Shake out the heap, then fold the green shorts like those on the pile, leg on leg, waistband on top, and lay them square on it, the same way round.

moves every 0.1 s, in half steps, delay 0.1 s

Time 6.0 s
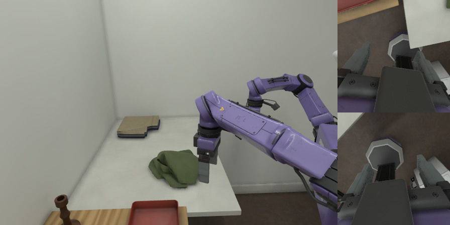C520 R595612486500600500542500591094e668567527 L527603398500600500542500591094e573560329

hold
R500496500 L500496500
R500488500e500488500 L500488500e500488500
R500476500e500476500 L500476500e500476500
R500460500e500460500 L500460500e500460500
R500448500e500450500 L502448499e501450502
R500434500e501440497 L502434499e503440503
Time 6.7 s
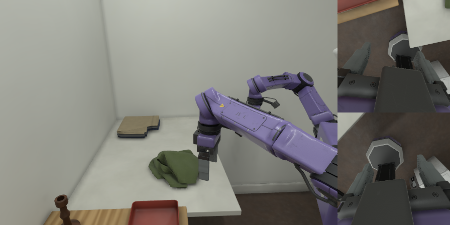C520 R595609486500600500542500591094e668564527 L527600398500600500542500591094e573558329

R500432500e501438497 L500432500e503438503
R500434500e501438497 L500434500e501438502
R502440499e500440500 L500440500e500440500
R500442500e500440500 L500442500e500442500
R500442500e500442500 L500442500e500442500
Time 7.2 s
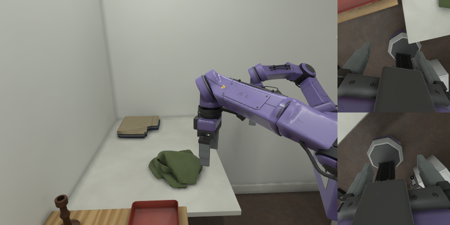C520 R595597486500600500542500591094e668552526 L527587398500600500542500591094e574546329

R500442500e500442500 L500442500e500442500
R500440500e500442500 L500440500e500442500
R502444499e500442500 L500444500e500442500
R500444500e500444500 L500444500e500444500
R500446500e500444500 L500446500e500444500
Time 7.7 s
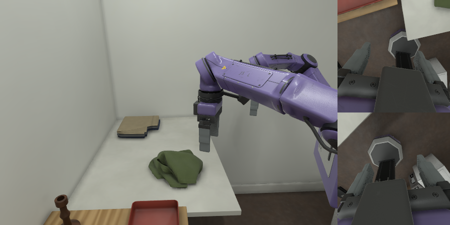C520 R595585486500600500542500591094e668540526 L527576398500600500542500591094e574534329

R500446500e500446500 L500444500e500444500
R500444500e500444500 L500444500e500444500
R500444500e500444500 L500442500e500444500
R500444500e500444500 L500444500e500444500
R500446500e500444500 L500446500e499444498
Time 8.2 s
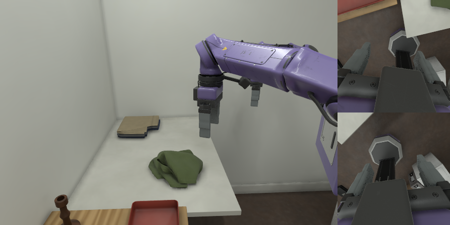C520 R595574486500600500542500591094e668529526 L527565398500600500542500591094e574523329

R500452500e499446503 L500452500e497446497
R500462500e499454504 L500462500e496454495
R500476500 L500476500
hold
hold
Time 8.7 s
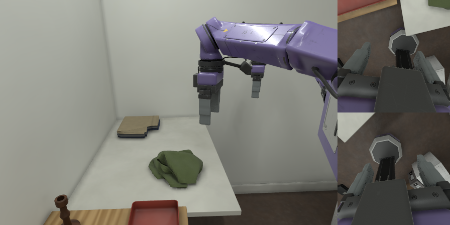C520 R595566486500600500542500591094e668520527 L527556398500600500542500591094e573514329

hold
hold
B500500496
B500500488
B500500476
B500500463
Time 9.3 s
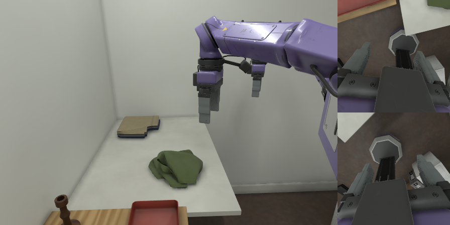C520 R596565487500600500543500590094e669519526 L527556399500600500543500590094e572513330

R503500503 L501498504 B500500452
L502498506 B500500443
B500500436
R503498501 B500500429
B500500423
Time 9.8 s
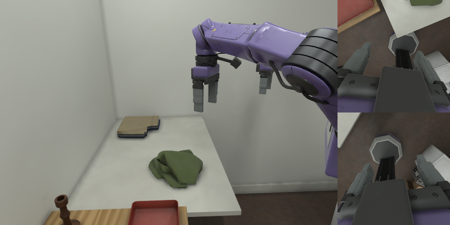C520 R611565497500600500558500581094e691519523 L528556424500600500558500581094e561513347

B500500419
L503500501 B500500418
B500500418
R502500499 B500500420
B500500423
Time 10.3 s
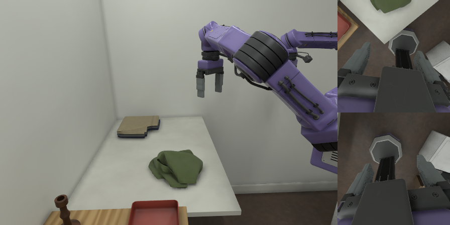C520 R640565508500600500579500561094e724519510 L540556461500600500579500561094e549513379

B500500428
B500500434
B500500443
B500500453
R497498499 L497498497 B500500463
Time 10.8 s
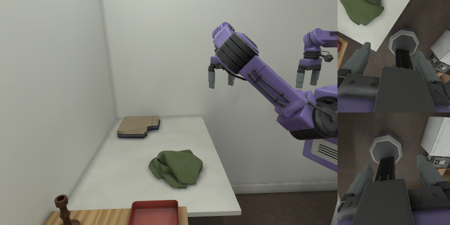C520 R667565510500600500592500539094e748519491 L558556490500600500592500539094e546513408

B500500474
R496498499 B500500486
R496500499 L497500497 B502500496
B510500500
B521500501
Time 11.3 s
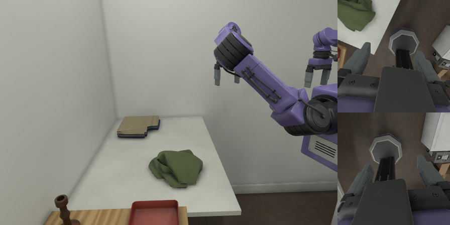C520 R676565510500600500595500532094e755519484 L565555498500600500595500532094e546513418

B533500501
B543500501
B552500500
B559500500
B564500500
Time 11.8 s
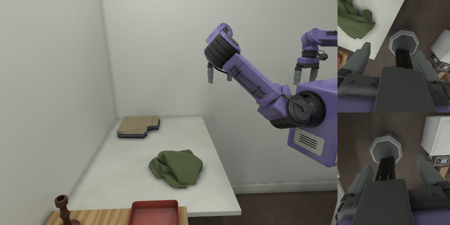C520 R670565527500600500595500532094e749519501 L559555515500600500595500532094e541513434

B568500500
B570500500
B570500500
B567500500
B563500500
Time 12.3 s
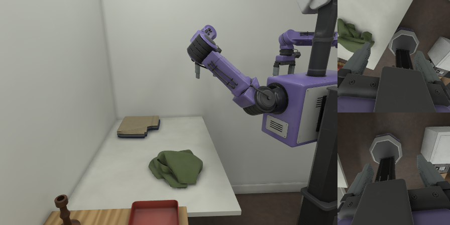C520 R658565560500600500595500532094e738519534 L548556549500600500595500532094e529513467

B557500500
B549500500
B540500500
B529500500
B518500500
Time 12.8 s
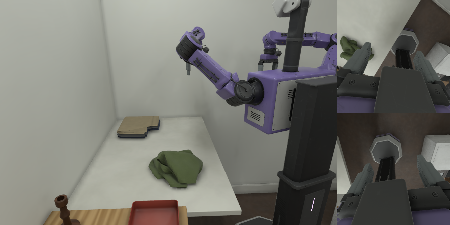C520 R649565587500600500595500532094e729519561 L539556576500600500595500532094e520513494

B508500501
B505500511
B509500527
L497500499 B516501546
R492502507 B521501559
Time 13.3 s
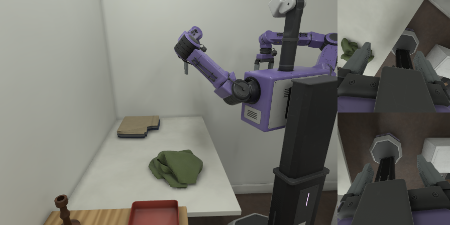C520 R645565592499600500594500535094e724519570 L535555577500600500594500535094e518513496

L489506506 B524501566
B525501566
R501498496 B522501561
B517501550
B512500533
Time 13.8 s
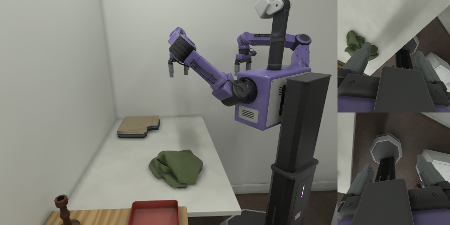C520 R614565603500600500584500555094e698519598 L510556564500600500584500555094e514513481

L504498499 B506500514
R506500500 L505498502
hold
hold
L500500500
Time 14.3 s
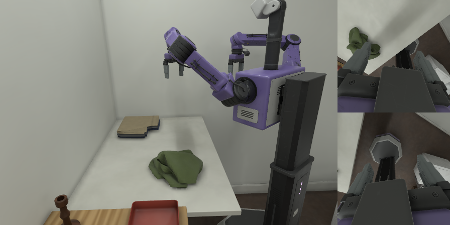C520 R607565605500600500580500560094e690519605 L505555559500600500580500560094e513513476

hold
R496500501
hold
hold
hold
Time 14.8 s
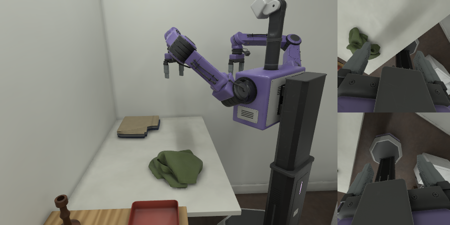C520 R607565605500600500580500560094e691519605 L505556559500600500580500560094e513513477

hold
hold
B500500503
B500500512
B501500525
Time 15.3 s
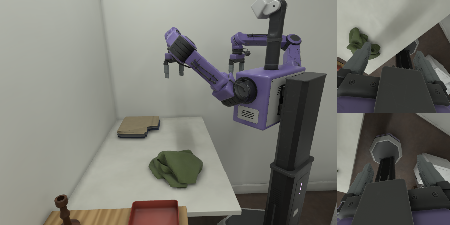C520 R607565605500600500580500560094e690519605 L505556559500600500580500560094e513513476

B501500538
R495500498 L496500495 B501500550
B501500561
B502500569
B502500574
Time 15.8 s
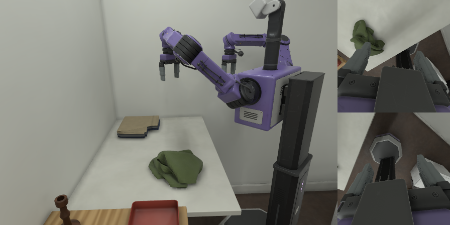C520 R592565601500600500571500571094e674519613 L498555541500600500571500571094e518513460

L499500498 B502500578
B502500580
R499498498 B502500579
B502500576
B502500570
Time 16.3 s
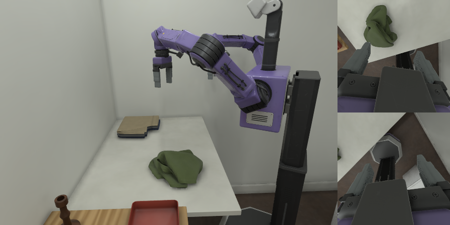C520 R564565588500600500548500587094e640519623 L491556504500600500548500588094e532513432

B502500562
B502500553
R501500504 B501500542
L501500504 B501500529
R503500503 B500500515
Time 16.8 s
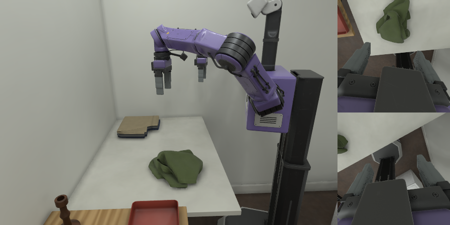C520 R546565573500600500529500596094e613519623 L493556475500600500529500596094e549513414

L500500506 B502500510
B506500518
L499498503 B512500536
L495502498 B518501553
R492502494 L495504491 B521501563
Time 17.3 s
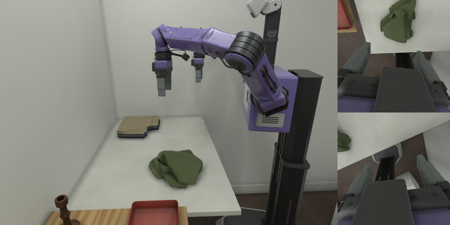C520 R540565568499600500522500598094e602519623 L493555468500600500521500598094e553513410

B521501563
B518501556
B514501542
R508498504 L506496504 B508500523
R506498504 L504496505
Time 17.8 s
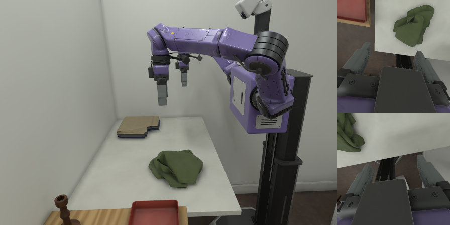C520 R518565550500600500501500600094e568519617 L493556441500600500501500600094e564513398

L500498506
hold
hold
hold
hold
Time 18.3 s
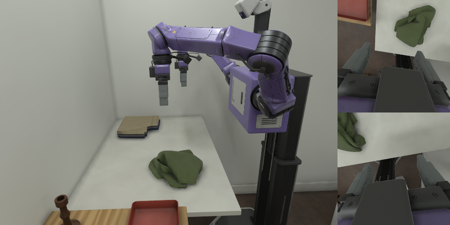C520 R517565550500600500500500600094e567519617 L493555441500600500500500600094e564513398

hold
hold
R514530478499500504497 L496524531500516500497
R525560455500500506500 L491550558497530499493
R533586438501500508496 L486572581497544499500
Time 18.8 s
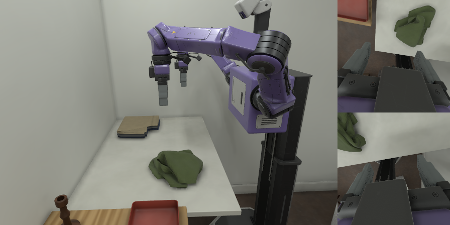C520 R517566549499600500500500600091e567519617 L493556442500600500501500600092e564513398

R534594433500500511493e469502483 L484580588497548499497e442520529
R534594433500500511500e462502477 L487582589497550499500e439524532
R536592432498500511496e458500470 L490582586497550499496e440526534
R535588435498500511500e457496462 L492580585497550499500e441528537
R533586436498498511497e455492454 L491580584497550499497e442530539
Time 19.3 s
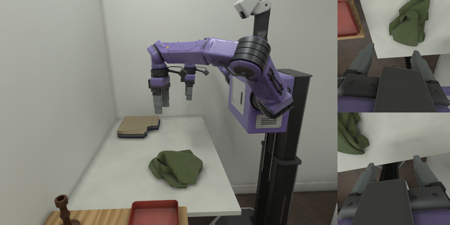C520 R524583536493600501500499600080e561519613 L490571458501600497532502595080e553516404

R530584439500498511500e452492447 L492580581497550499500
R526584440500498511496 L493580579497550499496
R523582443498500511500 L495580576497550499500
R521580444498500511497 L497578571497550499497
R520576447498500511500e450498424 L499578570497550499500
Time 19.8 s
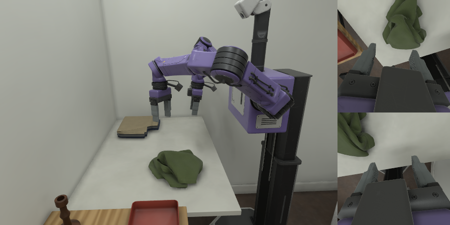C520 R529600524485599501500499600073e551517602 L489587474501600494562504578073e541522413

R516574448500500511497 L501578565497550499497
R513572451500500511500 L503578564497546499500e458546542
R511570452500500511497 L505578562497540499497
R510566454497500510500 L506576559497536497500
R508564457497500510500e467516416 L505576557497534497500
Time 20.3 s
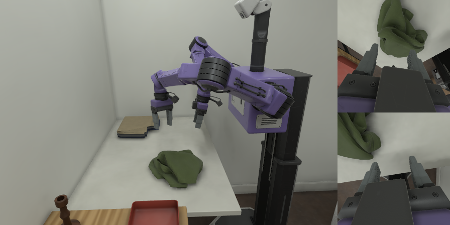C520 R532614514478598501500499600064e542516585 L489602487500600492584504554064e533530422

R506562458498498511500e470520419 L506576555497534497500
R507562459500498511495e471522417 L506576553495534498495
R505558460500498511500e476524419 L507574551495534498500
R504556463500500511497 L508574548495534498497
R501554466500500511500 L509574545497534497500
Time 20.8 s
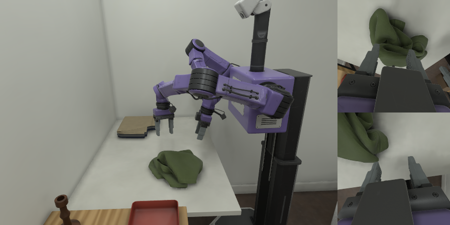C520 R533627506471596500500500600059e536520568 L490617498501599489594503533059e527539433

R500550468499500509500 L511570543497532497500e485550541
R498536477498500507500 L509550531497524499500
L506528517
L503510508500506500500
hold
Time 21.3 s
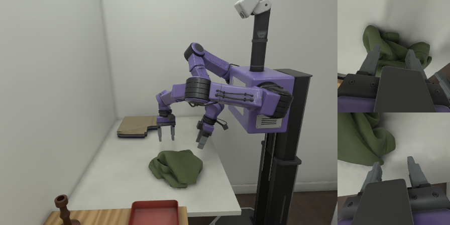C520 R533636501466594500500500600056e534524556 L491629505500599486599502514056e524547440

hold
L500500500
R498502501 L500504500
R492512503 L501528502496498501500
R485526505500500500497 L501554504490496501500
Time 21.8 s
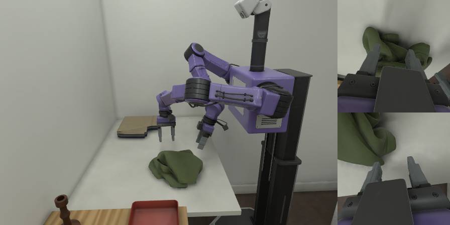C520 R533636500466594500500500600056e534524556 L492630505500599486599502514056e524547441

R479536507 L501572504485494501500
R477542508e484532497 L501578504485494501497e496544544
R479544505e483534495 L501572502485494501500e497544541
R480544503e483536493 L501566497486494503500e500542536
R483546500e483536489 L500556489
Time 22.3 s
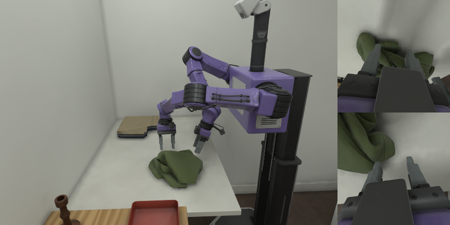C520 R529643501466594500500500600053e531529555 L492643506500597477598504517053e523554448

R484548497500500500497e485538486 L499550484494498502500
R486548496500500500497 L497544480
R485544494 L498538475
R489538498 L497532480
R493532498 L499528484
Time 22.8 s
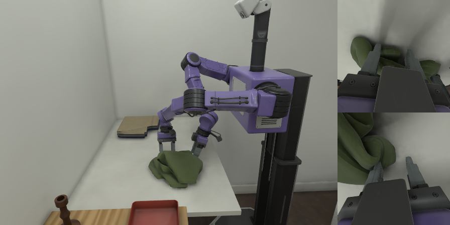C520 R526652501466594500500500600050e528536553 L491653503500597474598505519053e523560450

R496524499 L499524490
R496518499 L498520494
hold
R498506501 L499506498
hold
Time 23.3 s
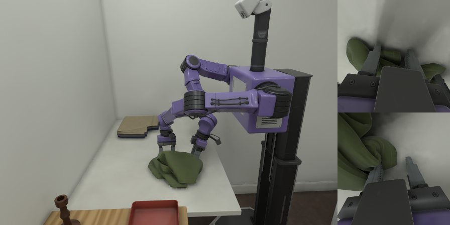C520 R525656501466594499500501600050e527539551 L491656501500597474598505518053e523562449

hold
hold
hold
R498504501502500499495 L499506498500500500495
hold
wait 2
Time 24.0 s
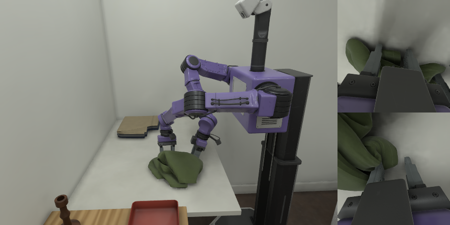C520 R525656501466594499500501600045e527539552 L491656501500597474598505518048e523562449

R498504501502500499493 L497504497500500500492
hold
hold
hold
R499504503502500499494 L495504498499500503490
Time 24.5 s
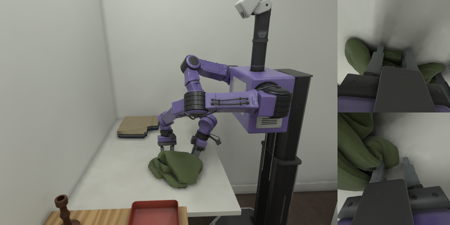C520 R525656501466594499500501600038e527539551 L492656501501597475598504518041e523562449

L495504498499500503490
hold
hold
R499504503502500499493 L495502498498500501493
hold
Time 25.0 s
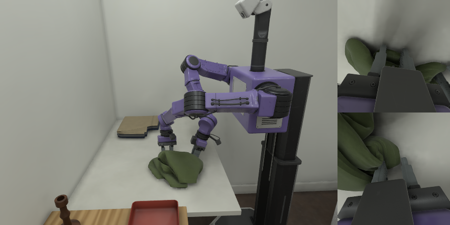C520 R525656501466594499500501600033e527539551 L492656501500597475598505518031e523562449

hold
L496502499
R498502501502500499490 L496502499501500502493
R498502501502500499490
hold
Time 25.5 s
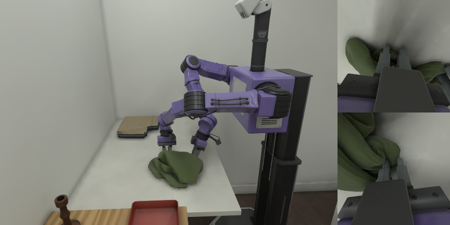C520 R525656501466594499500501600017e527539551 L491656501500597474598505518019e523562449

R498502501500500500503
hold
R498502501500500500493 L498502501500500500492
R500502500500500500490
R500502500500500500497
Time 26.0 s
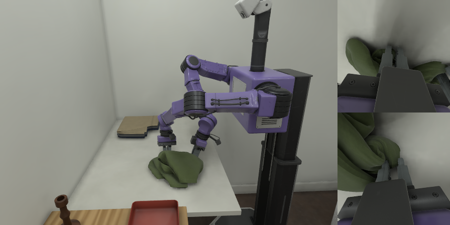C520 R525656501466594499500501600015e527539551 L491656501500597474598505518011e523562449

hold
hold
R501502502502500499494 L498502501500500500496
R500502500502500499494
L500502500500500500503
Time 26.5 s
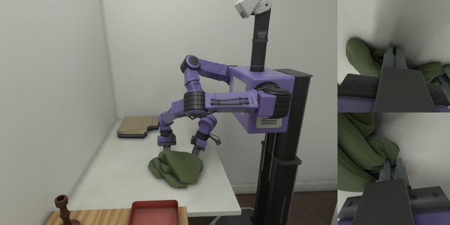C520 R525656501466594499500501600009e527539551 L491656501500597474598505518005e523562449

R498502501500500500500
hold
hold
hold
L500502500500500500495
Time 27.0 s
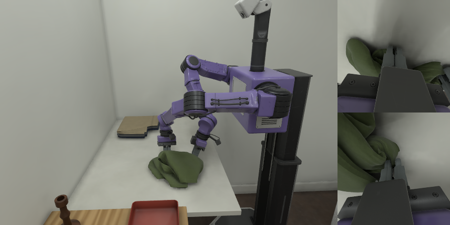C520 R525656501466594500500500600009e527539551 L491656501500597474598505518006e523562449

hold
hold
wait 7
R503492509 L499492509504490501500
R504482518 L497480516510482503500
R506472523 L495470523514474504500
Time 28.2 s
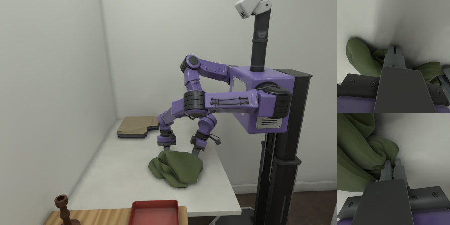C520 R525656501466594500500500600009e527539551 L491656501500597475598505520002e523562449

R506464523e506470530 L495462523515472506500e500480481
R508460523e507468533 L495460521517470505500
R505458520 L492456520517470505500
R503456516 L489456518517470505500
R502454512 L489454517515470506500
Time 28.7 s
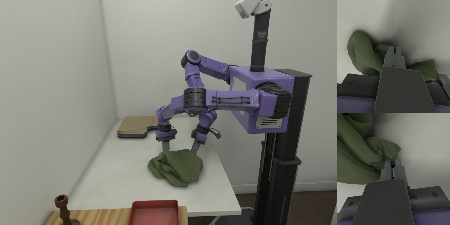C520 R526648506466594500500500600009e529533557 L490649505501599485592505539002e523558446

R503452508501500497500 L488450513515466506500
R504450505502500495500 L487448511514464504500
R503448503504500494500 L486444507514462504500
R503446501504500494500e518468528 L484444508516462503500e504472475
R502442499504500494500e519470529 L482440504514462504500e503472472
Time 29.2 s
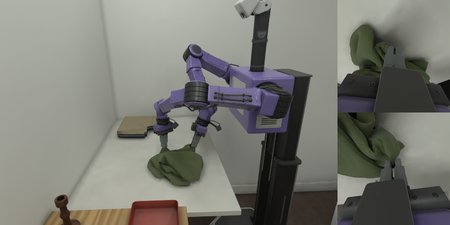C520 R527639507468595501500499600009e532526562 L487639508500600495580503560002e523551443

R502440499504502492500 L482440504513462502500e506472475
R502436499504502492500 L480436503513462502500
R503436501504502492500 L479434501513462502500
R502432499504500492500 L478432499514460504500
R502430499504500492500e524474532 L477430495514460504500
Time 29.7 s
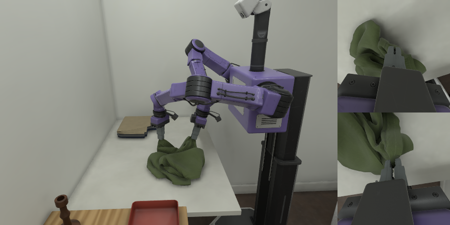C520 R527627507472596503501497600009e536519568 L483626508498600504562498579002e524545438

R504426499504500492500e524476532 L477428495514460504500
R504424499504500492500e524478532 L474424492516462503500
R504422499504500494500e524476528 L473420490513462502500
R503420497504500494500e526476525 L471420489513462502500
R505418496504500492500e527476522 L470416487513462502500
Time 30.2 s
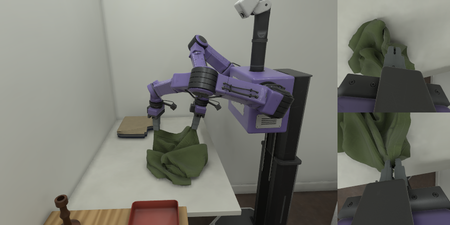C520 R528612507477597505500495600009e541514574 L478612507494599513539490592002e527537433

R505414496504502492500e528476520 L469414485514462504500
R505412496504502492500e527476518 L468412481514462504500
R504414494504500492500e528478514 L468416481514462504500
R502436495e520484508 L476436485
R503464497503500497500e511492502 L487464492506484500500
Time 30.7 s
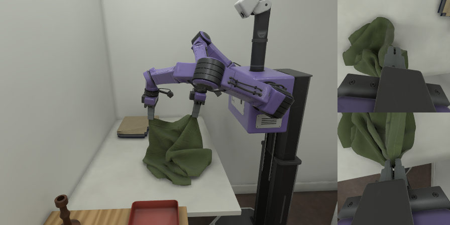C520 R528595506482598508501492600009e546509578 L472595504487597520514482597002e531530429

L495486498
L498496501
hold
hold
hold
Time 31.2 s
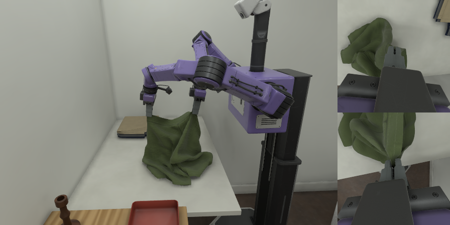C520 R529592506483598509501491600009e548508579 L471592503487597521510480598002e532529428

hold
hold
hold
hold
hold
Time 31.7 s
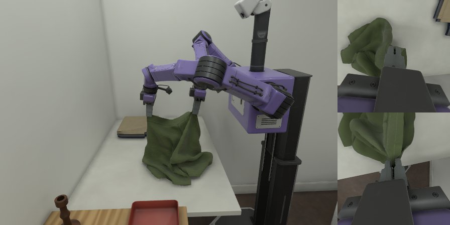C520 R529592506483598509501491600009e548508578 L471592503487597521510480598002e532529428

hold
hold
hold
hold
hold
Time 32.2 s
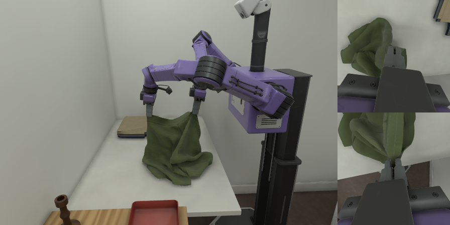C520 R529592506483598509501491600009e548508578 L471592503487597521510480598002e532529428

R503522501 L501512502
R505546502 L501526502
R508566504499500503500 L499540504
R510574505e477518483 L499544504
R510576505e474520481 L499546504e490520501
R510576505e473524478 L501546504e489522500
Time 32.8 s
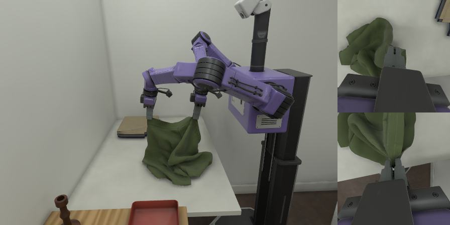C520 R529601506482598509501491600009e545510576 L471597504487597521510480598002e531530428

R510576505501500502500e474522473 L501544504e490520501
R510576505e475522471 L501544504e491520503
R510576505e476524468 L499544504e491518505
R510576505499500503500e476524468 L499544504501500502500e491518505
R510576505e476528466 L499544504e491518505
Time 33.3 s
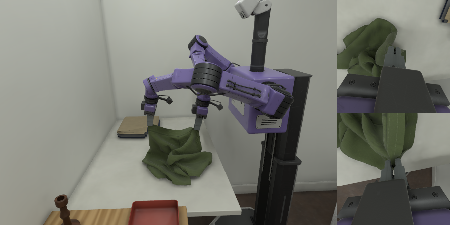C520 R531616507481598509501491600009e540514571 L471606505487597521510480598002e529534429

R510576505e477528464 L501544504e491518505
R510576505499500503500e476532462 L501546504e492520507
R510572503 L501544504e492520507
R507552502501498502500 L499530503
R504530501 L501516502
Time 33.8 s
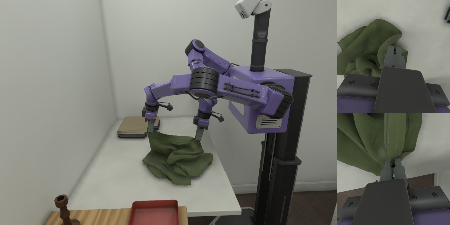C520 R533631508480598509501491600009e535520564 L471615505486597521510480598002e527538430

R503510501
hold
hold
hold
R477514514502498499500
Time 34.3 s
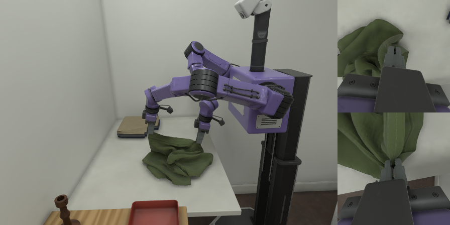C520 R534635508479597509500491600009e534522562 L471617506486597521510480597002e527539430

R456526526504494499500
R441536537506490498500
R437538539506488498500
R441536537506488500500e481532530
R446532534506488500500
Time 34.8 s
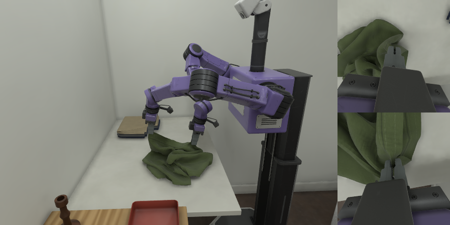C520 R526639513480597510496489599009e532525565 L471617506486597521510480597002e527539430

R455528530506488500500
R462522526506488500500 L500500500
R473518520506488500500
R481514511506488500511
R489510506
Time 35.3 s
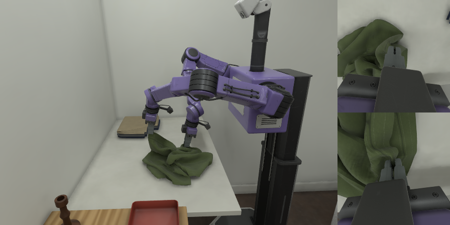C520 R517645518479597512488485598009e530530569 L471617506486597521510480598002e527539430

R497508503504496499525
hold
R500502500500500500510
R500496500
R500490500
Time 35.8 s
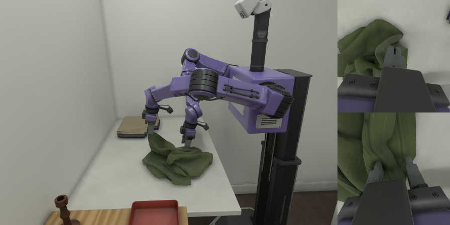C520 R516647519479597514485483597050e529532568 L471617506486597521510480597002e527539430

R502476499495496498500
R506464500492492494503
R513448502487490492500e518480564
R518440504486488490500e524478574
R523440507484488491500e527480577
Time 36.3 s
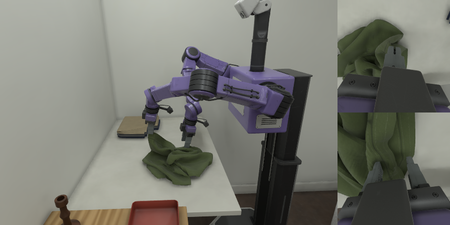C520 R517642519481598510481487597053e531529573 L471617506486597521510480597002e527539430

R529448509487488492500e529482570
R537462510489492493500
R549476513
R562486514
R569492516e515480507
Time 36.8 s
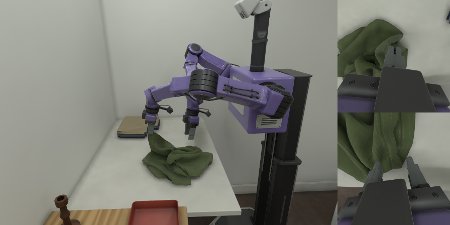C520 R523632521486599500474496597053e536525586 L471617506486597521510480597002e527539430

R555496513e510486503
R534498507e504494501
hold
hold
R500500500
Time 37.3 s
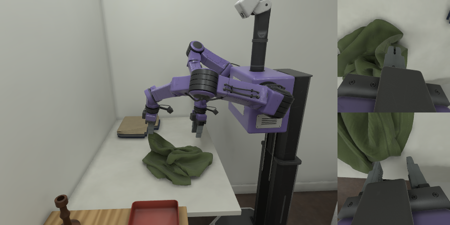C520 R532631523486599500474497597053e538522587 L471617506486597521510480598002e527539430

hold
R500504500500502500503
R500524506499508498500
R500548511499516498500
R499564515499520496500e473536490
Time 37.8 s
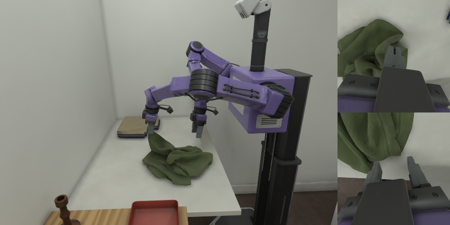C520 R532632523486599500475497597056e538523587 L471617506486597521510480598002e527539430

R499568515497524497503
R500566513496524495500
R500562511497524497500
R498558507497518497500
R497552503
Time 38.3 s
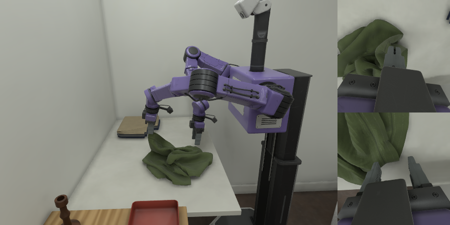C520 R532645526489599500490499600059e533530584 L471617506486597521510480598002e527539430

R497546503
R499542503e485534493
R499534503e487532494
R501528502e490526495
R500522500e492520494
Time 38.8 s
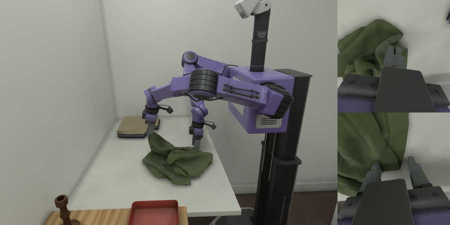C520 R532654527490599500495500600059e529537582 L471617506486597521510480598002e527539430

R500516500e494514496
Re497510497
hold
R500506500502500499493
hold
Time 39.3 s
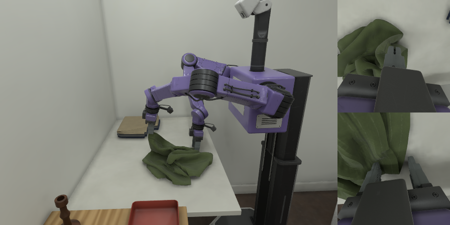C520 R532656527489599499495500600059e528539582 L471617506486597521510480597002e527539430

hold
hold
R501506502503500501493
hold
hold
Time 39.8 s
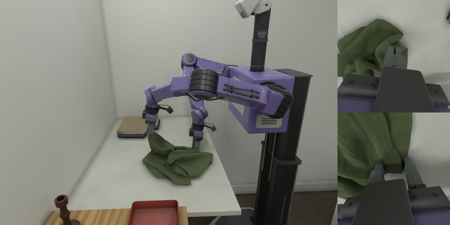C520 R532656526490599499495500600045e528539582 L471617506486597521510480597002e527539430

R499506503502500499500
hold
hold
hold
hold
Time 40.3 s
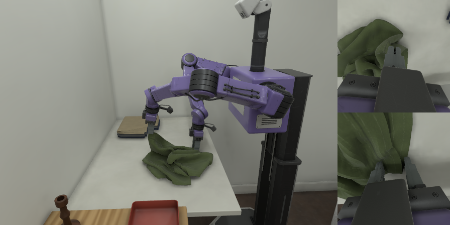C520 R532656526490599499495500600045e528539582 L471617506486597521510480597002e527539430

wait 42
R499506503503500501490
R499506503503500501490
hold
hold
R501506504502500499492
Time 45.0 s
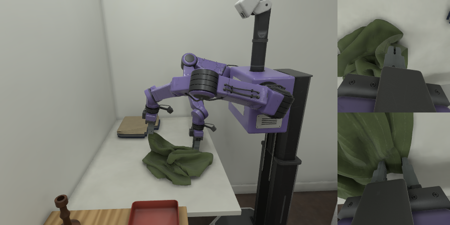C520 R532656526489599499494500600035e528539582 L471617506486597521510480597002e527539430

hold
hold
hold
R499504504502500499492
hold
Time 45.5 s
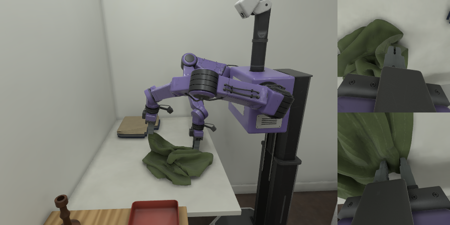C520 R532656526490599499494500600021e528539582 L471617506486597521510480597002e527539430

R499504503
hold
hold
hold
R501504502501500502492
hold
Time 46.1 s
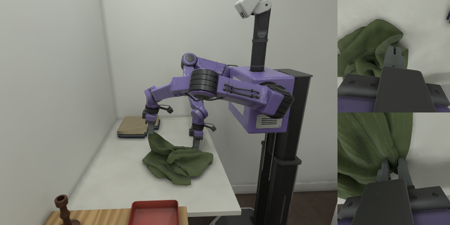C520 R532656526490599500495500600019e528539582 L471617506486597521510480597002e527539430

hold
hold
hold
R501504502502500499493
R501504502502500499493
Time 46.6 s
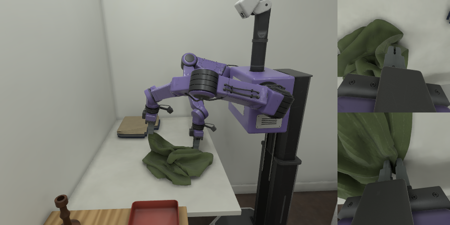C520 R532656526489599499495500600006e528539582 L471617506486597521510480597002e527539430

R501504502502500499503
hold
R500504500500500500500
R500504500500500500495
hold
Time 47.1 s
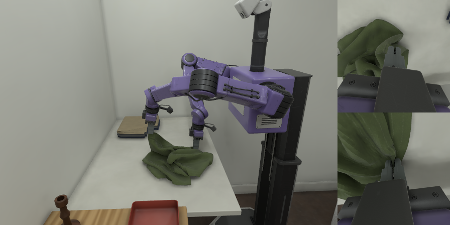C520 R532656527489599500495499600007e528539581 L471617506486597521510480597002e527539430

hold
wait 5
R501478497 L489486500503496501500
R504452494500498500500 L480472498505494502500
R506428492501498502500e525446517 L472458497508492504500
R506416492501496502500 L471452495508492504500
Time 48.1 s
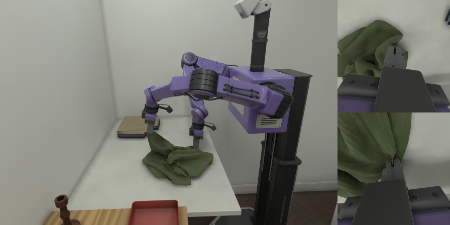C520 R532654526489599500494500600004e529537582 L470616506485596522509480597002e527538430

R507412491 L471450495508492504500
R505412490501496502500 L469448496508492504500
R505412490e541444520 L471448495508492504500
R505412490501496502500e542450524 L470446493508492506500
R505412490e543454525 L475444494508492506500
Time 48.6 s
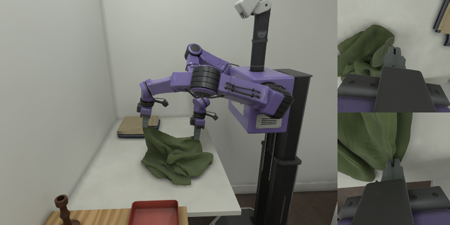C520 R533637524488599500492499600004e536525585 L464606505482595526505475597002e528536429

R505410490501496502500e543456525 L477442493508490506500
R505410490e543460525 L479442495508490504500e507488489
R505410490501496502500e545464525 L483442493508492504500e507488489
R505410490e545468525 L487442492508494504500e508490487
R505408490501498502500e544470523 L487438492508494504500
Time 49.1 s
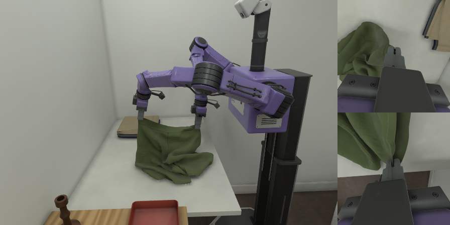C520 R533619522486599500490499600004e545516591 L459595504477593529500470595002e530533427

R505406490501498502500e543472521 L488436489508496504500
R504406488e543474519 L490436491508496504500
R502406489501498502500e541476515 L490436491508498504500
R502406489501498502500e539478514 L490434491508496504500
R502406489e538478512 L490432491507496502500
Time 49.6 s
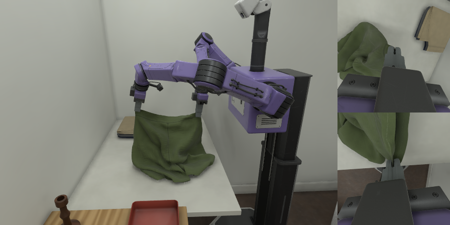C520 R534601520485599500489499599004e553510595 L457583502474591534498465594002e532530425

R502406489501498502500e537480508 L490432491509496501500
R502406489501498502500e535480505 L491432493509498501500
R502404489501496502500e535480503 L491430493508498504500
R502404489e534480499 L491428493508496504500
R502402489501498502500e531480498 L493428492508496504500
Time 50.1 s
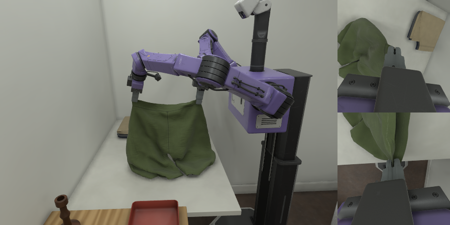C520 R534582518483599500488498599004e561506597 L455570500472588538496460591002e533528424

R504404488501498502500e524486496 L493426492508496504500
R504402488e511492496 L493424492508498504500
R502402489503498501500e508492493 L493424492508498504500
R502402487501498502500e509490489 L493422492508496504500
R500402487501498504500e504492486 L493422492508496504500
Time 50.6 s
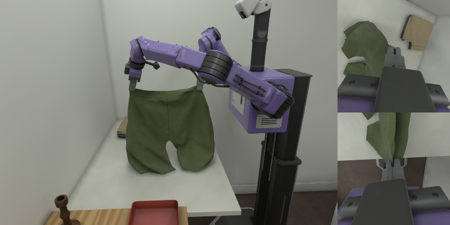C520 R535563516482598500486498599004e565504597 L453555499469586542496455589002e535524425

R502400487e503490484 L493420492508496504500
R502400489501498502500e502490480 L495420493508496504500
R502400487501498502500e498490477 L495418493508496504500
R500400487501498502500e503486472 L495416493508496504500
R502398487501496502500e508482468 L494414494510498503500
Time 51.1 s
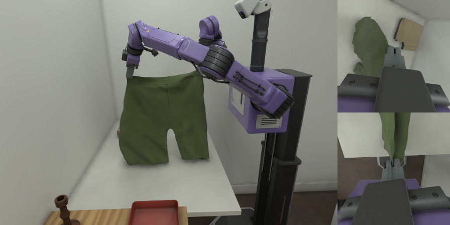C520 R535544513481598500485497599004e566502594 L452540497466583545494451587002e537521428

R502396487e505482465 L495414493507498502500
R502402489501498504500e506484464 L495418493507498502500
R501428491 L499440496505498502500
R501460496
hold
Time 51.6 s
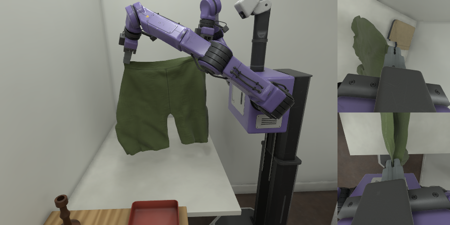C520 R535524511479598500483496599004e567498587 L451524496465580549494446584002e537518435

L500496500
hold
hold
hold
hold
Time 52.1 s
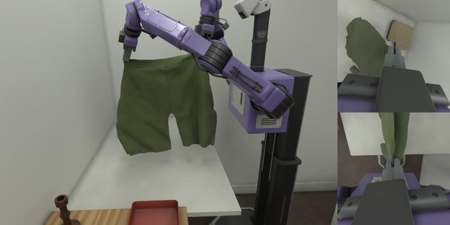C520 R535523511479598500483496599004e567498586 L451522496464580549494446584002e537518436

L500498500
L500498500
hold
hold
hold
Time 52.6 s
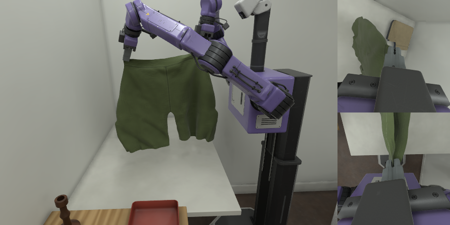C520 R535523511479598500483496599004e567498586 L451522496464580549494446584002e537518436

hold
hold
hold
hold
hold
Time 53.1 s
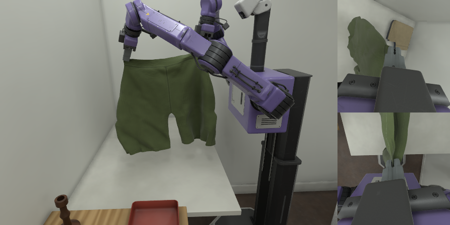C520 R535523511479598500483496599004e567498586 L451522496464580549494446584002e537518436

hold
hold
hold
hold
hold
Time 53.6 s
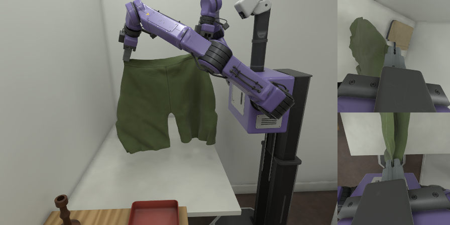C520 R535523511479598500483496599004e567498586 L451522496464580549494446584002e537518436

hold
hold
hold
hold
hold
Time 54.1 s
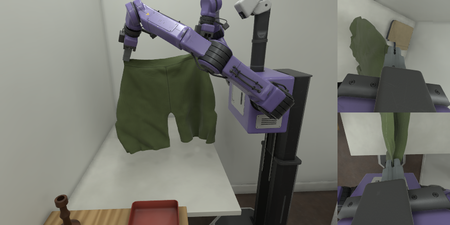C520 R535523511479598500483496599004e567498586 L451522496464580549494446584002e537518436

hold
hold
hold
hold
hold
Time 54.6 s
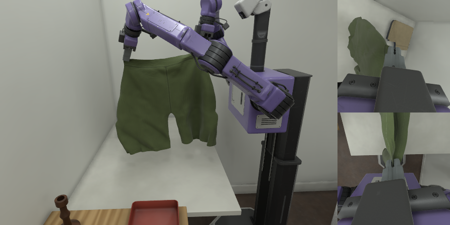C520 R535523511479598500483496599004e567498586 L451522496464580549494446584002e537518436

hold
hold
hold
hold
R513522438 L511522439
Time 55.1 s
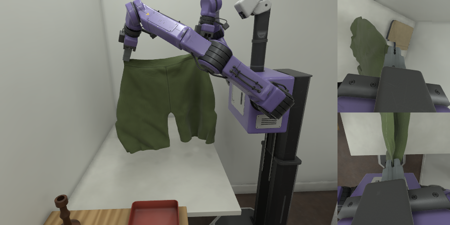C520 R535523511479598500483496599004e567498586 L451522496464580549494446584002e537518436

R523546378e476488407 L523546378
R529562340e471488379 L531560339
R525548364500498500500 L527548366
R512522437 L514522436
R496482548 L494484549
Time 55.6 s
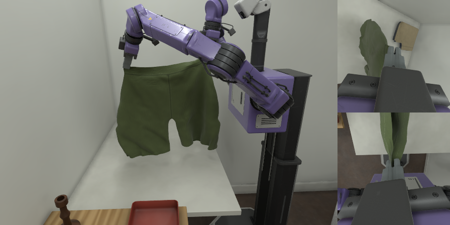C520 R538530491479598501484495599004e564496572 L454529476463579549494445583002e542520414

R479450641e517510598 L478450639
R474440670e523514615 L475440672
R481456629 L482454631
R496486537 L495484540
R512520426e490492453 L510520425e512508426
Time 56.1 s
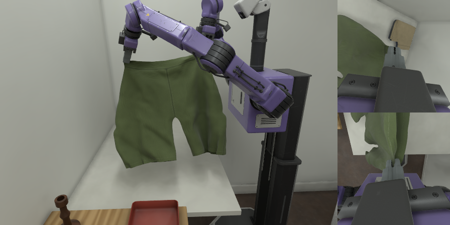C520 R535524510479598498483498598004e566498585 L452523495465580548494447585002e538517433

R526550345e478486393 L523550342e531520345
R528556338e476490383 L528556336
R521542391 L523542388
R506508485 L510508486
R489470584e508504561 L491472584
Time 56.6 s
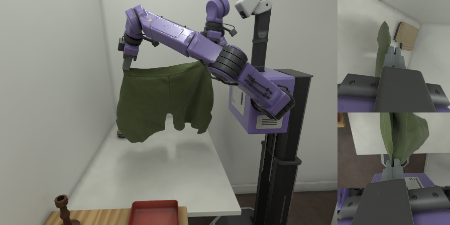C520 R538531489479598502483495598004e564496571 L454530474464579550494445583002e542520413

R475442655e519510610 L475442653
R476444650e522514607 L475444653
R484462601 L484462601
R499498504 L499496504
R516530406e486490435 L517530403
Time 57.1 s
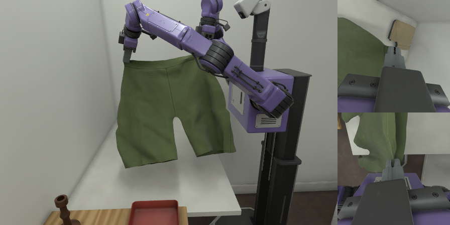C520 R535523510479598498483498598004e566498586 L451523496465580548494447584002e538518434

R528556338e476486383 L528556336
R527554351e477492391 L528554348
R517534409 L519536409
R501496515 L503498514
R485460609e512506578 L485462609
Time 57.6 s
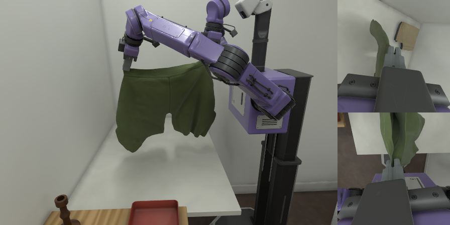C520 R538531488479598502483495598004e563496570 L455530473464579550494445583002e543520413

R475440665e522512617 L474438664
R479448641 L477448641
R487468583 L487468585
hold
hold
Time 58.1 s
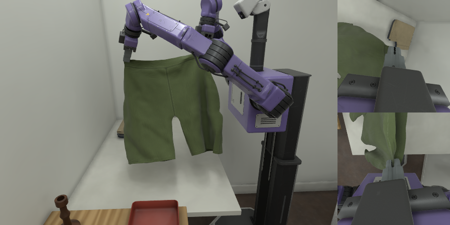C520 R535523511479598498483498598004e566498586 L451523497465580548494447584002e538517435

R501498491
hold
hold
hold
hold
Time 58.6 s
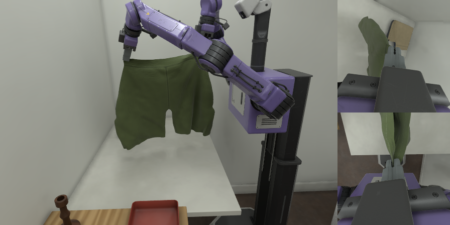C520 R535523511479598500483496598004e567498587 L451522496464580549494446584002e538517436

hold
R502498493 L501498491
R502498495 L500498494
R503498497 L501498496
hold
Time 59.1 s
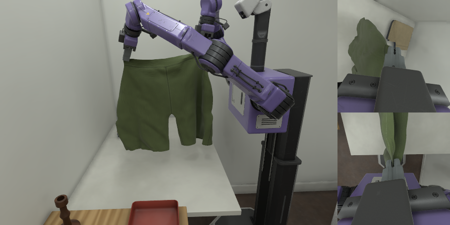C520 R535523510479598500483496598004e567498586 L451522495464580549494446584002e538517436

hold
L501500497
hold
R500498500
hold
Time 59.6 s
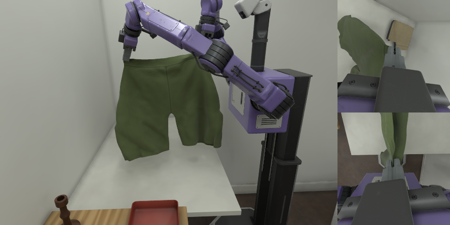C520 R535522510479598500483496598004e567498586 L451522495464580549494446584002e538517435

hold
hold
hold
hold
hold
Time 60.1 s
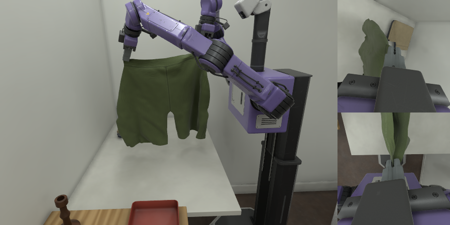C520 R535522510479598500483496598004e567498586 L451522495464580549494446584002e538517435

hold
hold
hold
hold
hold
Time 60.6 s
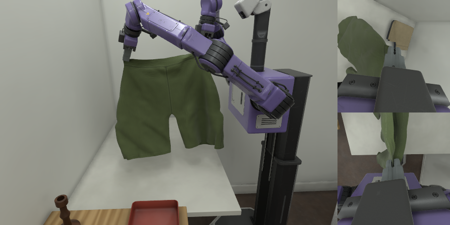C520 R535522510479598500483496598004e567498586 L451522495464580549494446584002e538517435

hold
hold
hold
hold
hold
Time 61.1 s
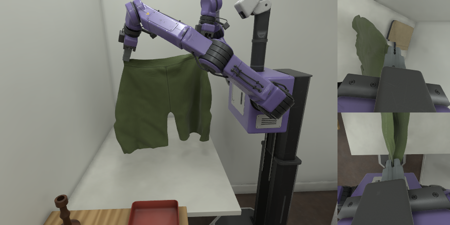C520 R535522510479598500483496598004e567498586 L451522495464580549494446584002e538517435

hold
hold
hold
hold
hold
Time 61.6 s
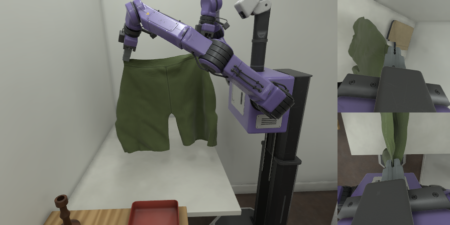C520 R535522510479598500483496598004e567498586 L451522495464580549494446584002e538517435

hold
hold
hold
hold
hold
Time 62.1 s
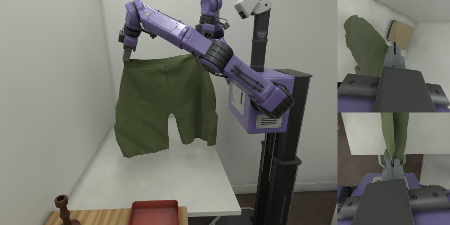C520 R535522510479598500483496598004e567498586 L451522495464580549494446584002e538517435

hold
hold
hold
hold
hold
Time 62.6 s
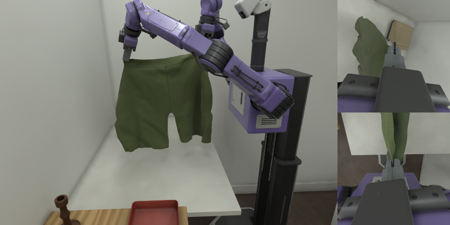C520 R535522510479598500483496598004e567498586 L451522495464580549494446584002e538517435

hold
hold
hold
hold
hold
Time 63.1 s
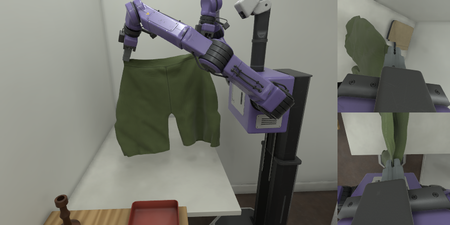C520 R535522510479598500483496598004e567498586 L451522495464580549494446584002e538517435

hold
hold
hold
hold
hold
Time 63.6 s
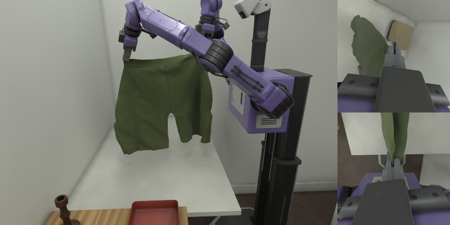C520 R535522510479598500483496598004e567498586 L451522495464580549494446584002e538517435

hold
hold
hold
hold
hold
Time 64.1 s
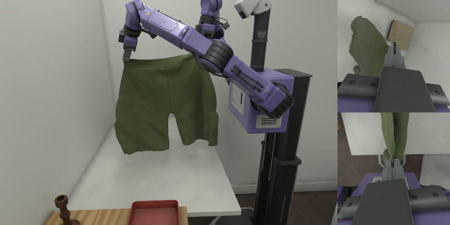C520 R535522510479598500483496598004e567498586 L451522495464580549494446584002e538517435

hold
hold
hold
hold
hold
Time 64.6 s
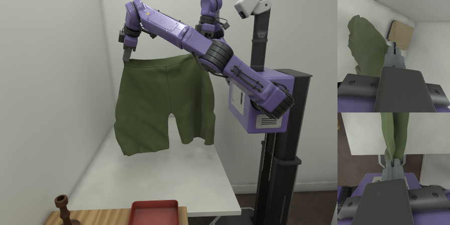C520 R535522510479598500483496598004e567498586 L451522495464580549494446584002e538517435

hold
hold
hold
hold
hold
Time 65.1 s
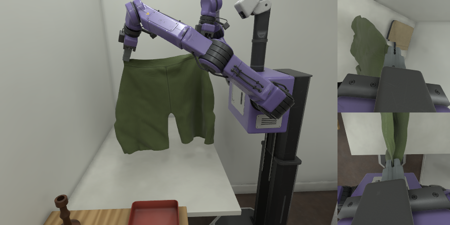C520 R535522510479598500483496598004e567498586 L451522495464580549494446584002e538517435

hold
hold
hold
hold
hold
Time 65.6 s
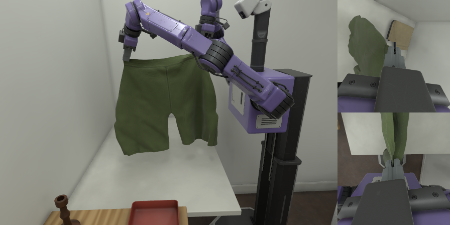C520 R535522510479598500483496598004e567498586 L451522495464580549494446584002e538517435

hold
hold
hold
hold
hold
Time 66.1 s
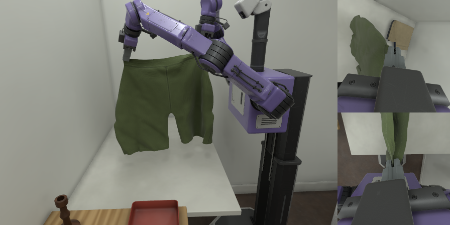C520 R535522510479598500483496598004e567498586 L451522495464580549494446584002e538517435

hold
hold
hold
hold
hold
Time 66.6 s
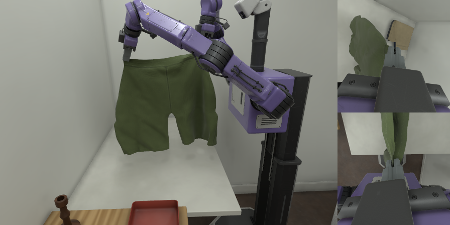C520 R535522510479598500483496598004e567498586 L451522495464580549494446584002e538517435

hold
hold
hold
hold
hold
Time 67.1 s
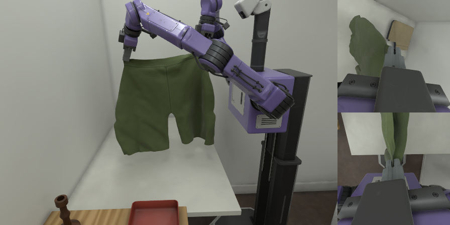C520 R535522510479598500483496598004e567498586 L451522495464580549494446584002e538517435

hold
hold
hold
hold
hold
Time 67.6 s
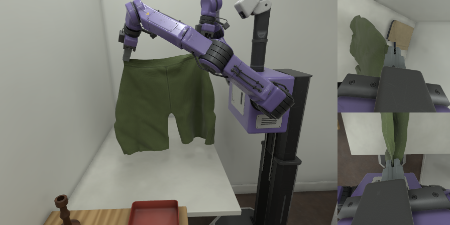C520 R535522510479598500483496598004e567498586 L451522495464580549494446584002e538517435

hold
hold
hold
hold
hold
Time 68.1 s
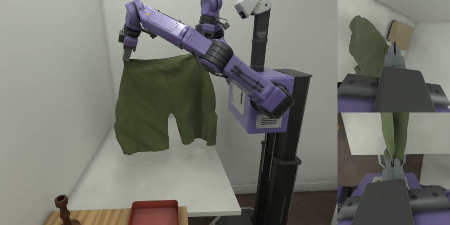C520 R535522510479598500483496598004e567498586 L451522495464580549494446584002e538517435

hold
R501500515500502500500 L498500518504502501500
R499502528498504501500 L495500535508502504500
R499502539 L492502551510504505500
R498502543497504499500 L491502560511504507500
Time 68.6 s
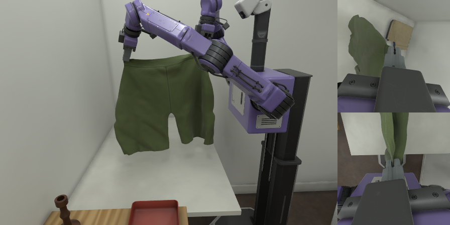C520 R535522511479598500484497599004e567498587 L451522496464579550494445583002e537518436

R499502545497504499500e503514539 L491504560513506506500
R498504543497506499500 L493504560513506506500
R497504541 L492504556513506506500
R497504541497506499500 L492502556513506506500
R500504542 L493504558513506506500e489518523
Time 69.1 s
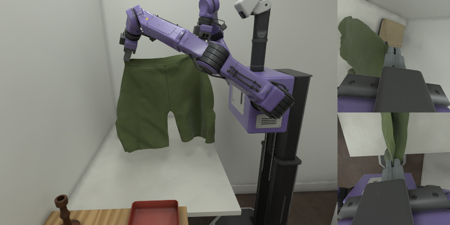C520 R534523519479598498487499599004e569501595 L449523508463573557500438579002e536519440

R500506542496506501500 L495504559513506506500e489518523
R500506542496504501500 L495506559513506506500e489518523
R499506540496506501500 L494504557513506508500e491514522
R500504542 L493506558511506507500e491516529
R500506542498506501500 L494506561511504507500
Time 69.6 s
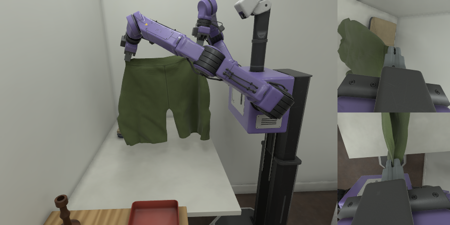C520 R534525528479598497490501600004e571504602 L448524520463567565505432573002e534522445

R499506547496504501500 L493504564511504507500
R500506549496506501500 L494506568511504507500
R499506551e510528541 L495506570510504509500
R501506551498506501500e503532539 L495508570509504507500
R499508547496504501500e496538537 L493508566509504507500
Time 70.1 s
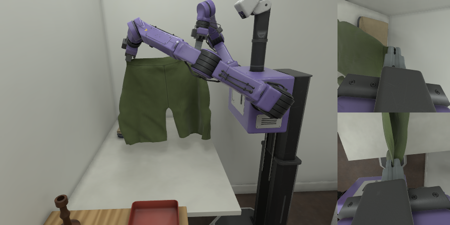C520 R533526537478597495494503600004e573509610 L447526532463561570511428568002e533525453

R501510544496506501500e500536536 L493510564511504507500
R499512540496506501500 L493510558511504507500
R500512536 L494510551511504507500
R501512527498504501500 L495510540511504507500
R501512521498504501500 L495512529509504507500
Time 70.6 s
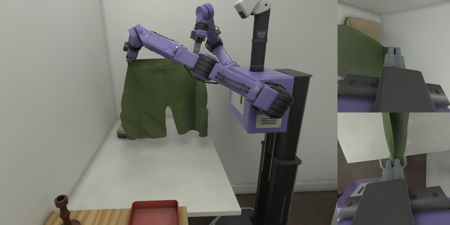C520 R533528546477597494497506600004e574515617 L446528545463555575516424563002e533530464

R502516512498504501500 L496518518506502506500
R502520506 L495522510
R503526503 L496526506
R502532499 L497530499
R503536490 L499536490
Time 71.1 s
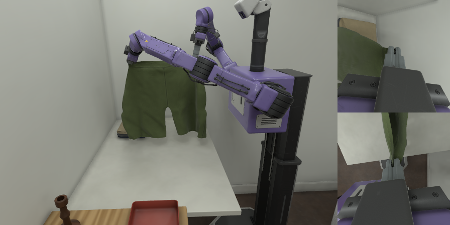C520 R533532549476597493499507600004e575519620 L445531549463550578520422560002e532532463

R504540480 L499542479497500499500
R503542465499500498500e479506495 L498546465495500498500
R503546453499500496500 L498550452492500496500
R502550446 L498552446492498496500
R502552444498500494500 L499554443490498497500
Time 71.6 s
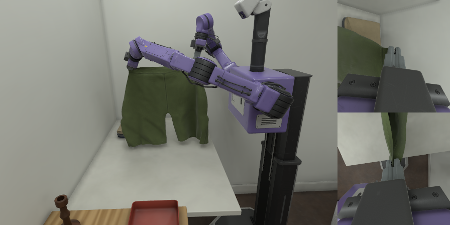C520 R533540545476597493499507600004e572521621 L445539545463552577519423561002e530532453

R504554444 L499556441490498497500
R503556442496498495500 L501558441489498498500
R504558439 L500560439489498498500e495508443
R504560437494498496500 L499562437489498498500
R503562435 L499564435489498498500
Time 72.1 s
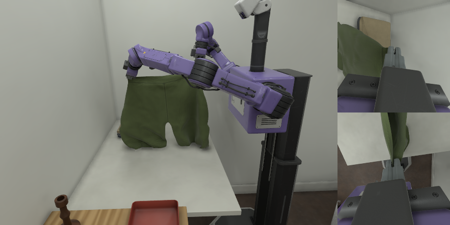C520 R533551534479598492499508600004e566519617 L445550535464557573517427566002e529532441

R502564434496500495500 L500566432489498498500
R504566433496500495500 L499566430487498498500
R504568431496500495500 L501568430489498498500
R502570427494498496500 L500570428489498498500
R503572425494498496500e443500446 L502572425489498498500
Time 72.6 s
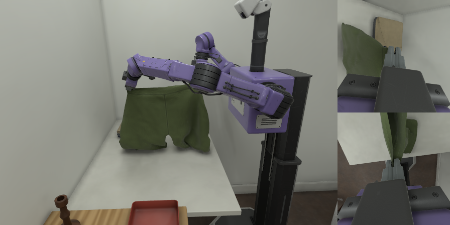C520 R533563522482598490499510600004e558518610 L445563522464563568515432571002e529534431

R503574423494498496500e441504440 L500574422489498498500e505520447
R504576420e439506434 L500576420488498496500e506522449
R503578418496500495500e441508427 L500580415488498496500e506526449
R504576420496500495500e445510426 L499576418489498498500e507522453
R504556439 L500556439491498499500e507514466
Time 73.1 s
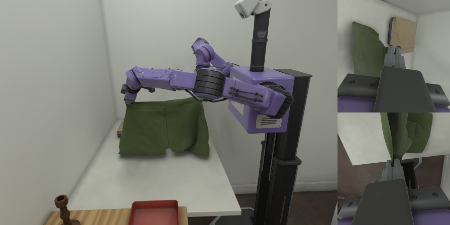C520 R533578507484598488499512599004e547518598 L445577508465569563513437576002e530538420

L500534464e502508482
Le500504494
R503504497
hold
hold
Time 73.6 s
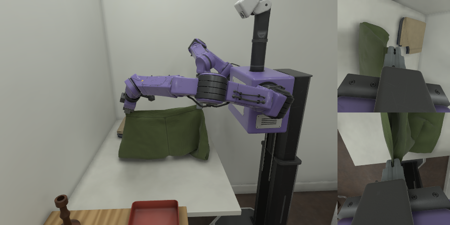C520 R533585500486598487499513599004e542519590 L445585500465572561512439579002e531540416

hold
hold
hold
hold
hold
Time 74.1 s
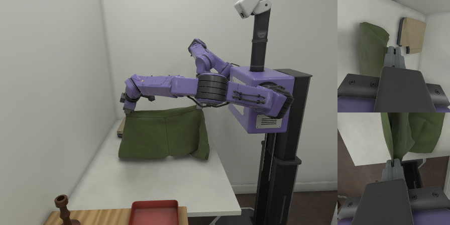C520 R533585500486598487499513599004e542519590 L445585500465572561512439579002e531540416

hold
R502518476496498499500 L500516475496500501500
R503536454493498498500 L499536454494498502500
R503554435490498497500 L500552432492498501500
R503560425489500498500e463524441 L500560426492498501500
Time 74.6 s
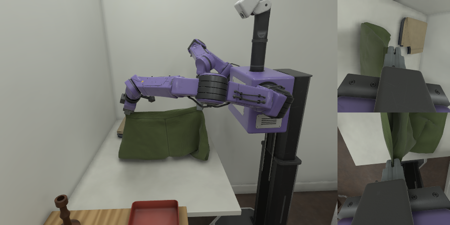C520 R533587498486598485499515599004e541519588 L445587498465572560512441579002e531540415

R503562423489500498500e462530439 L498562422492498501500
R503562425489498498500e462534439 L499562424492498501500
R505560428489498498500e466534440 L500562428492498501500
R505560428486498496500 L500560428492498501500
R504562427486498496500 L500562426490496501500
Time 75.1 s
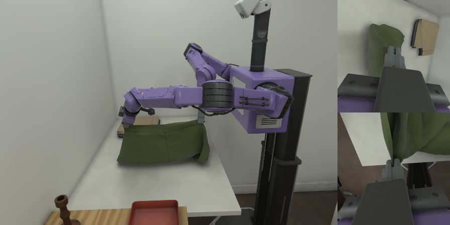C520 R533598483487597479499521598004e534525576 L445598484464575556512445582002e534544407

R504562427487498498500 L500562426490496501500
R504562427489498498500e476542438 L500562426490496501500e512526473
R507562428489498498500e479546440 L500562428492498501500
R505562428489498498500e482548441 L500562428492498501500
R505562428487500498500e485548444 L498562427492498501500
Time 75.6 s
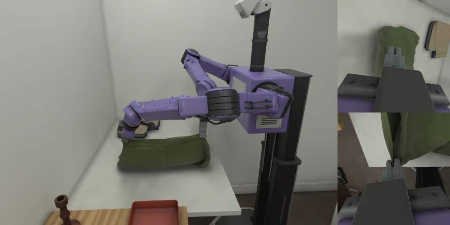C520 R533610470489595472498528596004e529532564 L445610470463578550511450586002e536548401

R504564427487500498500e488550441 L498562427490498501500
R506564426487498498500e490552442 L500564426490496501500
R506566426487498498500e492558441 L500564426490496501500
R506566426487498498500 L500564426
R507564428485498499500 L498564427492498503500
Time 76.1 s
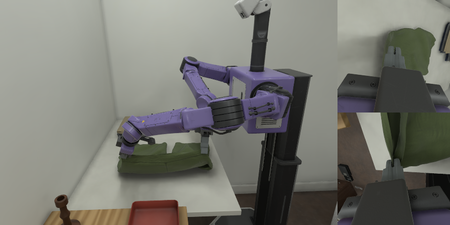C520 R533623456490593465498535593004e526542553 L445623456462581545510455589002e538554397

R507564428487498498500 L498564429492498503500
R506562432487498498500 L499562430490498501500
R507560434487498498500e507558453 L500560434490498501500
R506558439487498498500e508560457 L500558439490496501500
R507554442487498498500e510558461 L499556441491496503500
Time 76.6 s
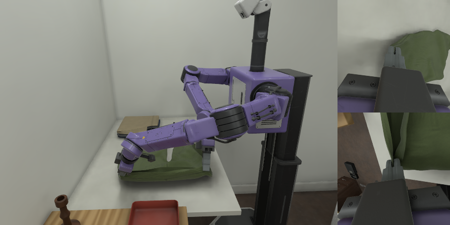C520 R533635442491590457498543590004e527552542 L445635442461583541509459591002e540559395

R507552447487498500500e511554464 L499552448492496503500
R506548451489498500500e512564473 L499548449494498502500
R507546453490498501500e512574479 L499546456494498500500
R506544458491498499500e513580483 L498542458
R506542462492498501500e515582488 L498542465
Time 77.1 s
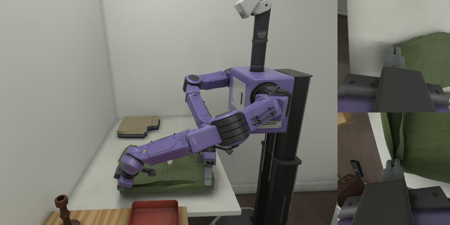C520 R533645432491587451498549587004e529564536 L445645432460584536508464593002e541564394

R505538466e517576494 L499538466496498501500
R506528475494500500500 L498526477
L500514487
hold
hold
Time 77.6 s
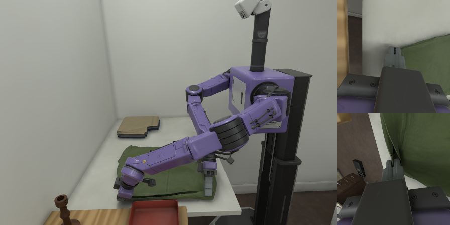C520 R533652426491585448498552585004e531577534 L444652426460585534507466594002e540568394

hold
hold
R507502495
R506504494499498498514
R507502489502498499500e507510491
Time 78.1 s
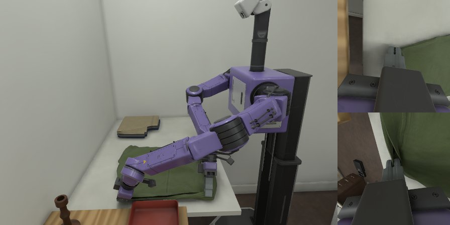C520 R533652426491584447498553585010e531577534 L444652426460585534507466594002e540568394

R502500489504500499517e509516490
R501494485504500501500e512516485
R501488485506500500505e512512485
R500488487
R502490493 L500500500497500499500
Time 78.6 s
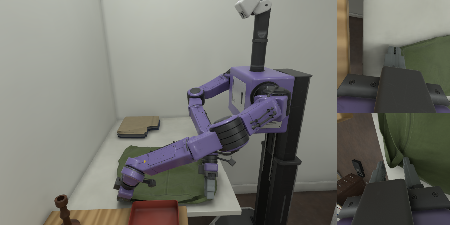C520 R534652423491586450498550586040e533580532 L444652426460585534507466594002e540568394

hold
hold
hold
hold
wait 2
R498500505
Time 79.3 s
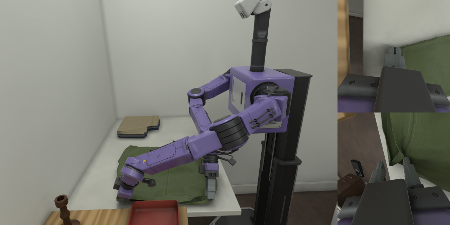C520 R534651423492586450498550587040e534580531 L444652426460586533507467594002e540567395

R498500507
R498500507
hold
hold
hold
R500486500496500501503
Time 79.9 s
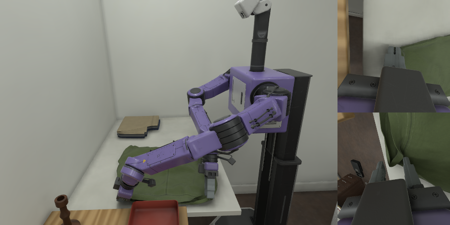C520 R533651424492586450498550587040e533580532 L444652426460586533507467594002e540567395

R501472502492500501500
R499460504489498500500
R500454506487498500500e483490529
R499454509487498500500
R500454513489498500504
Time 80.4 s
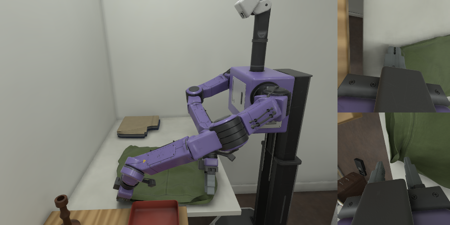C520 R533646424492584446497554584043e531578535 L444652426460586533507467594002e540567395

R500454519497488503500
R502452529506478511500
R504450541513468514500
R506446553519464517503e481450532
R508444565519462517500e482454538
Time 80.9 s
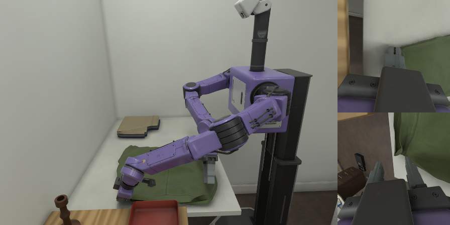C520 R533637428493583444487555583047e528573540 L444652426460586533507467594002e540567395

R507444576519462519500e481450549
R507446582519462519500e482446553
R509450588521462518503e487448553
R510456590521462518500e489450555
R512462589520462516500e492456551
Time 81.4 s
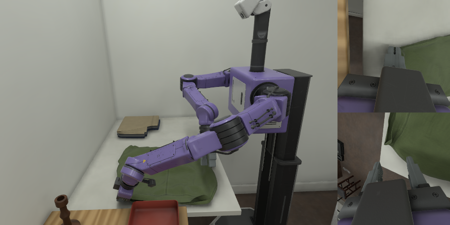C520 R535626443495589454460541582053e524563550 L444652426460586533507467594002e540568395

R512472589521462518500e494460555
R511480585520462516503e497464547
R514488582520460514500e499474545
R514496578520458510500e499482545
R516500575519458506500e499494540
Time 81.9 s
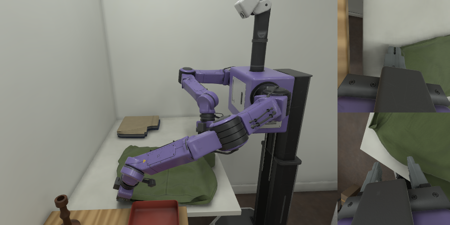C520 R537620460495593465436524573056e523555560 L444652426460586533507467594002e540568395

R513502574521458505500e499496540
R515502573520456504500
R515502573521456505500
R515502573518456504500
R516504575518458504500e505492532
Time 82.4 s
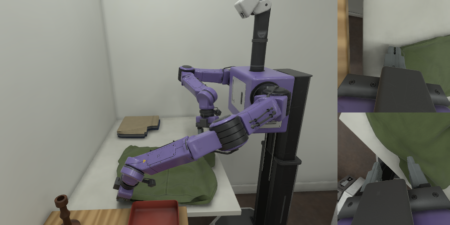C520 R540620474500597476416513553056e523553568 L444652426460586533507467594002e540567395

R516506575518458504500e504496537
R516506575521456505500e504496530
R515506573521456505500
R517506573521456505503
R517508573518458504500
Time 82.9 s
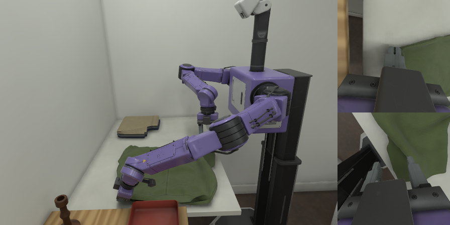C520 R543621489502599489404505528056e524552575 L444652426460586533507467594002e540568395

R517508568518460504500e505498526
R511506551514470504500e504498518
hold
hold
hold
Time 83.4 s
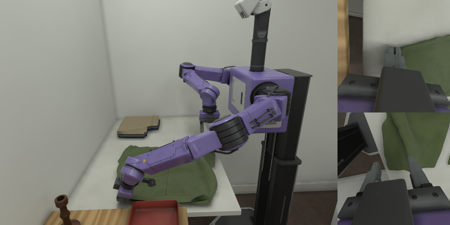C520 R546622500500600500400500504059e525551580 L444652426460586533507467594002e540568395

hold
hold
hold
hold
R506532492500502500497
R512564485500506500500e490540476
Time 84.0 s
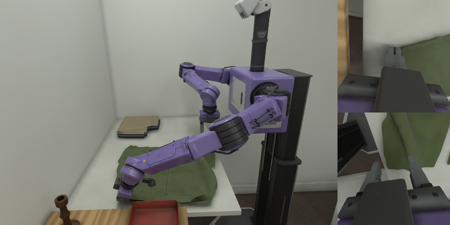C520 R546622501500600500400500503059e525551580 L444652426460586533507467594002e540568395

R516588480500508500500e489556462
R518592479500508500500e489560463
R516590480498508501500e492556465
R516584484498508501500e496554472
R514580487498508501497e499552473
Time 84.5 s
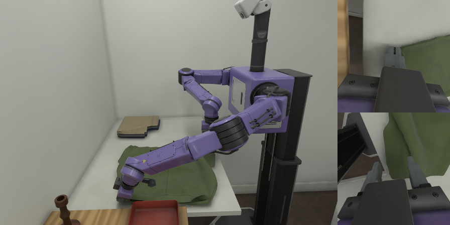C520 R548637497500600501400500508056e523560574 L444652426460586533507467594002e540568395

R512574487500508500497e500552477
R509568490e502546480
R508560493500502500497
R505548496498500501497
R503538497498500501497
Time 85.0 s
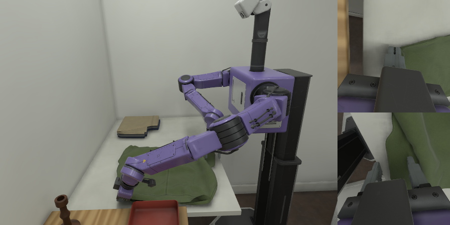C520 R550652495500600501401500512056e523569569 L444652426460586533507467594002e540567395

R500526500
R500518500
R500510500
hold
hold
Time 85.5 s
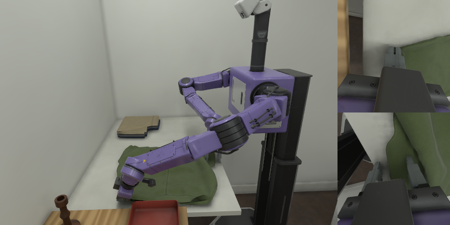C520 R551657494500600500401500512053e523572568 L444652426460586533507467594002e540567395

hold
R500504500501500497490
hold
hold
hold
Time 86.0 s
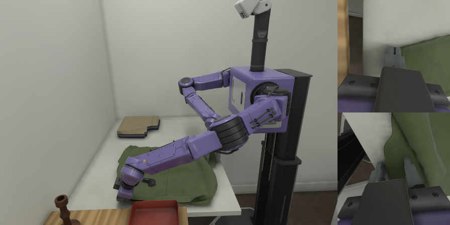C520 R551657494499600500401499512043e523572568 L444652426460586533507467594002e540568395

hold
R502504499499500498489
hold
hold
hold
R503504501499500498490
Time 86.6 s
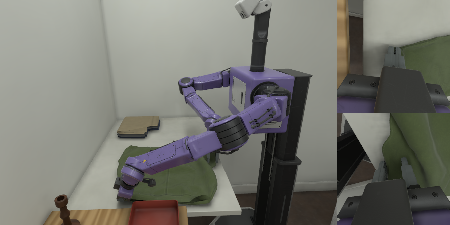C520 R551657494499600500401499512033e523572568 L444652426460586533507467594002e540568395

hold
R503502501499500498497
hold
R503502501500500500490
hold
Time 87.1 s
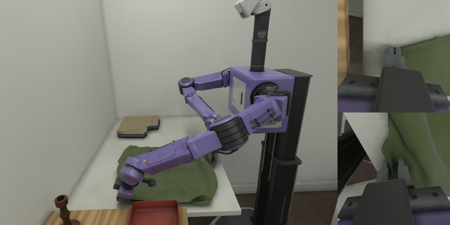C520 R551657494500600500401500512012e523572568 L444652426460586533507467594002e540568395

R501502502502500499494
R501502502501498497494
hold
hold
R500504500500500500500
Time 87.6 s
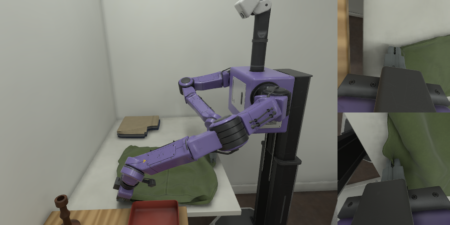C520 R551657494500600500401500512005e523572568 L444652426460586533507467594002e540567395

R500504500500500500490
hold
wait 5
R504492501501500496500
R507482502499500492500e500498513
R511476500500500489500e500498513
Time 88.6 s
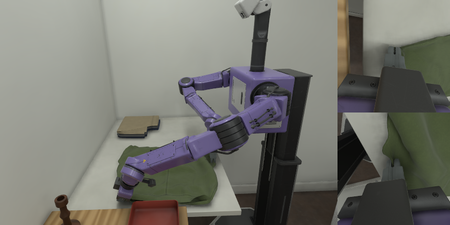C520 R551657494500600500401500512003e523572568 L444652426460586533507467594002e540568395

R515478499500500487500
R516484499500500487500
R518492498499500485500
R520496497500500483500
R522498497500500483500
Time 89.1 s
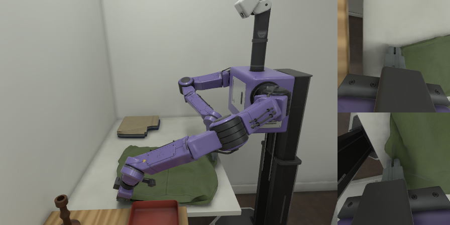C520 R554653494508600500401508512003e523572570 L444652426460586533507467594002e540567395

R525500498500500483500
R528500496500500483500
R531500498499500485500
R531500498499500485500
R523500498500500489500
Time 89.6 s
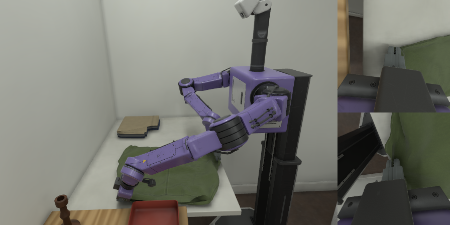C520 R558653494520598500403519512003e524574570 L444652426460586533507467594002e540567395

hold
R506500498
R502500499499500498500
Re501508504
hold
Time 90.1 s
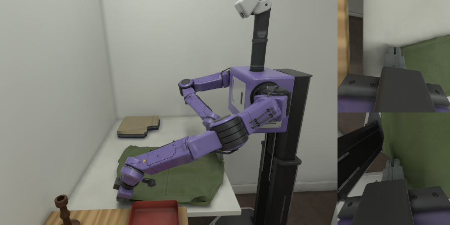C520 R561653493524597500404524512003e524575569 L444652426460586533507467594002e540567395

hold
hold
R498504501501500508500
R494508500501500515500
R491508499499500522500
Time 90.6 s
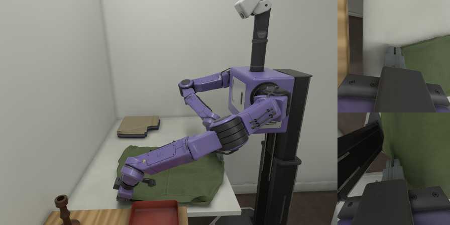C520 R561653493524597500404524512003e524575570 L444652426460586533507467594002e540568395

R491508499500500523520
R496504499499500522500
R501502502499500515540
R504500501500500511500e499498492
R505498502500500506503
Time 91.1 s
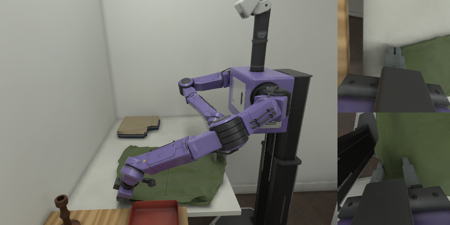C520 R560654493510599500401510512045e523573566 L444652426460586533507467594002e540568395

R504490501
R498476501501500502503
R492458503
R487440505501500502503e495460517
R483432506
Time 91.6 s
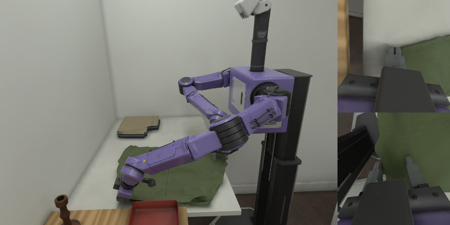C520 R560651493507600500401507512051e523570566 L444652426460586533507467594002e540568395

R480430509
R469434513
R458438519501500502500e503460539
R440442529e506464555
R423444540499500504500e512468570
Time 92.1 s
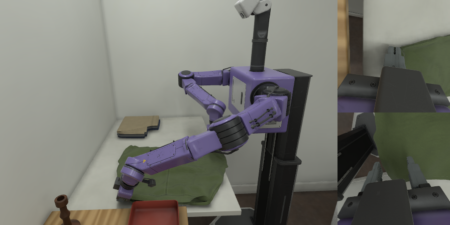C520 R555638495506600500401506512054e523561571 L444652426460586533507467594002e540568395

R405444550e517468585
R391446559499498504500e523472590
R380448563e526480588
R373452567501498504500e528484581
R369458569502500506500e528488569
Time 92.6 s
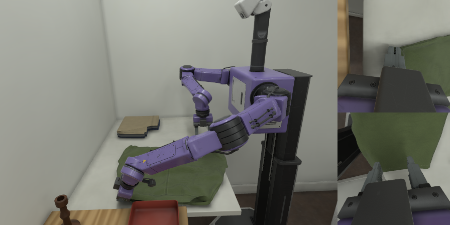C520 R537627505504600499401504511054e526556587 L444652426460586533507467594002e540568395

R367464567e525494561
R372474564502500506500e521502548
R377482562499498504500
R384490557500498506500
R389496551
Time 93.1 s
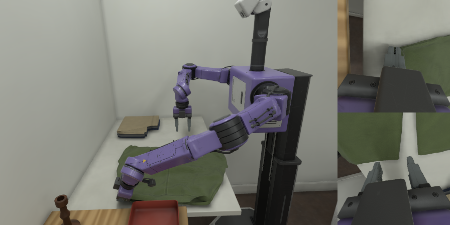C520 R512620518501600500401501511054e531555598 L444652426460586533507467594002e540567395

R391500546e501514504
R392502544502500506500e497520497
R394504541
R393506539500498506500
R395512539500498506500
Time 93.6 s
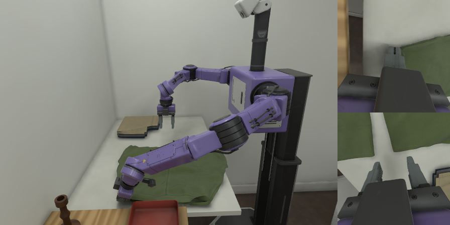C520 R490620527499600500400499510054e531557600 L444652426460586533507467594002e540567395

R396516536e488520477
R395518532500500506500e483526470
R394522530500500506500
R394528530
R402532528500498506500
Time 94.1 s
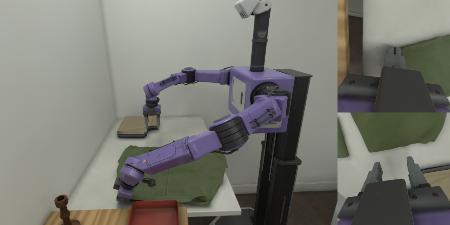C520 R469623534496600500401496509054e529561595 L444652426460586533507467594002e540567395

R428526519
hold
R484506501
hold
hold
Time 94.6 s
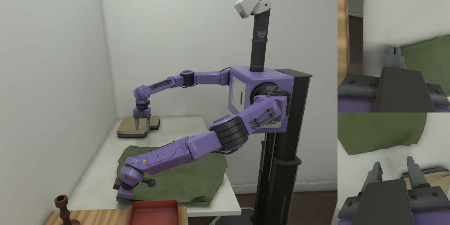C520 R456627538494600500401494508054e526564588 L444652426460586533507467594002e540567395

R500500500
hold
L502500499 B501500500
L508500499 B503500500
L513500500 B506500500
L519500500 B508500500
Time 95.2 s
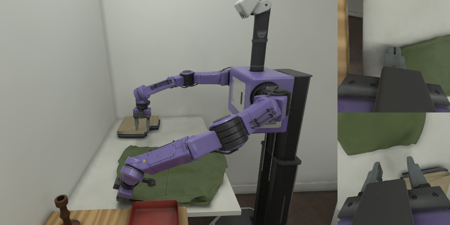C520 R456627538493600500401493508054e526564588 L444652426460586533507467594002e540567395

L523502500 B510500501
R499500498 L529500498 B512500501
L535500496 B514500502
R499500496 L539500497 B515500502
L540500499 B515500502
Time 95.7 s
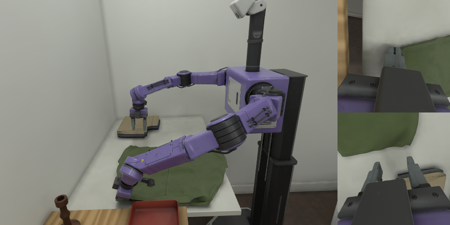C520 R450627538493600500401493508054e521564589 L443652426460586533507467594002e537565391

L542500500 B516500501
R501500502 L542500500e529492475 B516500500
R501500504 L541500503 B516500500
L539500503 B516500501
L539500501 B515500501
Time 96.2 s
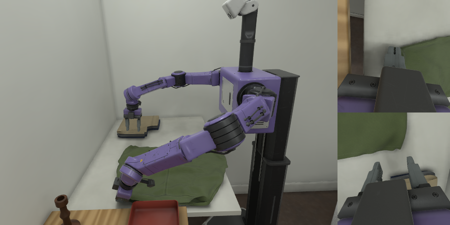C520 R442627538493600500401493508054e512564588 L444652426460586533507467594002e535563386

L536500500 B513500500
L534500499 B512500500
L530498500 B510500499
L523498500 B508500500
L517500500 B505500499
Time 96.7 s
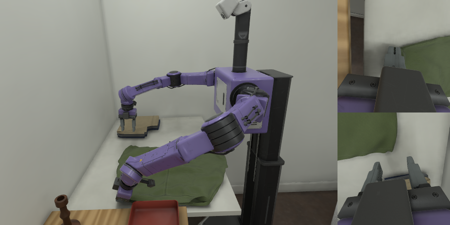C520 R435627538493600500401493508054e505564588 L444652426460586533507467594002e532561382

R501498502 L511500500 B503500499
hold
hold
hold
hold
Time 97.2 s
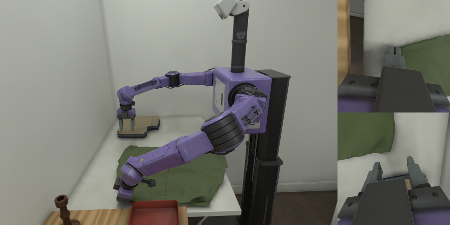C520 R433627538493600500401493508054e504564588 L444652426460586533507467594002e532560382

hold
R500530494499506498500
R499560485499514496500
R502584480500520494500
R499588479500522494500
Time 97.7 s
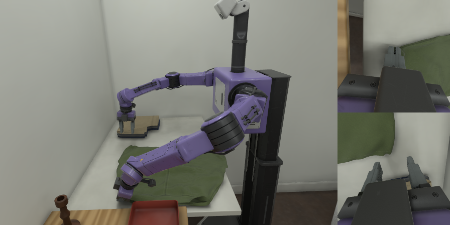C520 R433632537494600500401494512054e504565587 L444652426460586533507467594002e532560382

R500582481500522494500e497544461
R500574483498522494500
R502566487499520496500
R500558489499518496500 L502500499
R501550491499516498500
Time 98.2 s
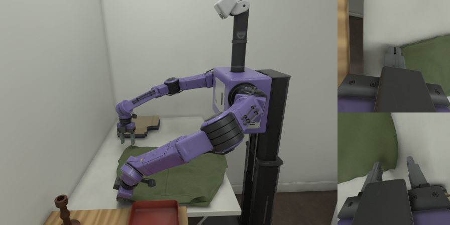C520 R433648534498600500404499527054e502573579 L444652426460586533507467594002e532560382

R500542494499514498500 L500500500
R501534497499510498500
R500530500
R500522500
R500518500
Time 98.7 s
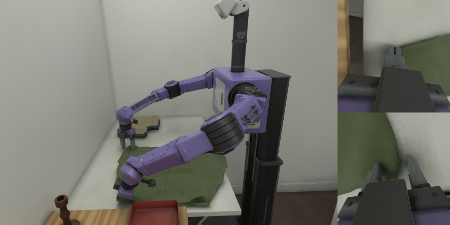C520 R433656533500600500406500534054e502577575 L444652426460586533507467594002e532560382

hold
hold
hold
hold
R500506500500500500489
hold
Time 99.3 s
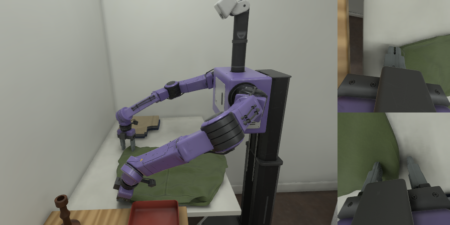C520 R433657533500600499406501534054e502578574 L444652426460586533507467594002e532560382

hold
hold
R499506503503500501489
hold
hold
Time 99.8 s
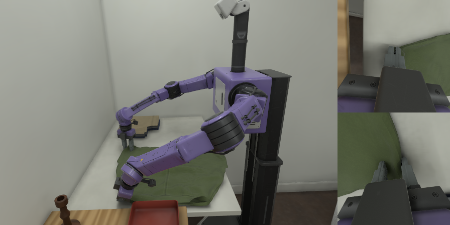C520 R433656532501600499406501534033e502578573 L445652426460586533507467594002e532560382

hold
R499506503501500502490
hold
R499506503500500500497
hold
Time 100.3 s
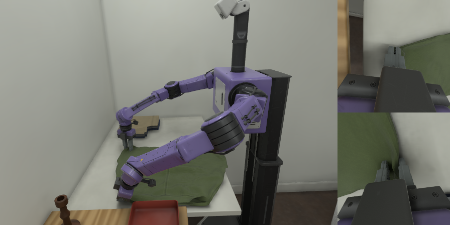C520 R433656532500600500406500534021e502578574 L445652426460586533507467594002e532560382

R499506503500500500490
hold
R499506503501500502497
hold
hold
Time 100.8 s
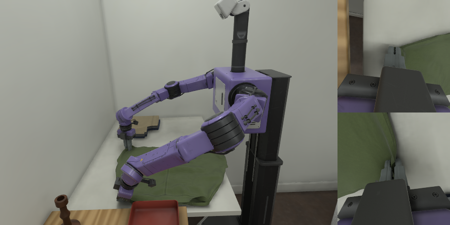C520 R433656532500600499406500534009e502578574 L445652426460586533507467594002e532560382

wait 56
R503484503502496499500 L503486501498510501500
R505464502502494499500 L504474501496522501500
R508444504500490500495e499476532 L507462502494532502500
R511434502500490500500 L511458500494536502500
R515432501500490500500 L513456502494536502500
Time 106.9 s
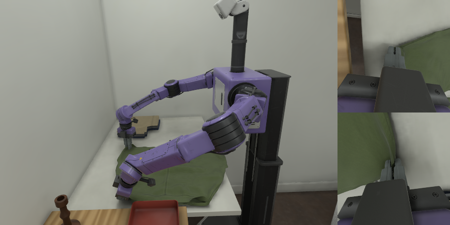C520 R434653533500600500405500532003e502575576 L445649426463586535515468594002e533560381

R515432501500490500500 L515458501496536501500
R520436502500490500500 L517460500494536502500
R522438501500488500500 L518462498494536502500
R523438500500488500500e504472530 L518462498495536504500
R525440500499488498500e505474526 L521462499494536502500
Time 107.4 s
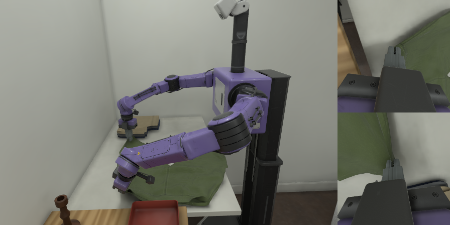C520 R437640533500600500403500525003e503569583 L448641426471587540538472588002e536559379

R525440500500490500500e505476526 L523464498494536502500
R525442500502490499500 L523464498494536502500
R527444499502492499500 L523468498498538505500
R532444500502492499500 L523466498499540509500
R535444498 L527468497500542511500
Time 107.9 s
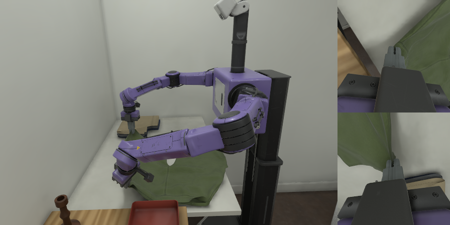C520 R442628533500600500402500518003e504563589 L452634426479588543559476577002e539558378

R537446498499494498500 L529468498500542511500
R541446496e510472524 L531470498500542511500
R545448495499496498500e510478524 L533470497500542513500
R549448494500496500500 L535470496502542512500
R551448493500494500500 L539472495500544513500
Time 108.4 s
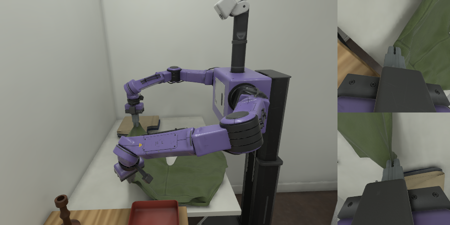C520 R449617532500600500401500515003e506557594 L457628426485586548580482557002e543558376

R555448494 L540472494500542513500
R559452492 L543474496500542513500
R561452492500496500500 L545474495501542510500
R563454491500494500500 L547476494500542511500
R564454490e515476518 L549476494500544511500
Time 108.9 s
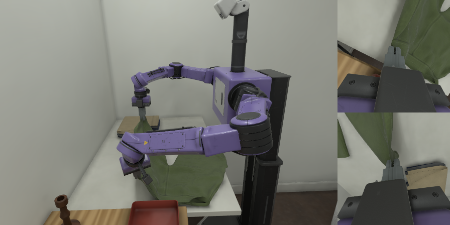C520 R460607530499600500401499512003e509551599 L465623425492585552594489532002e548558373

R564456490501494497500 L547478494500542511500
R549468494 L535484496501530508500
hold
hold
hold
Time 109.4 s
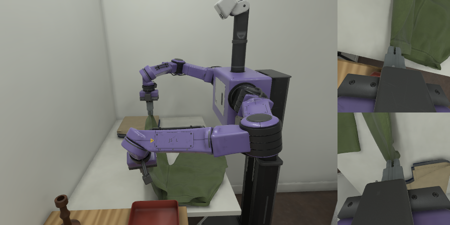C520 R471600529500600500400500509003e512547602 L473619424499585553600495508002e553559372

hold
hold
hold
hold
L501500502
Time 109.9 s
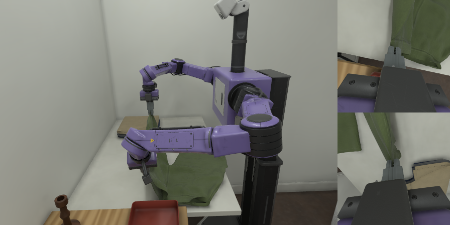C520 R471600529500600500400500509003e512547602 L473619424500585553600496508002e553559372

L499500504
L500500506
hold
hold
hold
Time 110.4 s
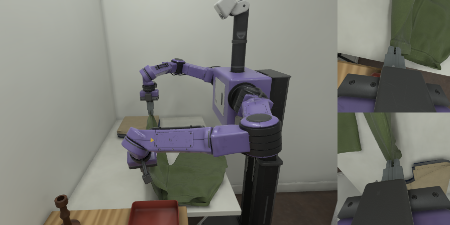C520 R471600529500600500400500509003e512547602 L473619424500585553600496508002e553559372

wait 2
B499500501
B490500501
B475500500
B459500500
B448500500
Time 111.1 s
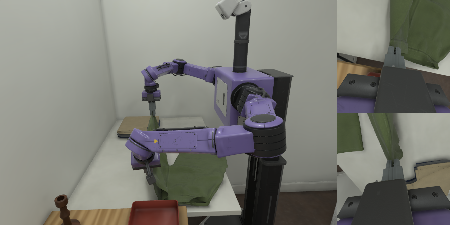C520 R476601529501600500400501509003e516547602 L478620424500585553600495508002e558559372

B444500500
B446500500
B454500500
L494504500499502498500 B467500500
B483500500
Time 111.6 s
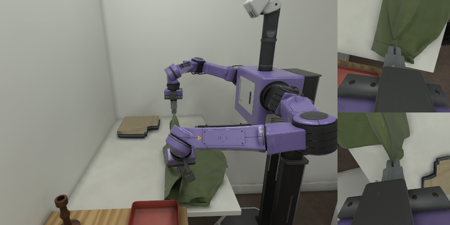C520 R505600528500600500400500508003e543547602 L507618424499585553600496508002e584559372

hold
hold
hold
hold
hold
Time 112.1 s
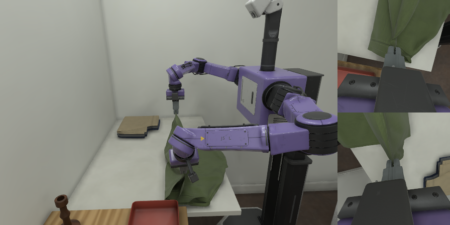C520 R505600529501600500400501508003e547547602 L508619424501585553600495507002e588559372

hold
hold
hold
hold
hold
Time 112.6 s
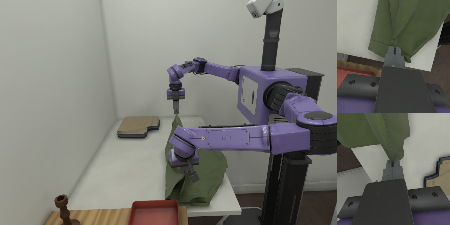C520 R506600528500600500400500508003e547547602 L509619424500585553600495507002e588559372

hold
hold
hold
hold
hold
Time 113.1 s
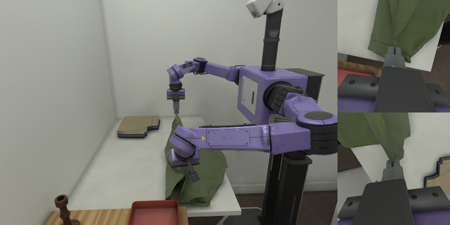C520 R506600528500600500400500508003e547547602 L509619424500585553600495507002e588559372

hold
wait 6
R504502499 L502500499501502502500
R516510499 L508506499498512507500
R530522496501500502500 L516514497497524516500
R543532496499500504500 L520518497495532521500
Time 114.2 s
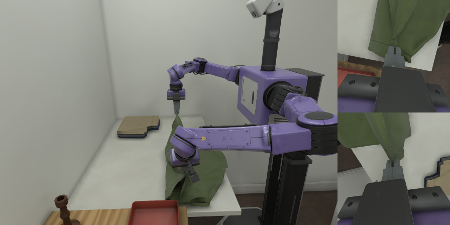C520 R507601528500600500400500508003e547547602 L509619424500585553600497504002e589559372

R549536494 L524522496496536525500
R551536493499500504500 L525522498496538525500
R551536493e504518511 L524522496496538525500
R551538493501500502500 L522522497496540525500
R551538493499500503500 L522522497496540525500
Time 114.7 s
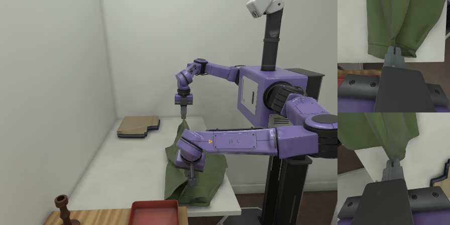C520 R517608527497600500400497508003e548548605 L514624424499586550597513480002e593560371

R551538493 L522522497496540525500
R549538494499500504500 L522522497494538525500
R548538492 L522522497494538525500
R548538492501500504500 L520522497494538525500
R548538492e497518503 L520522497496538525500
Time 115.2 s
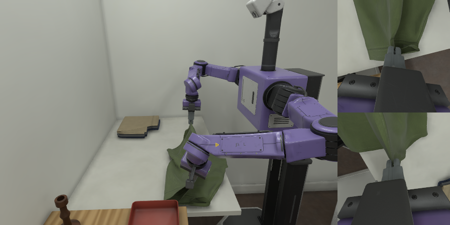C520 R526616525495600500400495509003e549551607 L518628423497588548585528455002e597562370

R548538492499500504500 L518522498496538525500
R548538492 L518522498495538523500
R548540492499500504500 L518522498493540523500
R548540492 L518522498493540522500
R548540492499500503500 L518522498491540522500
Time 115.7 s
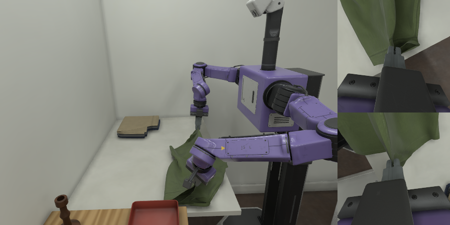C520 R535623524492600500401493509003e548555606 L522632422495589546564538433002e600562370

R548538492499500503500 L518522498491540522500
R548538492499502504500e492518488 L518522496491540522500
R546540492e490520482 L518522498492540520500
R546540492e490528482 L518522496492540520500
R545540491499500504500 L516522497492540520500
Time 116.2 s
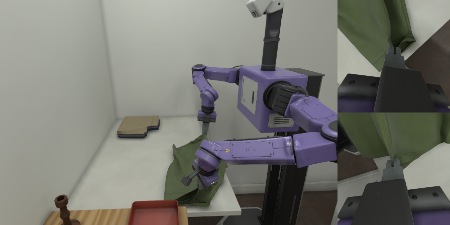C520 R545631522490600500401490510003e547558604 L525637422494590542538541417002e603564369

R545540491 L516522499491540522500
R545540491499500504500 L515522499491538522500
R545540491 L515520499491538522500
R545540491499502504500 L515520499493540522500
R544538491 L512520498492538520500
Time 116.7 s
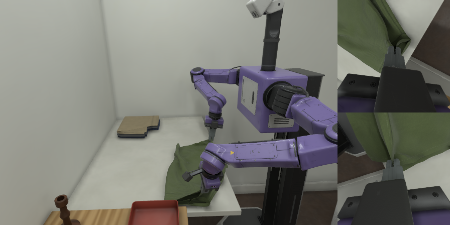C520 R553639520488599500401488510003e544563600 L528641422491592539508539408002e606565369

R532528493 L510516499494528515500
hold
hold
hold
hold
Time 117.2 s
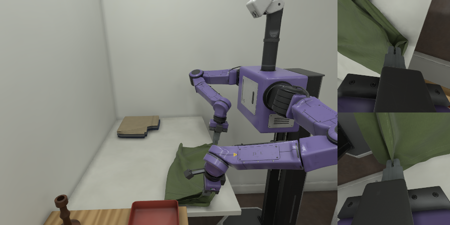C520 R558644519486599500401487511003e542565596 L530644421490592537491537407002e608566369

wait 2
R506504500501500502500e499510498 L501506510502502499500
R513510500 L505514520
R517514500 L507520525503502497500
R519516500501500502500 L506522523503502497500
R517516500 L506522517503504497500
R515514499 L504520511503504497500
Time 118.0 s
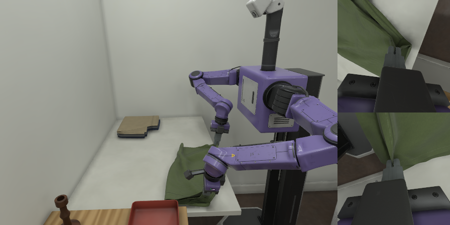C520 R560646519486599500402486511003e542568595 L530646424491592539491538408002e606565369

R513514500501500502500 L504522505504502499500
R512512498 L504522499504502499500
R512512498 L506522492504500499500
R510512499 L506518487
R508512499499500503500 L505514483503500501500
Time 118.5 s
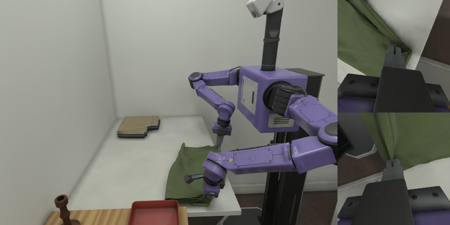C520 R563648519484599500402484511003e541569593 L531651425493591541490540409002e603565370

R508512499 L504510482
R508512499 L503506478
R506510498 L502504476500500500500
R504510499 L502502474
R504508499 L502502474
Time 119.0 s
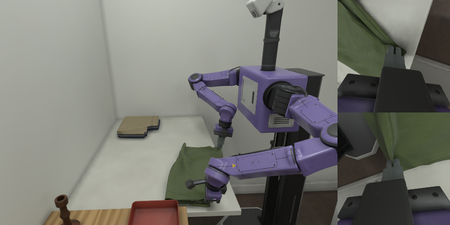C520 R564651519483599500402483511003e541571592 L532653422493590542490541410002e605565369

R503506501 L502502480
R503504501501500502500
L501500496
R500500500
hold
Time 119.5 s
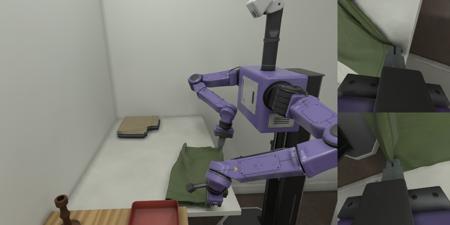C520 R565652519483598500402483511003e541572591 L532653418493590542490541410002e606566369

hold
R500500500499500498520 L500500500500500500515
R500500500501500496540 L500498500500500500533
R502500499500500494540e503504509 L499498498
R503498501500500494512e506508511 L501496496500500500506
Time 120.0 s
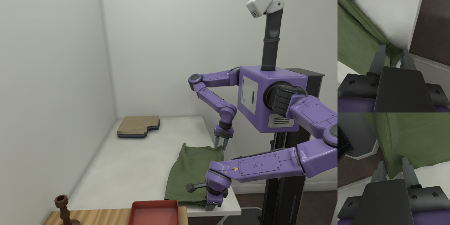C520 R565652518484599500402484511045e541572591 L532653418493590542490541409035e606566369

R503492501500500487500e506498517 L499490492497500499500
R503480501500500483500e506490523 L500480487496500499505
R503466501500500477500 L500468487
R503452501500500477500 L499456485494500500505
R497440503499500479500 L497444491489500500500
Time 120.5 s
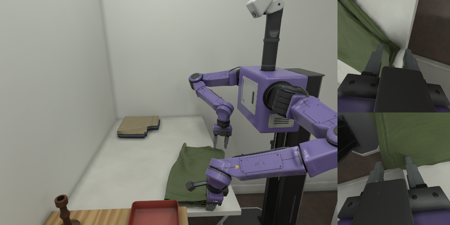C520 R565649519494600500401494511048e542571594 L532650416493591541490540409050e608566369

R491430505500500481503 L492436496483502500505
R484430510499500485500e514458533 L486436503480502498500
R477434512500500487500 L479442507478504497500
R468448517 L475456509478504497500
R459462521501502497500 L472470512477506495500
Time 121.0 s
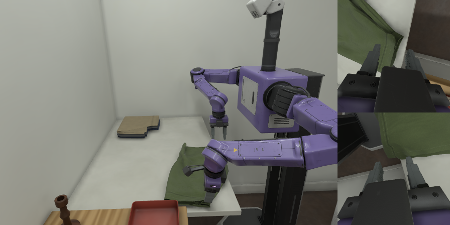C520 R563636520505600500401505511051e544563600 L530638416494595530489529405055e609566369

R448476528501504502500 L469480513477506495500
R440482536500504506500e529492541 L467486516477506495504
R431486545e535496547 L464490519478506497500
R421488553500502506500e540498554 L462492519478506497500
R412492558500504506500e541500551 L459494521478506497500e421482517
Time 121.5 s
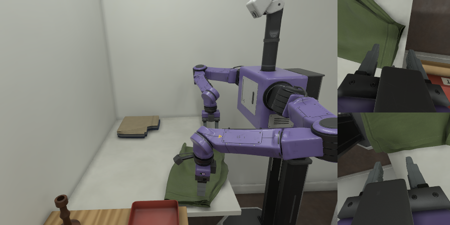C520 R552631526504600500401504512051e549559608 L523634419498599515486515402059e597562370

R410494559500504506500e539500544 L459496521478506497500
R433498544502502506500e528504533 L468500517e441490518
R461498528 Le469496509
L493500505496502499500
L500498500
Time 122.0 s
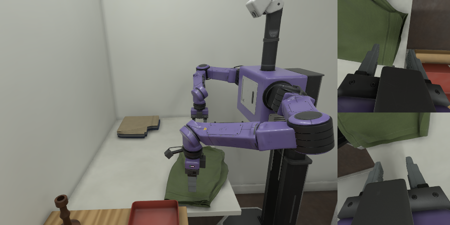C520 R538630536501600500401501514051e556559616 L517634422500600504483504402059e584559373

hold
hold
R486494522500492500500 L496522499502500499500
R473486545500484500503 L491546499
R461480564500476500500 L490562497504498501500
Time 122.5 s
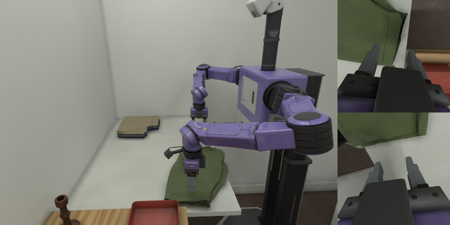C520 R537630537500600500401500512051e556559616 L517635422500600504483504402059e584559374

R458476574500472500500 L490566497504498501500
R457476576500470500500 L491560499
R459476576500472500504e552508539 L494556500504500501500
R456476575500472500500e547504532 L497550499
R457476576500472500500e543508527 L499546498
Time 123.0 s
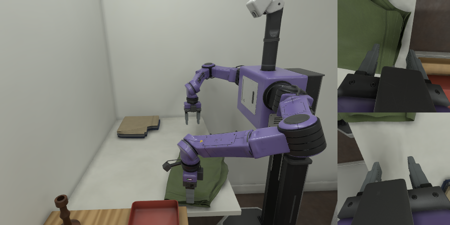C520 R529625551500600500400500493058e566559625 L515647421501600506483506402059e580561375

R457476576500472500500 L500540500
R457476576500472500504 L500534500
R457478576500472500500 L500528500
R456476575500470500500 L500526500
R456476575500470500500 L500520500
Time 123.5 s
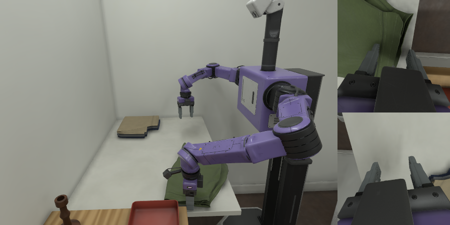C520 R521620566500600500403500474062e574559630 L515655421500600507483507402059e578563376

R456476575503472501503 L500514500
R456476575501472502500 L500508500
R459478571501474502500
R470484553500480500500
hold
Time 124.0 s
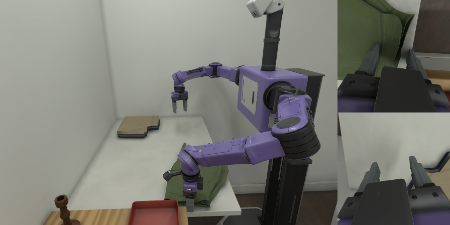C520 R512616581500600500410500456065e579559632 L515656421500600507483507402059e577564376

R493496511
R497498503
hold
hold
hold
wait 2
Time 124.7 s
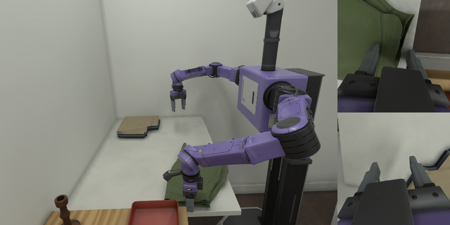C520 R511615583500600500412500453065e579559632 L515657421500600507483507402059e577564376

R497500499
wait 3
L502504506500498500494
L504504511498498501486
L503506516
R499500498 L503506516498500501493
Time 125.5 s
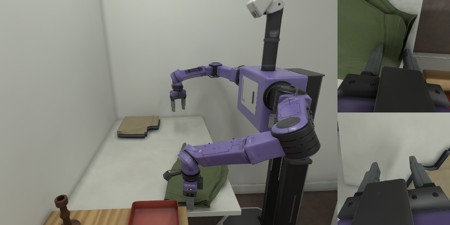C520 R511615583500600500412500453065e579559632 L515656422500600508484507402045e577564376

L503506516
L503506516497500499490
L503506516497500499490
L503506514497500499490
L503506514500500500490
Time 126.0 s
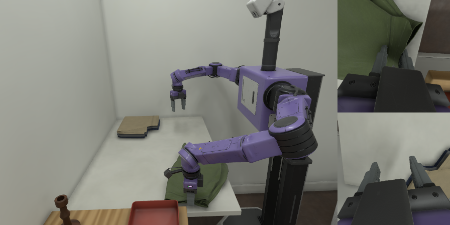C520 R511615583500600500412500453065e579559632 L515656425500600506484506402028e575564377

L503506509500500500494
L503506509
L503508508499500498493
L503506508
L503506508499500498495
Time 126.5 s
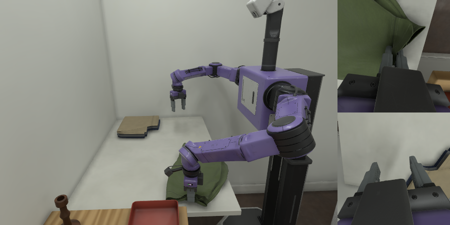C520 R511615583500600500412500453065e579559632 L516656427500600506484506402011e575563378

L502506506500500500495
L501506504500500500495
hold
hold
hold
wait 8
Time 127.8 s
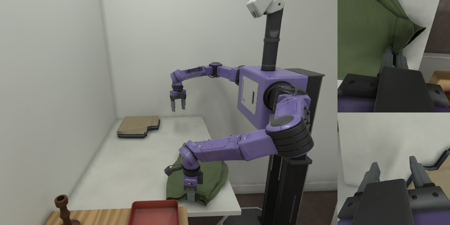C520 R511615583500600500412500453065e579559632 L516656428500600506484505401010e574563378

L501490504502500499500
L502474506506500500500
L503460509508500499500
L502448512511500500500
L503444514511500500500
L502440518511500500500
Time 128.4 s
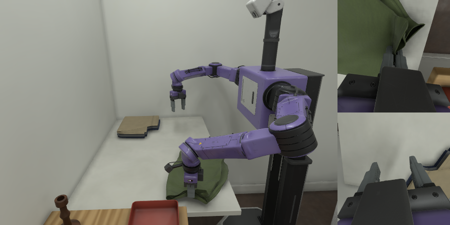C520 R510615583500600500412500453065e579559632 L516651429500600509484509402008e576562377

L503438520508500499500e518496490
L505436526508500499500e515492495
L507432533e508490497
L508430542
L509430550504502499500
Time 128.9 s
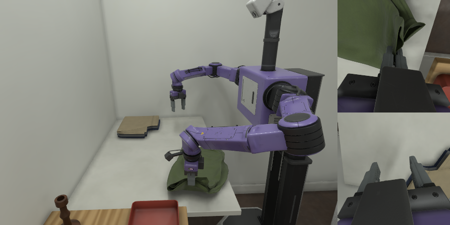C520 R510615583500600500412500453065e579559632 L517639433500599515484515402008e580560375

L508432552504502499500
L508436554502500499500
L509438556498500501500
L510440560496500499500
L511442562496500499500
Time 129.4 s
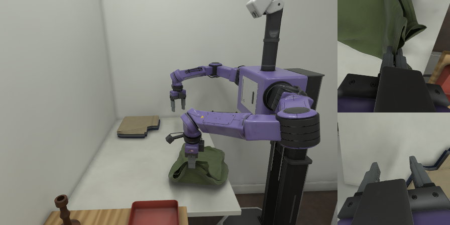C520 R510615583500600500412500453065e579559632 L518626443500599516484516403008e577556376

L512446566496500499500
L511450568494500500500
L512458572494500500500e451470536
L512464572494500500500
L513470574494500500500
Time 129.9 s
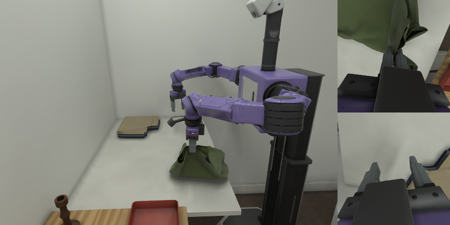C520 R510615583500600500412500453065e579559632 L521615456500599512484512402008e569549382

L513476574492500501500
L514480576491500499500
L512484578491500499500
L512486578491500499500
L513488580492500501500e449472573
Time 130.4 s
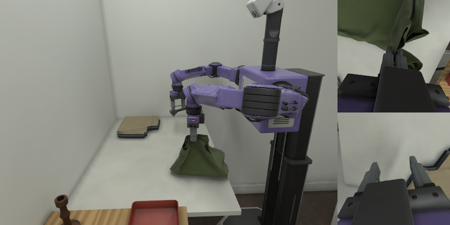C520 R510615583500600500412500453065e579559632 L523611471500600506484506402008e558543393

L515490580492500501500e452476576
L515492580492500501500
L513498580494500500500
L513502580494500500500
L514510582494500500500
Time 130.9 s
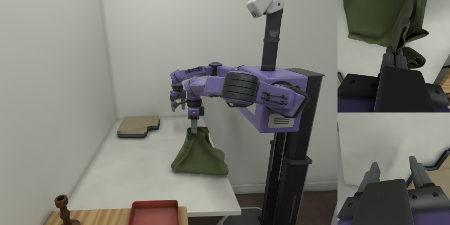C520 R510615583500600500412500453065e579559632 L526609487500600500484500401008e549537408

L513516580494500500500
L515522580494500500500e468504585
L515526580
L514530578496502499500
L514532576496502499500
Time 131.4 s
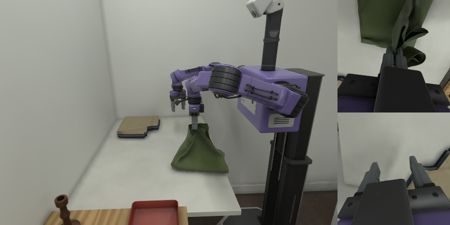C520 R510615583500600500412500453065e579558632 L528612503501600495484495401008e542536425

L512534572494500502500
L514538569494500502500
L513544568494500502500
L513548568496500499500e492532581
L512552564496500499500e495536578
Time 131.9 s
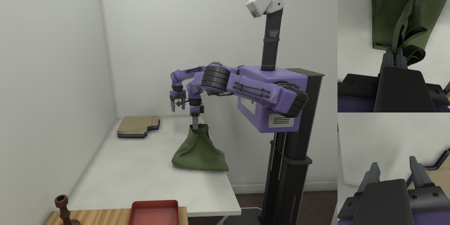C520 R510615583500600500412500453065e579558632 L531619517500600491484491402008e539538443

L511554562496500499500e498540575
L510554558494500502500e502540573
L510554554494500502500
L508552548494500502500
L508550542496500499500
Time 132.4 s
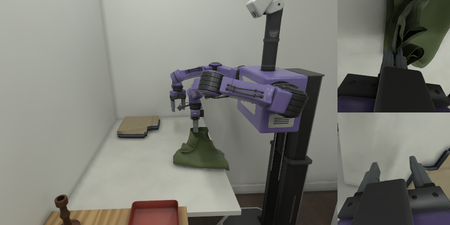C520 R510615583500600500412500453065e579559632 L533630529500599486484487402008e539546458

L507548538496500499500
L507544532496500499500
L503530522
L502518512
L502506506500500500490
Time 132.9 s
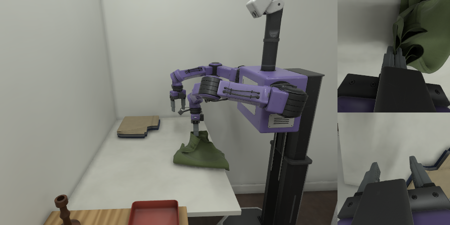C520 R510615583500600500412500453065e579559632 L534639536501598483484483403006e541552469

hold
hold
hold
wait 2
L499510504498500501500
L501522510
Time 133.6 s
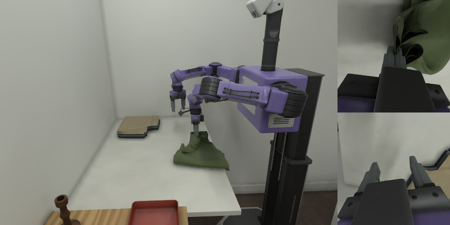C520 R510615583500600500412500453065e579559632 L534640537501598483484483403005e541553469

L503532514496500501500e506534523
L503534516496502501500e506542523
L502534512496502501500e504546518
L503534508496500501500e506544517
L502534506e505538507
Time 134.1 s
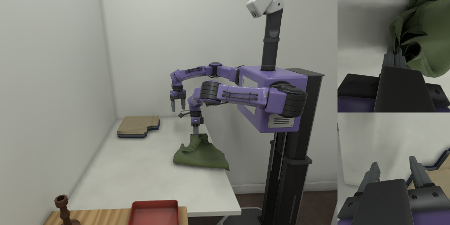C520 R511615583500600500412500453065e579559632 L534645539500598480483481403005e542559473

L501532504498500501513e504536505
L499522504500500500500
L501512504502500499521
L501504504
L502502506502500499518
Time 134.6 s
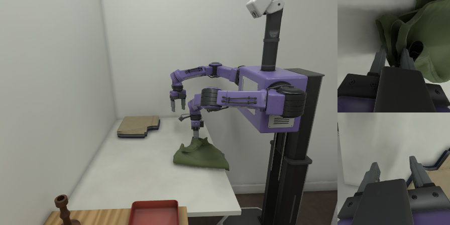C520 R511615583500600500412500453065e579559632 L535651540500598479483480404037e543565474

L501500508
L501498510503500501500
L502492512504500501500
L503484516507500502505
L503470516509500501500
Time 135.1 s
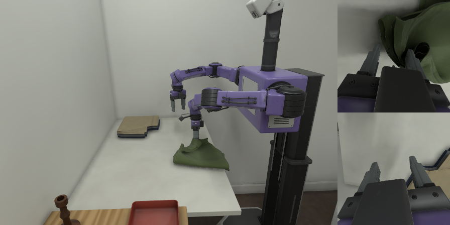C520 R511615583500600500412500453065e579559632 L535651542500598481484481403055e543565475

L501458516511500500500
L498448511513496500500
L492442507515494499500e485474469
L482432498515490499500
L476424491517490500500
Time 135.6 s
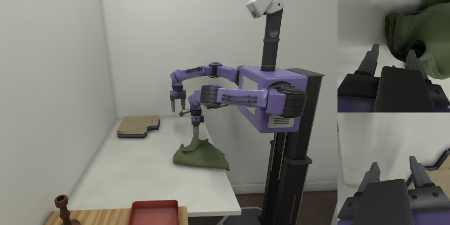C520 R511615583500600500412500453065e579559632 L535643545500599488485488402060e542561472

L469412483517490500500
L466410480517490500500
L473430484
hold
hold
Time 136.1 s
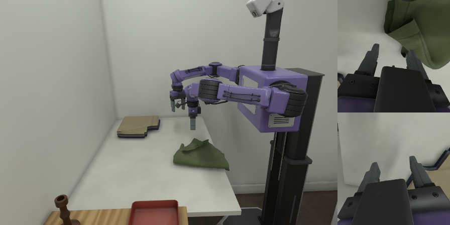C520 R510615583500600500412500453065e579558632 L529627542500600499492499400060e539552462

hold
L500498500
Le499506498
hold
hold
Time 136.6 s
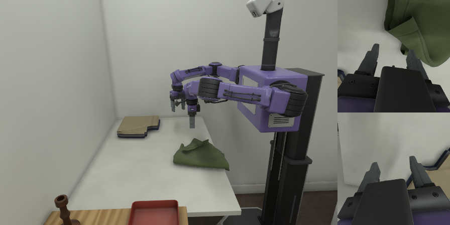C520 R510615583500600500412500453065e579558632 L529625542500600500492500400060e539551461

R500500500
R498500501 L501500497503498501500
R491500505500498500500 L511504483511490502500
R481498511500496500500 L524508466521482505496
R474496516 L533512455529474509500
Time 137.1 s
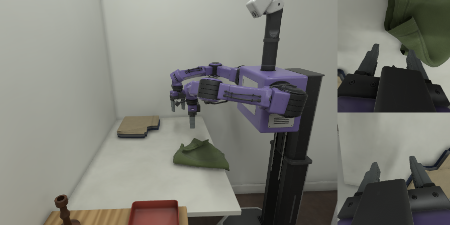C520 R510615583500600500412500453065e579559632 L529625541500600501493501400060e538552459

R470494517500494500500 L536512451533472510500
R471494519 L535514454535470509500e495498400
R469496519500494500500 L532516459535472509497e499506405
R469496519500494500500 L530520464535472509500
R469496519 L525522468535472509500
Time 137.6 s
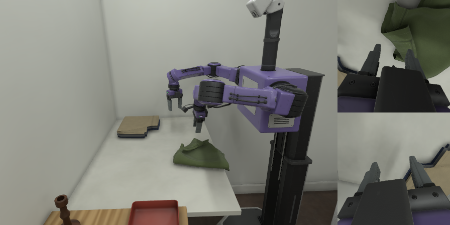C520 R505614587500600500413500450065e576558631 L535628533491597522511523403053e536550440

R469496519501494502500 L522522471537470508500
R469496519 L519522474537470508497
R469496519501494502500e485506493 L516522480535470509500
R469496519500494500500 L513524483535472509500e509564442
R469496519500494500500 L509526489535472509500
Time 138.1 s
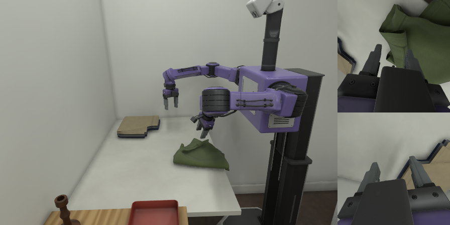C520 R498614590500600500415500447065e573558629 L539632527479589541527546416050e537554427

R469496519500494500500 L506528492535470509496
R469496519 L501526496535470509500
R471496519500496500500 L499528498535472509500
R477498514 L498534501526480508500
L497542503
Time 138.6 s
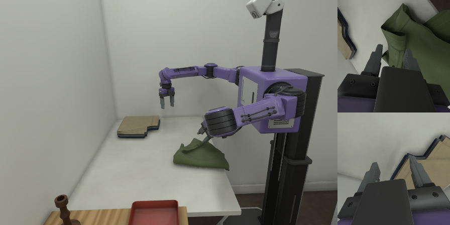C520 R492613594500600499417500444065e570559627 L540638525464576555539566435046e540570418

L494544506
L493540511
L492530513
L491518516
L487510517
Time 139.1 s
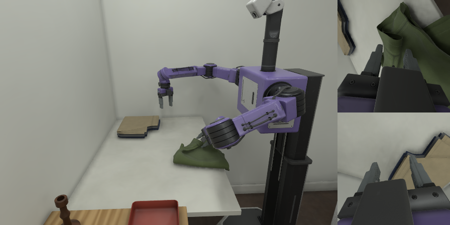C520 R490613595500600500418500443065e569559626 L539645527460571558541570442046e542579418

L488504519
L484502522
L485500524
L481500526
L481500526
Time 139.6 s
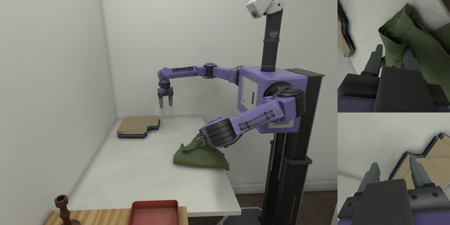C520 R491613595500600500418500443065e569559626 L536647531460571558541570442046e541580422

L486500520
hold
hold
L498500501
hold
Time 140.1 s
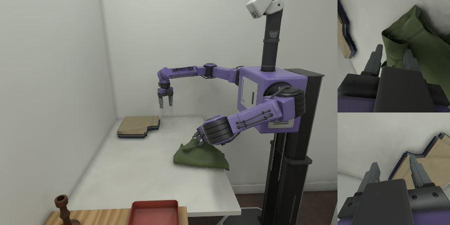C520 R491613595500600500418500443065e569559626 L534647534460571558541570442046e540579425

hold
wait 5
L498504501497500499491
L497506503497500497482
L497506503494500496500e498496511
L498506505494500494490e498498513
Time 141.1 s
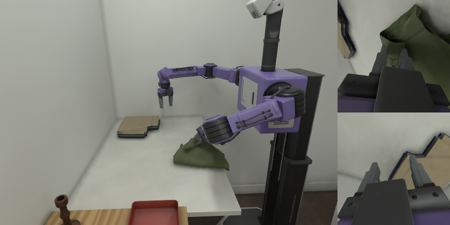C520 R491613595500600500418500443065e569559626 L534647534461572557541569441028e539579426

L497506503492498494500
L499506503492498496492
L501504502492500496500
L500504500492500496495
L498504501492500494495
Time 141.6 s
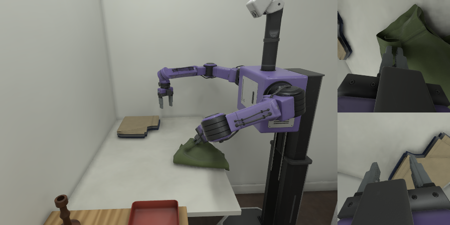C520 R491613595500600500418500443065e569559626 L533648535463576553544565438000e539578428

hold
L500502500494500496500
hold
L500498500
hold
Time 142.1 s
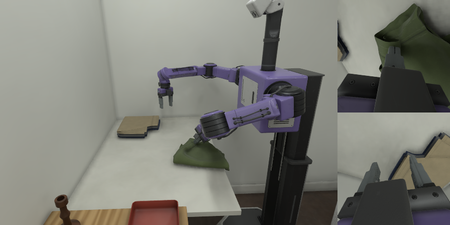C520 R491613595500600500418500443065e569559626 L533649535465579550545561435000e538576430

L500498500
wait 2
L494502506499496498500
L488502515501492496500
L482504521500488494500
L479504524500488494500
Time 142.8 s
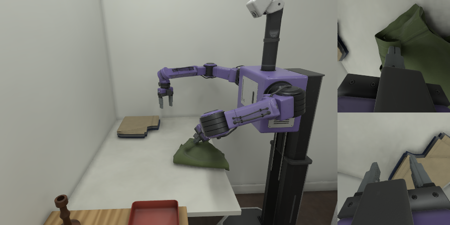C520 R491613595500600500418500443065e569559626 L532649536465579549547561436000e538576431

L477504525500488494500
L476504523500486494500
L474504522499482492500
L473504520497480492500
L471504519497478492500
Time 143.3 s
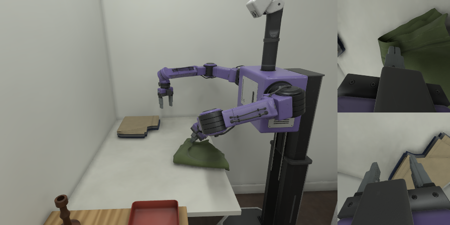C520 R491613595500600500418500443065e569559626 L528650540464581546556558441000e537576437

L471504519497476492500
L469504519497476492500
L468504517497476492500e503512533
L468504517497476492500
L467504516497476492500
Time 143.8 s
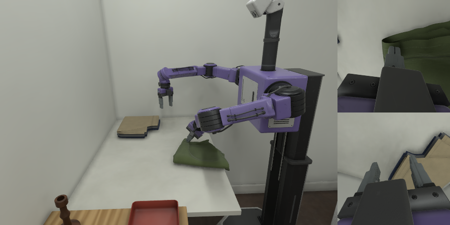C520 R491613595500600500418500443065e569559626 L522651544462584538567554449000e537577444

L465502514498476494500
L462504513498478494500
L462504511498478494500
L462504511498480494500
L461502509498480494500
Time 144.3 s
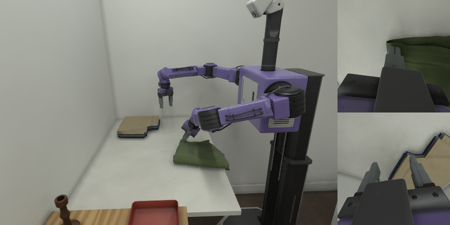C520 R491613595500600500418500443065e569559626 L515652547460587531577550460000e538578450

L465500508498480494500e506506523
L468494505497484492500
L473486503496490489500
L477472500495494487500
L481458500495496487500
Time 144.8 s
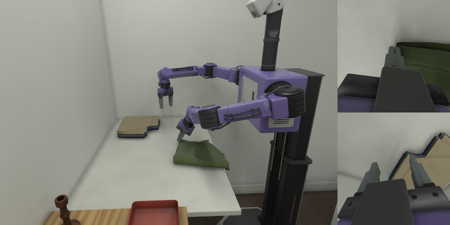C520 R491613596500600500418500443065e569559626 L508651549461589524584545468000e539578455

L484444497495496487500
L486438496495496487500e496472499
L490452497
hold
hold
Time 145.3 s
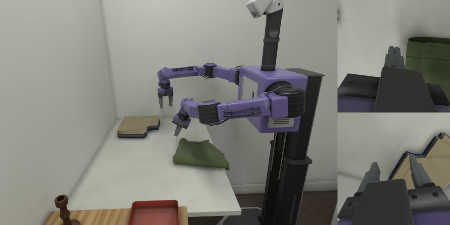C520 R491613596500600500418500443065e569559626 L505642548469593521588536470000e538574456

hold
hold
L504478488503490497507
L509458478504480492510
L512442468505472490500
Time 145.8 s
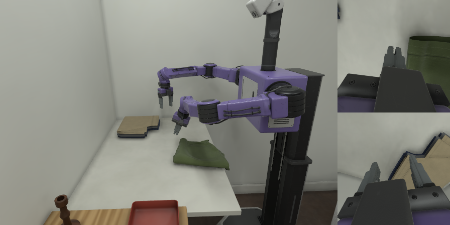C520 R490613596500600500418500443065e569559626 L505639548470593520589535472010e538573456

L517440464506470487505e491468463
L518444462506468487500
L520450459506468487505
L522460459506466487500
L525472455506466485504
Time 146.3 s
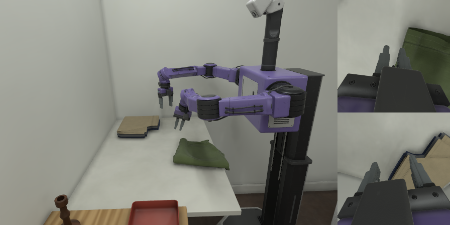C520 R491613595500600500418500443065e569558626 L508628540473595518596528493020e536566449

L526484453504462486500e498478463
L529492450502458487505e498484465
L531498449500454487500
L534500446500452487504
L536502445500452487500
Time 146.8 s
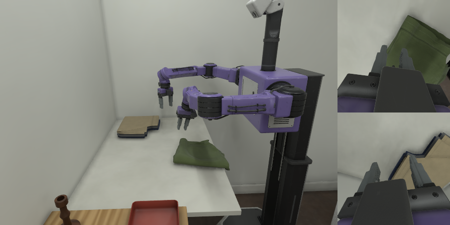C520 R490613595500600500418500443065e569559626 L513625531477596514596520520033e535562441

L537502443500452487505e503478465
L541502441500452487500e504480463
L543502441500452487504e505480460
L546504437500452487500e507476459
L548506437500452487504e508480457
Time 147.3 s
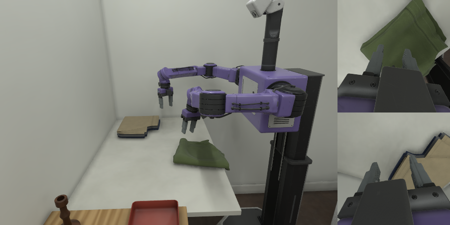C520 R490613595500600500418500443065e569558626 L521626520482598507585512550042e536557434

L551506434500452487500e511480452
L553508433500452487505e512484449
L556508430500452487500
L558510429500452487504
L560512428500452487500
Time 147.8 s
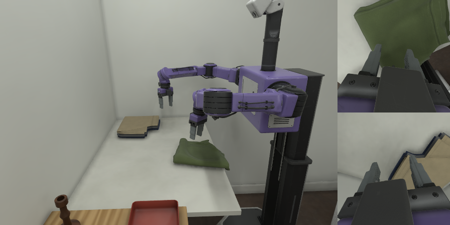C520 R490613595500600500418500443065e569559626 L531627507488599503565506576055e538553424

L563514425500454487505e523486443
L565516425500452487500e525494438
L566518422500452487504e529496437
L570522421500452487500e532500434
L569522423500456487500e535502437
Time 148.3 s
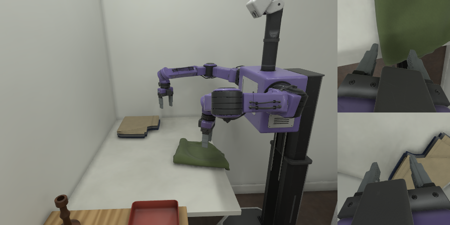C520 R491613595500600500418500443065e569559626 L543630492495600501538501593064e543551413

L552516444499468492500e527504450
hold
L511502490499492498500
hold
hold
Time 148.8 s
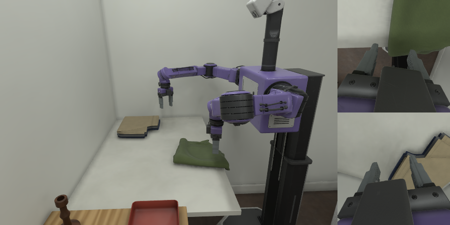C520 R491613595500600500418500443065e569559626 L551633483500600500521500598064e547551404

hold
R504498456501492502500
R508500415501486504503
R511500380501480504500
R512502369501480504500e463498473
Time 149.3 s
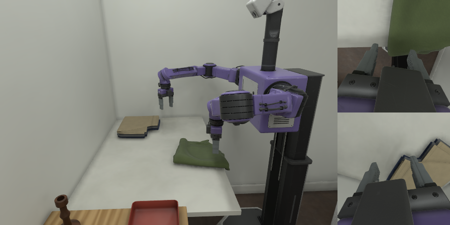C520 R491613588499600500420499440068e567558626 L551633483500600500521500598064e547551404

R514502368501480504500e457502466
R514502370501480504500
R514504375501480502500
R514504376499478503500
R514504381499478503500e454498453
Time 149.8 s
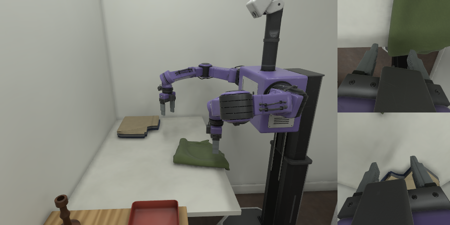C520 R493613563497600501429499429068e559558619 L551633483500600500521500598064e547551404

R515504385499478504500e456504452
R515506391499480504500
R516506395499480504503
R516508399499480504500
R517508403501478504500
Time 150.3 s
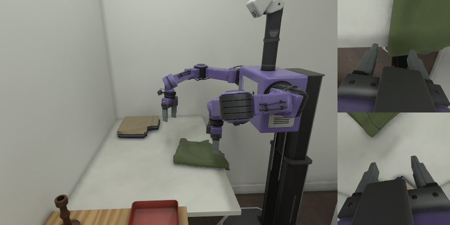C520 R496614541494600500440497420071e550557609 L551633483500600500521500598064e547551404

R517508407501480504500e466504446
R518510411503480503500e468504443
R517514416503482503500e469508441
R518518418503482503500e469508437
R519522419503482503500e472514438
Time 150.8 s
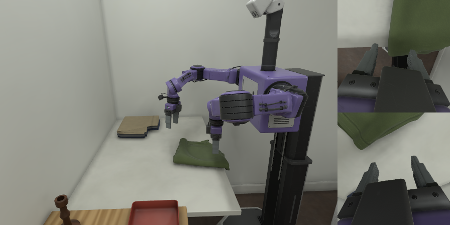C520 R499617523492600501452497412071e543557598 L551633483500600500521500598064e547551404

R519524421503482503500
R518528424503482503500
R519532426503482503500
R518534430504482505500 L500500500
R517536433504482505500e486518441
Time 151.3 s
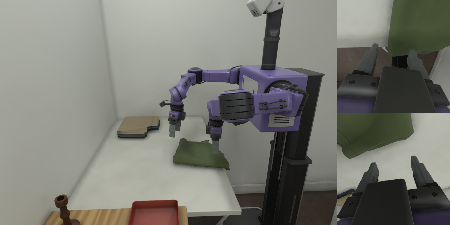C520 R503622508490599503463499407071e538560586 L551633483500600500521500598064e547550404

R518538437504482505500e489522444
R519540440505482502500e491528444
R518542443505482502500
R518540449503484503500
R513530464503488503500
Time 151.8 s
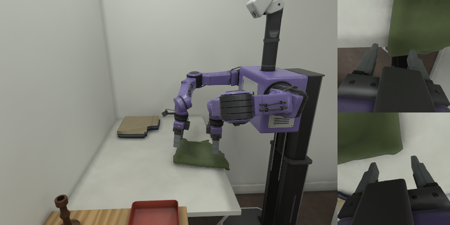C520 R506630496487599505475502403071e536564574 L551633483500600500521500598064e547551404

R508518480501492502500
hold
hold
hold
hold
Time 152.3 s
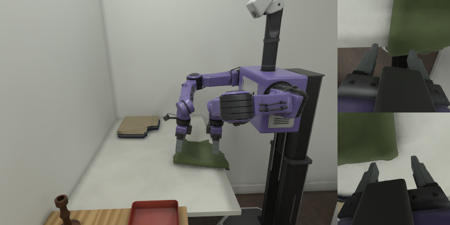C520 R508633492486599505479502402071e535566570 L551633483500600500521500598064e547551404

R502520499502500499500 L505522496502500499503
R502542499503500497500 L510544492506500500504
R504560501505502496500e502534482 L514560491508500499500
R502562499507502495500e504536480 L514564491511500500500e511552477
R504560499507500495500e504532482 L513560494511500500500
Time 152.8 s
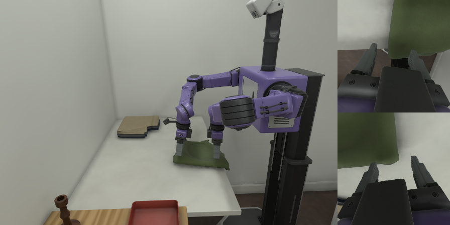C520 R508639492488599507479504402071e536568568 L552639482500600503521497598068e548554402

R503556501507500495500e504528482 L509556497511500500500
R503550501506500498500e504528482 L506552498509500501500
R501546502 L502548499506500500503
R500540500 L500542500504500501500
R500536500503500501500 L500538500
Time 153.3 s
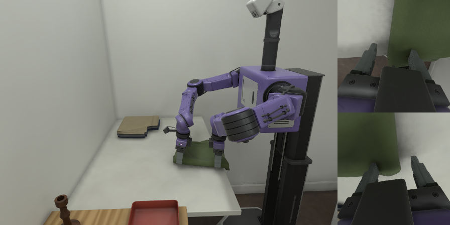C520 R508649492490599511479509403071e536574564 L554650482500600509521491597071e550563399

R500530500 L500532500503500501500
R500526500 L503528501502500499500
R500522500 L500520500
R500518500 L500516500
hold
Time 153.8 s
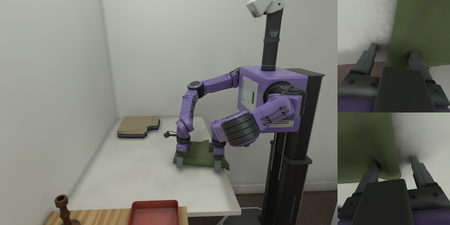C520 R508655492489599512479510403071e537577563 L554655482500599510521490597071e550567399

hold
hold
hold
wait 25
R502502506499500498492 L502502506498500501491
R502502512499500498484 L501502510498500501483
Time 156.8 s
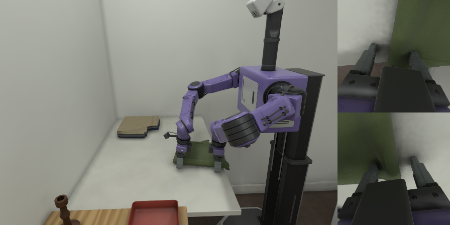C520 R508656492489599512479510403071e537578562 L554656482500599511520489597071e550567399

R503502516 L503502514
R503502516498500501492 L501504516500500500492
R502502518e500506519 L504502518
R502502518500500500492 L503502516500500500493e493512515
R503502516500500500500 L503502516
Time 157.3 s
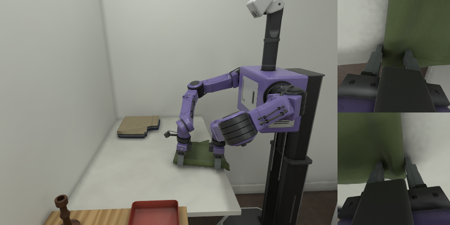C520 R509655495490599512479510403039e537577565 L555656485500599511520489597040e548568402

R501502516500500500490 L503502514497500499490
R503502514500500500490 L503502514497500499490
R501504515500500500490 L502504512498500501490
R501502515500500500490 L502502512500500500490
R501502515500500500490 L502504512500500500490
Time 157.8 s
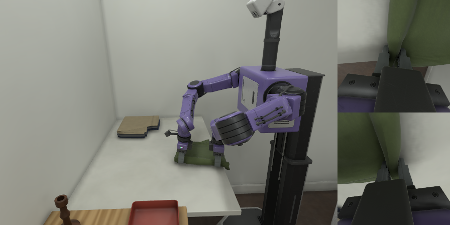C520 R510655497490599512479510403021e537577568 L555656487500599510520490597022e546568404

R500502513 L501502510500500500490
R500504511500500500493 L503504509499500498493
R499502509 L503504508
R499502509
hold
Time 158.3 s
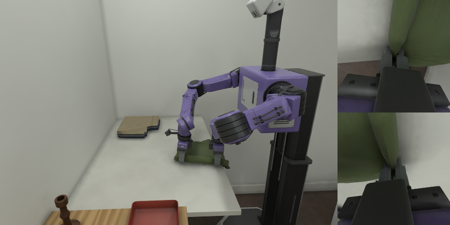C520 R510655499490599512479510403012e537577570 L555655489500599511520490597012e545568406

L503506503500502500495
R499504504500500500504 L503506503500502500504
R499504503500500500490 L503506501499500498490
L503506501499500498500
R498502505500500500495 L503504501
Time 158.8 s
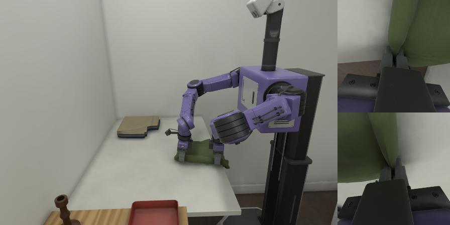C520 R510655499490599512479509403011e537577570 L555655489500599511521489597011e545568406

R498502505500500500495
R497502503501500502495
R499502503
hold
R497500503
L502504499
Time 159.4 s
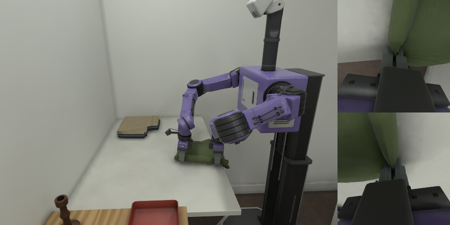C520 R510655499489599512479509403011e537576570 L555655489500599511521489597010e545568406

hold
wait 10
R497490503501502497500 L501492504
R496478506501502496500 L500480506502502499500
R494466508502502495500 L498466507
R493458511502502495500e497478510 L496460508504502501500
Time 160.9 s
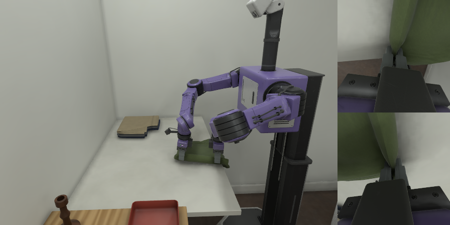C520 R510653500491599512478510403011e537576570 L555653490500599511521489597009e545567406

R494456513502502495500e497478510 L494456508504502501500
R494454513502504495500e497478510 L493454511504504501500
R492454513502506495500e498474513 L491454511504506499500
R491452516501508497500e498474513 L489452512503508501500
R488452519502510499500 L488452513503510501500
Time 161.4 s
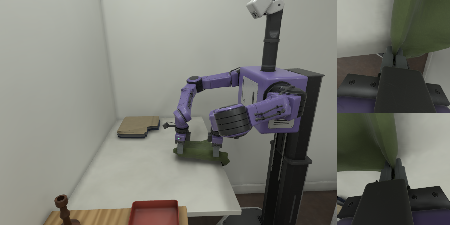C520 R509644502494599514476512404010e536571572 L554644492500599514523486596009e545563405

R489450523503510501500 L486450513503510501500e501474497
R488450525503510501500 L484450514503510501500e501476497
R486448528503510501500 L481450513503510501500e502476499
R483448531501510502500 L479448514503510501500e501474504
R481446532501510502500 L478448516503510501500e501476502
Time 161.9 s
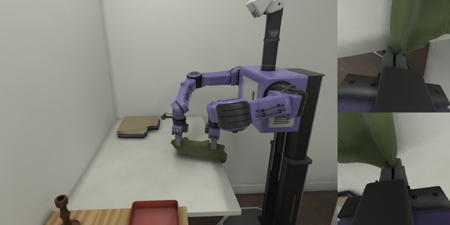C520 R506634507495599515470513406010e536565576 L551635494500599516530485594009e546557405

R481444536501510502500 L477446519503512501500e499476504
R482444538503512501500 L475444519503512501500e499478509
R480444541503512501500 L472444518501512502500e498476507
R480446541503510501500 L472446518501510502500
R485458531 L479460514
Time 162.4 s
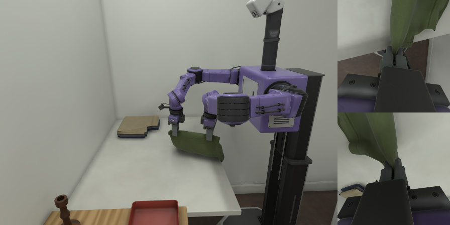C520 R503624514495599516463513408010e537558581 L546624497500599517537484592009e546553406

hold
L497490503
hold
hold
hold
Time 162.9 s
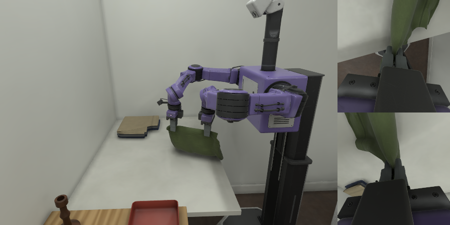C520 R501620517495598517461514409010e538555584 L543620499500599517539484591009e545550407

hold
hold
hold
hold
L500500500502502499500
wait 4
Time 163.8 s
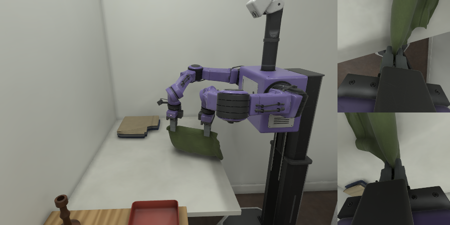C520 R501620517495598517461514409010e538555584 L543620499501598518539484591009e545550407

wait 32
R499486509501506502500 L494486500499506503500
R496472518499512504500 L485472501499512504500
R492460526499518504500 L478458503499516504500
R491454529499518504500e510476522 L476454504499518504500
R491454529499518504500 L474454505499518504500
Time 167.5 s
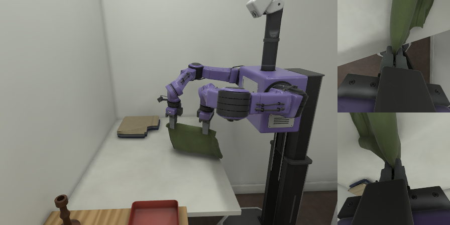C520 R500616520494598517455513412009e539553586 L541616499500598517545485588009e546549407

R491454529500518506500 L473454503500518506500e503490501
R491454529500520506500 L473454503500518506500
R491454529500520506500 L473454503500520506500
R491454529499520504500 L473454503499520504500
R491454529498518505500 L473454503499520504500
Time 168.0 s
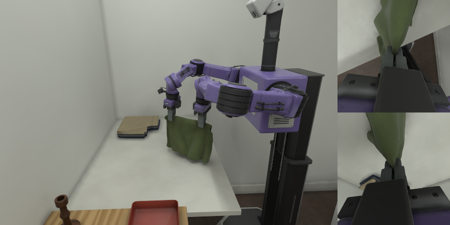C520 R498607525493598517444510418009e541548590 L536607500498598517556487582008e546546407

R489452529498518505500 L473454503499518504500
R491454529499518504500 L473454503500518506500
R491452529499518504500e512478517 L473454503500518506500e500490506
R491456529499518504500 L475456502500518506500e498494507
R494468519499514504500 L482466502499514504500
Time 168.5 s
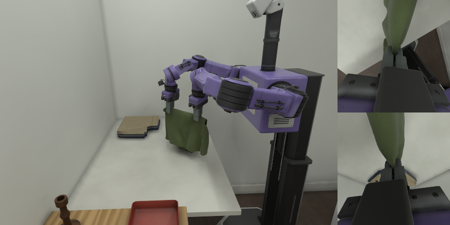C520 R497598531492598517434507425009e544542593 L530598500497598517566489574008e547543408

R496482512
hold
hold
hold
hold
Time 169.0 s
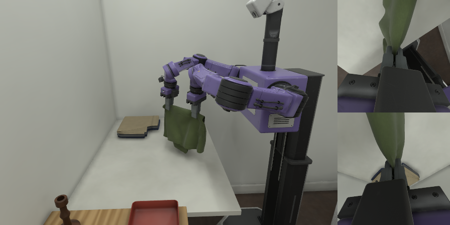C520 R496595533491598517430506429009e545541595 L529595501497598517569490571008e546542409

hold
hold
hold
hold
hold
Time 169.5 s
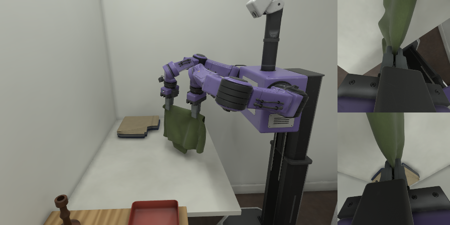C520 R496595533491598517430506429009e545541595 L529595501497598517569490571008e546542409

hold
hold
hold
hold
hold
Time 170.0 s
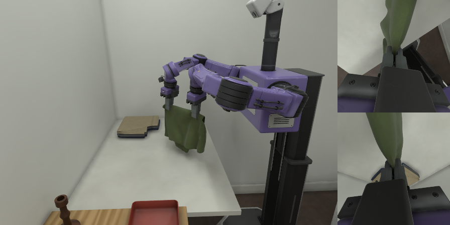C520 R496595533491598517430506429009e545541595 L529595501497598517569490571008e546542409

hold
hold
hold
hold
hold
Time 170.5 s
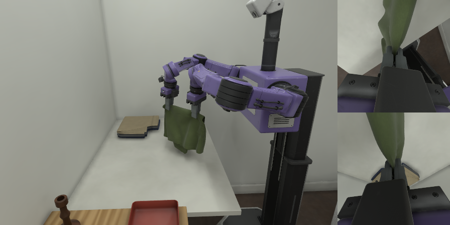C520 R496595533491598517430506429009e545541595 L529595501497598517569490571008e546542409

hold
hold
hold
hold
hold
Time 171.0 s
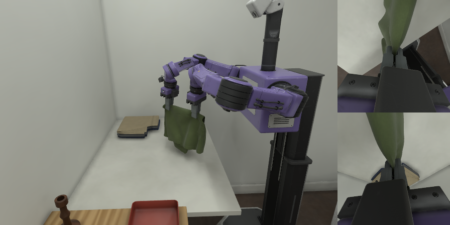C520 R496595533491598517430506429009e545541595 L529595501497598517569490571008e546542409

hold
R500490506501506502500 L492490503501506502500
R499482515501512504500 L482482504501512504500
R499474522499518504500 L475474507501518504500
R500472525499520504500 L472472505500520506500
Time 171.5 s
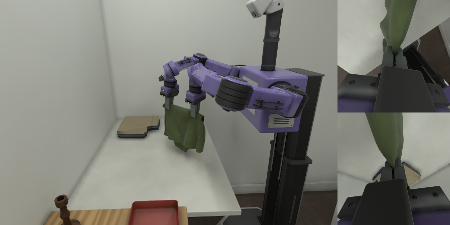C520 R496593534491598518428506431008e545540595 L527594501496598518572490569008e546542409

R498472526499520504500 L472472505500522506500
R498472526500520506500 L470470506500522506500
R498470524500520506500 L470470506500520506500
R498470524500520506500 L470470506500520506500
R498472524500520506500 L471472508502520506500e492506513
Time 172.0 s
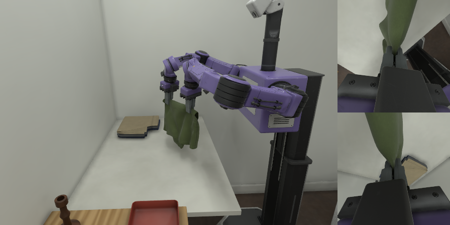C520 R495588539490598518419502442008e548536598 L521588502495598518581493558008e545541411

R500472525499520504500 L471472508502520506500
R500472525499520504500 L470472506502520506500
R498470526500520506500 L470472506500520506500
R498470524500520506500 L472472505500520506500
R498470524500520506500 L473470507500520506500
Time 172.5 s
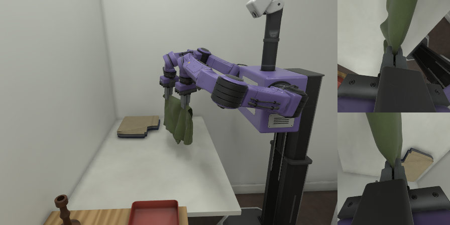C520 R495582544489597519412499453008e551532600 L515583504494598520588496546008e544542413

R500472525500522506500e512490511 L471470508500520506500
R500472523499520504500 L473472507502520506500
R500480517501514504500 L480480505
R500488511501508502500 L490488501501510504500
L496494499501504502500
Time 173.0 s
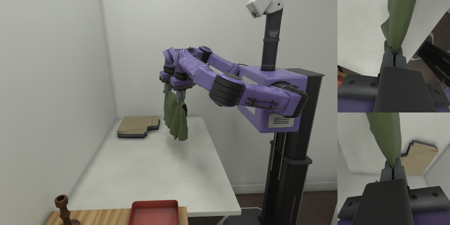C520 R495578548488597520407496464008e554530602 L510578505494598521594499535008e543541417

hold
hold
hold
Re503492497
Re513468489
Re524442479
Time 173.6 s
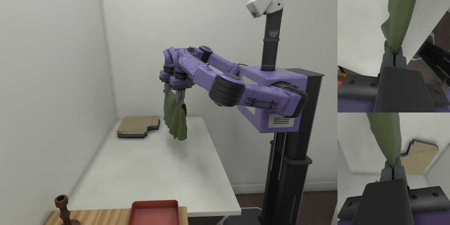C520 R495577549488597521406496465008e554530602 L510578505493598521594499534008e543541417

Re535422467
Re541416458
Re544414449
Re547416439
Re548420430
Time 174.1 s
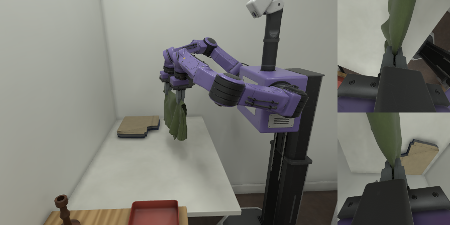C520 R495578548488597521406496465008e560516596 L510578505493598521594499534008e543541417

Re547426422
Re548434413
Re541446418
hold
hold
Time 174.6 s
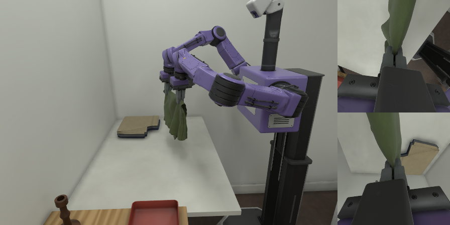C520 R495578549488597521406496465008e569502581 L510578505493598521594499534008e543541417

hold
hold
hold
hold
hold
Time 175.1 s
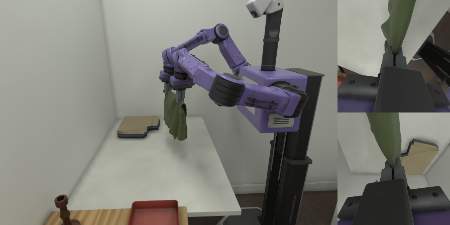C520 R495577549488597521406496465008e571500578 L510578505493598521594499534008e543541417

hold
hold
hold
B500500499
B503500489
B508500473
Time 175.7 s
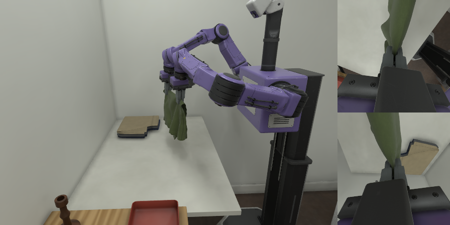C520 R495577549488597521406496465008e571500578 L510578505493598521594499534008e543541417

B514499455
R496502508 L496502506 B518499442
L496502508 B520499434
R500500506 B520499432
B519499434
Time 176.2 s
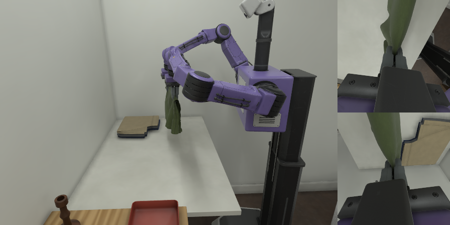C520 R497578573492597522401496483008e577500587 L504578528498598522599499516008e523541432

B517499443
B513499457
B508500474
R501498496 B505500491
R500496494 L501496491 B512500500
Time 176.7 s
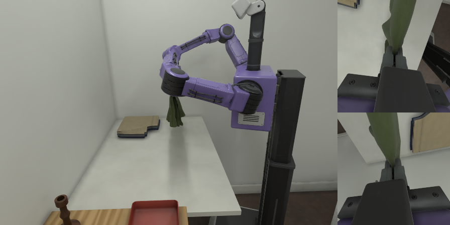C520 R503578594496597523400496499008e585500595 L502578548501598522600499500008e504541453

R500498494 B527500502
L495500498 B542500501
B553500500
B559500500
B559500500
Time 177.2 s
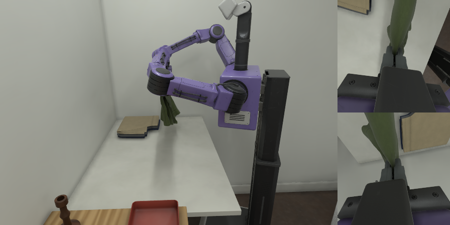C520 R485577599496597524400496499008e570500600 L485578553501598522600499500008e489541458

B553500500
B542500500
B528500500
B513500500
hold
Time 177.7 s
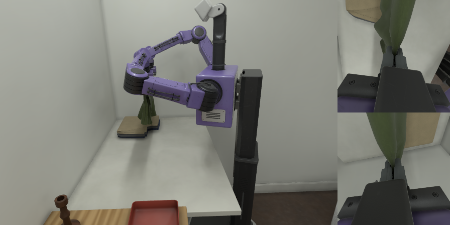C520 R463578607496597523400496499008e547500608 L463578561501598522600499500008e466541466

hold
hold
hold
hold
hold
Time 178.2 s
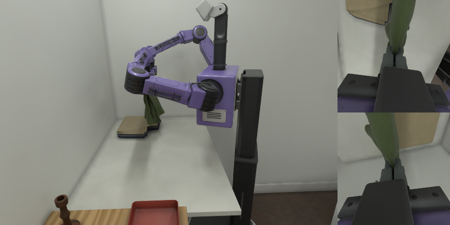C520 R465577607496597524400496499008e546500609 L464578560501598522600499500008e465541466

R502498499
hold
hold
hold
hold
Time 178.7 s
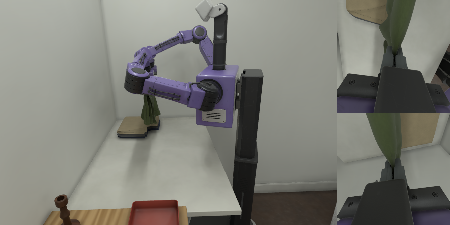C520 R465577607496597524400496499008e546500609 L464578561501598522600499500008e465541466

L500500500
hold
hold
hold
hold
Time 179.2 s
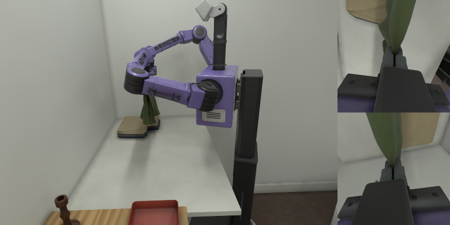C520 R465577607496597524400496499008e546500609 L464578561501598522600499500008e465541466

hold
hold
hold
hold
hold
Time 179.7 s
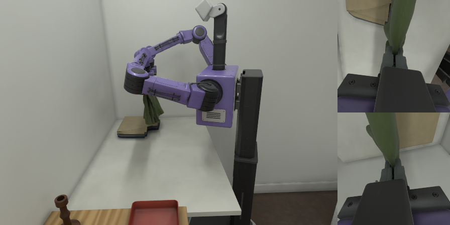C520 R465577607496597524400496499008e546500609 L464578561501598522600499500008e465541466

hold
hold
hold
hold
hold
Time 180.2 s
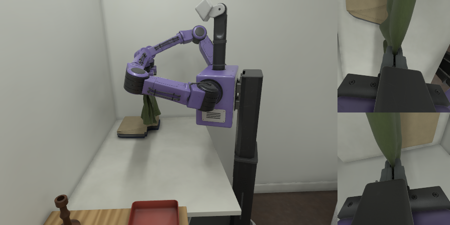C520 R464577607496597524400496499008e546500609 L464578561501598522600499500008e465541466

hold
hold
hold
hold
hold
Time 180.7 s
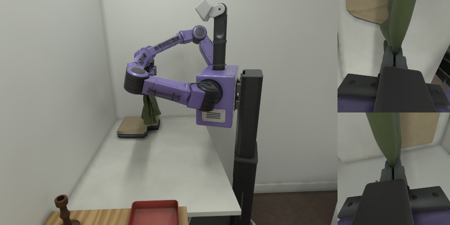C520 R464577607496597524400496499008e546500609 L464578561501598522600499500008e465541466

hold
hold
hold
hold
hold
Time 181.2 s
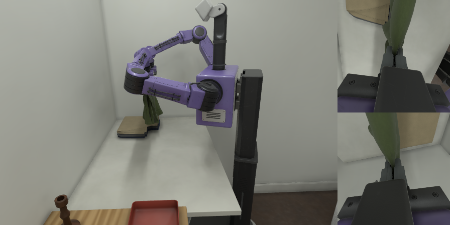C520 R464577607496597524400496499008e546500609 L464578561501598522600499500008e465541466

hold
hold
hold
hold
hold
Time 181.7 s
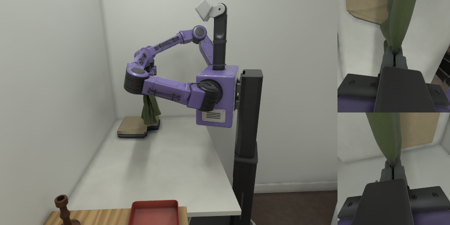C520 R464577607496597524400496499008e546500609 L464578561501598522600499500008e465541466

hold
hold
hold
hold
hold
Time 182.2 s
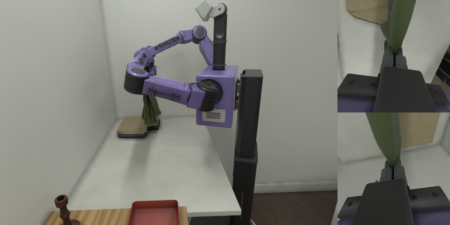C520 R464577607496597524400496499008e546500609 L464578561501598522600499500008e465541466

hold
R501502510 L501500508503500501500
R500506519503500501500 L502504518
R502510529 L504506528505500502500
R500512536503500501500 L504510537505502502500
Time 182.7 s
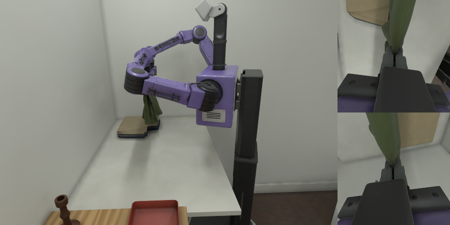C520 R464578608495597524400496499008e546500609 L464578562500597523600500500008e465541467

R502514544504500501500 L504510543507502502500
R502514548506502500500 L503512546506500500500
R502516554506502500500 L503512552508500499500e497518541
R501516559507500502500 L501514559
R501518565507500502500 L503516563509500501500
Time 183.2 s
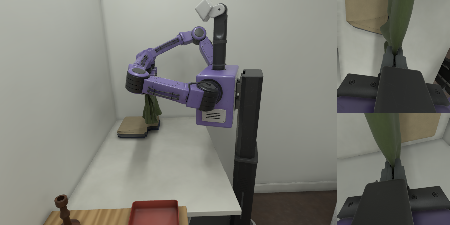C520 R465581617495596526400495499008e546502612 L465581571500596526600500500008e465542473

R502518567508500499500 L501518565
R503518564508500499500 L503516563507500502500
R502516561 L501516559507502502500e505518545
R501516552507500502500 L501516552509502501500e504520541
R501514546507502502500 L501514544e503522533
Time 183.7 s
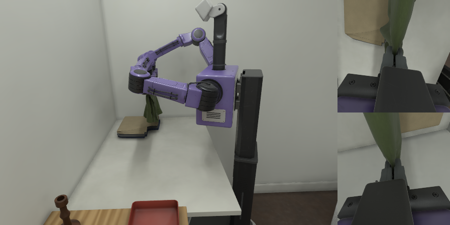C520 R465584629495595530400495499008e547504616 L465584583500595530600500500008e466545483

R502514537506502500500 L500512536506500500500
R502512529506500500500 L501512527
R502512523 L501510521504500501500
R500510517504500501500 L501510515504500501500
R500508511 L501506508
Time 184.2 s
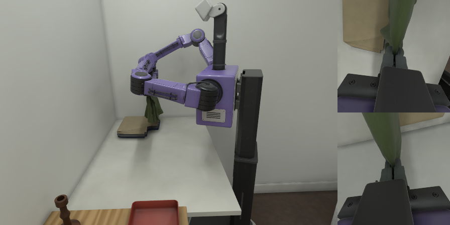C520 R465587636495594533400495499008e546505618 L465587590500594533600500500008e467548489

hold
hold
hold
hold
hold
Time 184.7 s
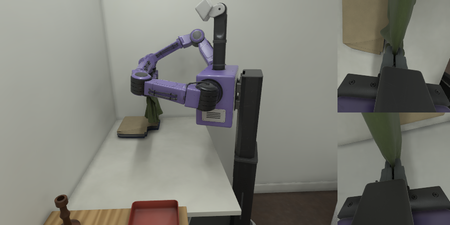C520 R465588637495594534400495499008e546505618 L465588591500594534600500500008e467549489

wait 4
R496504499 L495502498
R491508499 L489506498
R485512501 L484512497
R483516500 L482514498
R483518500 L482516498
R483520500 L482518498
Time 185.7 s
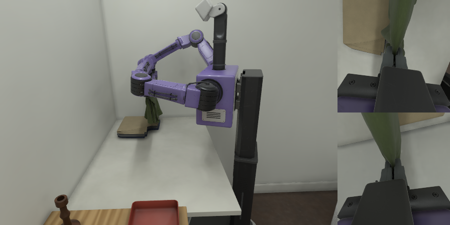C520 R463590637495594534400495499008e544506618 L463590591500594534600500500008e466550489

R483520500 L482520498
R483522500 L482522498
R483526500501500502500 L482524498
R483528500 L482526498501500502500
R485532499e483518506 L482528498e497522497
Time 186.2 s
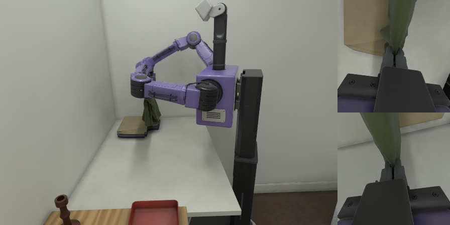C520 R460594637495594534400495499008e540509618 L460594591500594534600500500008e466552489

R485532499501500502500 L484530497
R485532499 L484532497501500502500
R483532500501500502500 L482532498
R483532500501500504500 L480532496501500504500
R481534500 L480532496
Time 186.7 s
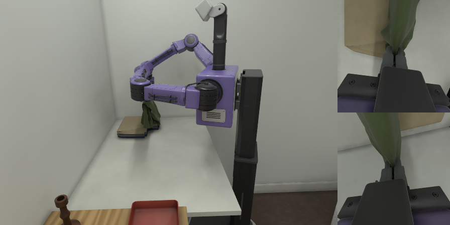C520 R457600637494594534400494499008e536512619 L457600591499594534600501500008e466556489

R481534500501500504500 L480530496499500504500
R480534498501500504500 L480530498
R480534498 L480532498499500504500e499522503
R481534500501500504500 L480532498
R478534499 L478534497501500504500
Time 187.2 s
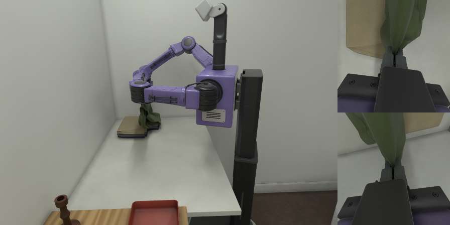C520 R453607637492594534400492499008e532516618 L453607591497594534600503501008e466559489

R477534500499500504500 L478532497501500504500
R477534500499498504500 L476534498
R475534500500498506500 L474532498500500506500
R475534500500498506500 L474534498500498506500
R474534498502500506500 L473532497500498506500
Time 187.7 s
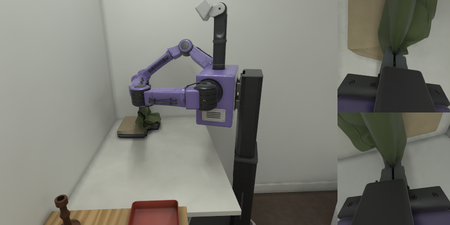C520 R449614637490594534401490498008e527520618 L449614591495594534600505501008e466563490

R480524498502500506500 L480524496
L486512496501500504500
L495504498
hold
R500500500
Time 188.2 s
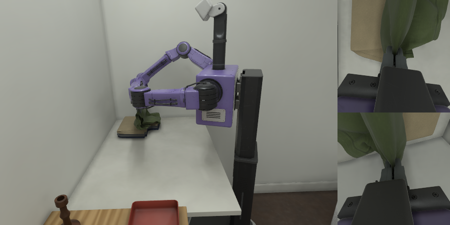C520 R445618637487593534401487498008e524523617 L445618591492594534600508502008e466564490

hold
R498502501 L497500497
R489506500501500502500 L489506498
R481512500 L480512496499500503500e501514504
R472518499499500504500 L472518497499500504500
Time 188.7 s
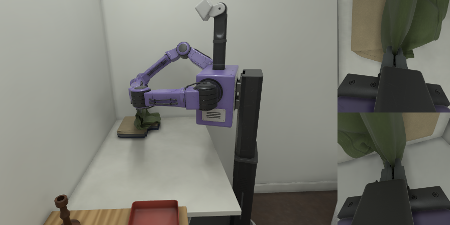C520 R444618637486593534401486497008e524523617 L445619591491593534600509502008e466565490

R470522498499500504500 L468520499500500506500
R468522499500500506500 L468520499500500506500
R468522500 L468520499500500506500
R468522500500500506500 L468520499500500506500
R468522500500498506500 L468522499500498506500
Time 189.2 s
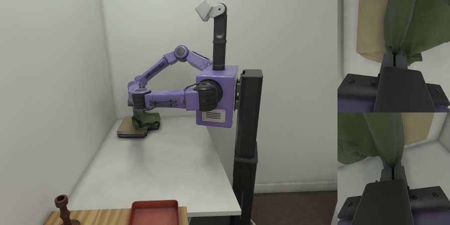C520 R439622637483593534401483497008e521529616 L439623591488593534599512502008e466567491

R468522499500498506500 L467522497
R468524499500498506500 L467524497500498506500
R468524499500500506500 L467524497500500506500
R468526499501500508500 L467524497501500508500
R468526499501500508500 L468524499
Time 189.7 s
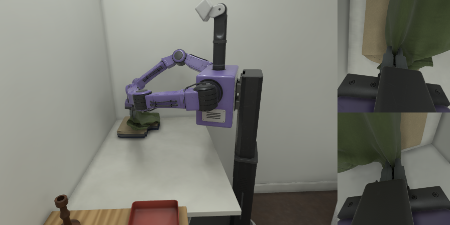C520 R432627637480592534402480496008e517534615 L432627591485593534599515503008e467569493

R468526499501498508500 L468524499500498506500
R466526499501498508500 L468526499500498506500e506520513
R466526501501498508500 L468528499501498508500
R468528500501500508500 L468528499501500508500
R470526500501500508500 L470526498501500508500
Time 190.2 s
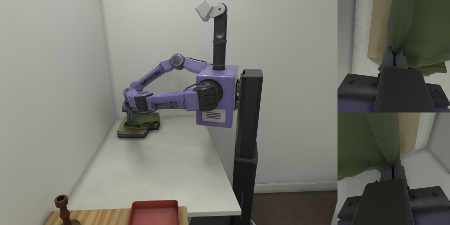C520 R426632637475591534403475495008e514541614 L426632591481592534598519504008e468572495

R472526499501500508500 L472524497500500506500
R475524500501498508500 L473522497500498506500
R477522500501498508500 L474520498500498506500
R477520502 L477520500500498506500
R481518500500500506500 L478518499500500506500
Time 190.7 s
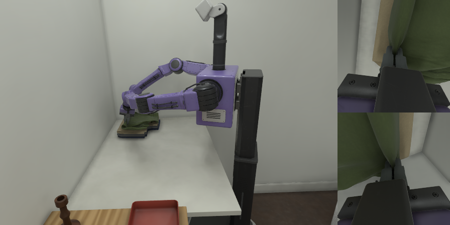C520 R421637637470589534405470495008e511548612 L421637591477591534597523504008e470574497

R481518500 L480518498
R484516501500500506500 L482516498499500504500
R485516501 L485514499499500504500
R490512501 L489510500
hold
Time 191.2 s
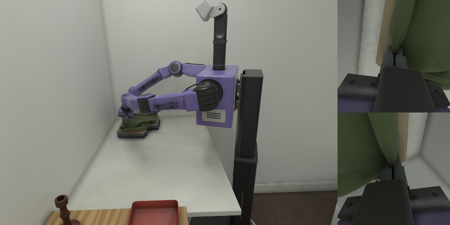C520 R418640637467588533406467495008e510552611 L418640591474590534596526504008e471576499

hold
hold
R499504503
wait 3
R492502503501500502510 L492500501501498502510
R486500503501498502529 L485498501501498502528
R481498500501498504500 L478496499499498504500
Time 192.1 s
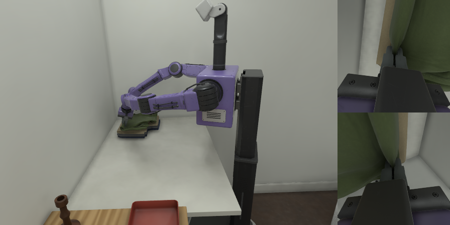C520 R417640637467588533406467494011e510554611 L417640591473590534596527505008e471576500

R480498498499498504519 L479494501499500504520
R478496499 L479492501499500504500
R478498499499500504500 L480494503499500504500
R473498501499500504500 L473494503500500506500
R468496500500500506503 L471494502500498506503
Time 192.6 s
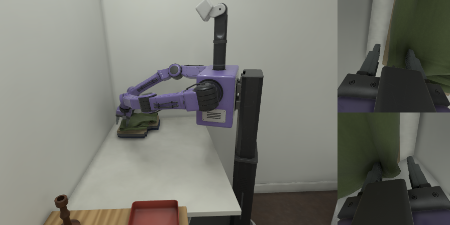C520 R413639637464587533407464494055e509557609 L413639591471590533596529505055e472575502

R466494501500498506500 L468494500500498506500
R468494500500498506500 L469492502500498506500
R472492499500498506500 L473492501500498506500
R476490498501500508505 L479490501502500506505
R484484497 L483484495
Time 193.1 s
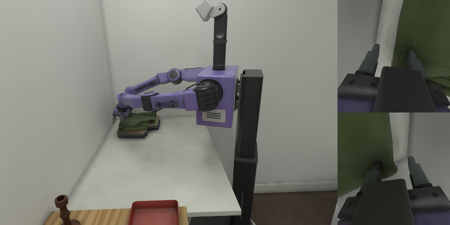C520 R407638637461586533408461493059e508565606 L407638591467588533594533506059e475575506

R492478494501500504503 L492478494501500504503
R495468493 L497468492
R499460492500500500503 L499458492500500500503e483486476
R501452491 L503450490500500500500
R505448490500500500506 L504448488499500498507
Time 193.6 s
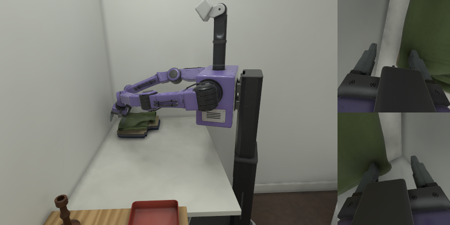C520 R405633636459585533409459493070e507562606 L405633590465587534593535506070e473572504

R513444489499500496500 L511446482497500497500
R521444486499500492506 L518444473495500491505
R532440483500502487500 L529440462494500487500
R539440478500502487506e517430513 L540436450493502486506e474470437
R548436475499502485500 L549436439491502486500e472468425
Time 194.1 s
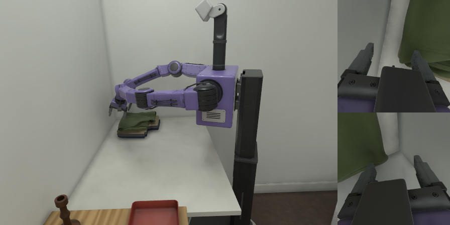C520 R408623634462586533408462493082e509550607 L408622586468589532595532506082e468567497

R555436470499502485506 L555436432491502486506e474468420
R559438469499502485500 L559440431490502484500e479468422
R559442469499504485500 L559442433490500484500
R557446470499504485500 L558450435490500484500
R555452468500504483500 L556456440488500485500
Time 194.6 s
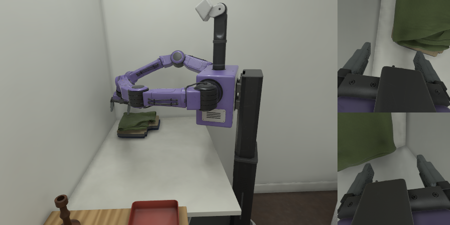C520 R418610628470589534405470495094e514535610 L418610574477593527597523503094e464561482

R555454468500502483500 L556462442488502485500e496472453
R554456466500502483500 L554464443488502485500e498478456
R556458466499502484500 L556466442488502485500
R557460463499504484500 L557468444489500487500
R558462461499504484500 L559472444487500488500
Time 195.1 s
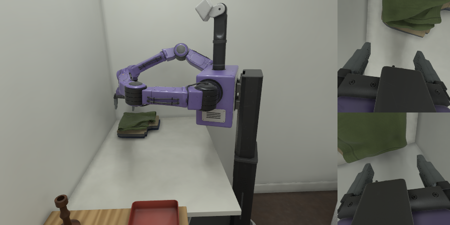C520 R429601622480592534402480496094e519524608 L429602562486597521599514501094e463555471

R555466462500504483500 L556478449487500488500
R541476473 L542484462
hold
L509498490
L503500497499500496500
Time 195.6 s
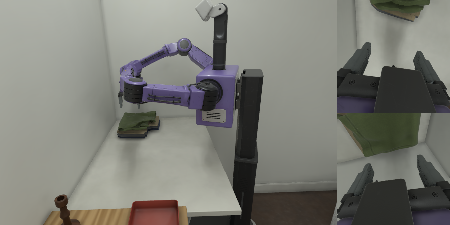C520 R438595616489593534401489498094e523518606 L438597553492599514600508501094e463550464

L500500500
L500500500
Le499508503
hold
hold
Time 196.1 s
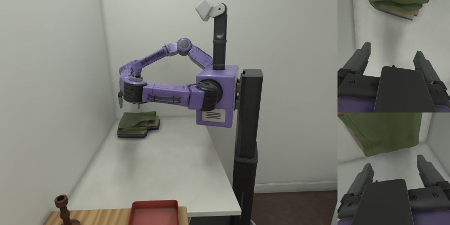C520 R438595616490593534401490498094e523517606 L438598553493599514600507501094e463550464

hold
R519492489 L516494486
R539486478499500498500 L531488472499500498500
R557478468 L546482461
R563476463e543456502 L552480454499500496500
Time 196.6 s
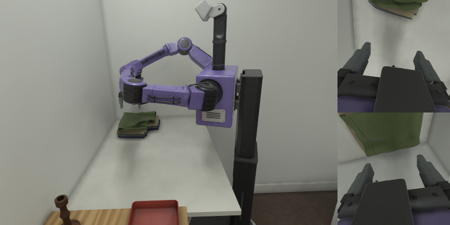C520 R440595615490593534401490498094e525516606 L440597552494599514600506501094e463550463

R565476462499500498500e545458501 L552482454497500497500
R564478465 L550482455496500495500
R564480465 L548484456e510492456
R563478463 L550482455498500494500e512492456
R565476462501500496500 L552482454e513492457
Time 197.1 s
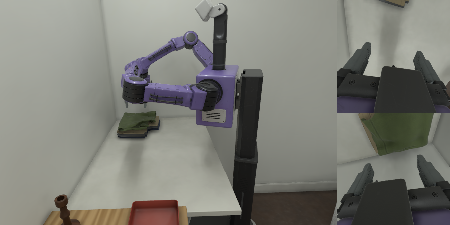C520 R453590608491594534400491498094e534507606 L450593543496599513600504501094e465547453

R565476462 L551480453498500494500e515490457
R564476465 L550480455
R564478465 L550482455496502495500
R564478465499502498500 L550482455
R560478466 L549484458
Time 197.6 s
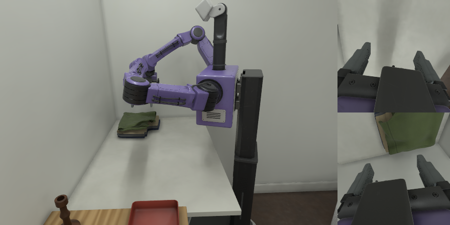C520 R465585600492594534400492498094e543500604 L459590534498599512600502501094e468545444

R544484474 L536488469497500497500
R524490485499500498500
L506498494
hold
L498500501500500500500
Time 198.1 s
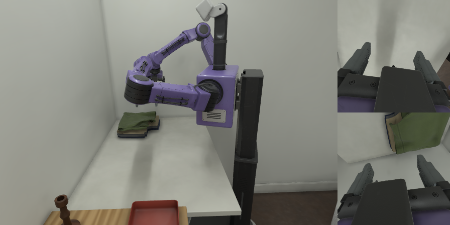C520 R473582595493594534400493499094e550497602 L466588528500599510600500500094e471543439

hold
R502500499
R502500499
hold
L500498500
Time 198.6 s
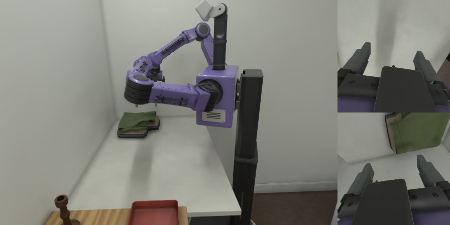C520 R473582596493594534400493499094e549497602 L466588528500599510600500500094e471543439

hold
L502498499
hold
hold
hold
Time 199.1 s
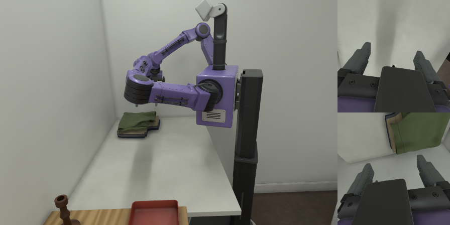C520 R473583596493594534400493499094e549497602 L466587528500599510600500500094e471543439

hold
hold
hold
hold
hold
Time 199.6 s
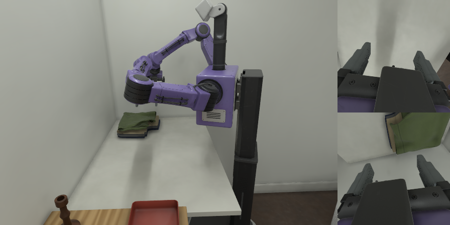C520 R473583596493594534400493499094e549497602 L466587528500599510600500500094e471543439

hold
hold
hold
hold
hold
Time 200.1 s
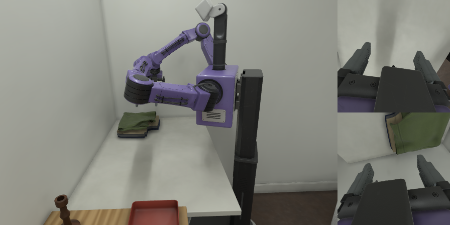C520 R473583596493594534400493499094e549497602 L466587528500599510600500500094e471543439

done
